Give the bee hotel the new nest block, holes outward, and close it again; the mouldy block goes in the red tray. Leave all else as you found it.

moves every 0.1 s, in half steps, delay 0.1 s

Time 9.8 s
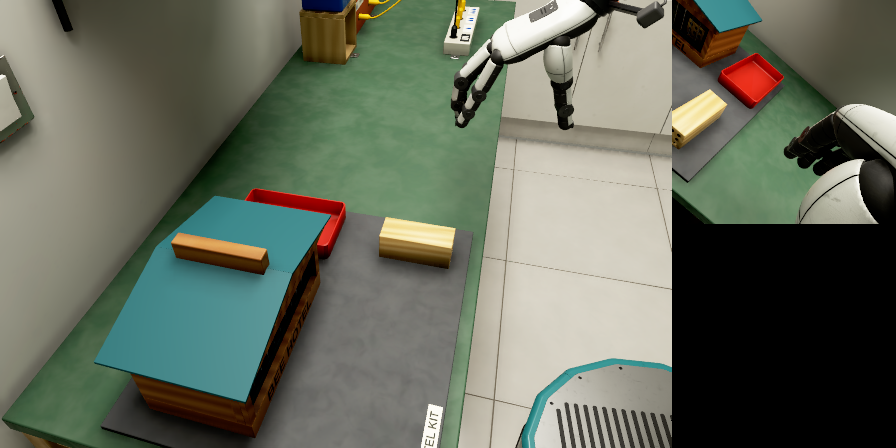C542 R565612442500600501401499515136t521485675i530648677m506649678r482650673l460647646e662508371

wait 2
Ri501500500m501500500r500485502l500497502
Ri503500500m502500500r501441491l502469509
Rm503500500r502418458l509424494
Ri502501500r503434425l510416453
Rr502473443l505453435
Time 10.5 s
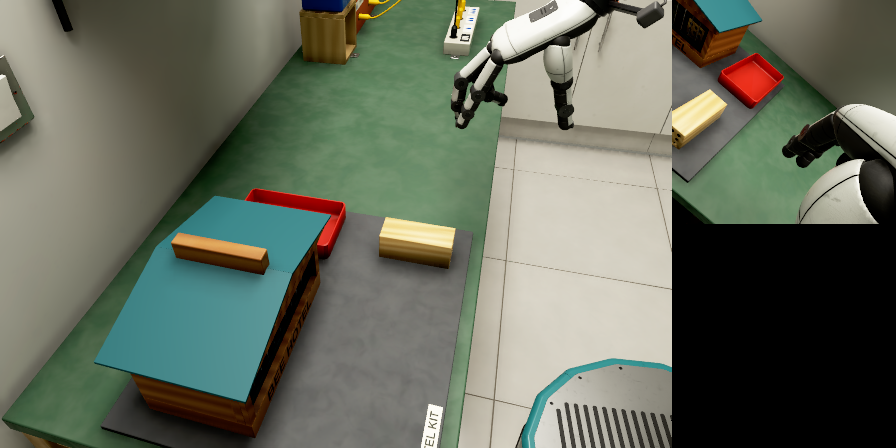C542 R565612442500600501401500515136t521485675i533648677m508649678r484570643l467583648e662508371

Rr501495474l502489452
Rl500500485
Rr501500497l501500497
Rr501500497l501500497 B500505500
Rr500500497l500501496 B501518500
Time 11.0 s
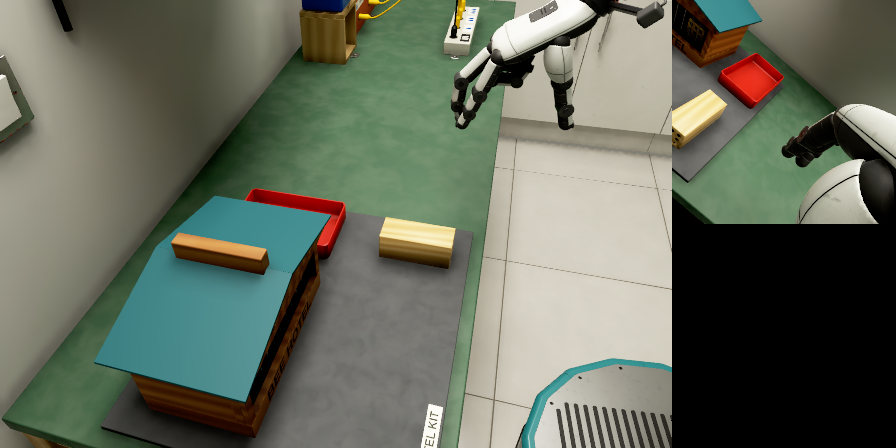C542 R565612442500600501401499515136t521484675i533648677m509649678r486557599l470555588e662508371

Rr500500497l500500498 B502534500
Rr500500497l500501499 B503545500
Rr500501498 B503547500
B502540500
R501500504 B501526500
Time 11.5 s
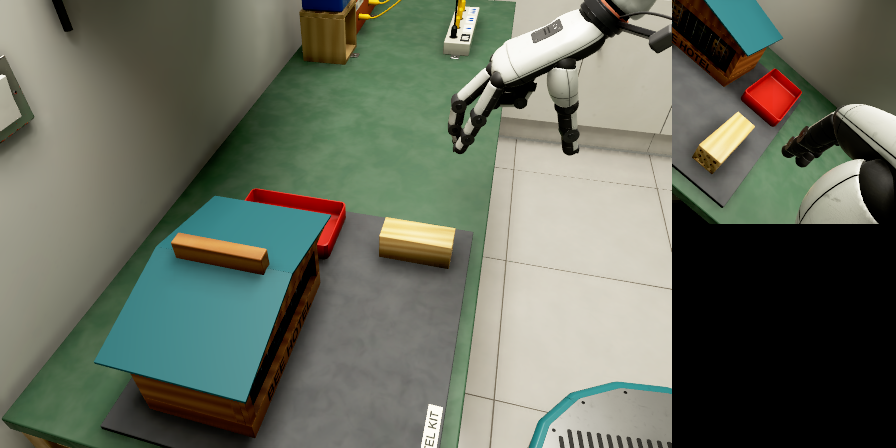C542 R561612422500600501401500515136t521484675i533648677m509649678r486557594l470556585e658508354

hold
hold
hold
hold
hold
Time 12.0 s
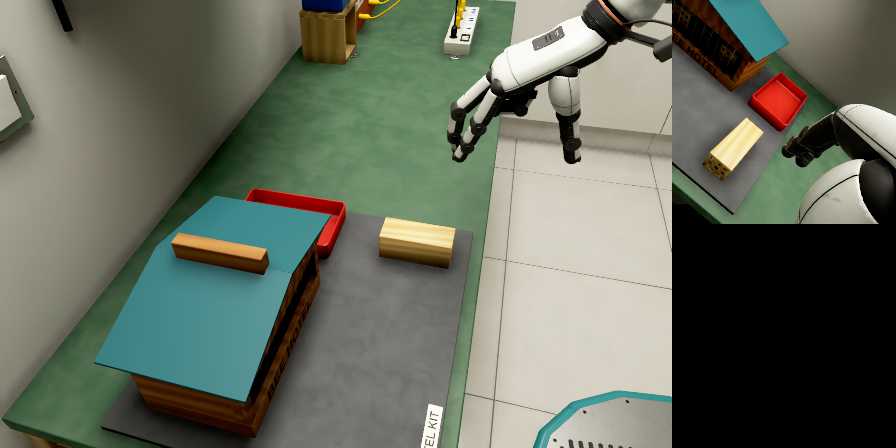C542 R560612419500600501401500515136t521484675i533648677m509649678r486557594l470556585e657508348

hold
hold
R489494495499506501500t500501500i500499500m500499500
R474490486499512501500t500506502i500493501m500493500
R459484477499522504500t500511501i501489500m500488500
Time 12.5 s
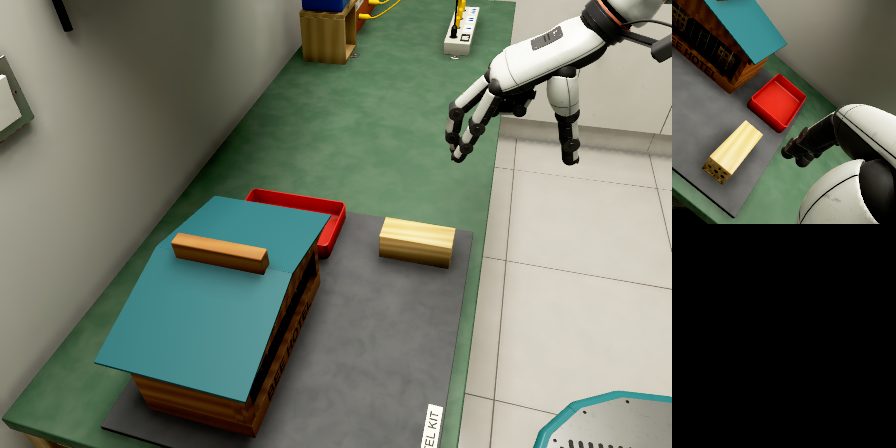C542 R558611418499600500402499518136t521485675i533644679m509648678r486557594l470556585e657508347

R449480470497528506500t500515501m500488500
R443476467497528506500t500511500i501497498m500488500
R444478468497528506500t500510500i500494499m500488500
R449480470497526506500t500511500i500489500m500488500
R450480471497526509500t500511500i500489500m500488500
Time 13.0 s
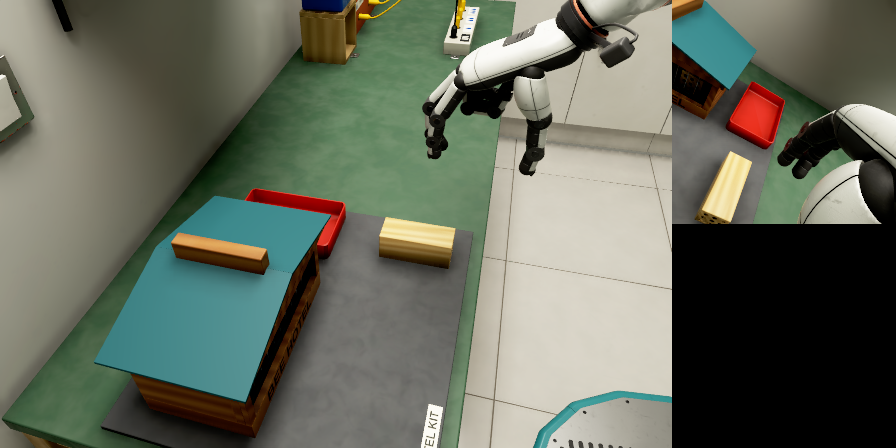C542 R544606410495600498409496541103t522505677i534630678m509627678r486557594l470556585e660508348

R450482471497526509500t500510500i500488500m500488500
R449484470496526507500t500509500i500488500m500488500
R447484471497526506500t500509500i500488500m500490500
R447486471497526506500t500509500i500495500m500495500
R444484468496530507500t500502500i500495500m500497500
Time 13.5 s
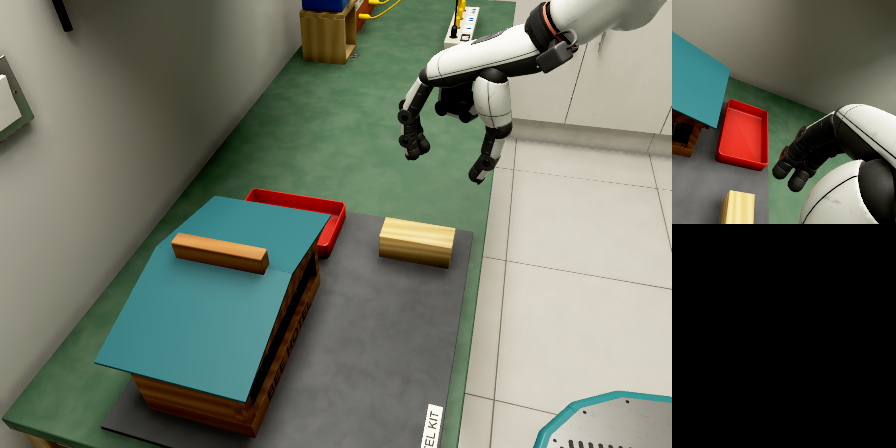C542 R530601402489599497422493562068t521521677i534611678m509609678r486557594l470556585e658508351

R439484466496532507500t500503500
R433484463497534509500t500504499m500497499r500500499
R431486462497534509500t500501500m501500500
R431488459496536507500t500501500m500501500
R433490460494536509500
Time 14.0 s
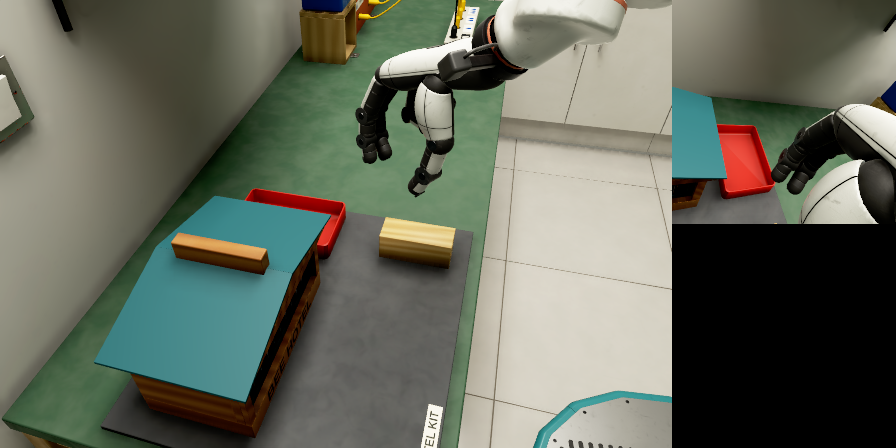C542 R512597391482598498445491583060t522525677i534607678m509606678r486557594l470556585e645508355

R430492460494534509500
R430494460496534507500
R430496460496534507500
R431496459496534507500
R433496460496534507500
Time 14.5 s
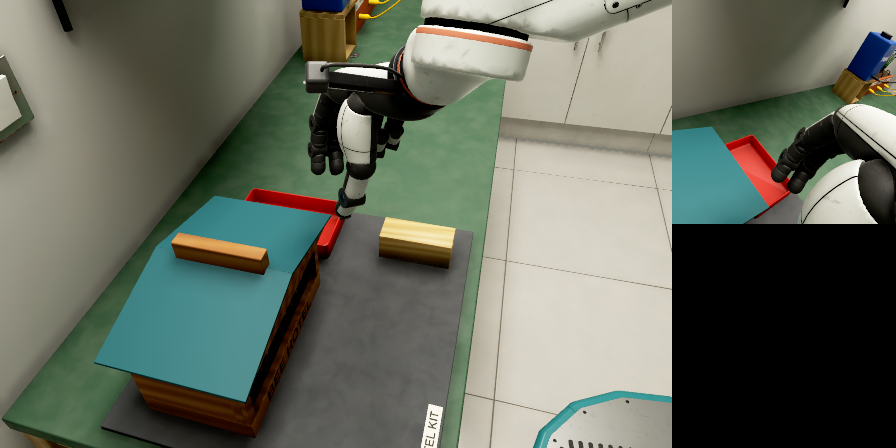C542 R492596380475597501476493597060t522526677i534607678m509607678r486557594l470556585e623512353

R429498459494534509500
R429500459494534509500
R431500462496534507500
R436500463496532507500
R441500466496528507500
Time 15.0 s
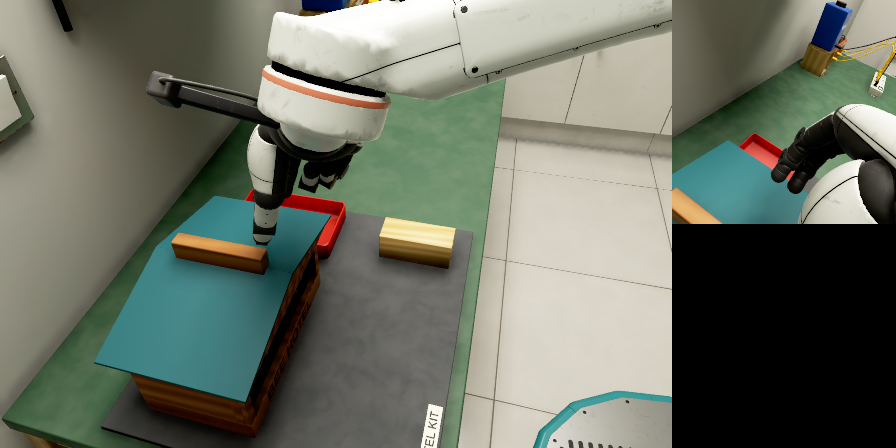C542 R473595369470595506510497599060t522526677i534607678m509607678r486557594l470556585e598526347

R453498474496524507500
R464500479497518506500
R481500490499508504500
R494498497
hold
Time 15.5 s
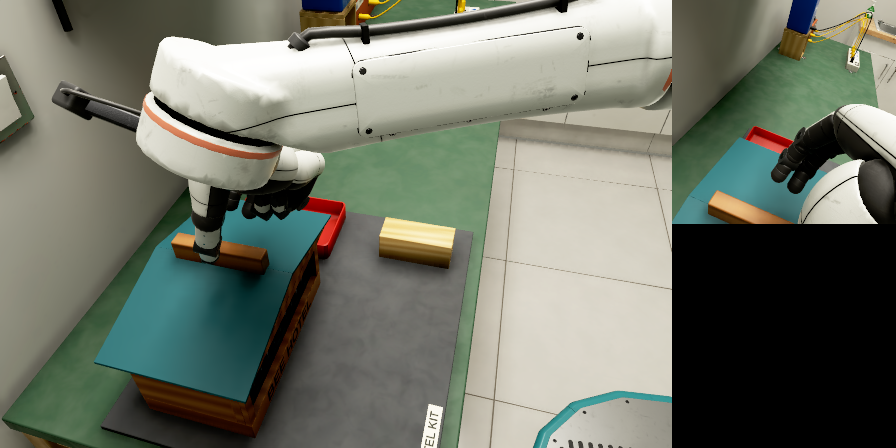C542 R463596363467594510527500596060t522526677i534607678m509607678r486557594l470556585e581543341

hold
hold
hold
R503496503
R504496504
R504496504
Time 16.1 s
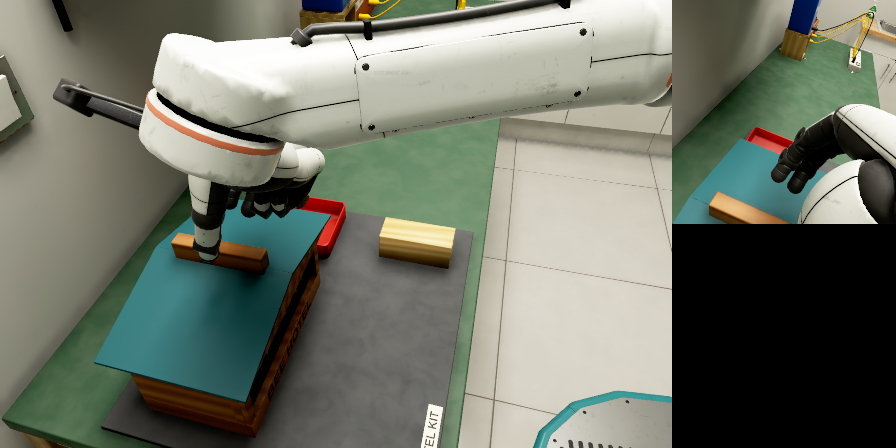C542 R463595364467594509526500596060t522526677i534607678m509607678r486557594l470556585e582543342

hold
hold
R503500503i500499500
R501508504t500506500i500493500m500494500
R499518504t500512500i500488500m500489500
R494530506t500512500i500489500m500488500
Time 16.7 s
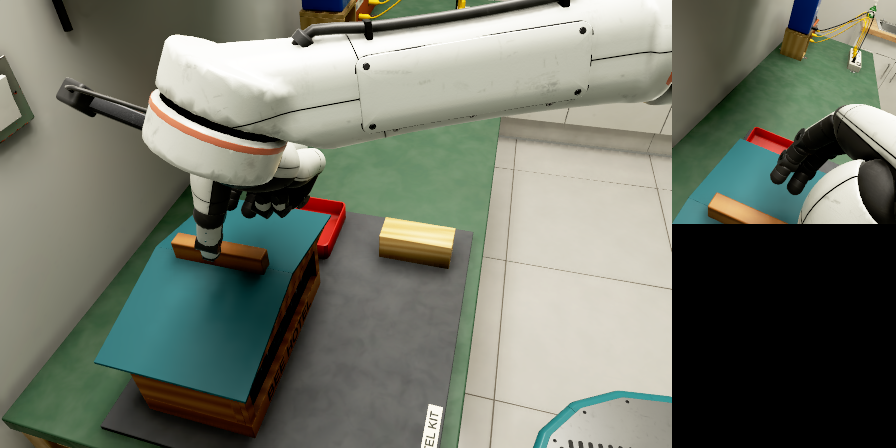C542 R463597364467594509526500596053t522529677i534603678m509604678r486557594l470556585e582542342

R493536507t500507499i499496499m500497499r500500499l500500499
R493536507t500499500i500498500m500499500r499500500l501500500
R492530506500500500500t500501500i500498500m500499500
R493524504t501513497i499492498m500492498r500501498l500500498
R496516504t500501500i500499500m500499500r501500500l500500501
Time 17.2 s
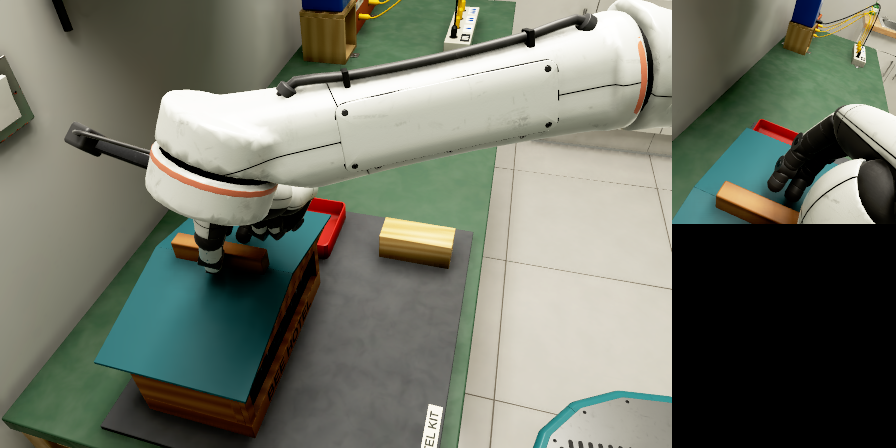C542 R460606365467594509526500596035t522538676i534593678m509595677r485557593l470556584e579546342

R500508503t499497501i500503501m500501501r500500501l500500501
Rt499494502
Rt500498500
Rm500503502
Rt500505500i500496500m500501502
Ri500494499m500498501
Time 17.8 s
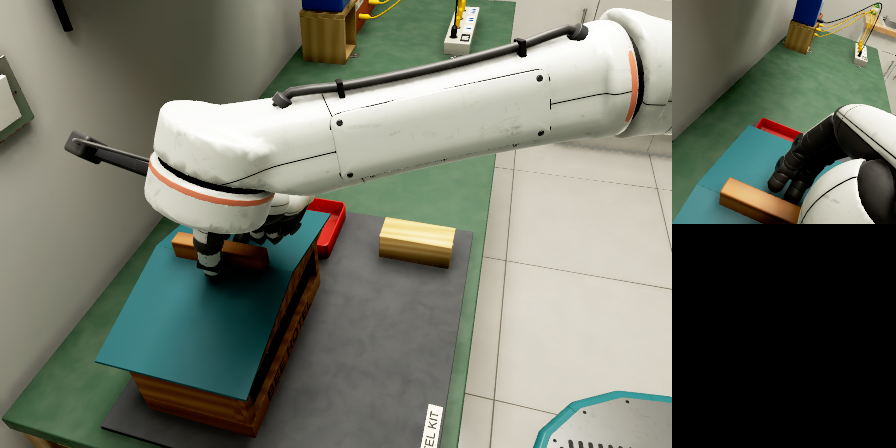C542 R459607366467594510526499596033t521539676i533594678m509592677r486557594l469556585e578547342

Rt500504500i500494500m500497501
Rt500505500i500495500m500496501
Rt500501500i500496500m500496501
Ri500494500m500496501
Rt500501499m500495500
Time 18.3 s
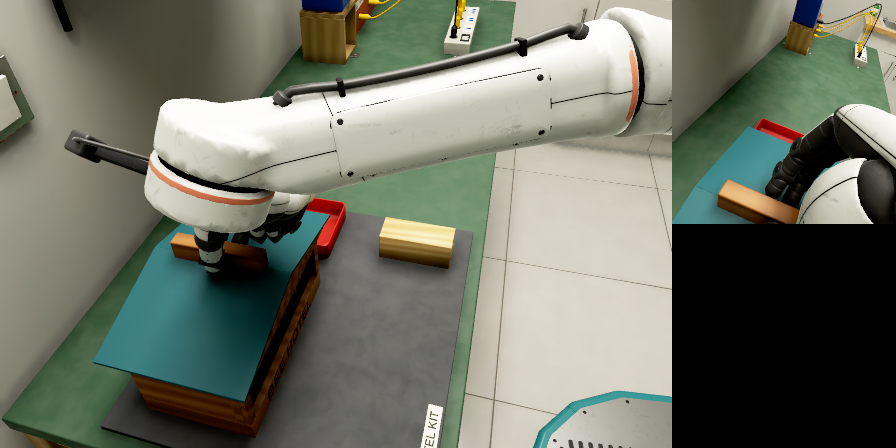C542 R459607366467594510526499596024t521541677i533585678m509589678r486557594l469556585e578547342

Ri500495500m500494500
Ri500494500m500494500
Ri500494500m500494500
Ri500494499m500493499
Ri500499499m500493499
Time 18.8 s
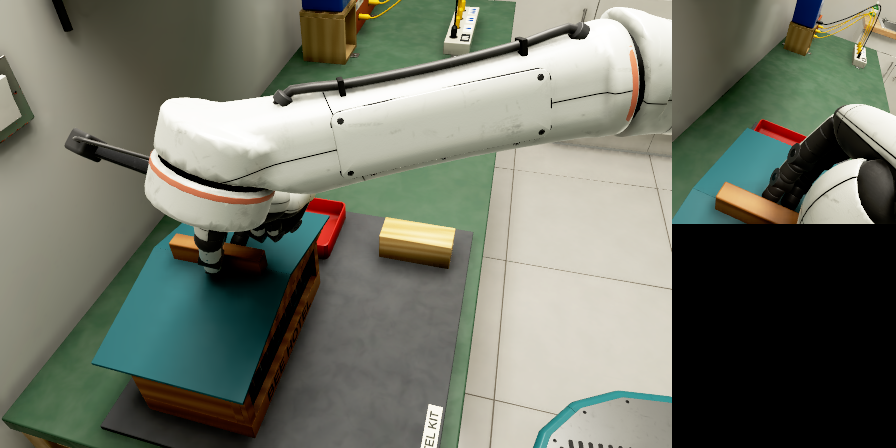C542 R459607366467594510526499596021t521539677i534577679m509585679r486557594l469556585e578547342

Rm499492499
hold
Rm499492499
Rm500491498
hold
Rt501511498i499498499m499494497
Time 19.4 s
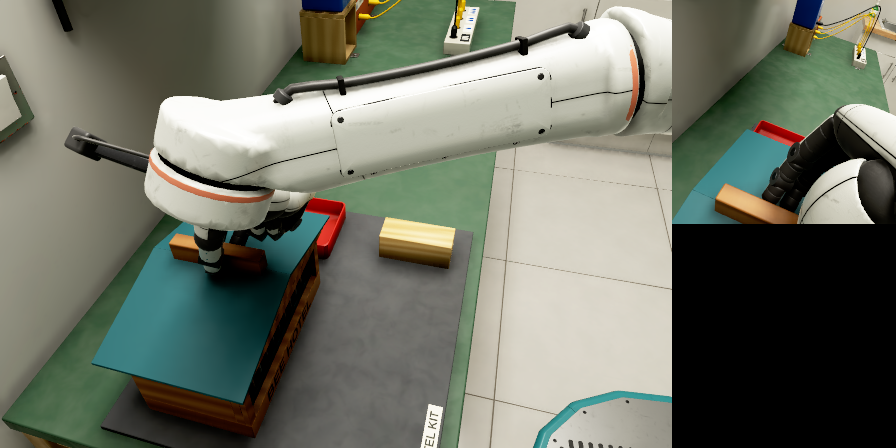C542 R459606366467594510526499596020t521538677i534577678m510582680r486557594l469556585e578547342

Rt502523494i498492497m498489494r500500496l501500497
Rt503534490i497487495m498484492
R503504497t504536488i497485494r500500496l501501496
R501490499i497484493r500500496l501501496
R503474506499500499500t503534488r500500496
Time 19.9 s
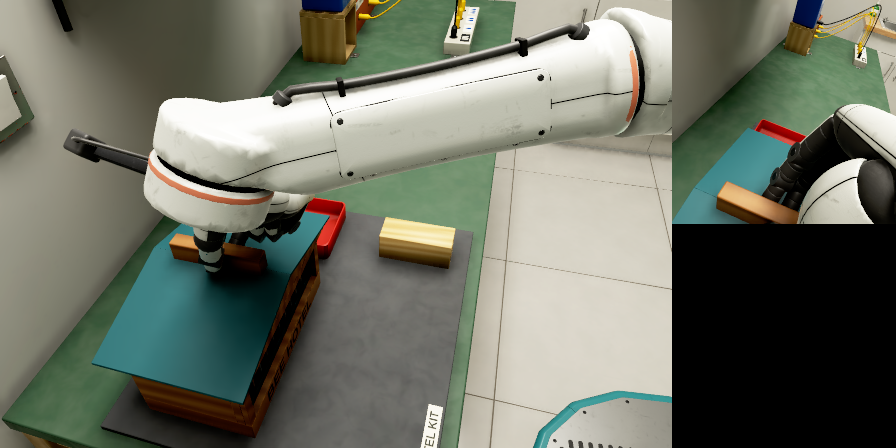C542 R459607366467594510526499596014t521542677i533577678m509577677r486557590l470556581e578547342

R512460531r500501496l501501497
R524456559r500501496l500501497
R534466588
R537476600r500501496l500501497
R540484605
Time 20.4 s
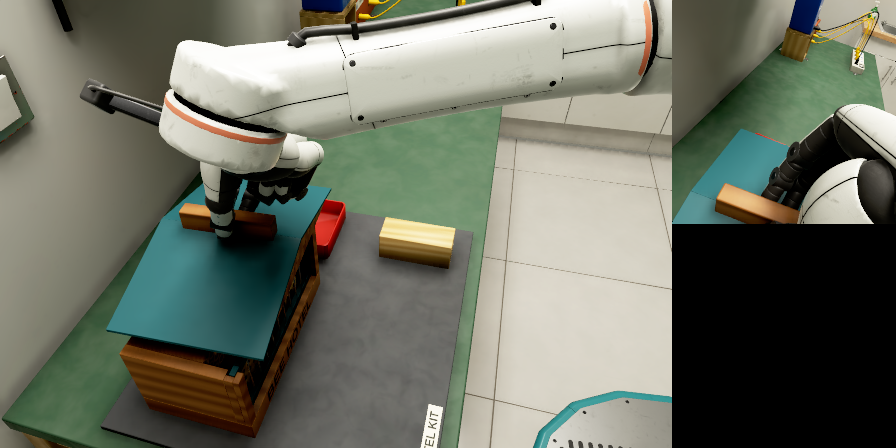C542 R463600377468594509526499596014t520542677i534577678m509578678r486558584l469558576e583541347

R541490604i495483493r500501497l500501497
R541496604500502500500r499502498
R540496605
R539496604
R540498603
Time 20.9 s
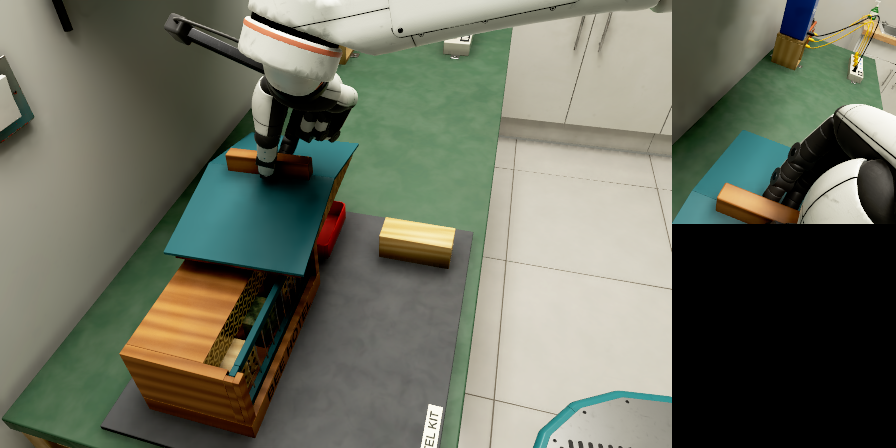C542 R473599405468594509527500596014t520542677i533577678m509578678r486560580l469559572e592530358

R540502603
R540506603
R539514598
R538526595
R536536593
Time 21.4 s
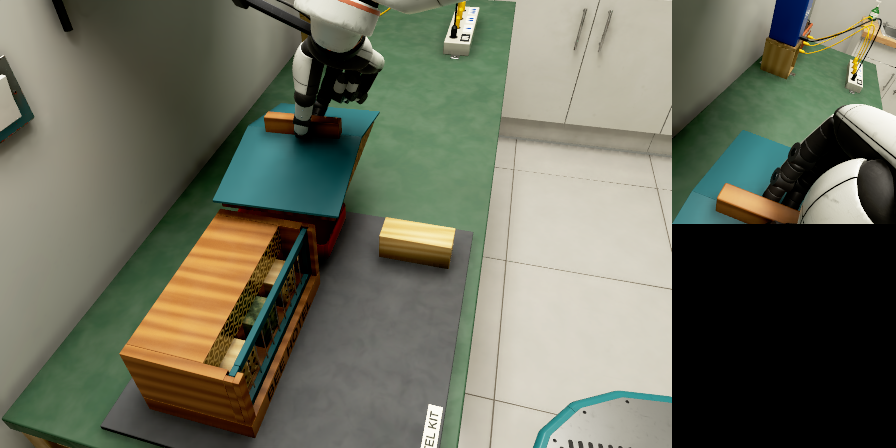C542 R483602433468594509527500596014t520542677i533577678m509578678r486560580l469559572e598527368

R536546590
R536554587
R534558583
R533562581
R530560582
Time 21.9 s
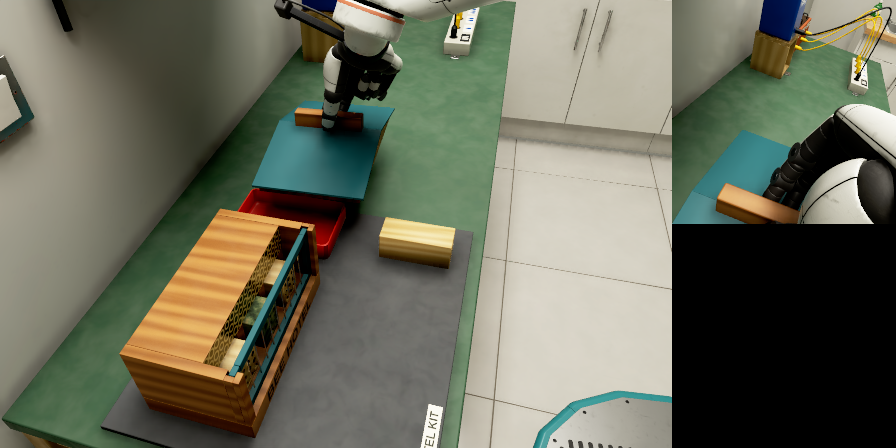C542 R491616457468594509527500596014t520542677i533577678m509578678r486560580l469559572e598529377

R530556576
R528550569
R522538552t505533489i497482492m499488494r500502499
R515526537
R507510518
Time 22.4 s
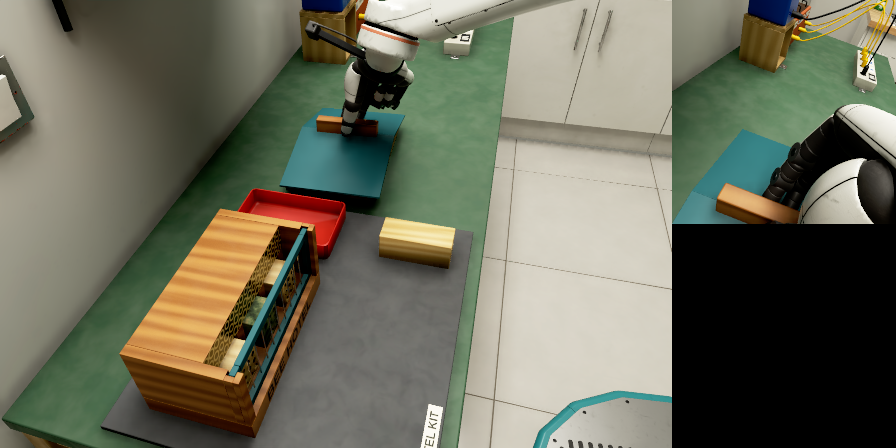C542 R498632477468594509527500596014t520542677i533577678m509578678r486560579l469559572e597535387

hold
hold
hold
hold
hold
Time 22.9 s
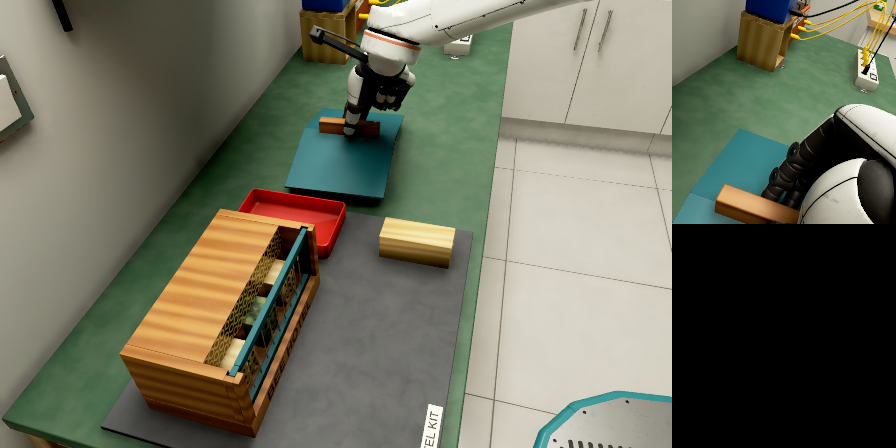C542 R499634480468594510527499596014t520542677i534577678m509578678r486561579l469559572e596536389

R501494496
R500494494
hold
Ri495481492m499488495
R503494497
hold
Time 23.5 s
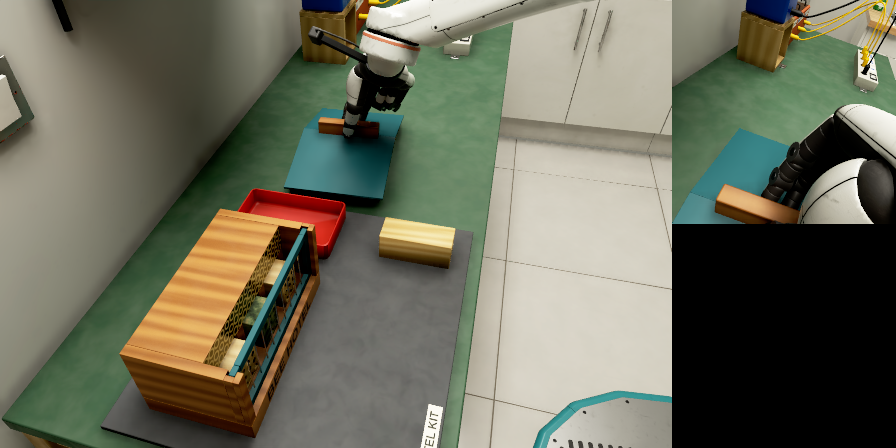C542 R499634479468594510527499596014t520542677i535576678m509578678r486561579l469559572e596536388

R503496500500502500500
R503502503500508497500
R503508506501510496500
R504514504501508496500
R506512503t507533488
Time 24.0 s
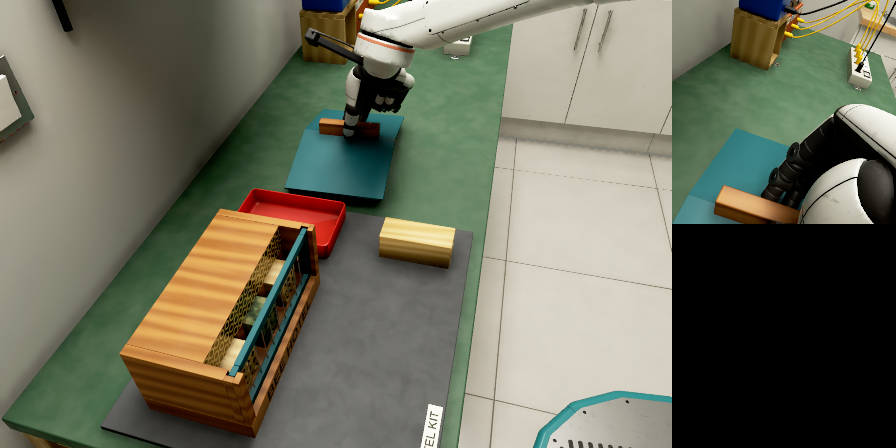C542 R499635480470595511531498595014t520542677i535576678m509579679r486561579l469559572e594538389

R503504500501502499500
hold
hold
R501500499t504521494i496489495m499492496
Rt501504499i499498499m500499499
Rt500499500i500501500m500501500
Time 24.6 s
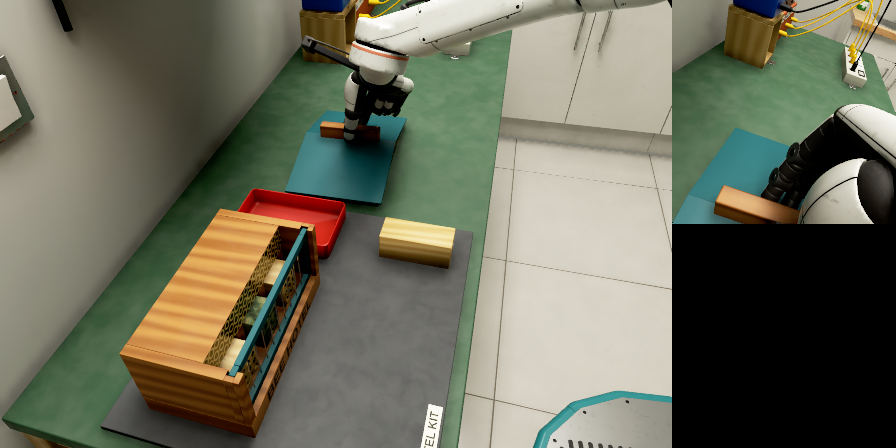C542 R499637481472595513533497594014t520542677i534576678m509579678r486561579l469559572e593540389

Rt500499500i501501500m500501500
Rt500499500i500502500m500502500
Rt500498500i500502500m500503500
R503500500t500497500i500503500m500504500
Rm500504500
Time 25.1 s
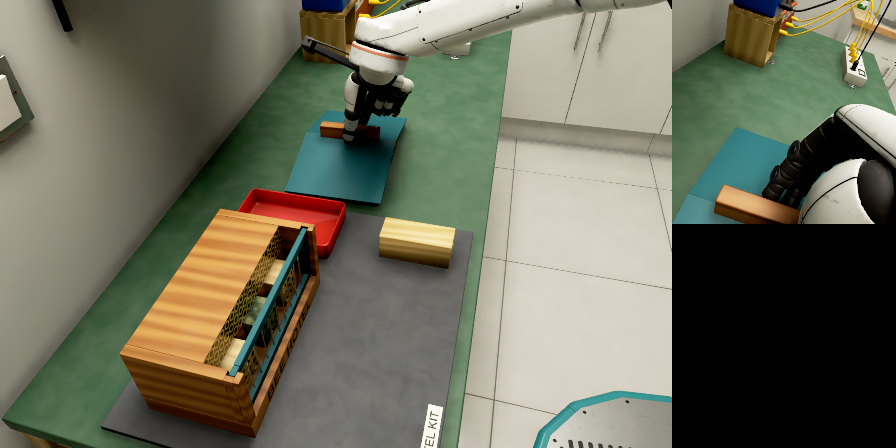C542 R499637481472595513533497594021t519539677i534580678m510582678r486561579l469559572e593540389

R504492499t501497500i500507500m500509500r500499502l500499502
R508474494t501497500i500512500m499513500r501495505l501496504
R511456486500498500500t502509500i499502500m499499500r500496514l502496512
R509444467501490499500t501509500m500495500
R503446448503480497500t501508500
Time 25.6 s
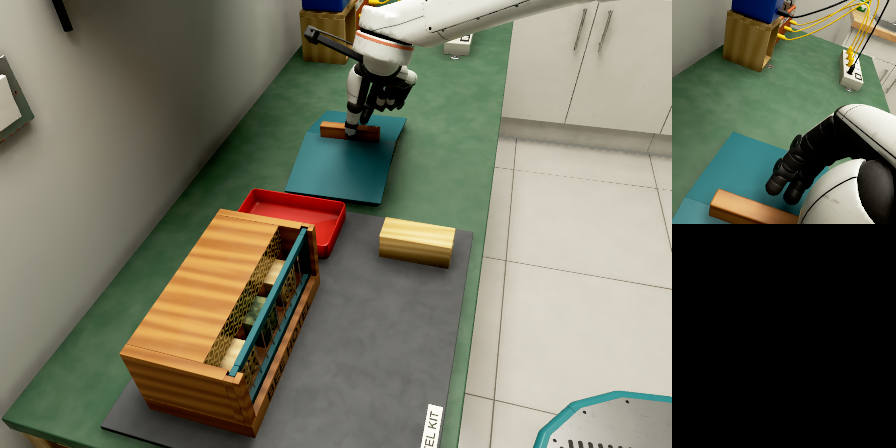C542 R501631479472595512532497595027t521541677i534588678m509590678r486556590l470555581e595537388

R494456428504472496500t500506500i500498500m500496500
R487468415504466493500t500507498i500498499m500497498l500501500
R484472413504464493500t500501500i500499500m500498500
R484472413503462494500t500504499i500498500m500498500
R486474417503464494500t501511497i499495499m499494498r500501496l500500497
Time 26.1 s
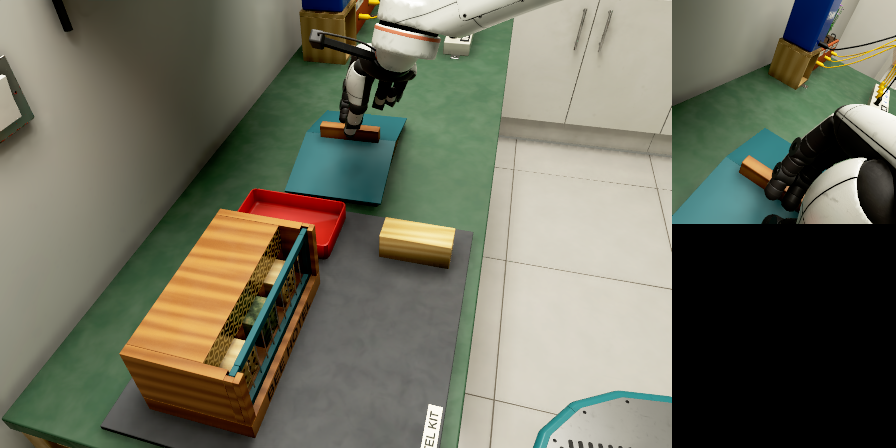C542 R498621458474596509503491600014t521549676i534584678m509584678r486557593l470556584e604525378

R484474415504464496500t500499500i500501500m500501500r500500501l500500501
R483472411504464496500m500503501l500500501
R486474414503464494500r500500502
R483476414504462493500t500498501
R480480411503462494500
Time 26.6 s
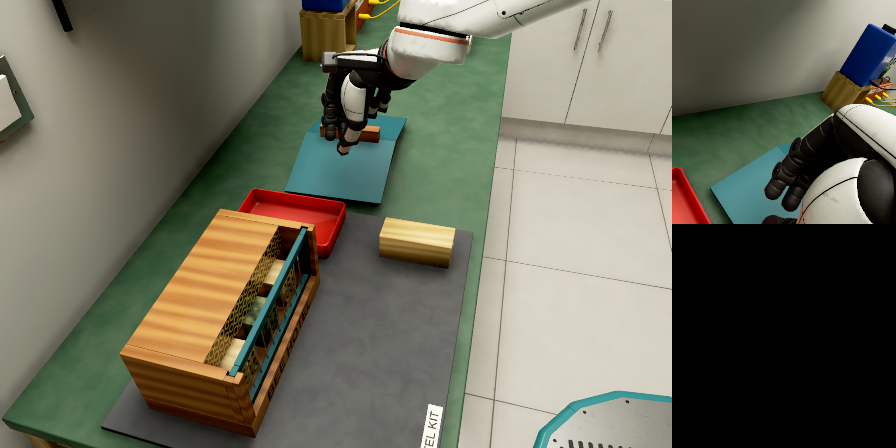C542 R494615435477597505469487594015t521548676i534584678m509584678r486557594l469556585e612518369

R480482411503464494500
R480484408503464494500
R480488406503464494500
R479490407503464494500
R476494404503464494500
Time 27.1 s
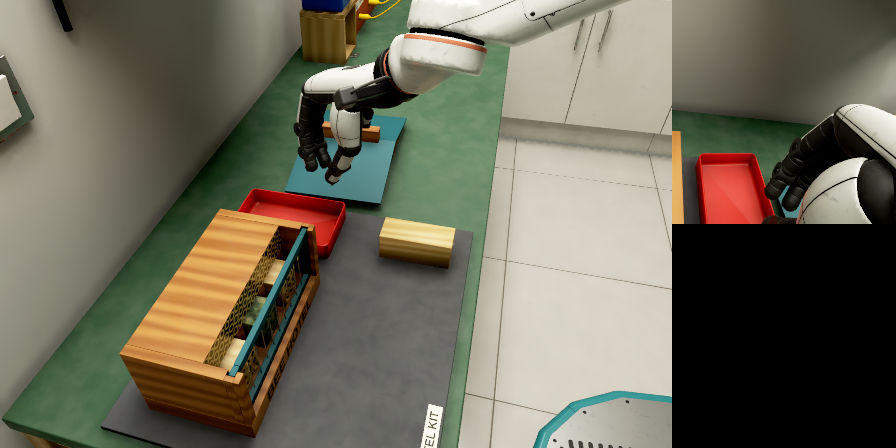C542 R488611410481598503438486578015t521548677i534584678m509585678r486557594l469556584e617515363

R474498403503464494500
R473500401503462494500
R473502401503462494500
R473502401501464496500
R473502401501464496500
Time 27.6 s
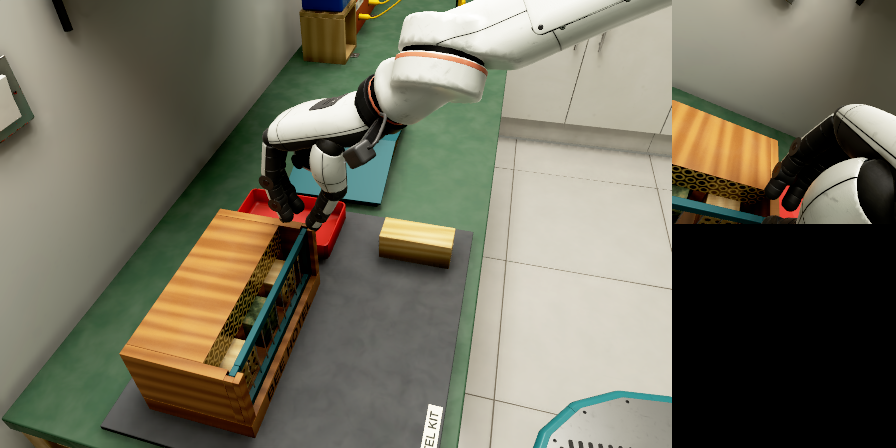C542 R481611383486599503415487552015t521548677i534584678m509585678r486557594l469556584e617515358

R473502407503466494500
R477502420501470496500
R483502439500478497500
R491500461499486499500
R497500483
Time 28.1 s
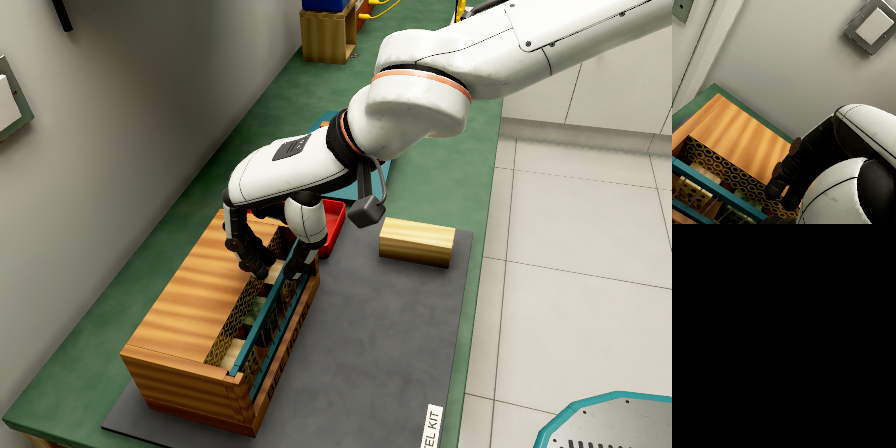C542 R475612362490599503404490527015t521548677i534584678m509585678r486557594l469556584e612517354

R500498497499498501500
hold
hold
hold
hold
R503500506
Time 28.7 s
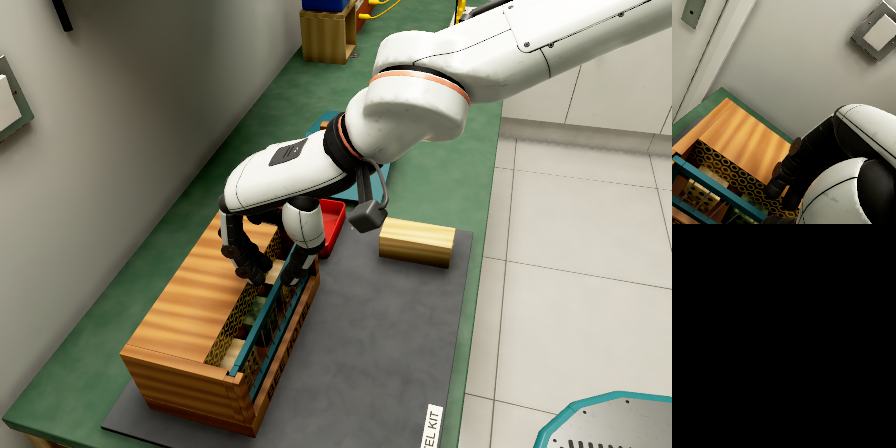C542 R474612360490599503404490525015t521548677i534584678m509585678r486557594l469556584e612517354

hold
hold
hold
R499518499
R494538497500502500500
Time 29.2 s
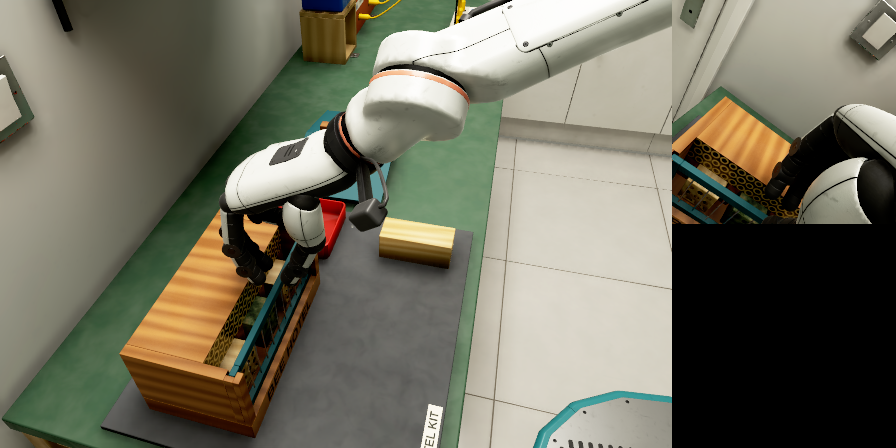C542 R475612361490599503404490525015t521548677i534584678m509585678r486557594l469556584e612517354

R494546497
R497536500
R501518501
hold
hold
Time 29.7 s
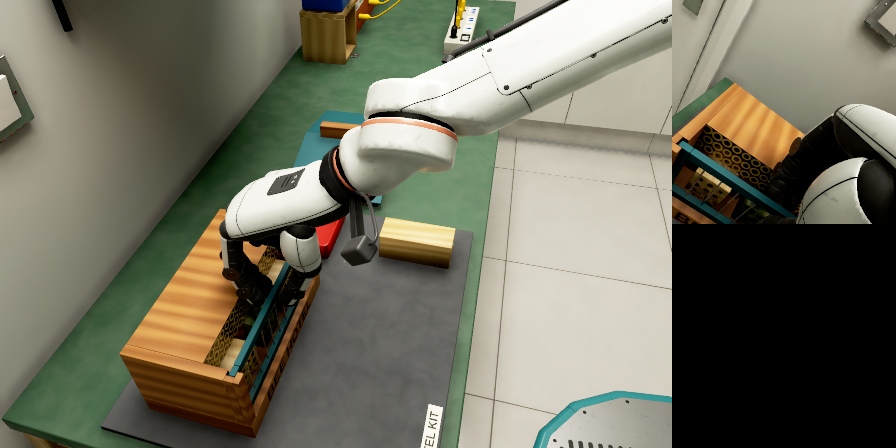C542 R473621360490599503404490526015t521548677i534584678m509584678r486557594l469556584e607519354

hold
Rt500505500i500496500m500495500
hold
Rt500505500i500496500m500495500
Rt500505500i500496500m500495500
Rt500499500i500495500m500500499
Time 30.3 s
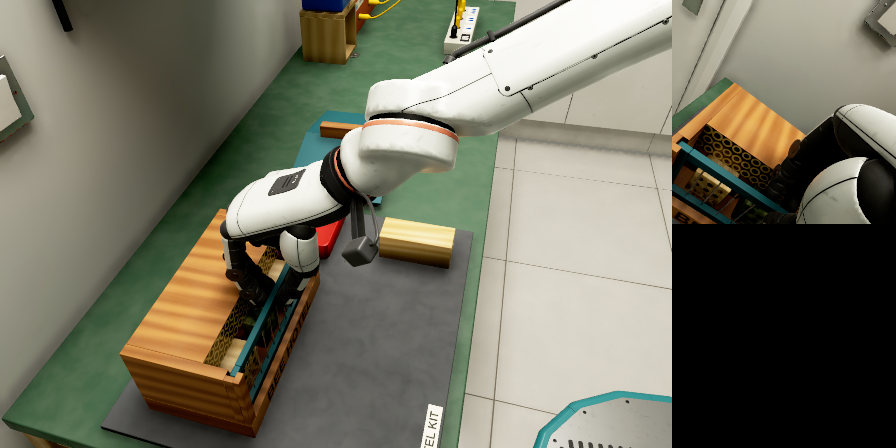C542 R473622360490599503404490526006t521553677i534581678m509580678r486557594l469556584e607519354

Rt500503499i500499500m500499499
Rt500507497i499499498m500497498r500500498l501500498
Rt501511496i499497498m500495498r500500496l501501496
R501488501i499496498r500500496
R501470501r500500496l501501496
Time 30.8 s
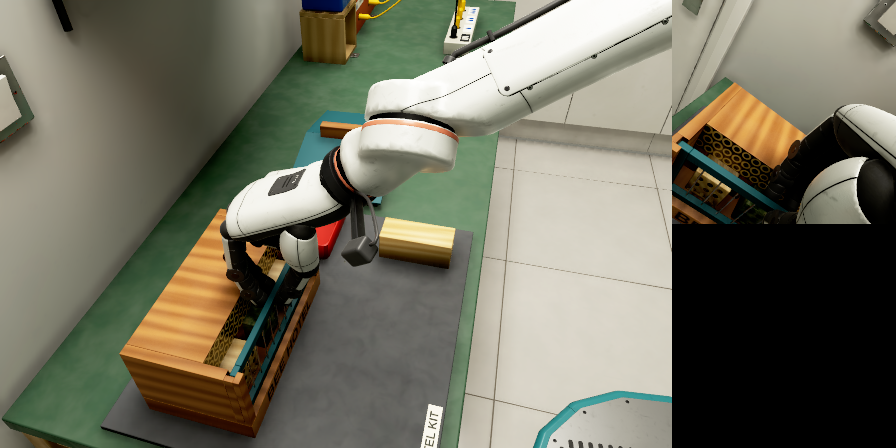C542 R473622360490599503404490526004t521554676i534580678m509579678r486557591l470556582e607519354

R501448501t501509498m499495498r500500496l501501497
R503428500r500501496l500501497
R503416500r500501496l500501497
R501408501
R518420501r500501496l500501497
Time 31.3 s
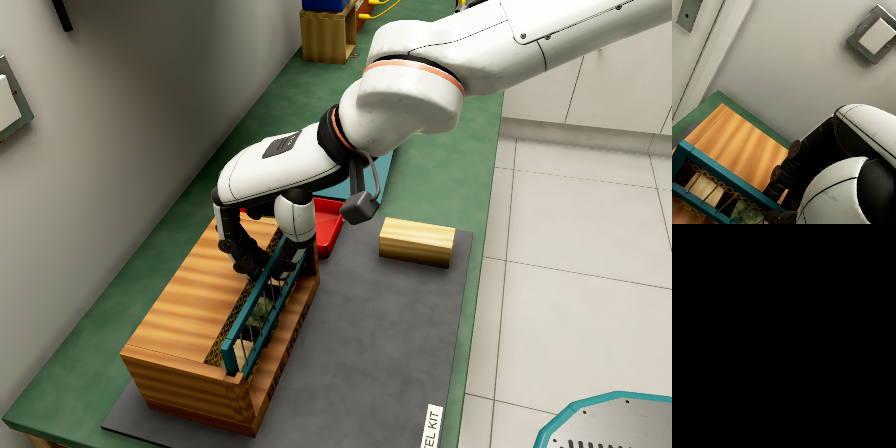C542 R473607360490599503404489526004t521554677i534580677m509579678r486558585l470558577e612517354

R550440501
R570466520499502499500r499501497l500501497
R570490557499506499500
R565510585499508499500r499502498
R562516591499506499500
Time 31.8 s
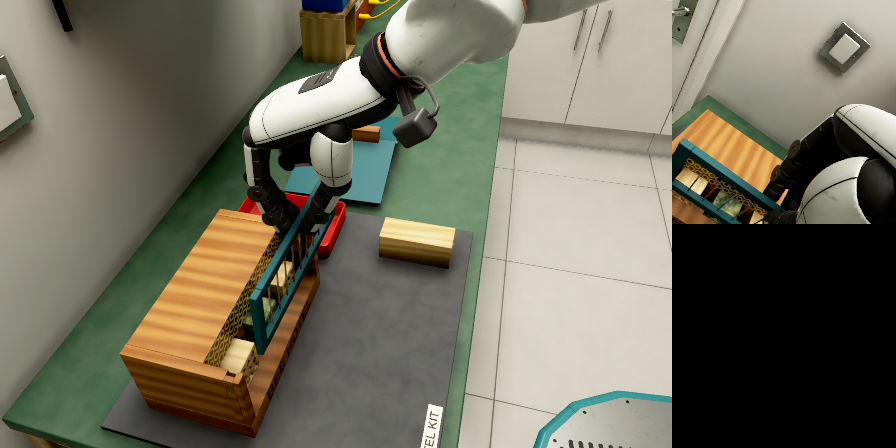C542 R485594366490599503405489528004t522554677i534580677m509579678r486559580l469559573e626511355

R562514591500506500500
R561514589501508499500
R561514589501508499500
R562514591501506499500
R562512591501506499500
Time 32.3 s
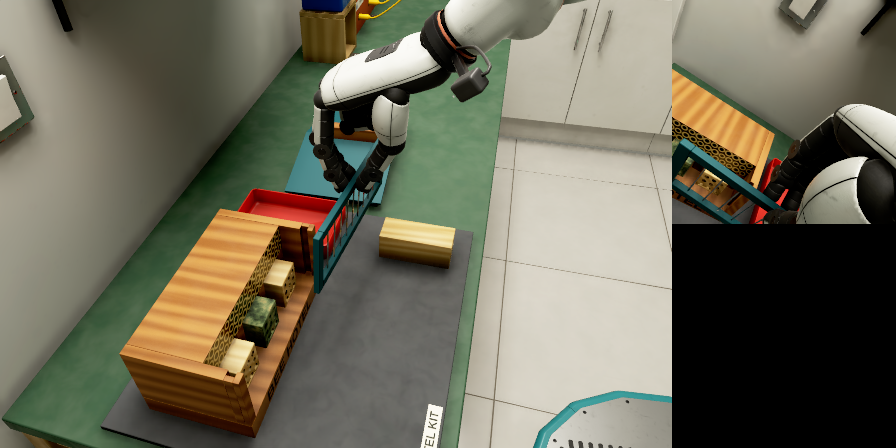C542 R501599390490599503407489534004t522554677i534580677m509579678r485560579l469560572e636509358

R560512588501508499500
R560516588501508499500
R560518591501508499500
R557520591501506499500
R553522592501506499500
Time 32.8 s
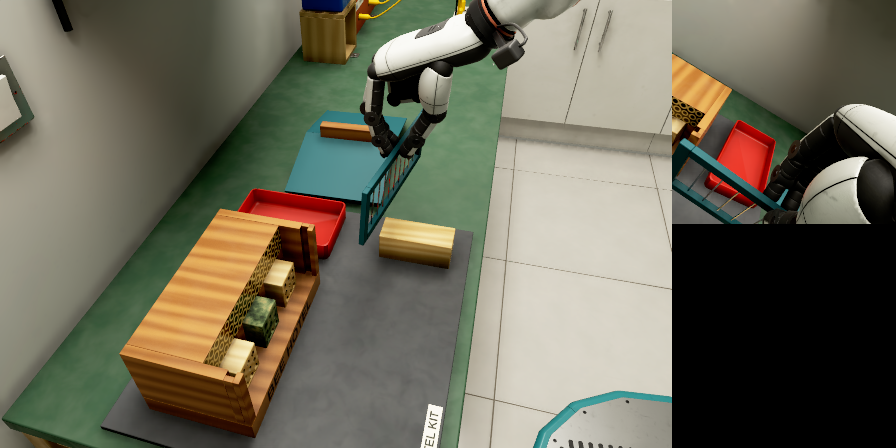C542 R517603414490599503409489540004t522554677i534580677m509579678r485560579l469560572e642508359

R551528591501506499500
R548530591501506499500
R545532591501506499500
R544534593501506499500
R541536593501506499500
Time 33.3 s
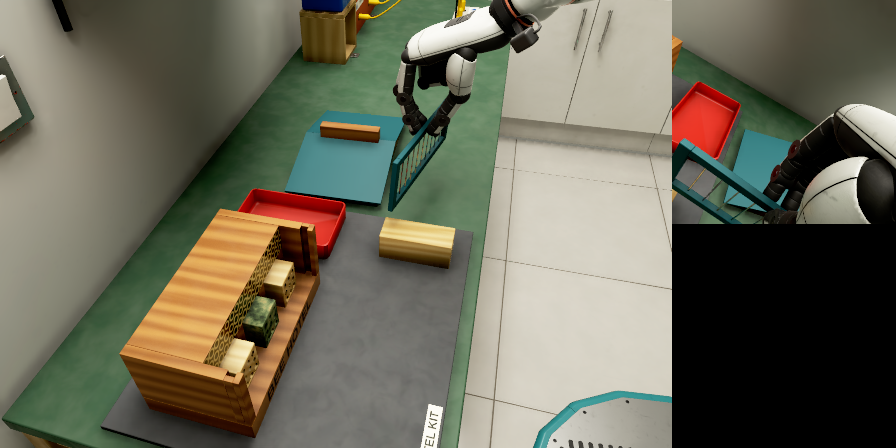C542 R530611440491600504411490545004t522554677i534580677m509579678r485560579l469560572e639509365

R541536593503506500500
R540538586501506501500
R534542574501506501500
R525546552
R512544525
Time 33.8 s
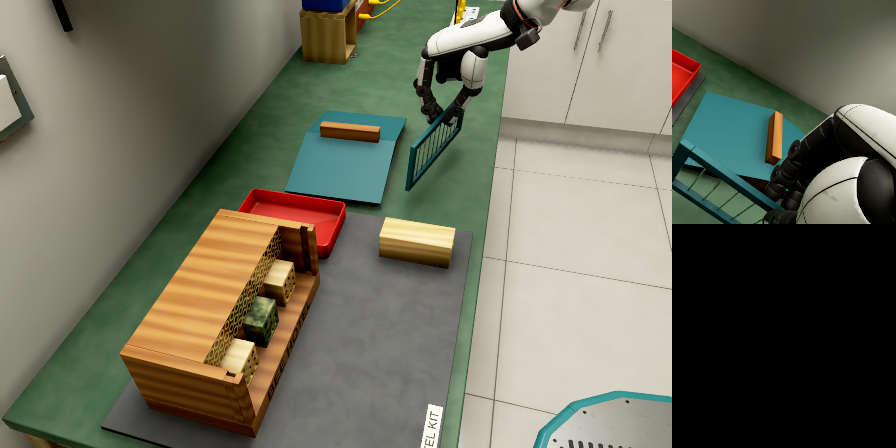C542 R541621464491600504414490549004t522554677i534580677m509579678r485560579l469560572e633513377

R504532504503502500500
R501514496
hold
hold
R500498497
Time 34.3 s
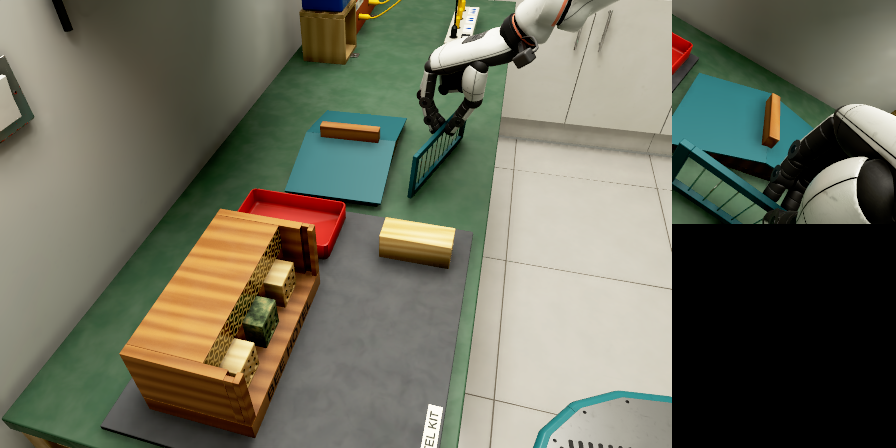C542 R542629467491599505414490550004t522554677i534580677m509579678r485560579l469560572e631514381

R499500499501500499500
R496504499500498494500
R493508499500496492500
R494512500500498492500
R497514500500498494500
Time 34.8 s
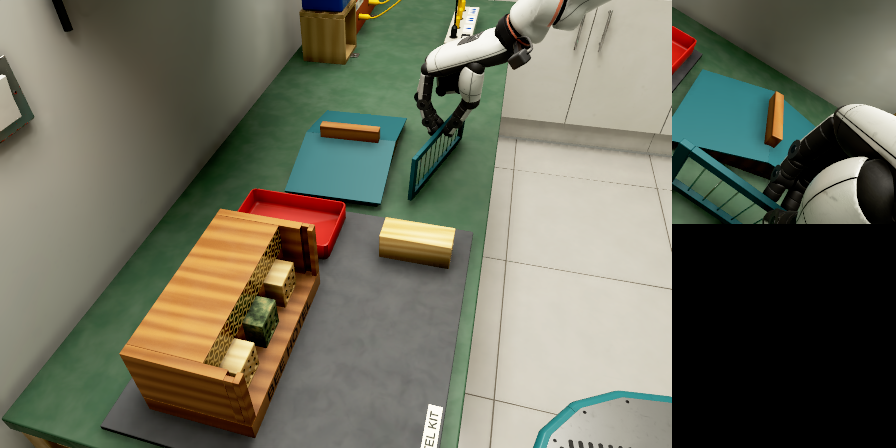C542 R541630467494600505413493549004t522554677i534580677m509579678r485560579l469560572e630515382

hold
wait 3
R501500499
hold
R501502496
hold
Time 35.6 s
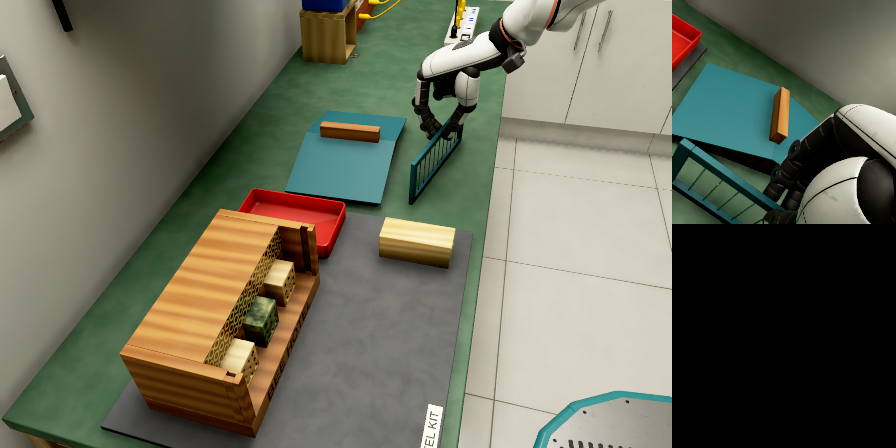C542 R541632467497600505413495548004t522554677i534580677m509579678r485560579l469560572e629516383

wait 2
Rt500505498i499498499m500498499
Rt500499500i500499500m500499500
Ri500501500m500501500
Rt500499500i500502500m500502500
Rt500499500i500503500m500503500
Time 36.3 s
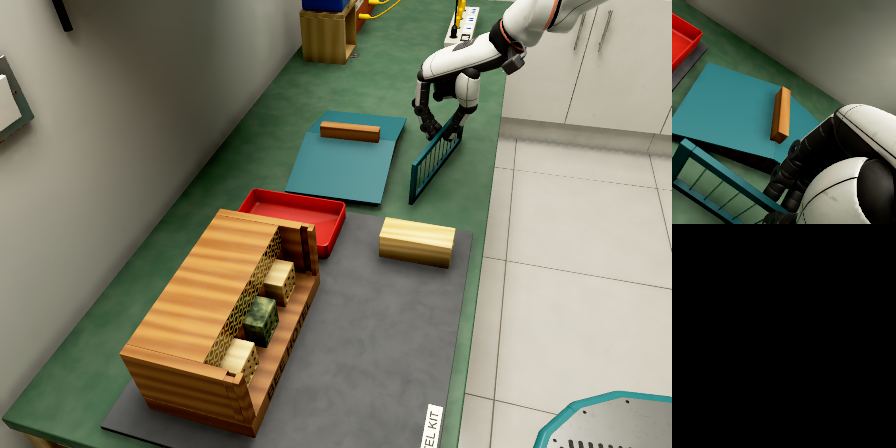C542 R541632467497600505413495548007t521552677i534580678m509580678r485560579l469560572e629516383

Rt500497500i500503500m500503500
Rt500496500i500503500m500503500r500499502l500499502
Ri500501500r501496504
Ri500501500m500502500r500498508l501497507
Rr500499506l501499504
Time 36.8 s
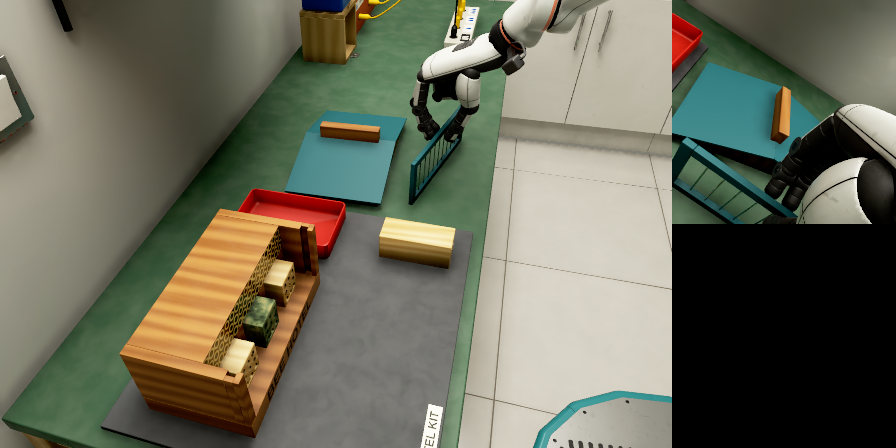C542 R541632467497600504413495548015t521548677i534584677m509584678r486557583l469558574e628516383

R501492499t500498500i500502500m500502500r500500504l501498507
R501484499r500500503l501499506
R501472499i500501501r500500503l501498504
R501464499r500500503l500500502
R500460497r500500503l500500501
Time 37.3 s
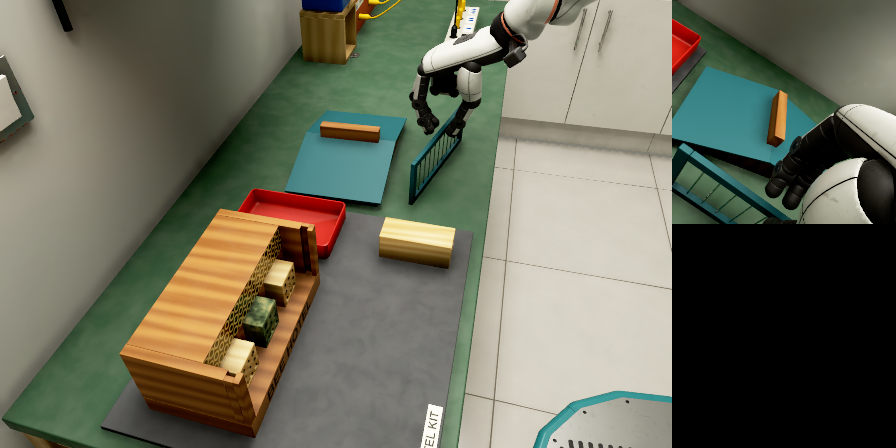C542 R541628467497600505413495548019t521547677i534586678m509586678r486557591l470555584e629515382

R501466499r500500503
R501476499
hold
hold
hold
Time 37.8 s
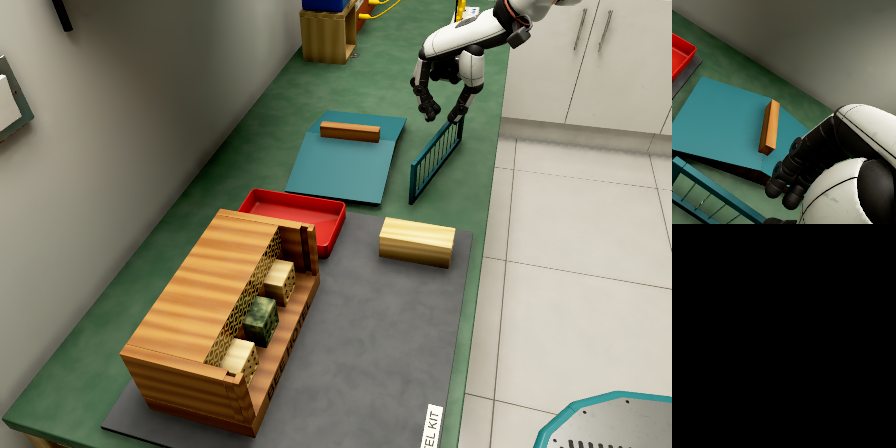C542 R541622467497600505413495548018t521547677i534586678m509586678r486557594l469555584e631514380

R501498499t500498501i500503501m500499500
Rt500486503i499518504m499490491
Rt500465503i496539503m498474466
Rt500449499i492549498m500479446
Rt501459497i493539495m501492447
Rt501474495i492521494m502500470
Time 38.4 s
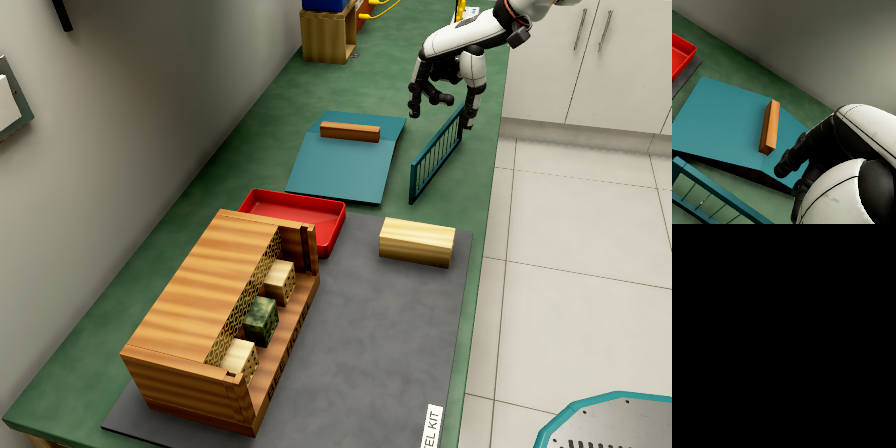C542 R541622467497600505413495548062t521510680i529627682m507561639r486557594l469555584e631514380

Rm501499489
Rm500500494
hold
hold
hold
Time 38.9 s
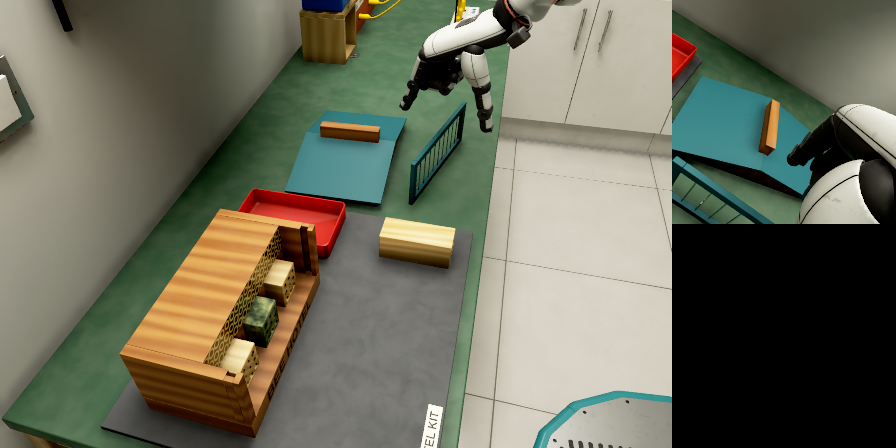C542 R541622467497600505413495548096t521485675i521642678m509562606r486557594l469555584e631514380

hold
R496496487500504500500t500505501i500502499
R490496473499510501500t500512502i500496500
R482492458497518503500t500516501i500492499
R478492448497524503500t500513500i500494498
R478492445497524503500t500510500i500496498
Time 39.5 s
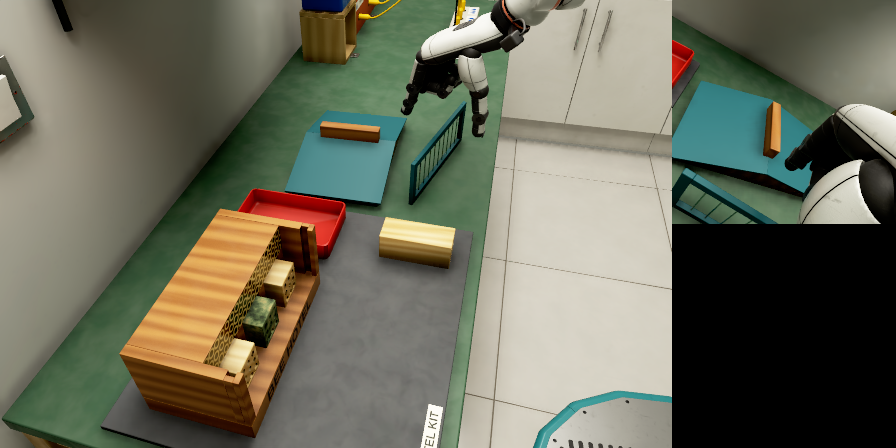C542 R539622462496600503417495555080t522497677i521634680m509562605r486557594l469555584e632513376

R481492448497522503500t500511500i500494499
R481492451496520504500t500512500i500489500
R479492452496520504500t500510500i500488500
R481494451494522503500t500510500i500487500
R479492449496522504500t500509500i500488500
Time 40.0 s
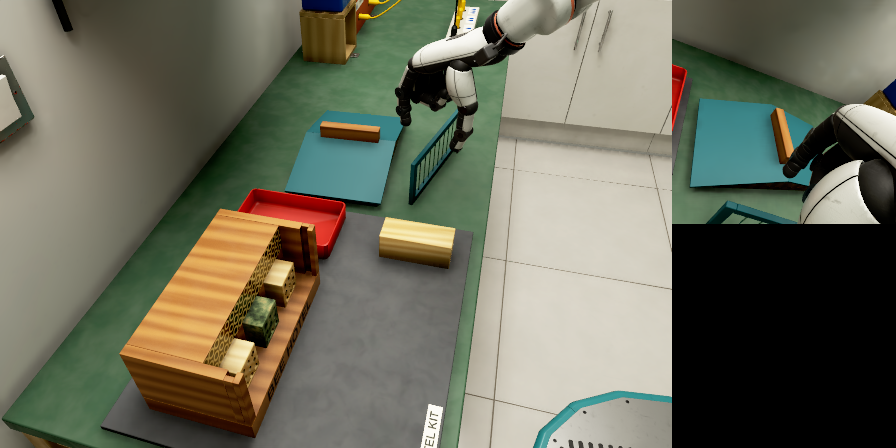C542 R532620448493600501430494571055t522515677i522620678m509562605r486557594l469555584e634510368

R478492445497524503500t500509500i500488500
R476492441496526504500t500509500i500490500
R472490437496528504500t500508500i500495500
R470490433494530506500t500503500i500497500
R469490428494530506500
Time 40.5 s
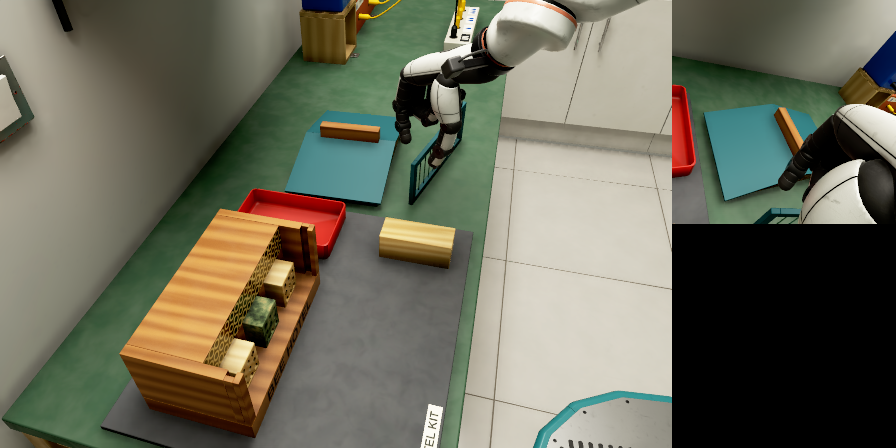C542 R526618432489599499448495585032t522529677i522603678m509562605r486557594l469555584e635509363

R468492424494532506500t500504499i500494499m500500498r500500498l501500499
R463494423494532506500t500501500i499500500m500500501r499500500l501500500
R459496422494530506500t500504500i500497500m501500500r500500499
R456500419493530507500t500499500i500501500m500500501r500500501l500500501
R452502420494528509500
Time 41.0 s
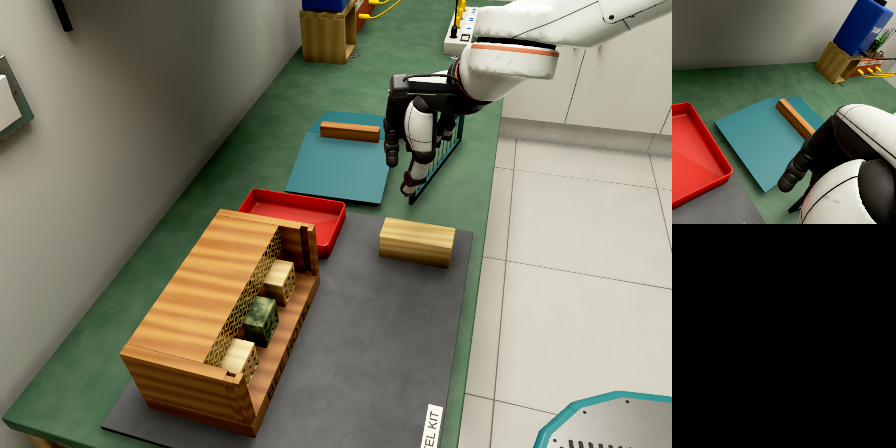C542 R516616412482598500476496597028t522532677i522601678m509561605r486557593l470555584e630510359

R446506420494526509500
R443510423497524509500
R442514425497522509500
R441516429497518511500
R438518432499516513500
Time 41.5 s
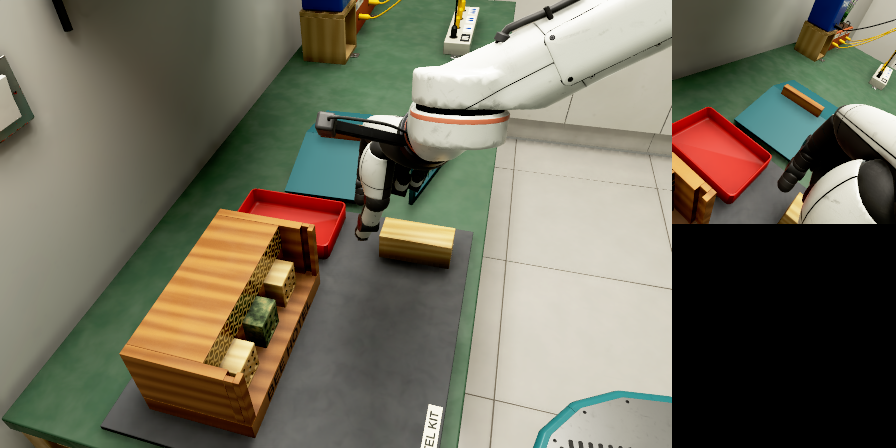C542 R500618391474597502501498600029t521531676i522601678m509562605r486557594l470555585e616515354

R438520432500516511500
R438520432500516511500
R437520433500514511500
R441518437500514511500
R447516443499512510500
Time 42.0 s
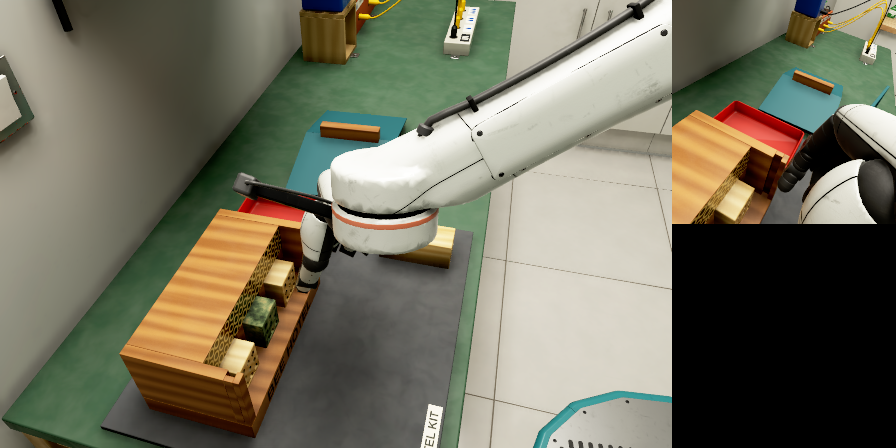C542 R483623372465593508517498598029t521531676i522601678m509562605r486557594l470555585e598525346

R457512453500510508500
R470508468499506507500
R483504483499502504500
R496500496
R501498501499500501500
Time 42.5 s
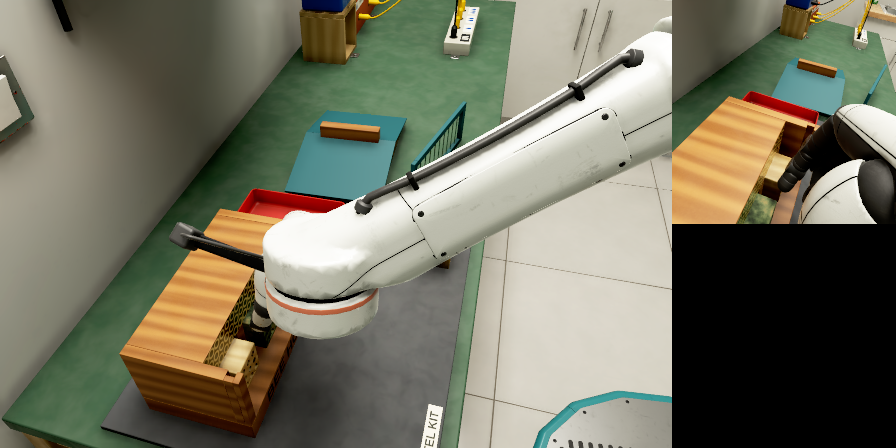C542 R471626361460591511526499597029t521531676i522601678m509562605r486557594l470555585e588535340

hold
hold
hold
hold
R503496506
hold
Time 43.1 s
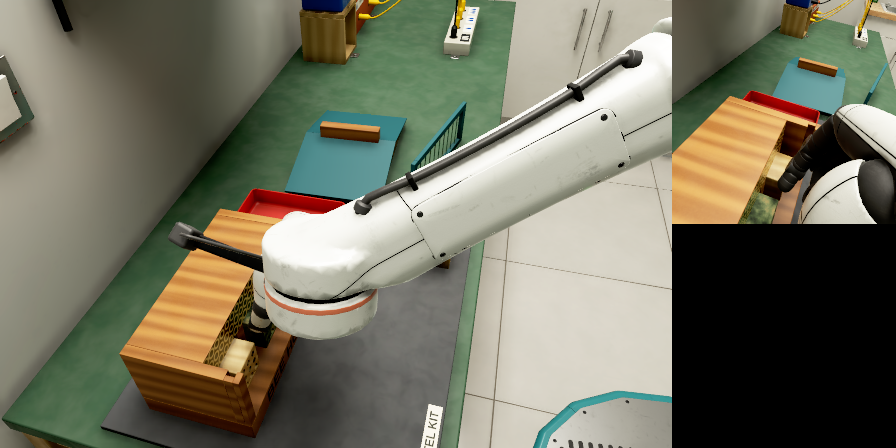C542 R471626361460591511526500597029t521531676i522601678m509562605r486557594l470555585e588535340

hold
hold
R494514503
R487530504
R485538505501500501500
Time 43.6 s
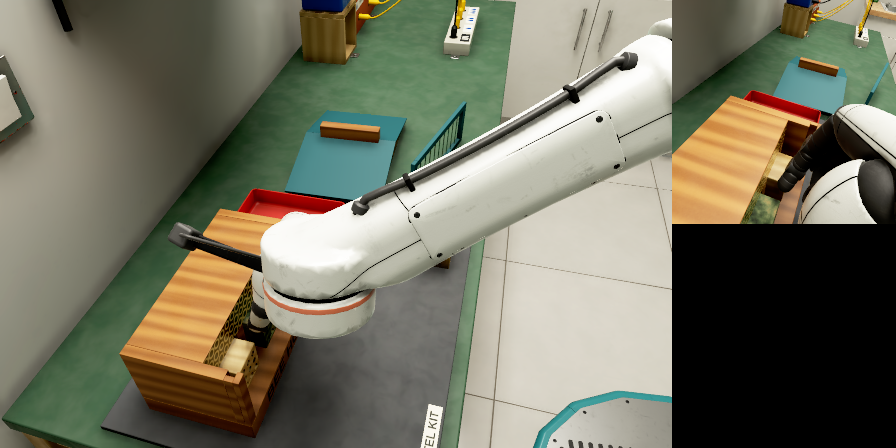C542 R470628361460591511526500596029t521531676i522601678m509562605r486557594l470555585e588536340

R489528503
R496514501
R500504503
hold
hold
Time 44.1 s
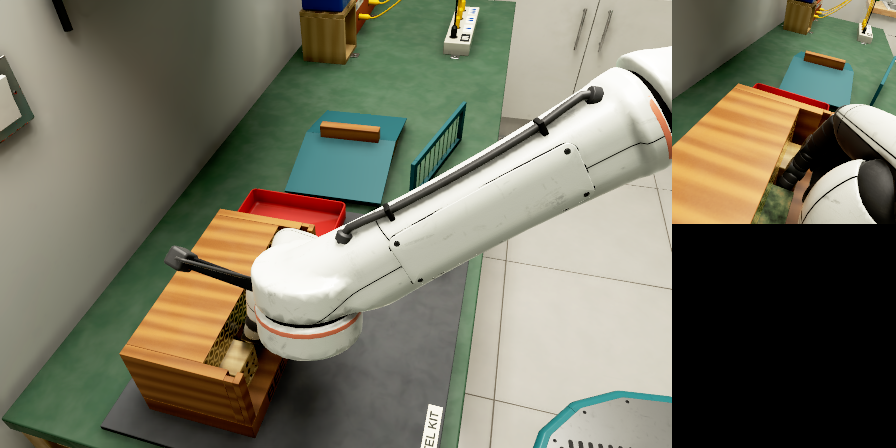C542 R468634362459591512526499596028t522532676i522601678m509562605r486557594l470555585e584540340

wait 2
Rt499504500i499497500
hold
Rt500499500i500497500
Rt501507499i501493499m500500499r500500499l500500499
Rt502517496i502484496m500500496r500500496l501500496
Rt502525494i503477494m500500495l501501496
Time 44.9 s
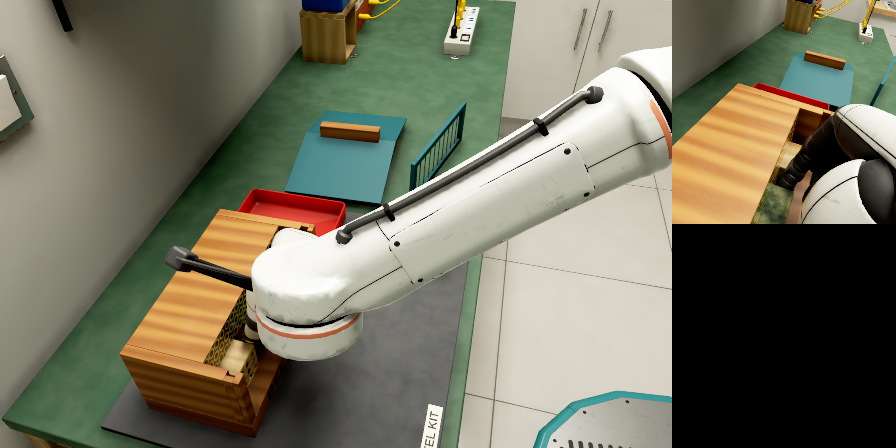C542 R468634362459591512526499597026t521533676i522599678m509561605r486557594l470555585e584540340

R510496498m500500495r500500496l501501496
R525496494t502524494i503477494m500500495r500500496l501501496
R542494491m500500496r500501496
R551494491m500500496r500501496l500501497
R566494486m500500496r500501496l500501497
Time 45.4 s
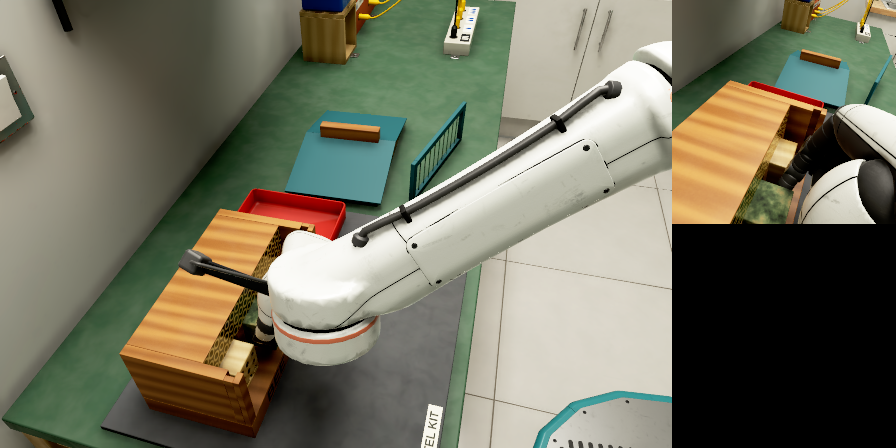C542 R472634360459590512526499597023t521535676i522598678m509562596r486557586l470557578e587537340

R584494479m500500496r500501496l500501497
R600490483500502497500m500501496r499501496l500501497
R606484502500502497500
R602478526m500502498r499502498l500501498
R593472553
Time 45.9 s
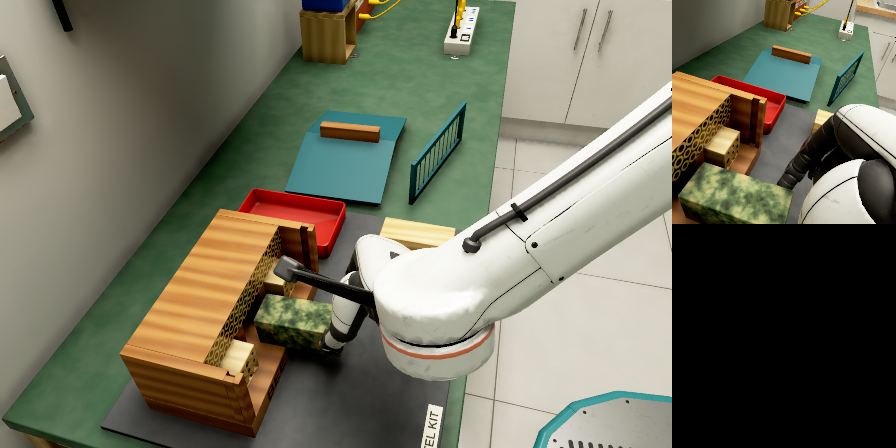C542 R495632357459590512526499596024t521535676i522598678m509562590r486558581l469559573e603523340

R581472575
R568474591
R554478599
R541482604
R519488607
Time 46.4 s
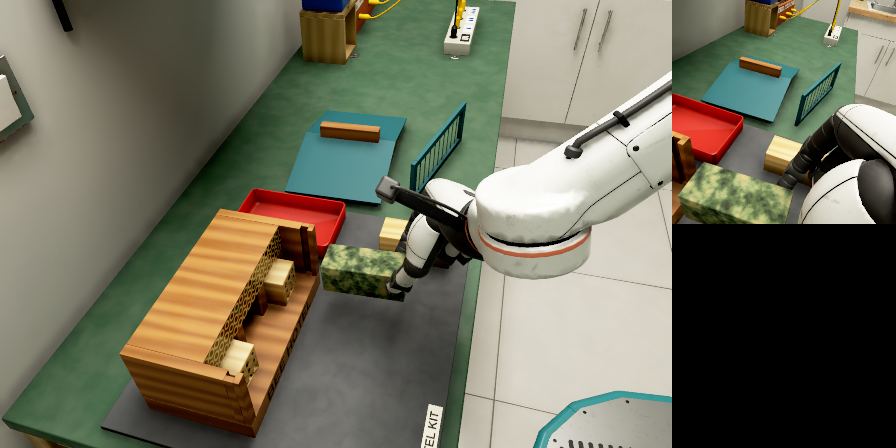C542 R515626377459591511526500597025t521535676i522598678m509564589r485560580l469559572e622513349

R492494606
R459502597
R429508582
R411510567
R406510563
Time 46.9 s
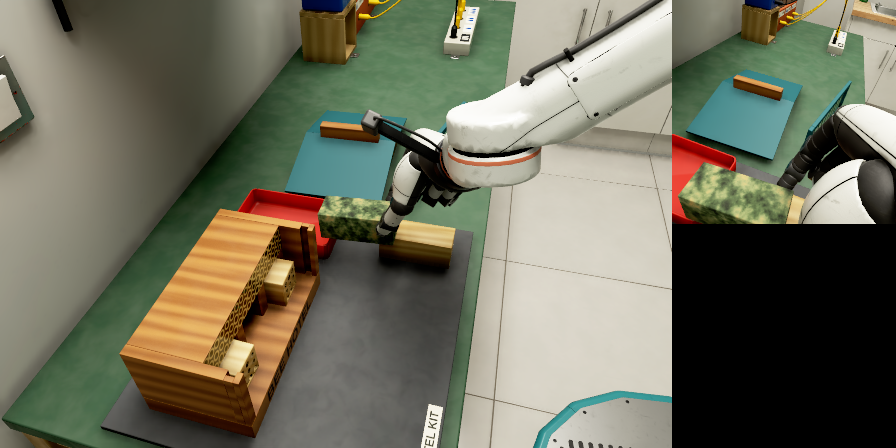C542 R510626403460591511526500597025t521535676i522598678m509564589r485560580l469559572e618514356

R408512561
R412510560
R426508551
R445504536
R466502523
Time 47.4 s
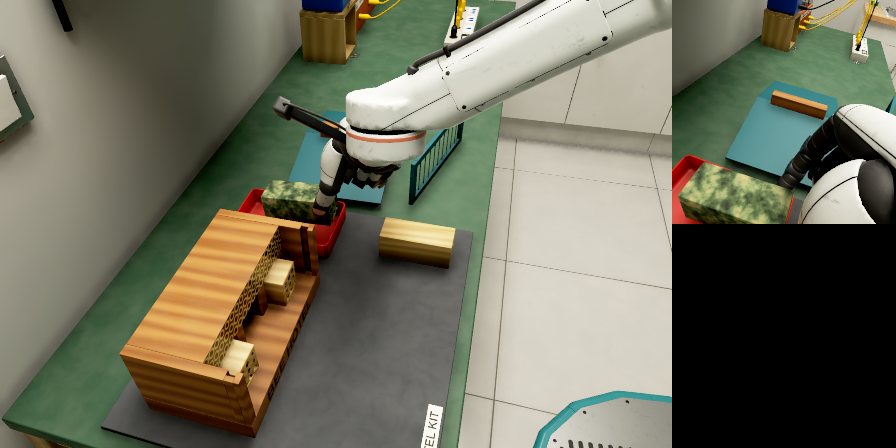C542 R486629418461592511527499596025t521535676i522598678m509564589r485560580l469559572e598526362

R486498512
hold
R500496500
hold
hold
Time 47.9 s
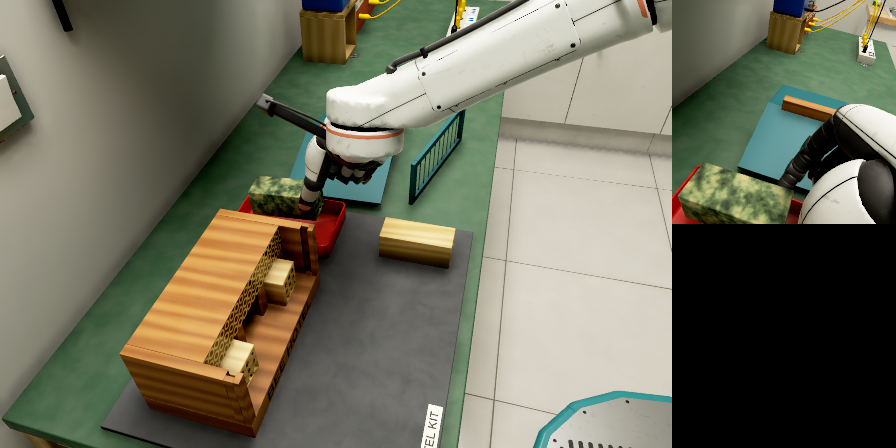C542 R482630421460591512527499596025t521535676i522598678m509564589r485560580l469559572e595529364

hold
R500498497
hold
hold
hold
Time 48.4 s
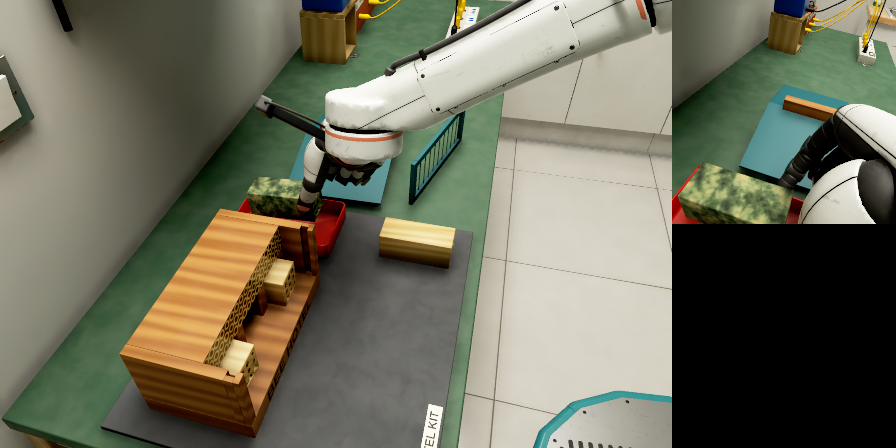C542 R481630420460591512527499596025t521535676i522598678m509564589r485560580l469559572e594529363

R501512499500500506500
R501528496502502510500
R504542496500502508500
R503544497
R503538500
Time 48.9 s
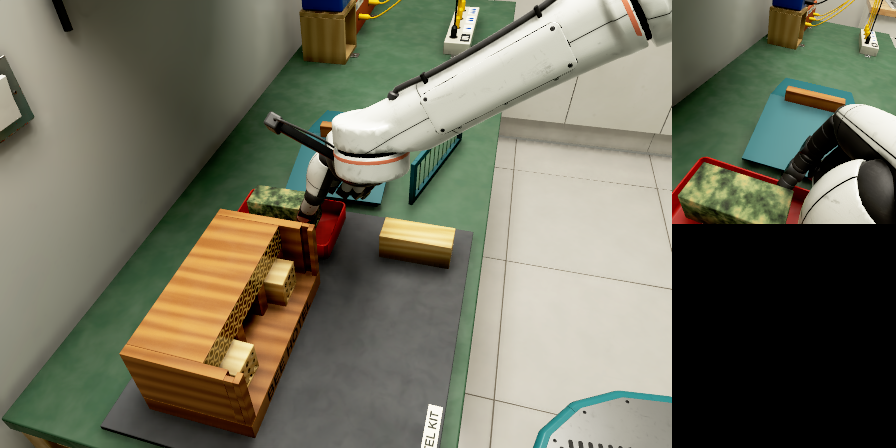C542 R481637420456589512527500596025t521535676i522598678m509564589r485560580l469559572e593530363

R501524501501500501500t504524494r500502499
R503510500
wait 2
Rt502518496i502483496
Rt500506499i500494499
Rt500499500i500501500
Rt500499500i500501500
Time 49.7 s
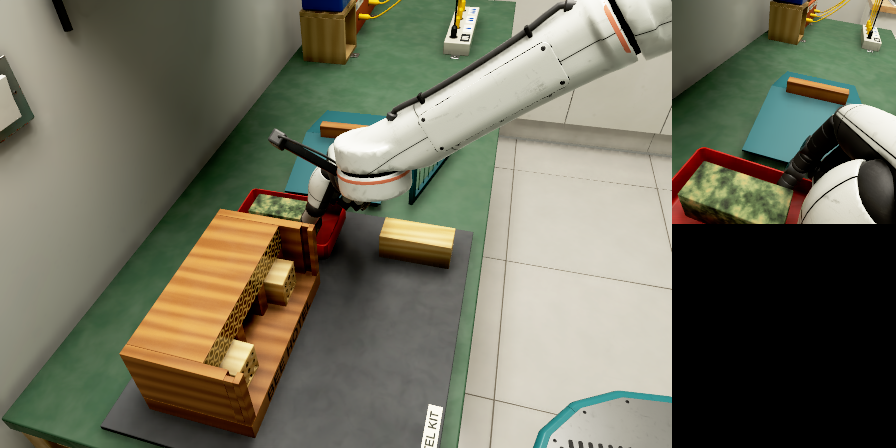C542 R481641420455588513527500596025t522535676i522599678m509564589r486561579l469559572e591532364

Rt500498500i500501500
Rt500498500i500502500
Rt500498500
hold
R503496500t500498500m500498507r500497506l501498505
R510484498t500498500i500501500m500499508r500498505l500498505
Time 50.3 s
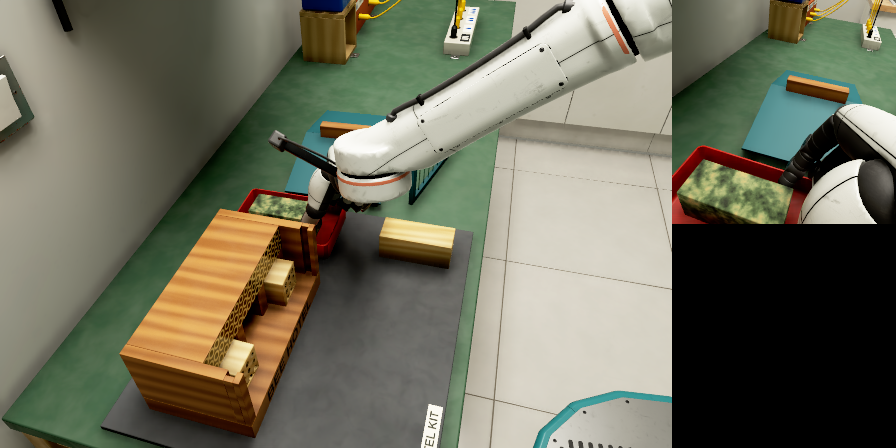C542 R481641420455588513527500596031t522531676i522602678m509564589r486561579l469559572e591532364

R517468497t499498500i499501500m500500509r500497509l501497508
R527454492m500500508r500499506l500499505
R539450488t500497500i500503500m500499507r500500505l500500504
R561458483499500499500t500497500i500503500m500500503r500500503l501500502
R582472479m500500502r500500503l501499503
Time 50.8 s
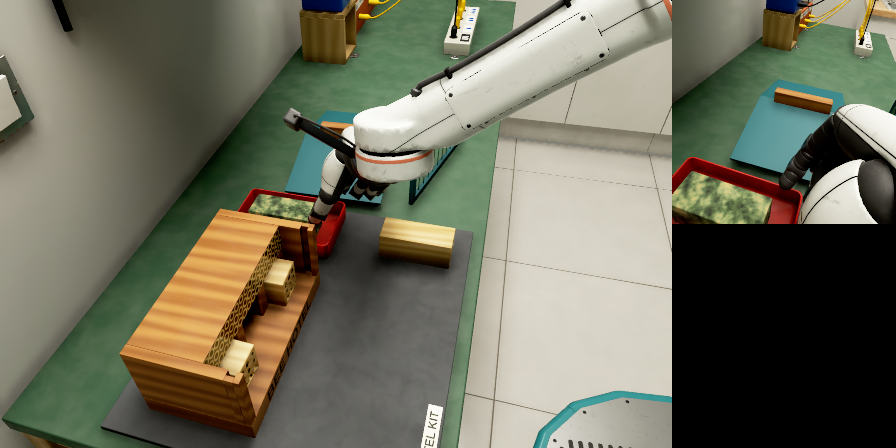C542 R488632418455588513527500596034t521528676i522605678m509562604r486558590l469556581e598526362

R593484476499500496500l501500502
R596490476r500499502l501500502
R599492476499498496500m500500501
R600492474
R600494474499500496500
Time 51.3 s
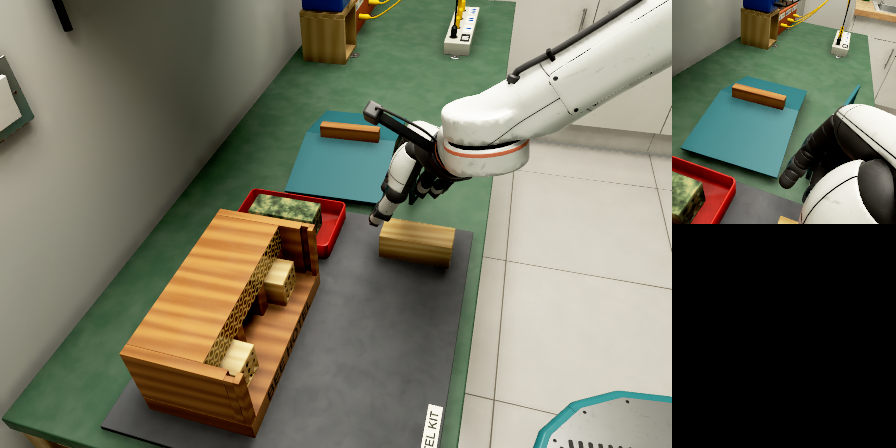C542 R513628411457589512526500597036t522527676i521606678m509562605r486557594l470556585e618514359

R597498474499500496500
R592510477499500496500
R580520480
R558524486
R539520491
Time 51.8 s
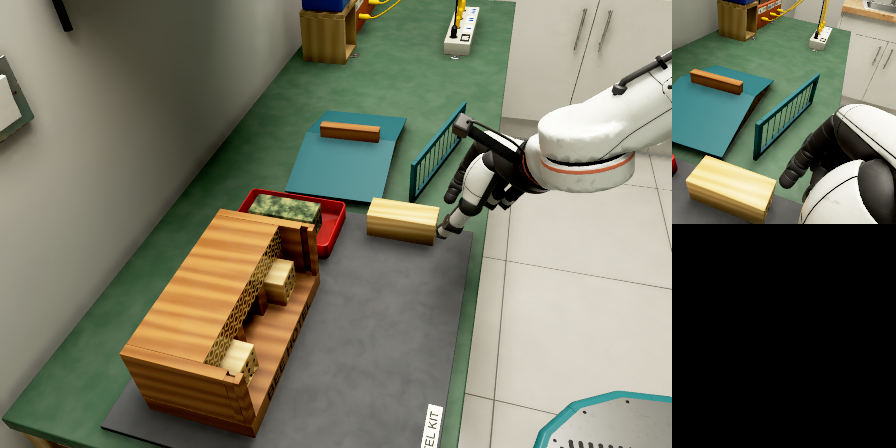C542 R537630405458590511526500597036t521527676i521606678m509562605r486557594l470556585e637509355

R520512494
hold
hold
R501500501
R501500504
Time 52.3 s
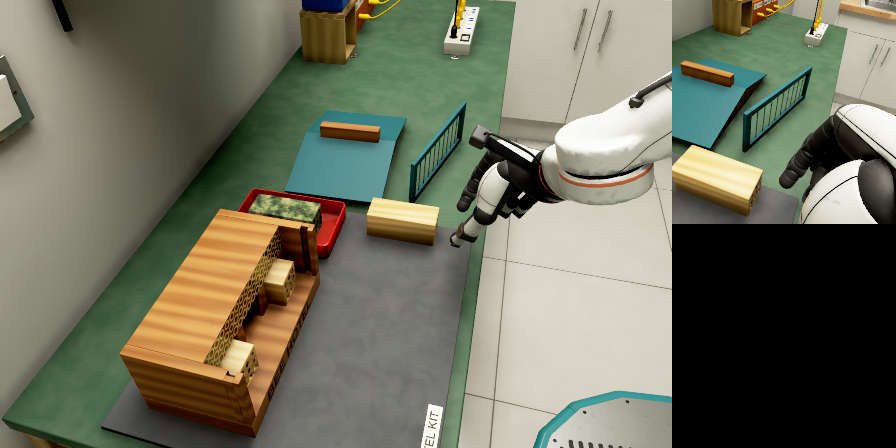C542 R540633404458590511526500597036t521527676i521606678m509562605r486557594l470556585e639508355

R496498513
R489496523
R484496534500500497500
R482496544
R482496541
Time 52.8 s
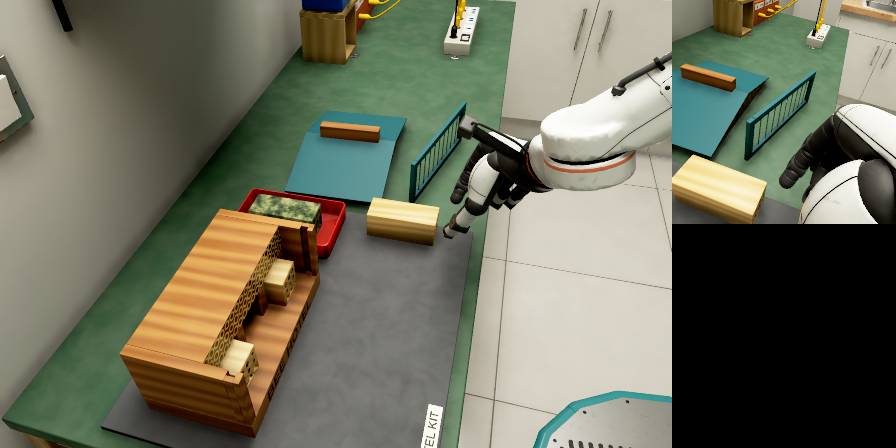C542 R538632410460591511526500597036t521527676i521606678m509562605r486557594l470556585e637509356

R488496530
R495496514
hold
hold
hold
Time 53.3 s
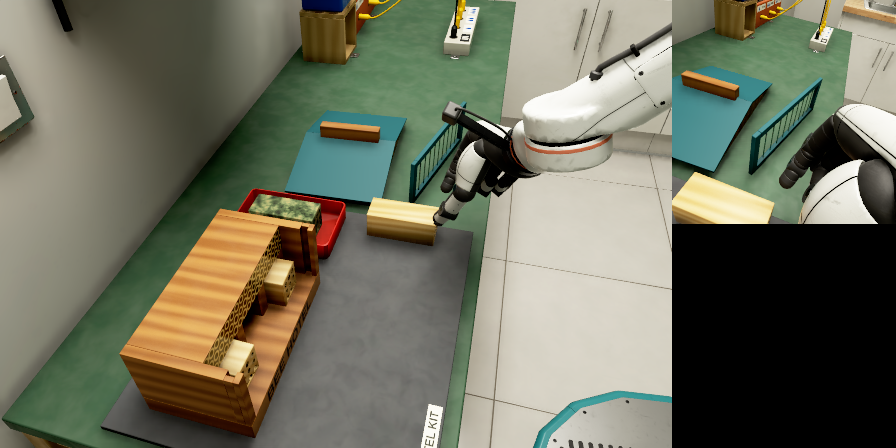C542 R535632415460591511526500597036t521527676i521606678m509562605r486557594l470556585e634509358

R496512501
R490524504
R486534506
R486536506
R489532503
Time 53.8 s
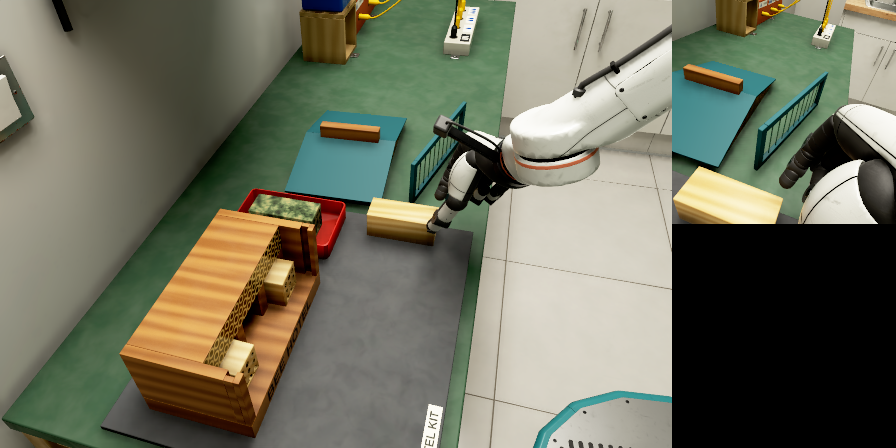C542 R533638416460591511526500597036t521527676i521606678m509562605r486557594l470556585e629510359

R492522503
R496510501
hold
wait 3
Rt500505500i500496500
hold
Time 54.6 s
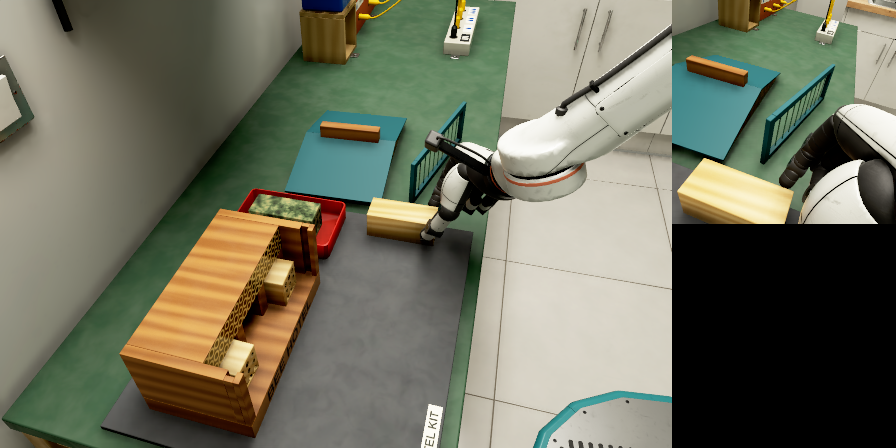C542 R531642416460591511526500597036t521527676i521606678m509562605r486557594l470556585e623512360

Rt500505500i500496500
Rt500504500i500496500
Ri500496500
Rt500503500i500496500
hold
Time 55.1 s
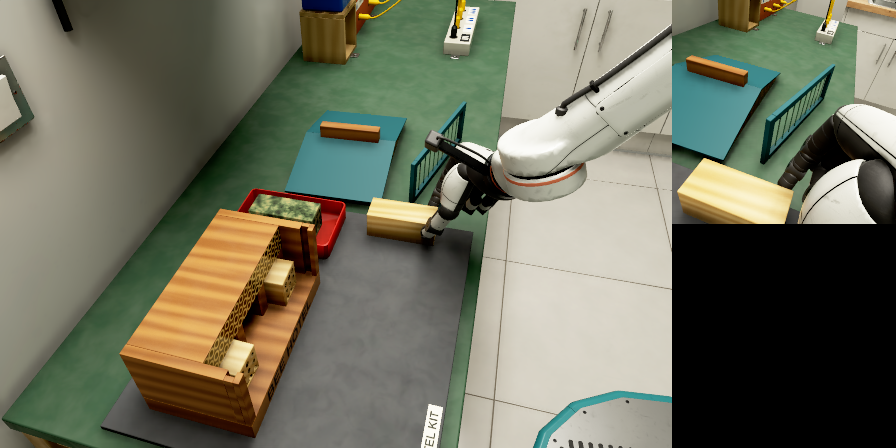C542 R531642416460591511526500597027t521533676i522600678m509562605r486557594l470556585e623512360

Rt501512498i501488498m500500497r500501497l500500497
Rt501521495i502480495m500499495r500500496l501500496
Rt502524494i503477494r500500496
R501490499t502525494i503475494m500500495r500500496l501501496
R501472499m500500495r500500496
R495460482m500500496r500501496l501501497
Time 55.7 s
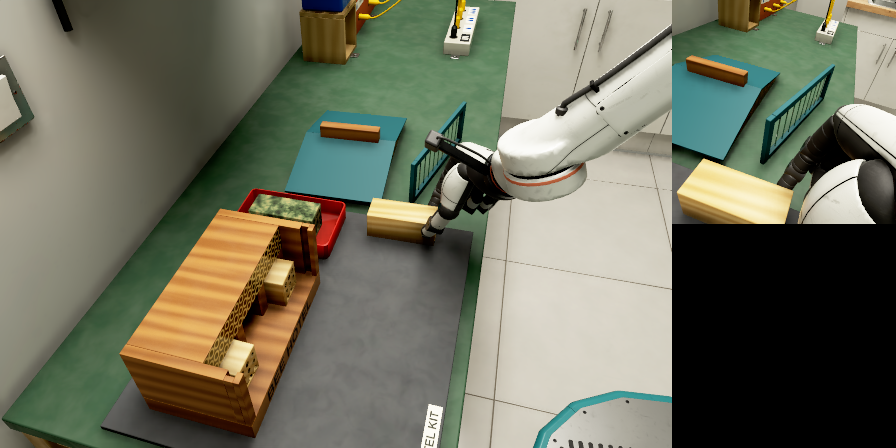C542 R531641416460591511526500597023t521535676i522598678m509561600r486557589l470556580e624512360

R488458452i503476493m500500496r500501496l500501497
R479466424501500501500m500500496r500501496l500501497
R474478406503500503500m500500496r499501496l500501497
R471484397m500501497r499501497l500501497
R473488396500498503500
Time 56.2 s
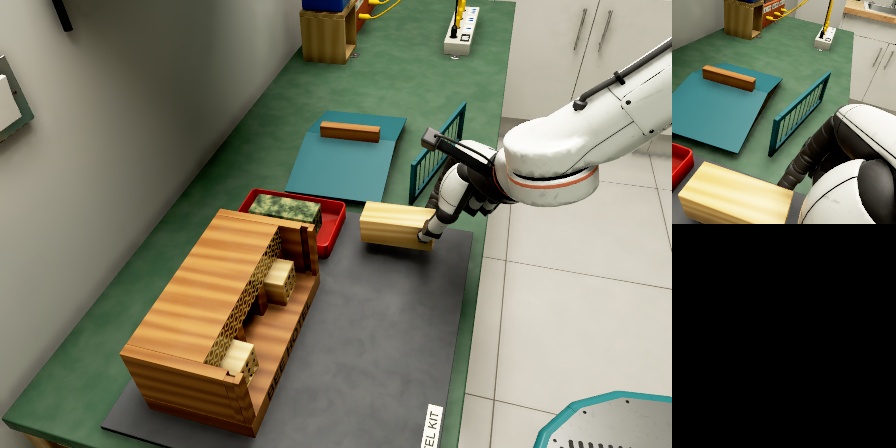C542 R527632402459590513527499596023t521535676i521598678m509561592r486558582l470558575e628511355

R473488396499498504500m500502498r500502498l500501499
R473488396
R467490399499500504500
R459494402
R446500409499498501500
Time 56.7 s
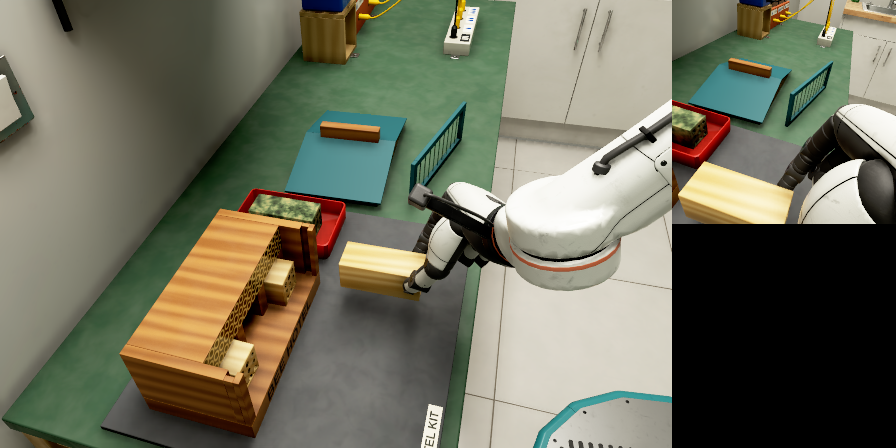C542 R519629374456589514527499596024t521535676i521598678m509564589r486560580l469559573e623512348

R433506419
R425510436
R423512462
R428510486
R445506502
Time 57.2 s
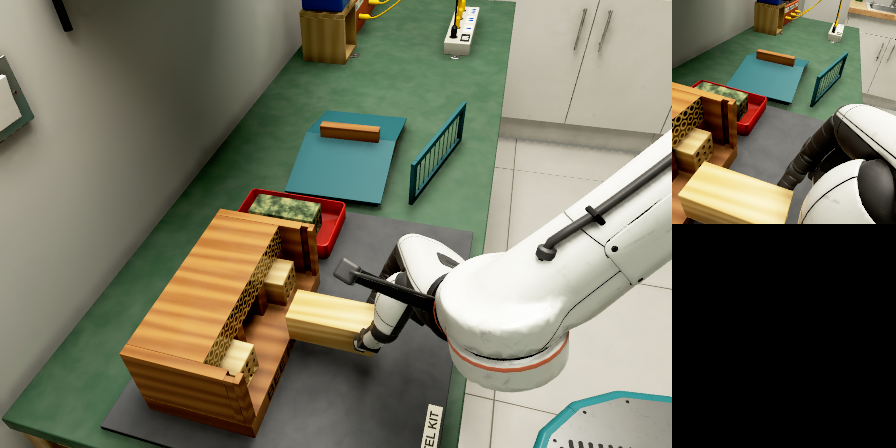C542 R501631354457589514527498596025t521535676i521598678m509564589r486560580l469559573e607521339

R466502509
hold
R499498504
hold
hold
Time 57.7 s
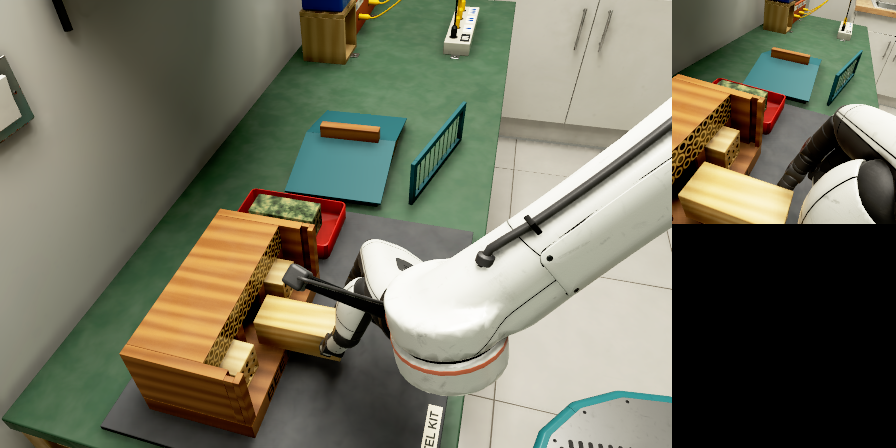C542 R493632355456589513526499596024t521535676i521598678m509564589r486560580l469559573e601524338

hold
hold
R503498503
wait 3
R494506503500500503500
R486512506
R478510509
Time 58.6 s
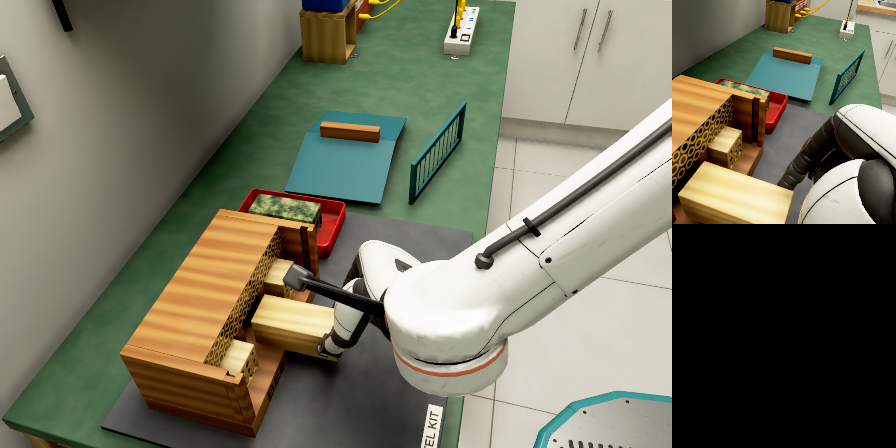C542 R491633355455588513526499597025t521535676i521598678m509564589r486560580l469559573e601525338

R475498509
R486496506
hold
hold
R485498507500500503500
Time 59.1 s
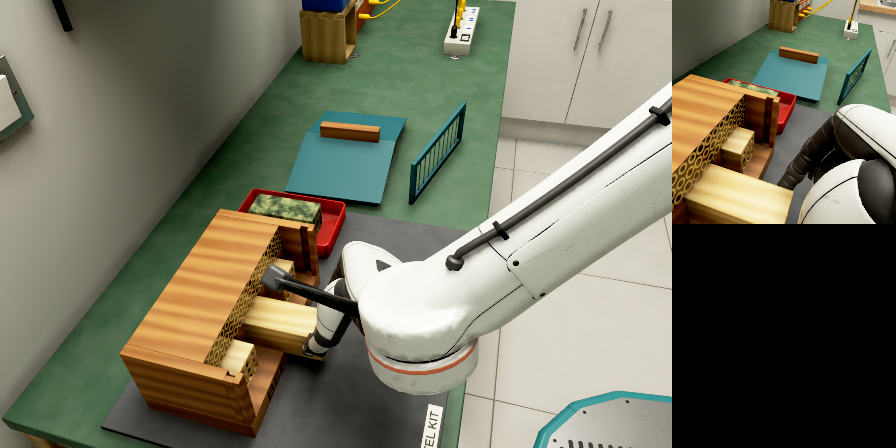C542 R487634356455588513526499596025t521535676i521598678m509564589r486560580l469559573e597527338

R463498512
R448498516
R442496517
R445496517
R455496515
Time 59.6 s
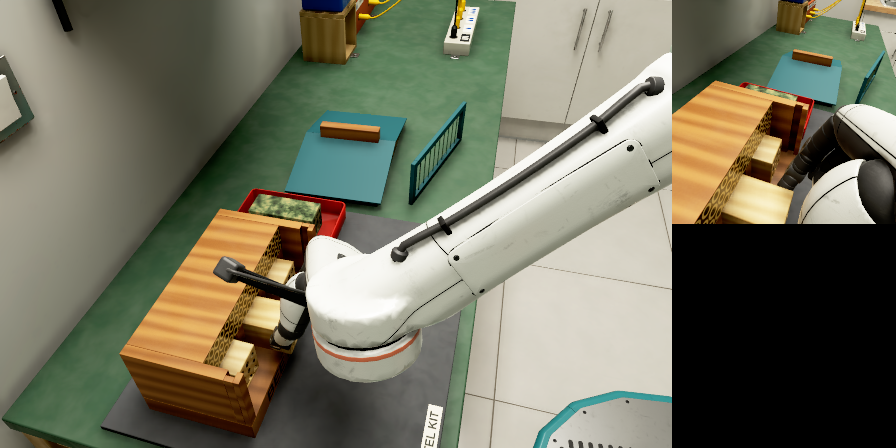C542 R475634359455588513527499596025t521535676i521598678m509564589r486560580l469559573e591533339

R466496512
R479496507
R490498504
hold
hold
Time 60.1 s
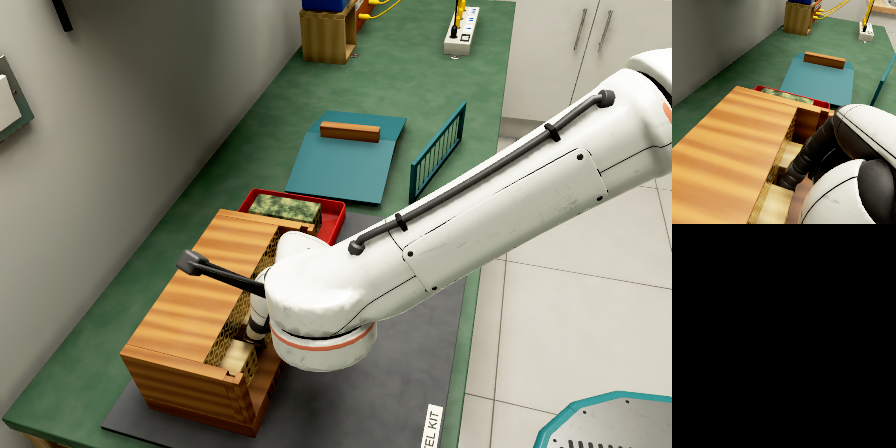C542 R468634361455588513526499596025t521535676i521598678m509564589r486560580l469559573e585539339

hold
Rt501513497i502488497
Rt501500500i500499500
Rt500499500i500501500
Rt500498500i500501500
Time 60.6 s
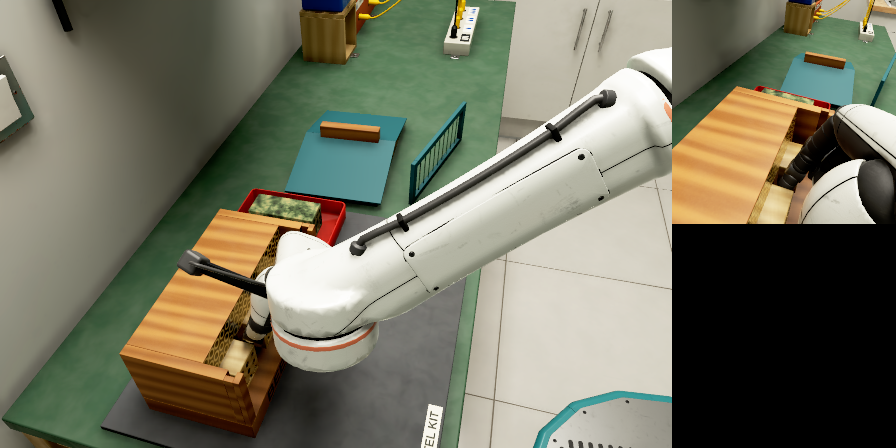C542 R468634361454588513526500596027t521534677i521599678m509564589r486560580l469559573e586538339

Rt500498500i500501500
Rt500497500i500502500
Rt500497500i500502500
R501498501t500496500
hold
Rt500496500
R503490500t500496500
R506474500
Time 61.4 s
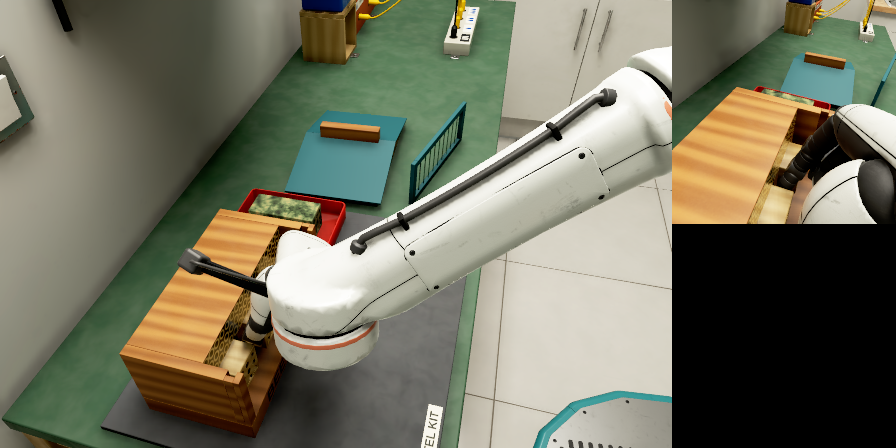C542 R468634362454588513526500596030t521532676i521602678m509564589r486560580l469559573e586538339

R518454498t500496501
R537440499t500499501m500499504r500499502l500499502
R555440506t500502500m500499508r500496505l500500504
R570448514m500499508r500498508l500499505
R568462516m500500509r500499506l502496506
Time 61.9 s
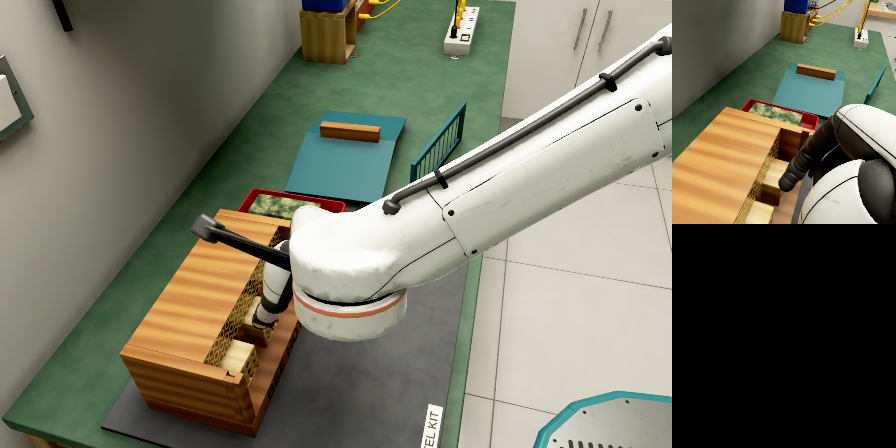C542 R475622361454588513526500597033t521528677i521603678m509562594r486558582l469559575e594530341

R554472513m500500503l501496505
R531484508500502497500m500500503r500500503l501498504
R514494505m499500503r500500503
Rr500500503l501500502
Rm500500503r500500503l500500502
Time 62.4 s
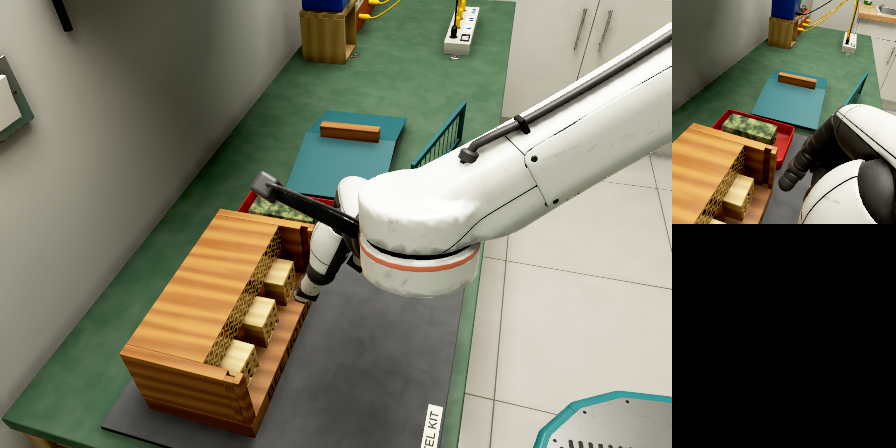C542 R486616364454588513527500596031t521530676i521603678m509562602r486557590l470555582e604522343

Ri500499500
Rt500499501i500502501m500500503
Rt500490502i501513502m499499514
Rt500474502i504527502m497518547
Rt500463499i509535499m497557565
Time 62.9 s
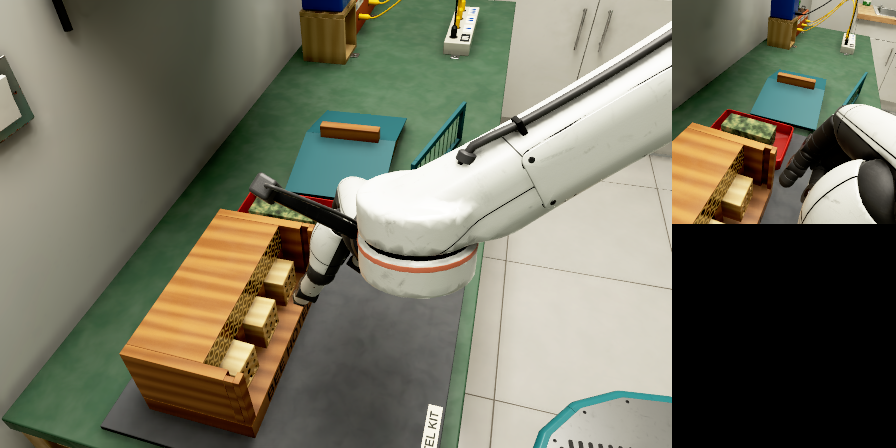C542 R486616364455588513527500596043t521523678i522613680m508560616r486557593l470555584e604522343

Rt501471498m498575552
Rt501481497i508516497m503557520
Rm503530501
Rt500497499m502516499
Rm501509500
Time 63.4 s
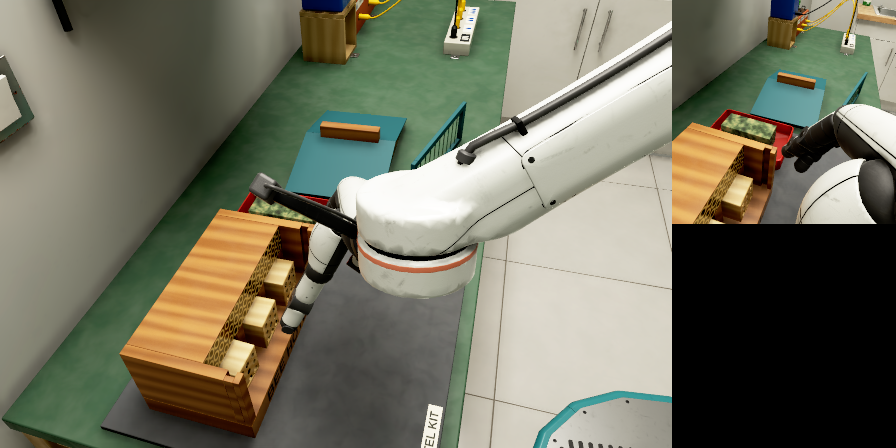C542 R486616364455588513527499596136t522485675i534648677m508643678r486557593l470555584e604522343

hold
R507496510501498499500t500506501i500494501m500491500
R516494521503492497500t500512502i500489501m500488500
R530492540504484496500t500516501i500490500m500488500
R543490559504478493500t500512500i500495498m500489500
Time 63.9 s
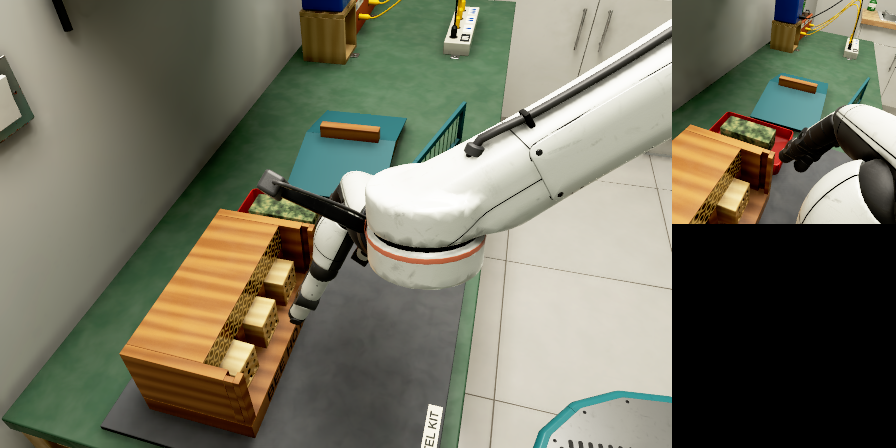C542 R488616367455589513523498597122t522494677i534637680m509638678r486557593l470555584e606521344

R554488574504472490500t500510500i500493499m500488500
R558486581505470489500t500511500i500489500m500488500
R559486582508470489500t500512500i500488500m500488500
R560488585508468489500t500510500i500489500m500488500
R558490584508468489500t500509500i500489500m500488500
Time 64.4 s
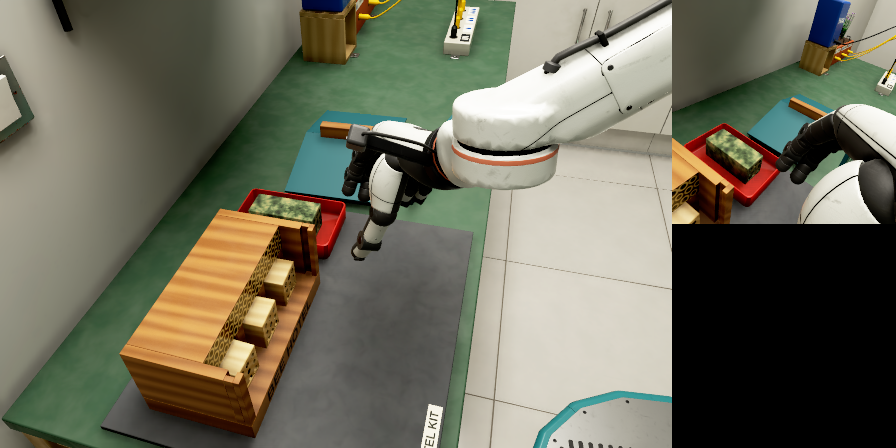C542 R503613387462592506494491599085t522514677i533622678m509619678r486557593l470555584e623512352

R557490585508470489500t500509500i500488500m500495500
R555494587508470489500t500502500i500495500m500496500
R553498590508470489500t500502500i500496500
R553500592508470489500t500500499
R550502595508470489500t500509499i500494499m500496499r500500498l501501498
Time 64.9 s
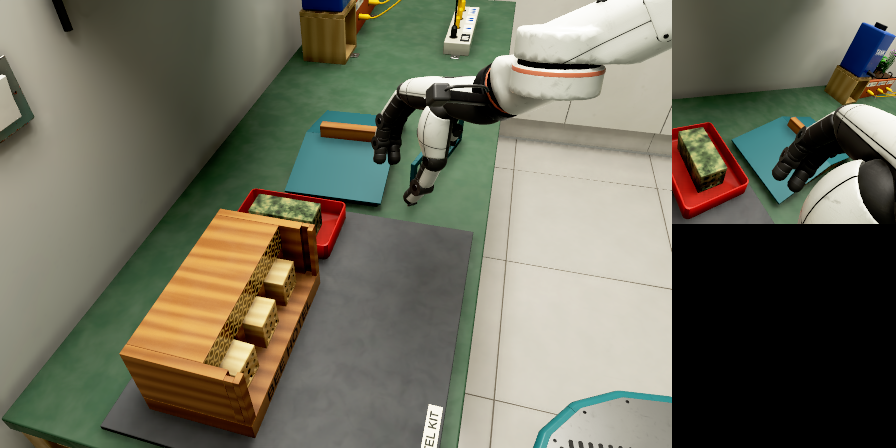C542 R517612411471596502463487592066t522522677i533610678m509609678r486557593l470555584e640508356

R544504587508472491500t499500500i500499500m500499500r500500501l501501500
R534506572507478493500t500508499i500497499m500496499r500500499l500501499
R528506557507482493500t500498500i500502500m500502500r500500501l500500501
R524504553506484494500
R522504549504486496500
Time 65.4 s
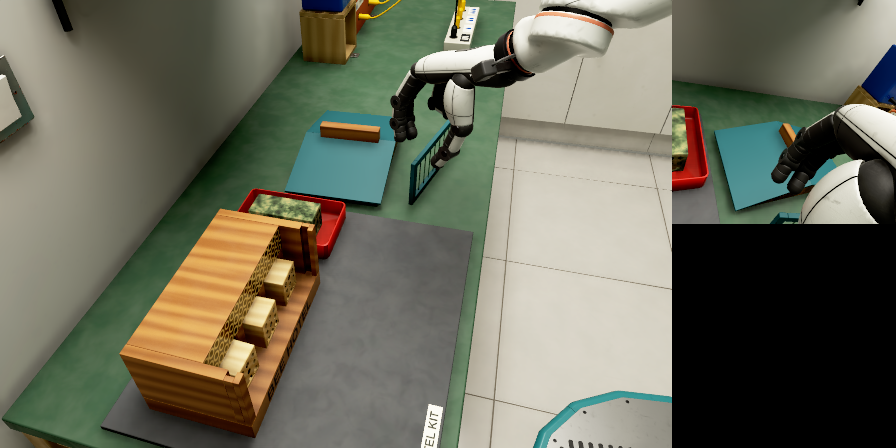C542 R527614430478598502442485580059t521527676i533607677m509607677r486557593l470556584e642508359

R518504542504488496500
R516504538503488494500
R516504538503488494500
R516506538503488497500
R516506538503488497500
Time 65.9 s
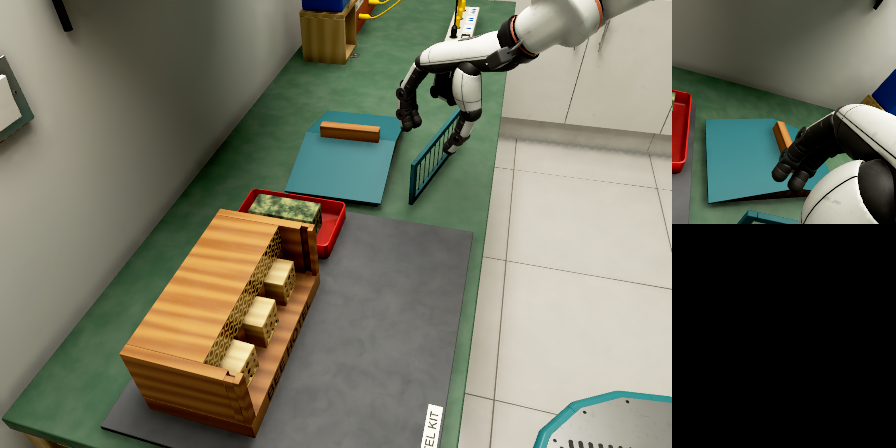C542 R532616442483598502432486572063t521525676i533608678m509609677r486557593l470556584e640509363

R518506539504488496500
R518506539504486496500
R516506541504486496500
R518506542504486496500
R522510552506482494500
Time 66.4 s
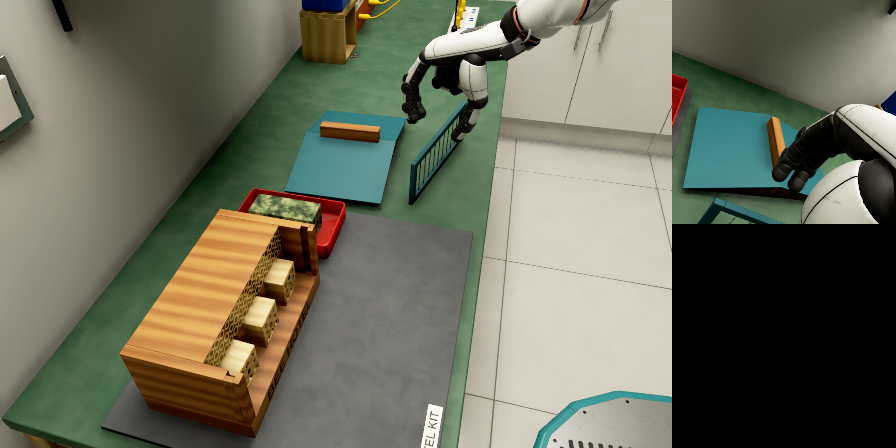C542 R536618453486599503423487563063t521525676i533608678m509609678r486557593l470556584e637510368

R525510563506480494500
R524510559504482496500
R519506544504486496500
R512504522
hold
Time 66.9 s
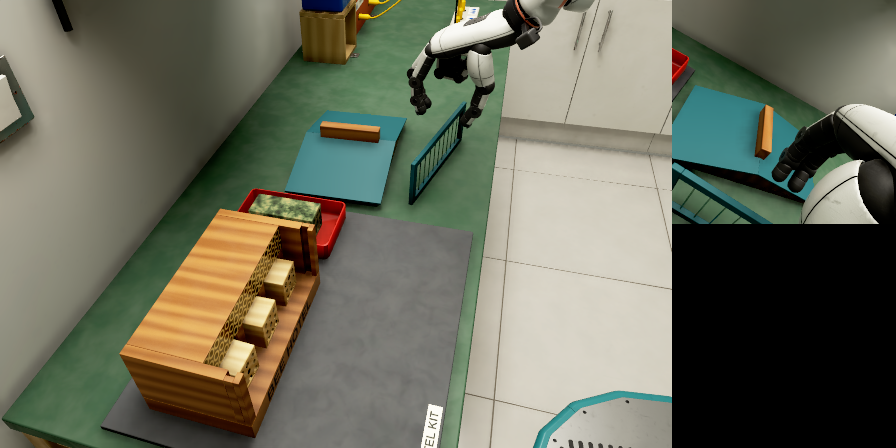C542 R542621467491599505414489550063t521525676i533608678m509609678r486557593l470556584e634513378

hold
hold
hold
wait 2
R501498496
hold
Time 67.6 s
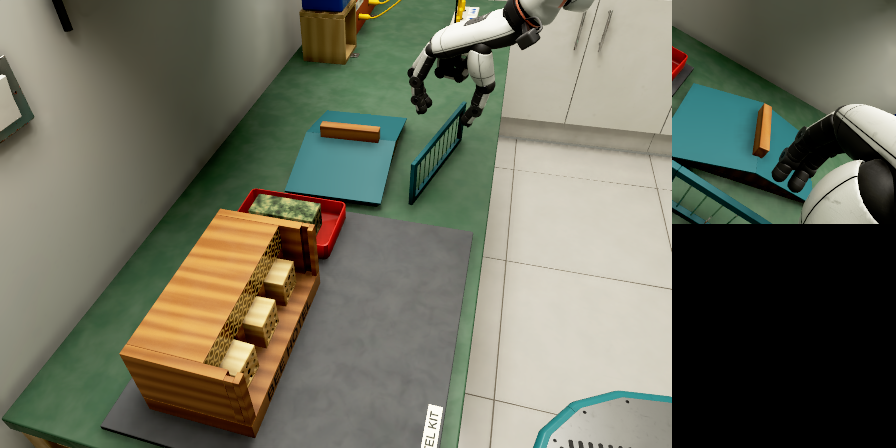C542 R542621467491599506414489550063t521525676i533608678m509609678r486557593l470556584e633513378

hold
hold
R501504499500498500500t500505500i500496500m500496500
R501508499t500510500i500490500m500490500
R500510500t500511500i500489500m500489500
R499510499t500510500i500489500m500489500
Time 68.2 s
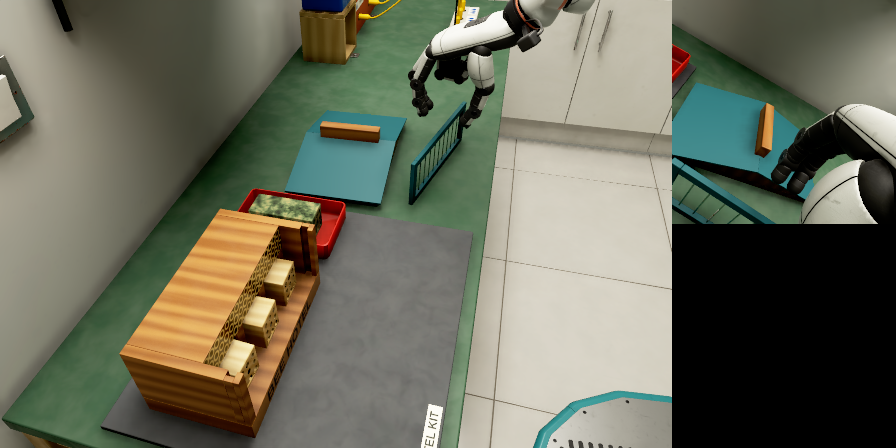C542 R542622467491599506414489550053t521530676i534603678m509604678r486557593l470556584e633513378

R499514499t500509500i500489500m500489500
R499516499t500508500i500496500m500496500
R500518500t500502500i500496500m500495500
R500518500t500502500
R500516500500500500500i500499500m500499500
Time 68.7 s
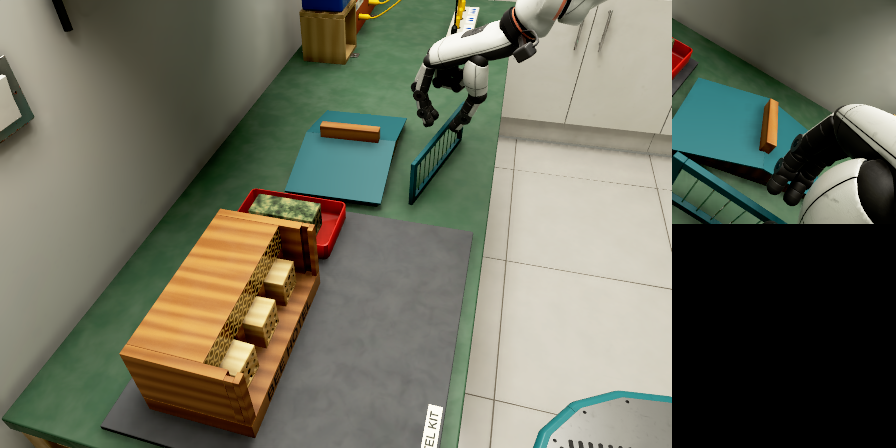C542 R541626467491599505414489550026t522543676i534590678m509591678r486557593l470556584e632514380

R500512500t501510498i499495499m500496499r500501497l500500498
R500508500t500499500i500501500m501500500r500500501l500500501
R500508500t500506499i500497500m500496499r500500499l500500499
R501508499t499497501i501502501m500502501r500500502l500500501
R500506497
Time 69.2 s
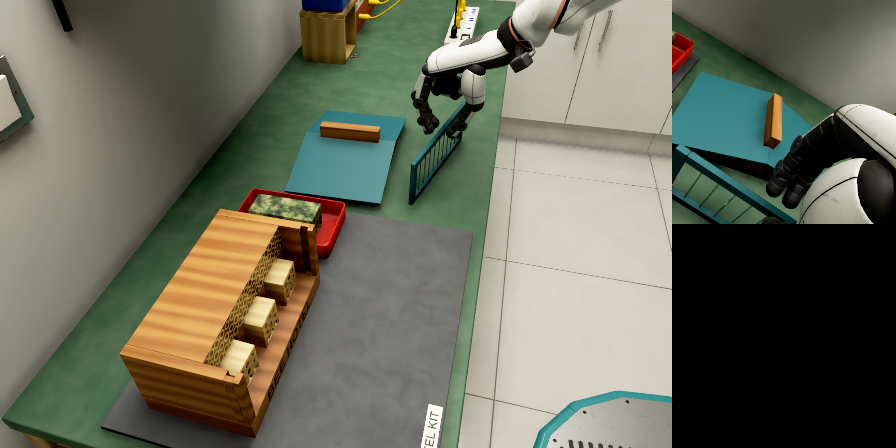C542 R541630467491599505414490550019t522547676i533587678m509587677r486557593l470556584e630515382

Rm500502501
R500500500
hold
hold
Rt500502500i500496500m500497500
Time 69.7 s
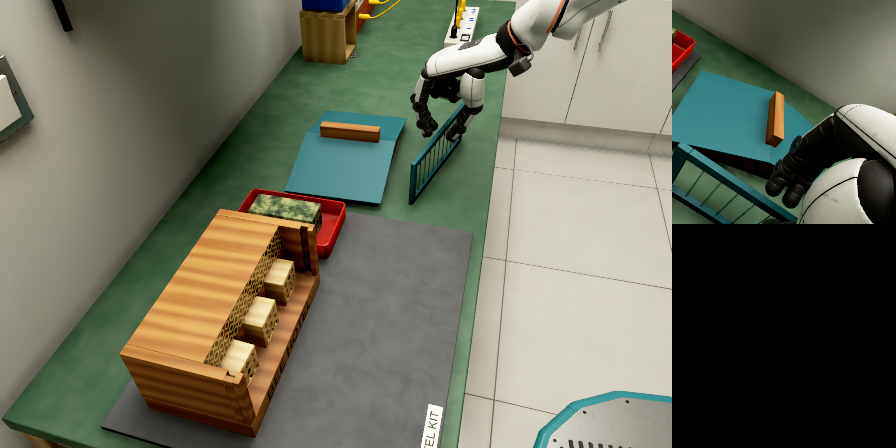C542 R541631467491599505414490550022t521545676i534588678m509588678r486557594l469556584e630515383

Rt500505500i500494500m500494500
Ri500494500m500494500
Rt500504500i500494499m500494499
Rt500504500i500494499m500494499
Ri500494500m500495500
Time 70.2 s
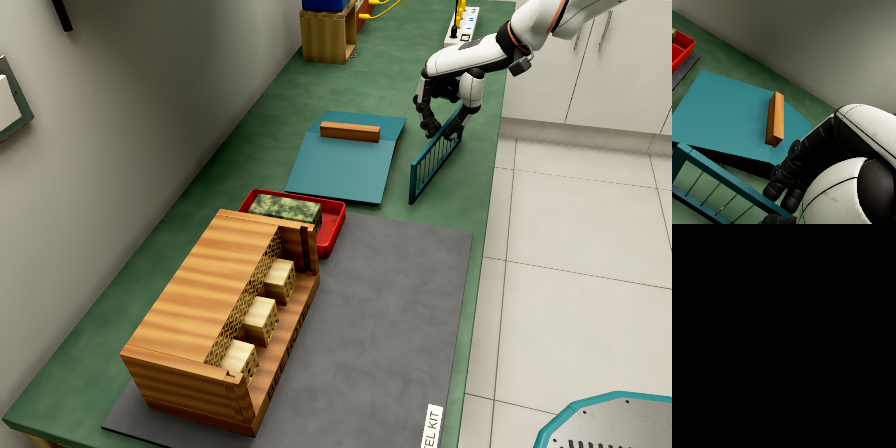C542 R541631467491599505414490550008t522551676i534580678m509580678r486557594l469556584e630515383

Rt500499500m500496500
Rt500503499i499500499m500500499r500500499
Rt501508498i499500499m500499499r499500497l501500498
Rt501512496i499498498m499498498r499500496l501501496
R501494499t501509497r500500496
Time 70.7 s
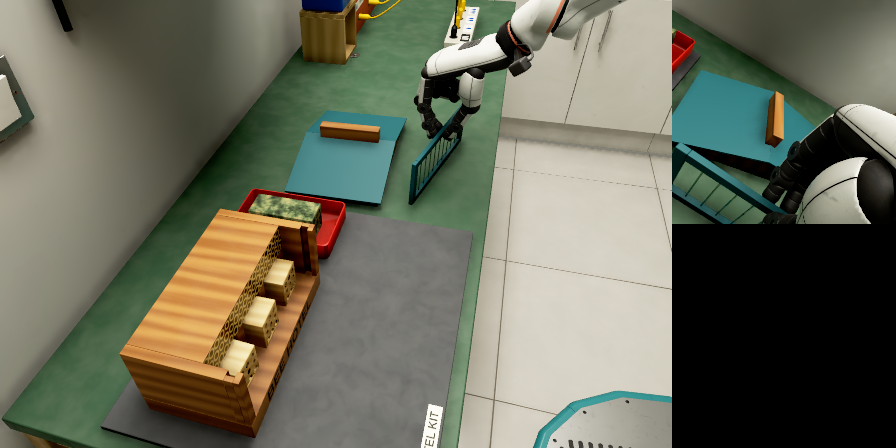C542 R541631467491599505414490550005t522552676i534578678m509578678r486557592l470556583e630515383

R501478499t500509498i499495499m500495498r500500496l501501496
R499458496i499495499m500495498r500501496l501501497
R491436480499498499500r500501496l501501497
R481426459499496499500r500501496l500501497
R468432436499494499500
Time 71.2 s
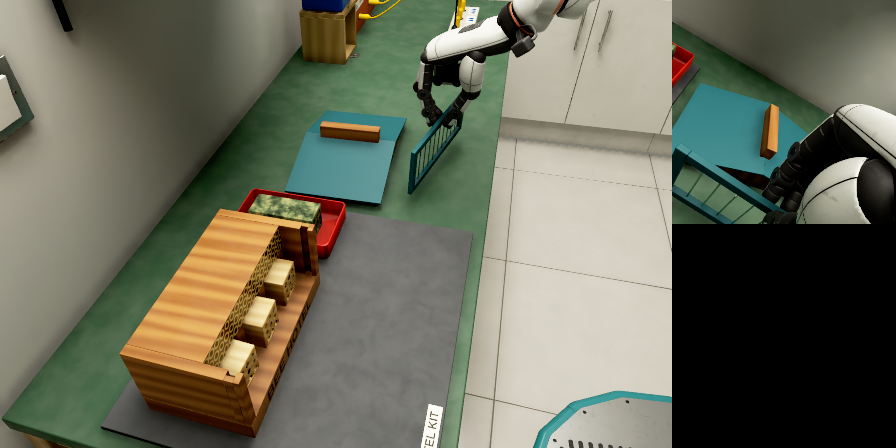C542 R539621465491599505413490549004t521553677i534578678m509578677r486558585l470558577e632513379

R457448414499492499500r500501496l500501497
R452456406500492500500
R452456403500492500500r499501497l500501497
R452458403500494500500
R450460405500494500500i499495498r499502498
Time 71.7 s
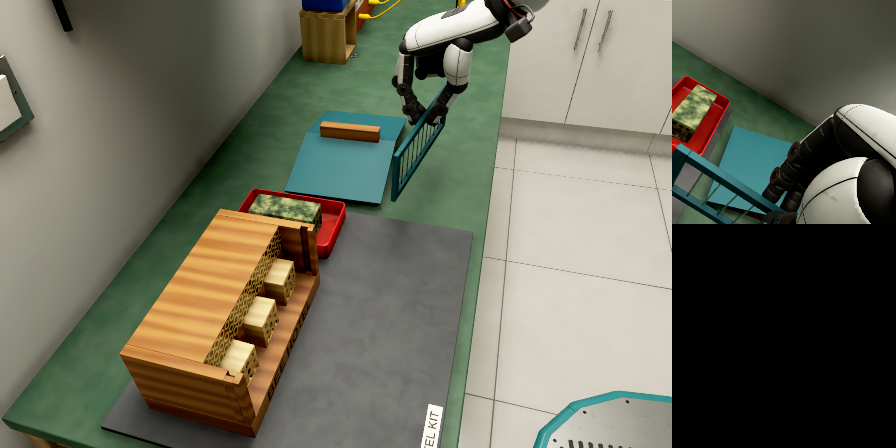C542 R528608442491600505410490543004t521553677i534578678m509578677r486559580l469559573e637510367

R447462405497492500500
R446466403497492500500
R443470403499492501500
R443474403499492501500
R442480405497492500500
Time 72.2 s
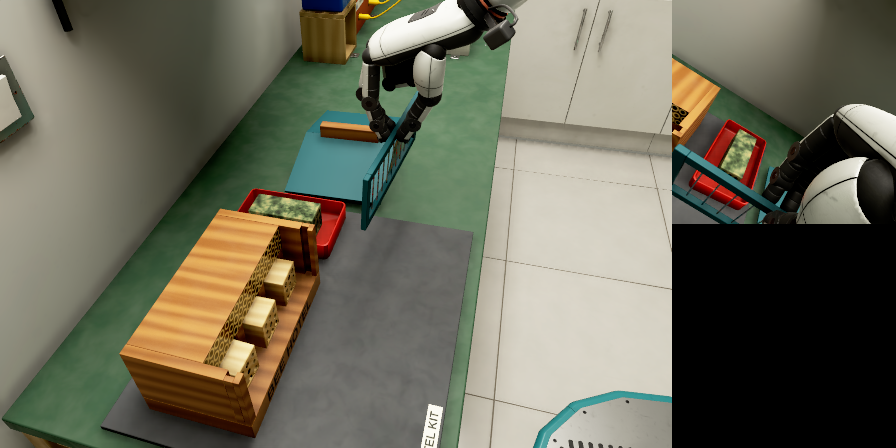C542 R513599416491599505408490537004t521553677i534578678m509578677r485561579l469560572e639509361

R439484405497494500500
R437486406499494501500
R439488408499492501500
R439490408499492501500
R437488406499494501500
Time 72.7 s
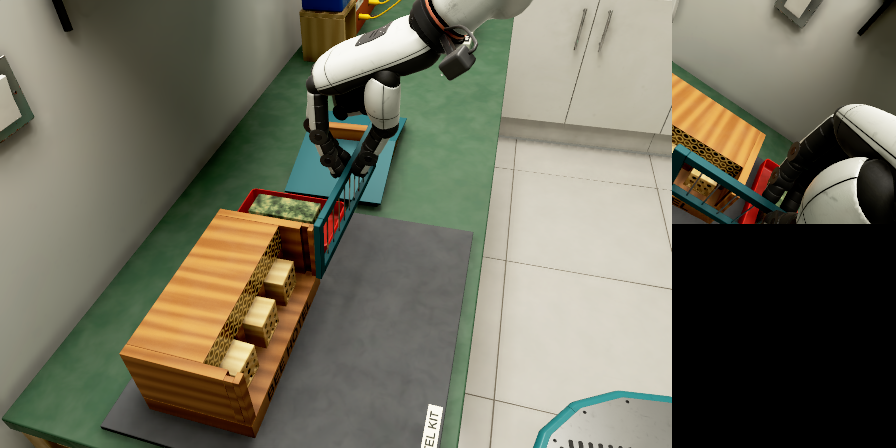C542 R496595390492600503405491531004t521553677i534578678m509578677r485561579l469560572e633509359

R437488406499494501500
R439490408499494501500
R440492412499494501500
R446496423500494503500
R454506447
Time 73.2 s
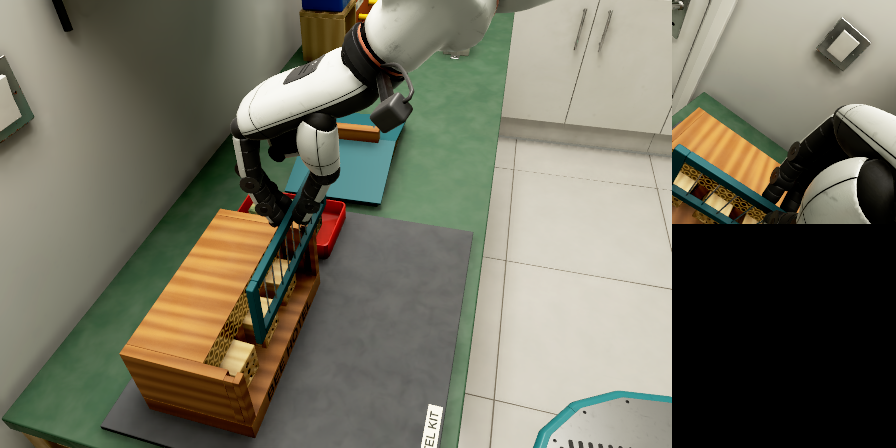C542 R479593365492600503404491526004t521553677i534578678m509578677r485561579l469560572e620513355

R467516471
R483512492
R496502499
hold
R504498501499498501500
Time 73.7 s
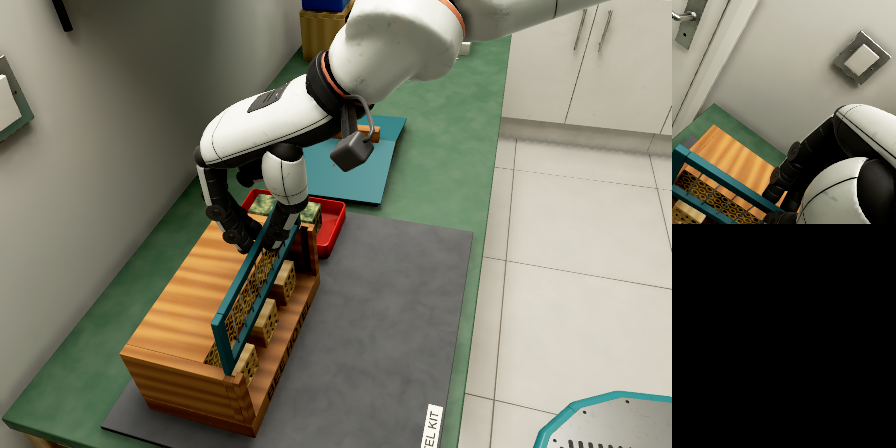C542 R472596359491600503404490525004t521553677i534578678m509578677r485561579l469560572e613516354

R503498503
hold
hold
R500500506497504497500
R500504508497506494500
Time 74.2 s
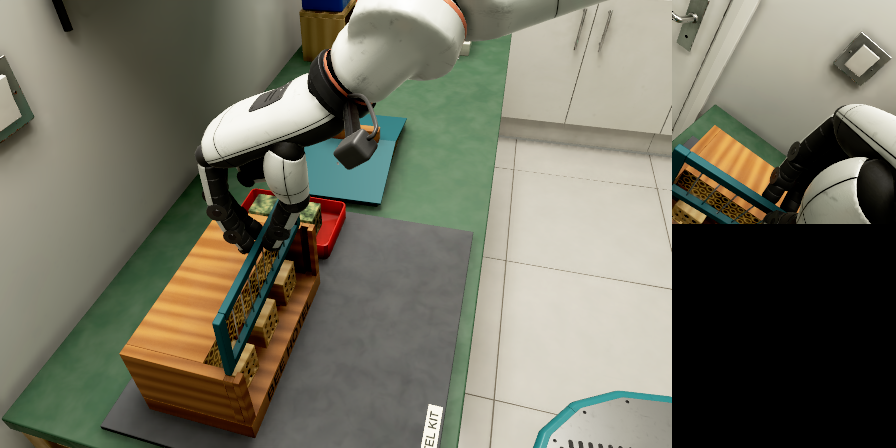C542 R472596359491600502404490525004t521553677i534578678m509578677r485561579l469560572e613516354

R500508508497504492500
R500508508498502493500
R500510506
R503510503
R503504500
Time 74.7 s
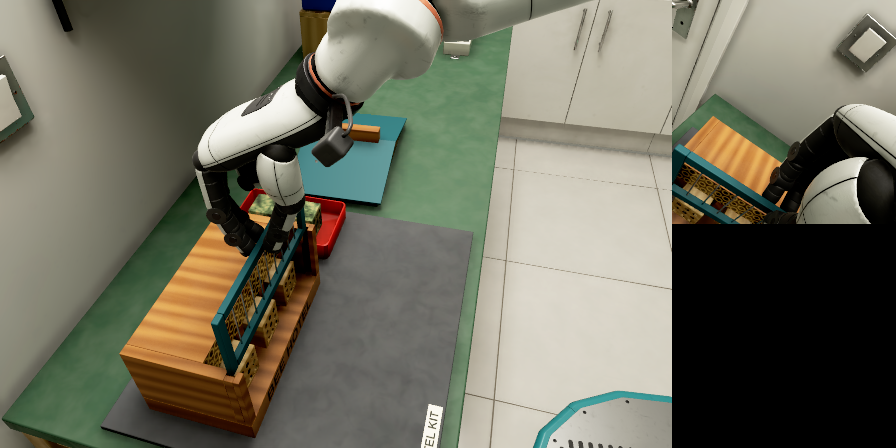C542 R472599361496600501404496528004t521553677i534578678m509578677r485561579l469560572e610518354

hold
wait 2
R503498503
R504498504
hold
hold
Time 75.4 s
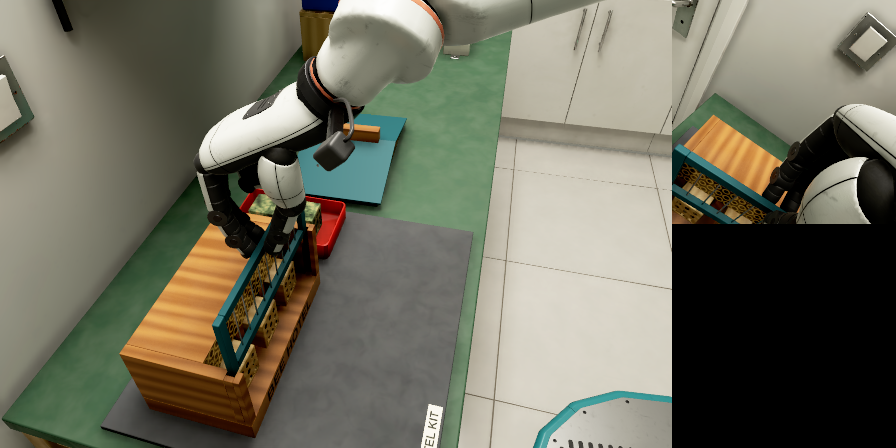C542 R472599361496600501404496528004t521553677i534578678m509578677r485561579l469560572e610518354

hold
R503516500500502500500
R503536500
R503558500
R501564501
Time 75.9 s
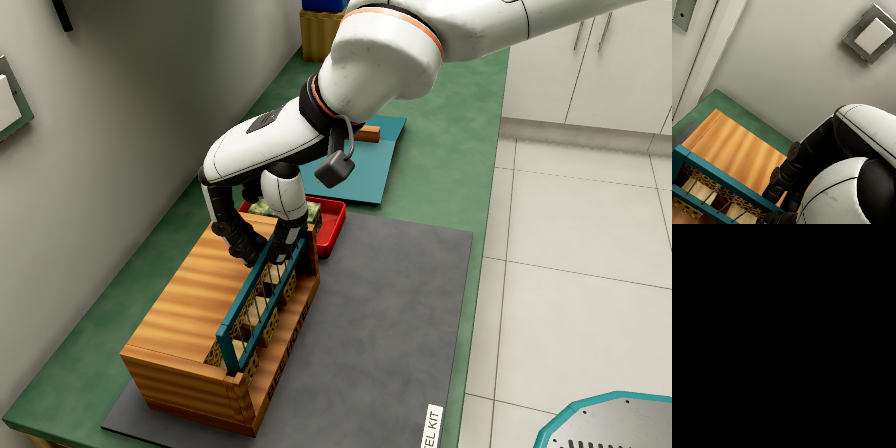C542 R472605361496600501404496529004t521553677i534578678m509578677r485561579l469560572e609518354

R504568501
R504558501
R503542500
R501526501
R501510501
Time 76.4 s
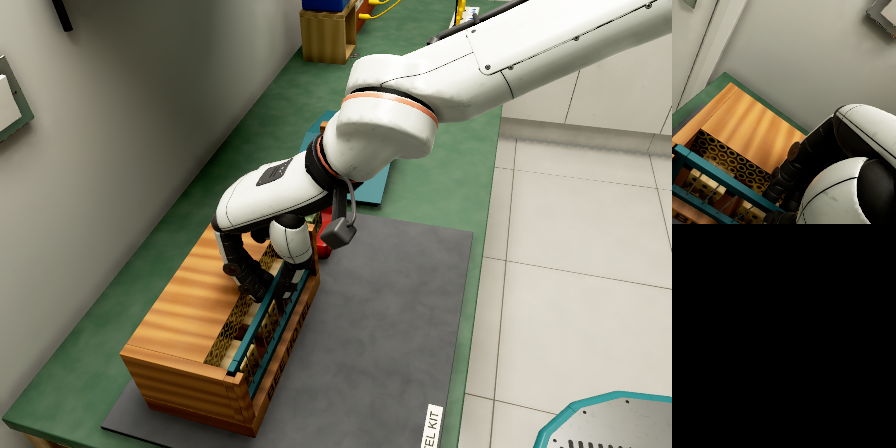C542 R472620361496600501404496529004t521553677i534578678m509578677r485561579l469560572e605520354

hold
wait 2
Rt501505498i500498499m500498499
Rt500499500i500499500m500499500
Ri500501500m500501500
Rt500499500i500502500m500502500
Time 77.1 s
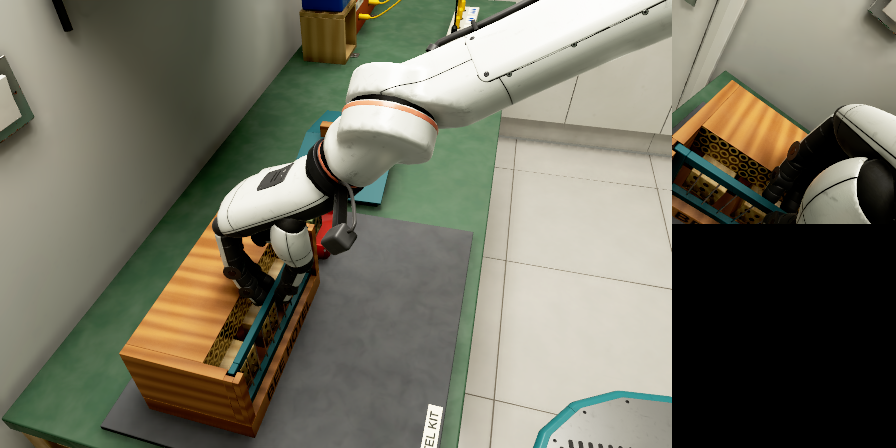C542 R472621361496600501404496529005t521552677i534578678m509578678r485561579l469560572e605521354

Rt500499500i500503500m500503500
Rt500498500i500503500m500504500
Rt500498500i500503500m500504500
R501500501m500504501
hold
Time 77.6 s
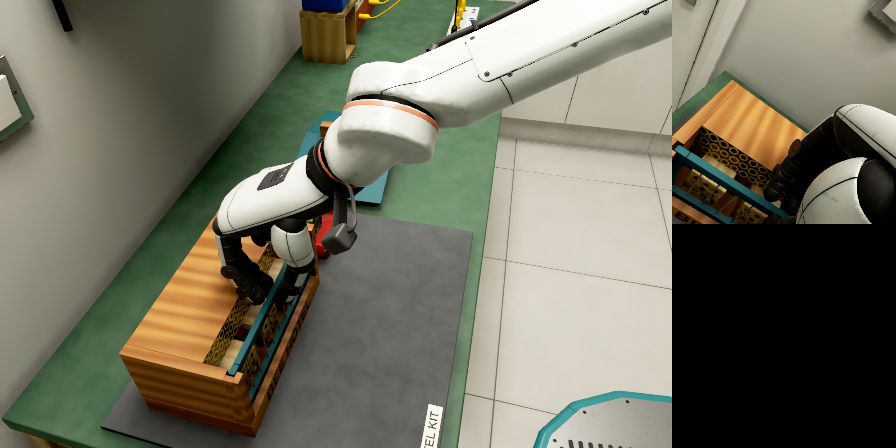C542 R472621361496600501404496529011t521549677i534582678m509581677r485561579l469560572e605521354

Rm500503501r501500500l499500500
R504490501
R506472500
R509454514500504500500t500495500i500506500m500506500r500498503l501498503
R516448538499512501500t500492500i500510500m500508500r499497509l501499505
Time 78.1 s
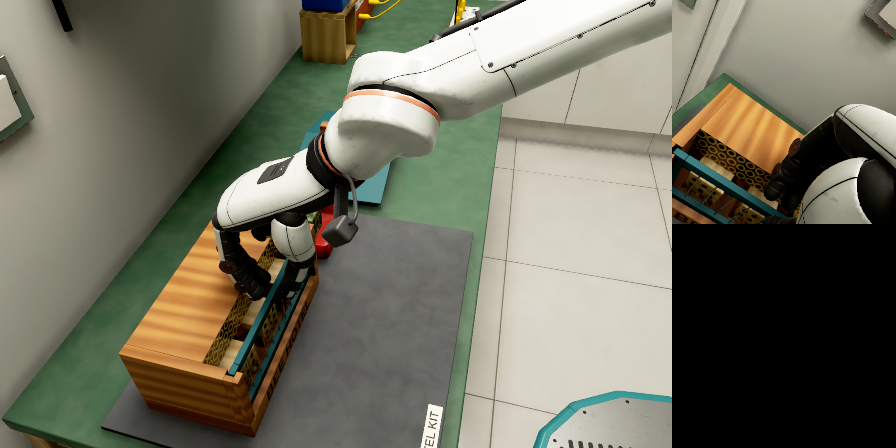C542 R473617361496600501404496529014t521548677i534583678m509585678r486560579l468559572e606520354

R525460566496522504500m500507500r499499507l501498505
R533480590494530506500r500499504l502496505
R537494605496534507500r500500503l502497505
R536498610496536507500r500500503
R536496610496536507500r500500503l501500503
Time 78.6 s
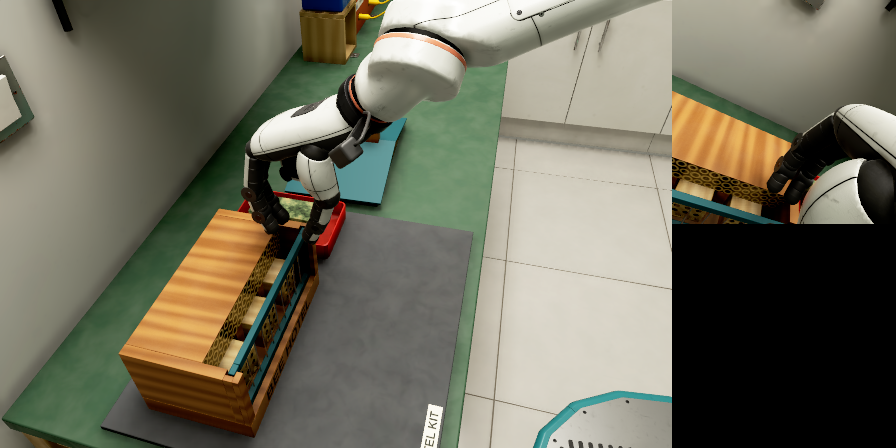C542 R480611383490600498415493552031t521541677i534593678m509593678r486558589l470555581e613516358

R536498607496536507500r500500503
R536500607496536507500r500500503l500500502
R534502608497538506500l500501502
R532506606497538506500r500499501
R530510601497536506500
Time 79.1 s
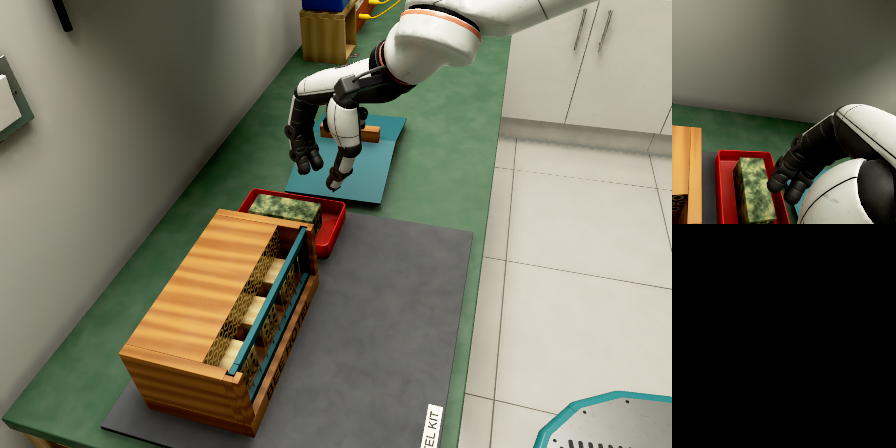C542 R488611411483598497437491577031t521540677i534593678m509593678r486558593l470555584e617515363

R530512601496538507500
R527514599496538507500
R526516594497536506500
R526520594497538506500
R524522593496538507500
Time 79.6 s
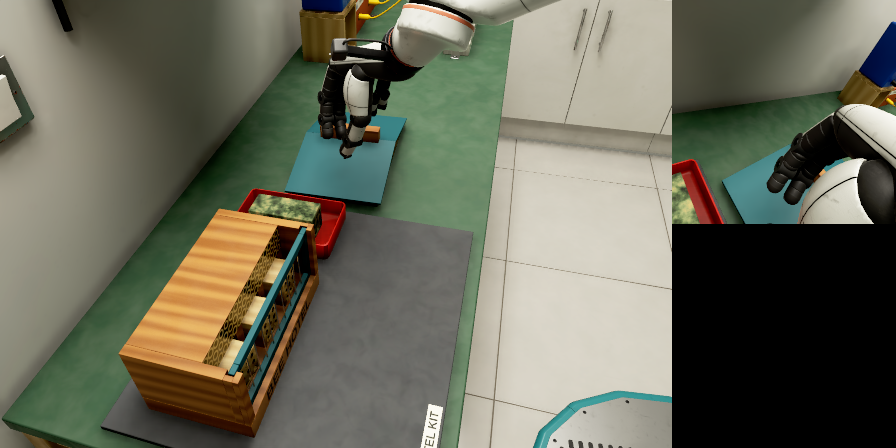C542 R495615438476597499468493594031t521540677i534593678m509593678r486557593l470555585e614517370

R521524593497538509500
R521522593499538507500
R523524592497536506500
R521522590496536507500
R520522583496534507500
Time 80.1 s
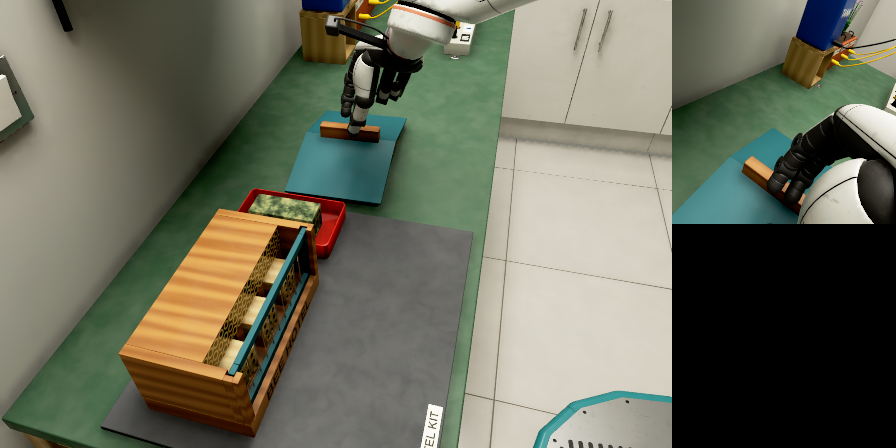C542 R500621464470595503502497600031t521540677i534593678m509593678r486557593l470555585e607523379

R517518569497530506500
R514514552499522504500
R508506530501514501500
R504500513
hold
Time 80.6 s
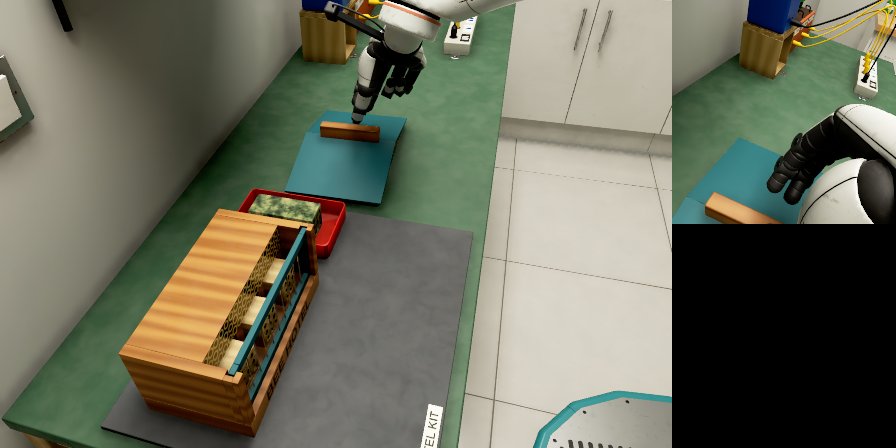C542 R503625479467594507523501597031t521540677i534593678m509593678r486557593l470555585e602530387

hold
R500498497
hold
hold
R500498497
R499498496
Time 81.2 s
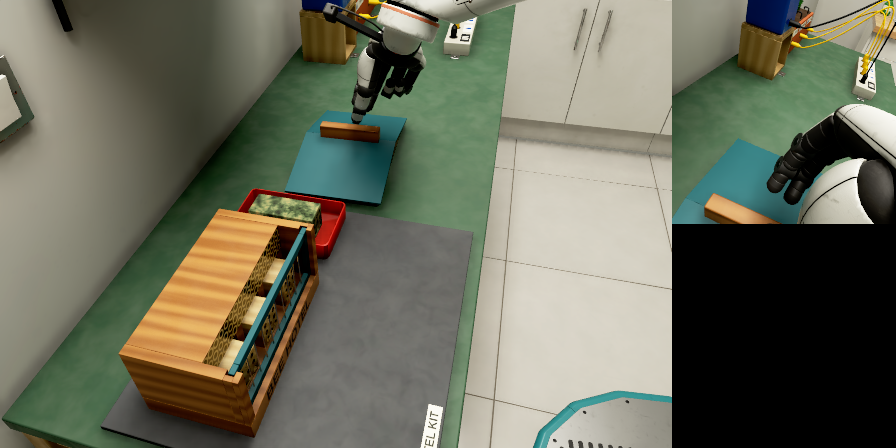C542 R503625479467594508523500597031t521540677i534593678m509593678r486557593l470555585e602530387

hold
hold
hold
R497510500
R492524500
R486540500500500503500
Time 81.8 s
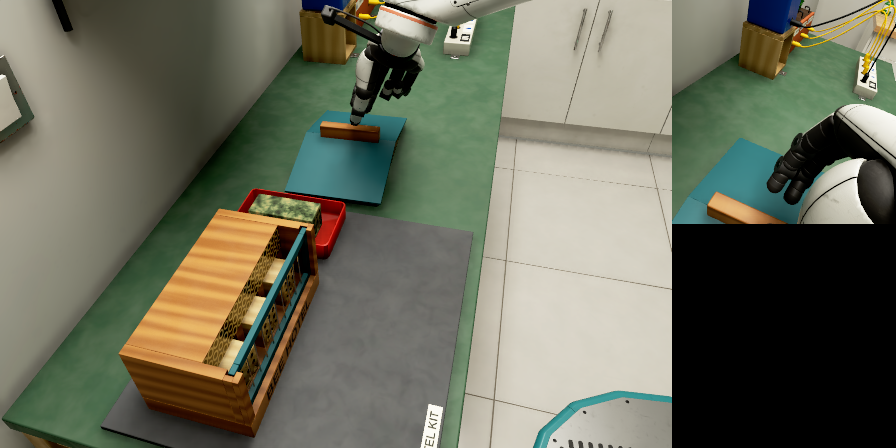C542 R502627479467594507523500597031t521540677i534593678m509593678r486557593l470555585e601531387

R483542500
R486536500
R492526500
R497512500
hold
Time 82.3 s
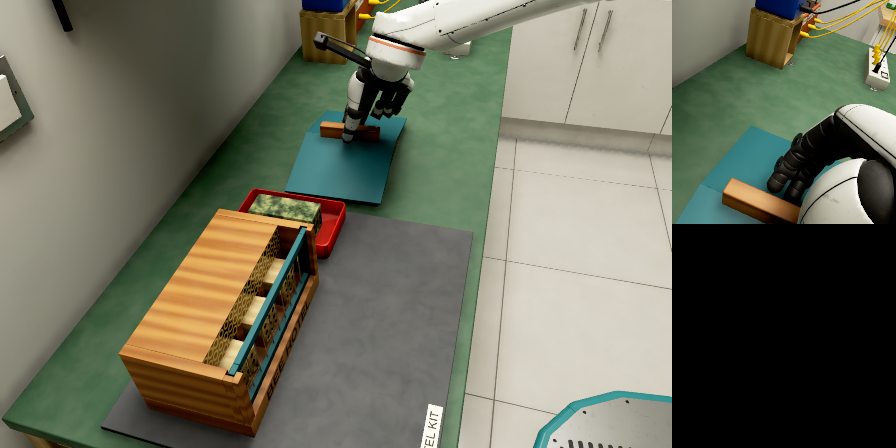C542 R498637479466594507523500597031t521540677i534593678m509593678r486557593l470555585e597536389

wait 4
R503496500
hold
hold
hold
Rt500506500i500496500m500495500
hold
Rt500505500i500496500m500495500
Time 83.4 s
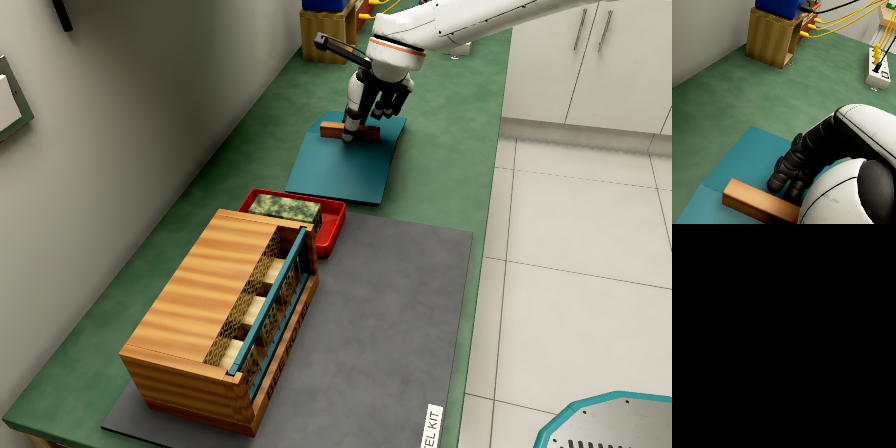C542 R498636479466594508523500597029t521542677i534592678m509592678r486557593l470555585e596536389

Rt500505500i500496500m500495500
Rt500505500i500496500m500495500
Rt500500499i500495500m500499500
Rt500503499i499500500m500499499
Rt501515496i498495498m500493497r500501498l500500498
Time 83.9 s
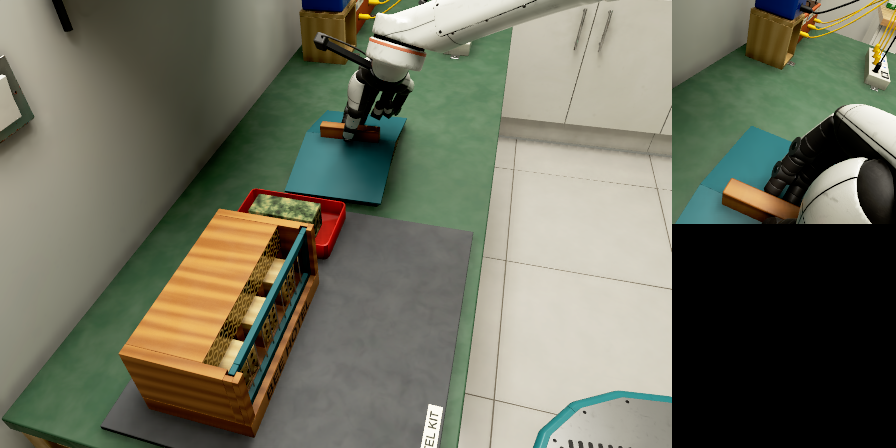C542 R498636479466594508523500597018t521546677i534585678m509586678r486557593l470555585e596536389

Rt503527492i498490496m499488495r500500496l501500496
Rt504533487i498485495m499484493r500500496
R503486500r500500496l501501496
R503468500r500500496l501501496
R497442489r500501496
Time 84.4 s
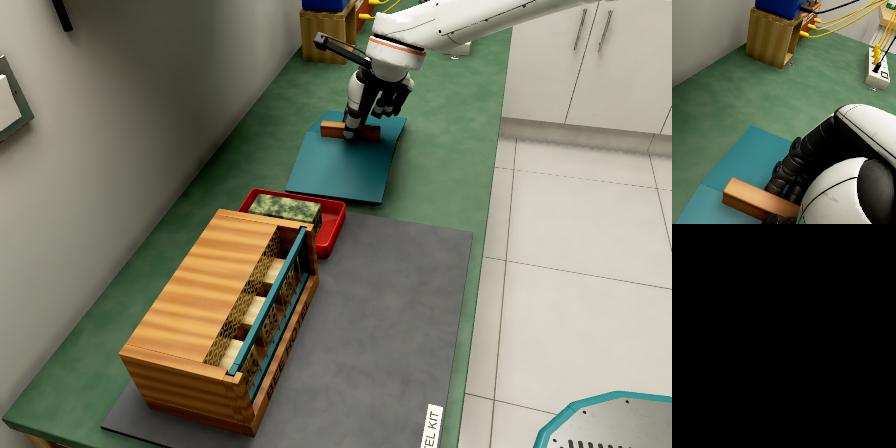C542 R498636479466594507523500597014t521550676i534585678m509585678r486557588l470556579e597536389

R492422470t503531488i497484494m499483492r500501496l500501497
R485414447500500500500r500501496l500501497
R476420424
R470428413499502499500r499501497l500501497
R470430407
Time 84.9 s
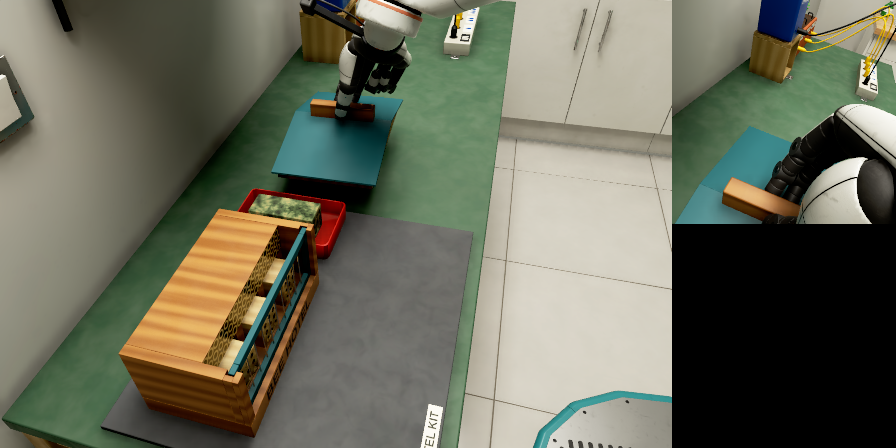C542 R494617467466594508523500597014t521550676i534585678m510585678r486558582l470558575e600530382

R471432409500502500500
R472434411r500502499l500501499
R470438407499500501500
R469446403499500501500
R466460397r499502499
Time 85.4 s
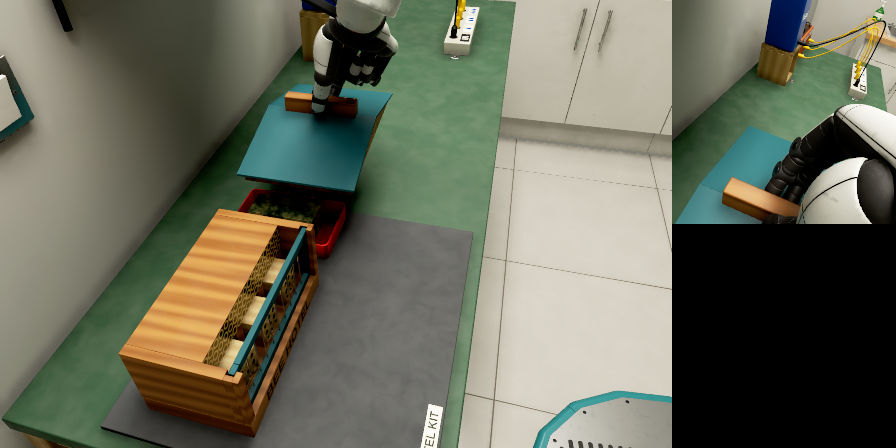C542 R486601443466594508525500597014t521550676i534585678m510585678r486560580l469559572e601525372

R463472395
R464486393
R463492392
R464496390
R466498395
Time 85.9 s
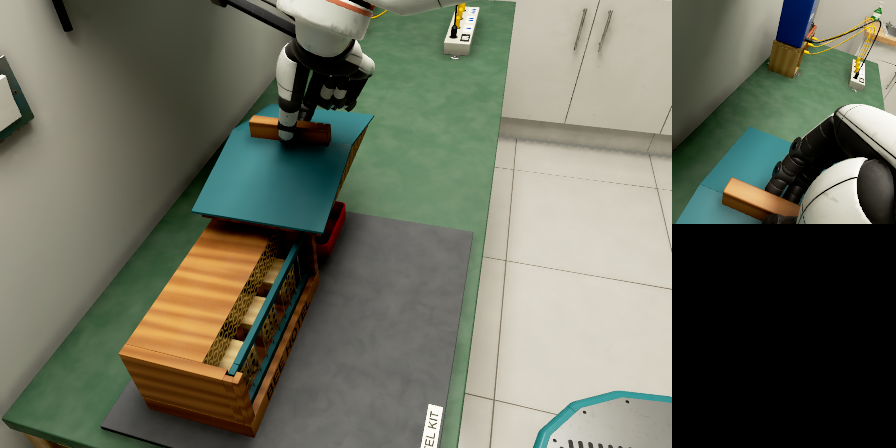C542 R476596414466594509525500597014t521550676i534585678m510585678r485561579l469559572e597526362

R466496395
R464496393
R464496393
R466498395
R466498397
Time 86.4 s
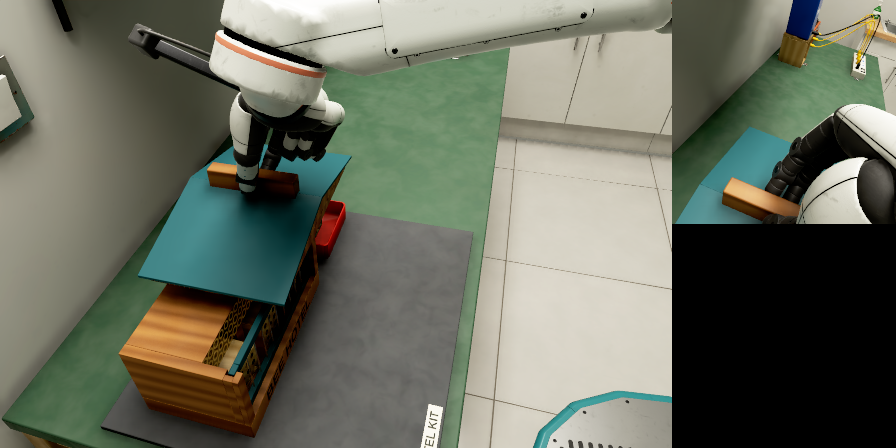C542 R466596385466594509525500597014t521550676i534585678m510585678r485561579l469559572e589533352

R467496404
R475504425
R485518455
R495520482
R501506499499500501500
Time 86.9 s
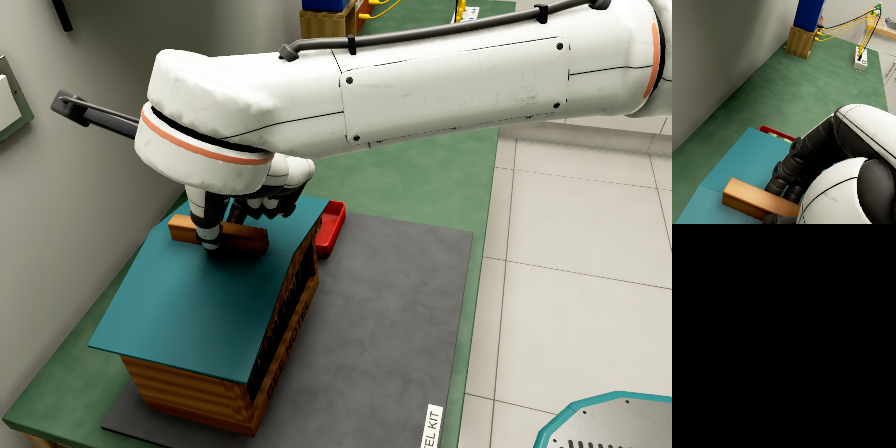C542 R459600365466594508526501597014t521550676i534585678m510585678r485561579l469559572e580545342

R503496503
hold
hold
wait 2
R504494504
hold
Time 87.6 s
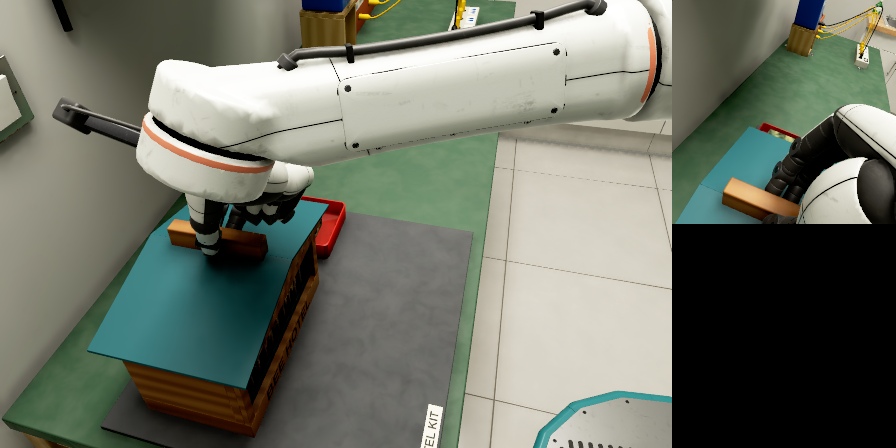C542 R459600365466594508525501597014t521550676i534585678m510585678r485561579l469559572e580545342

hold
hold
R501502501503502497500
R500510500504504496500
R499518499
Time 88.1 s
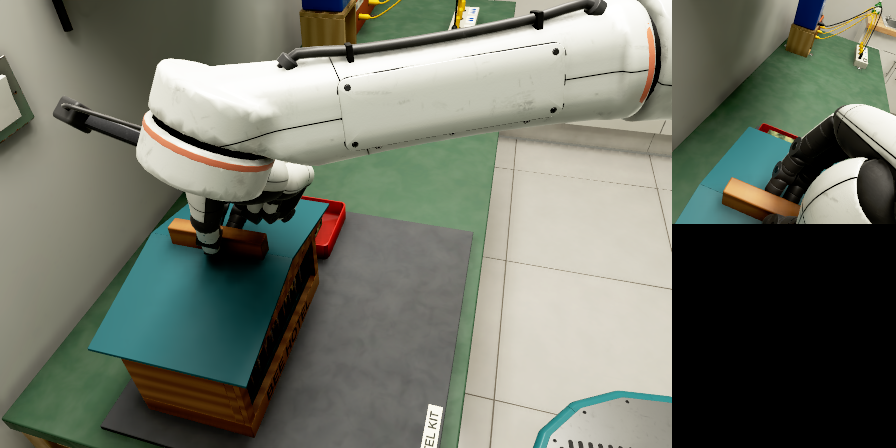C542 R459601365466594509526500597014t521550676i534585678m510585678r485561579l469559572e579546342

R500516500t504530489i498485495m498482492
R504514501
R504512501
R504506501
hold
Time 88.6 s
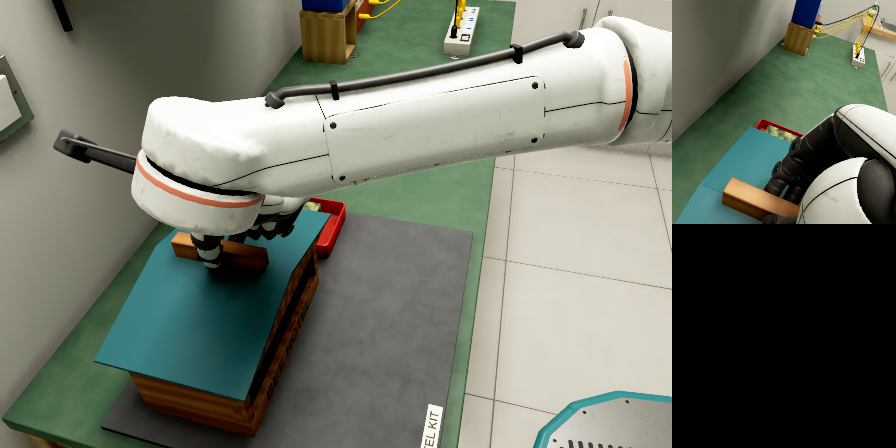C542 R459606365468594510527499596014t521550677i534585678m509585678r485561579l469559572e577549341

hold
R503502503t502523492i498489496m499487494
Rt501508498i499496499m500496498
Rt500499500i500501500m500501500
Rt500499500i500501500m500501500
Rt500499500i500502500m500502500
Rt500499500i500502500m500502500
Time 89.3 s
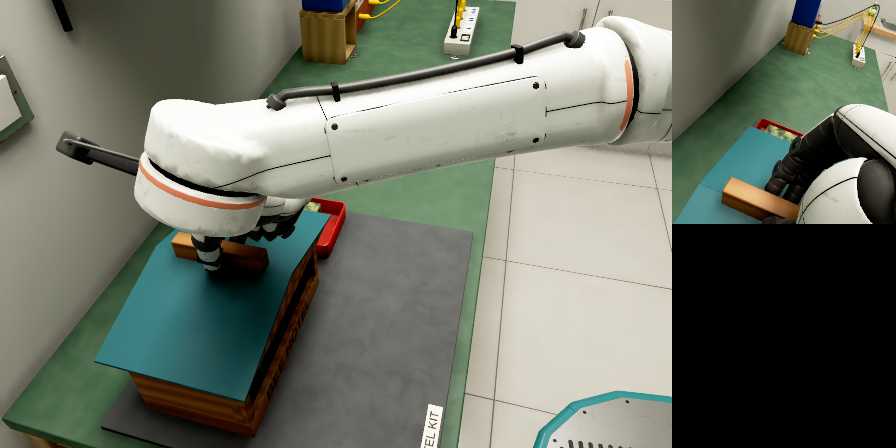C542 R459606365468594510527499596018t521547677i534587678m509586678r485561579l469559572e577549341

Rt500497500i500504500m500504500
R501500501t500497499i500502500m500504500
Ri500500499
Ri500499500m500502501
R504496501t500496500i500503500m500505500r501499502l500499502
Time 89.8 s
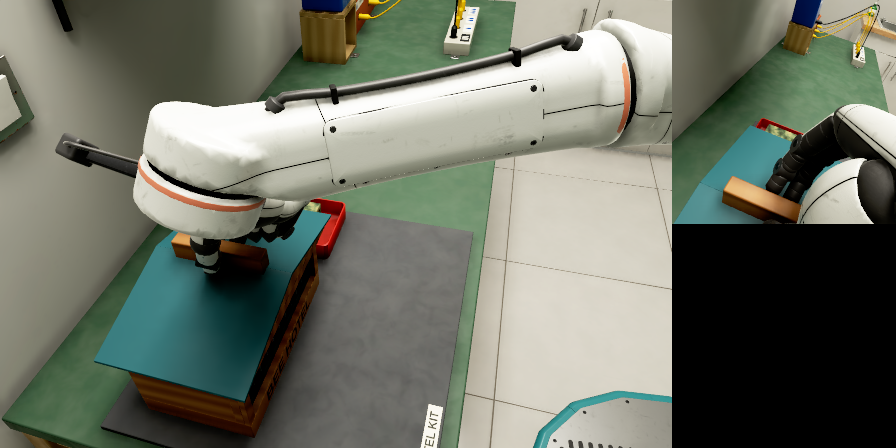C542 R459607365468594510527499596025t521544676i534589677m509590678r485561579l469559572e577549341

R508480500t500495500i500505500m499507500r501500505l501496504
R516462498t500496501m499504500r501499506l500499506
R530446492m499500500r500495507l500499504
R544442489m500498500r500496506l500501505
R569448483r499499507
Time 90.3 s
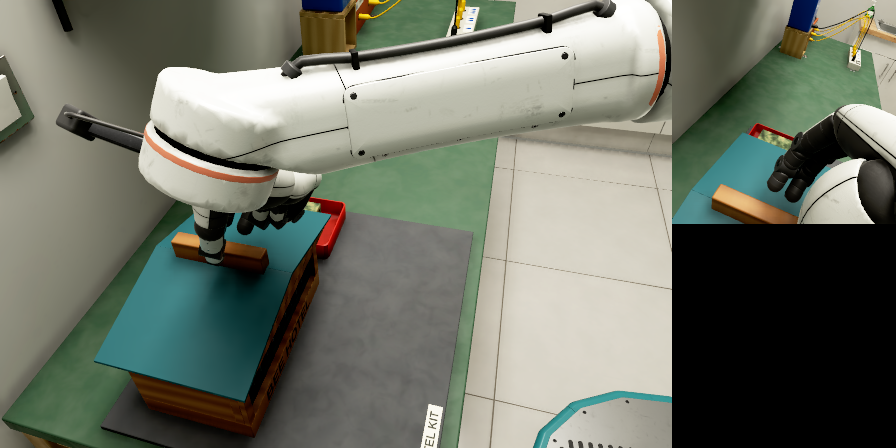C542 R463599363467594510527499596035t521539677i534594678m508595678r487557588l469557578e580545341

R590460479l501500502
R597466474r500500503l501500502
R589470477r500500501
R568480485l500499502
R548486491l500499501
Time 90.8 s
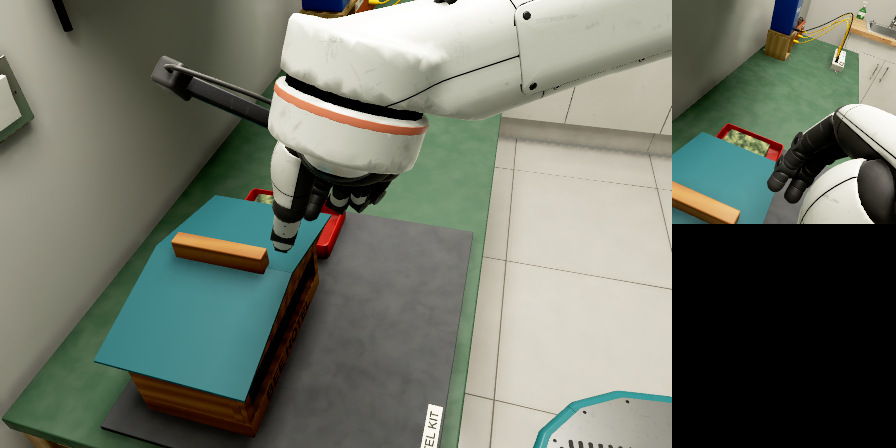C542 R485589357466594510527499596034t521539677i534594678m509594678r486557594l469557583e601524342

R527492495
Rl501499501
hold
hold
hold
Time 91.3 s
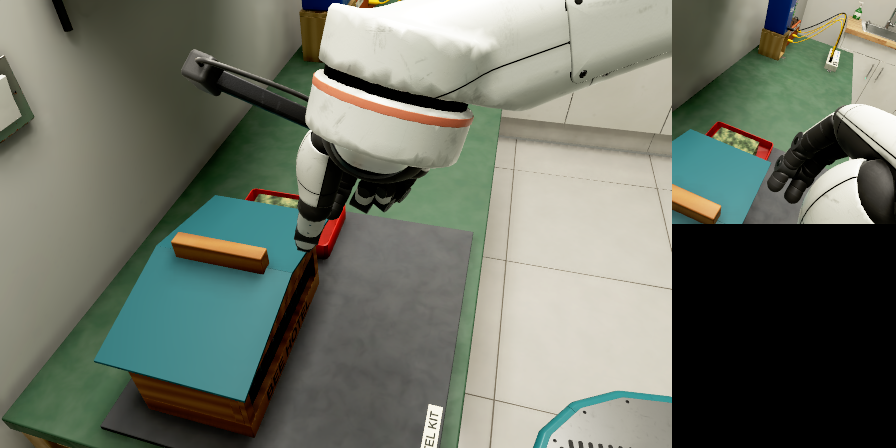C542 R489588356467594510527499596034t521539677i534594678m509594678r486557594l470555584e606521342

hold
hold
hold
hold
hold
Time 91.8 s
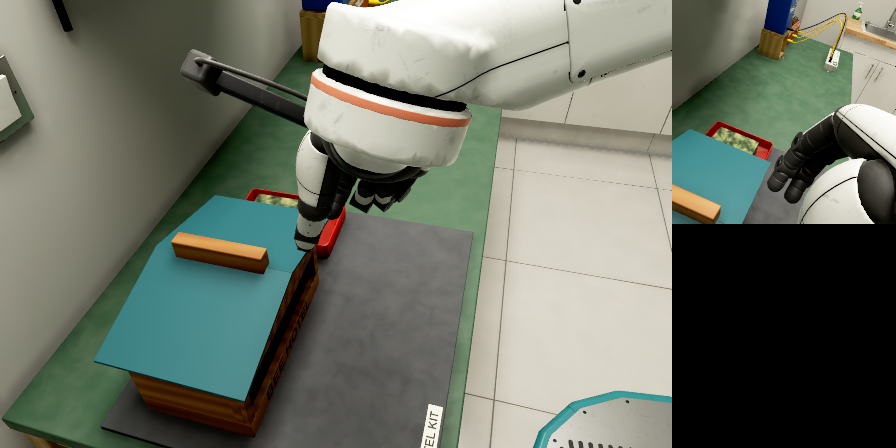C542 R489588356468594510527499596034t521539677i534594678m509594678r486557594l470555584e605521342

hold
hold
hold
hold
hold
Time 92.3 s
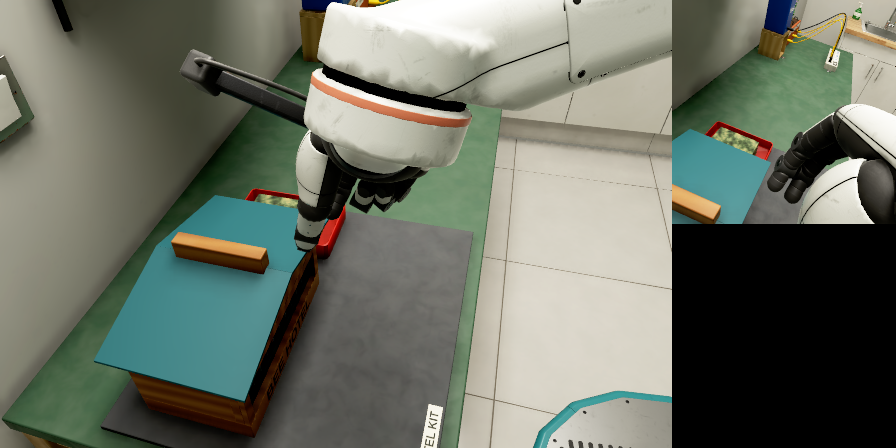C542 R489588356468594510527499596034t521539677i534594678m509594678r486557594l470555584e605521342

done
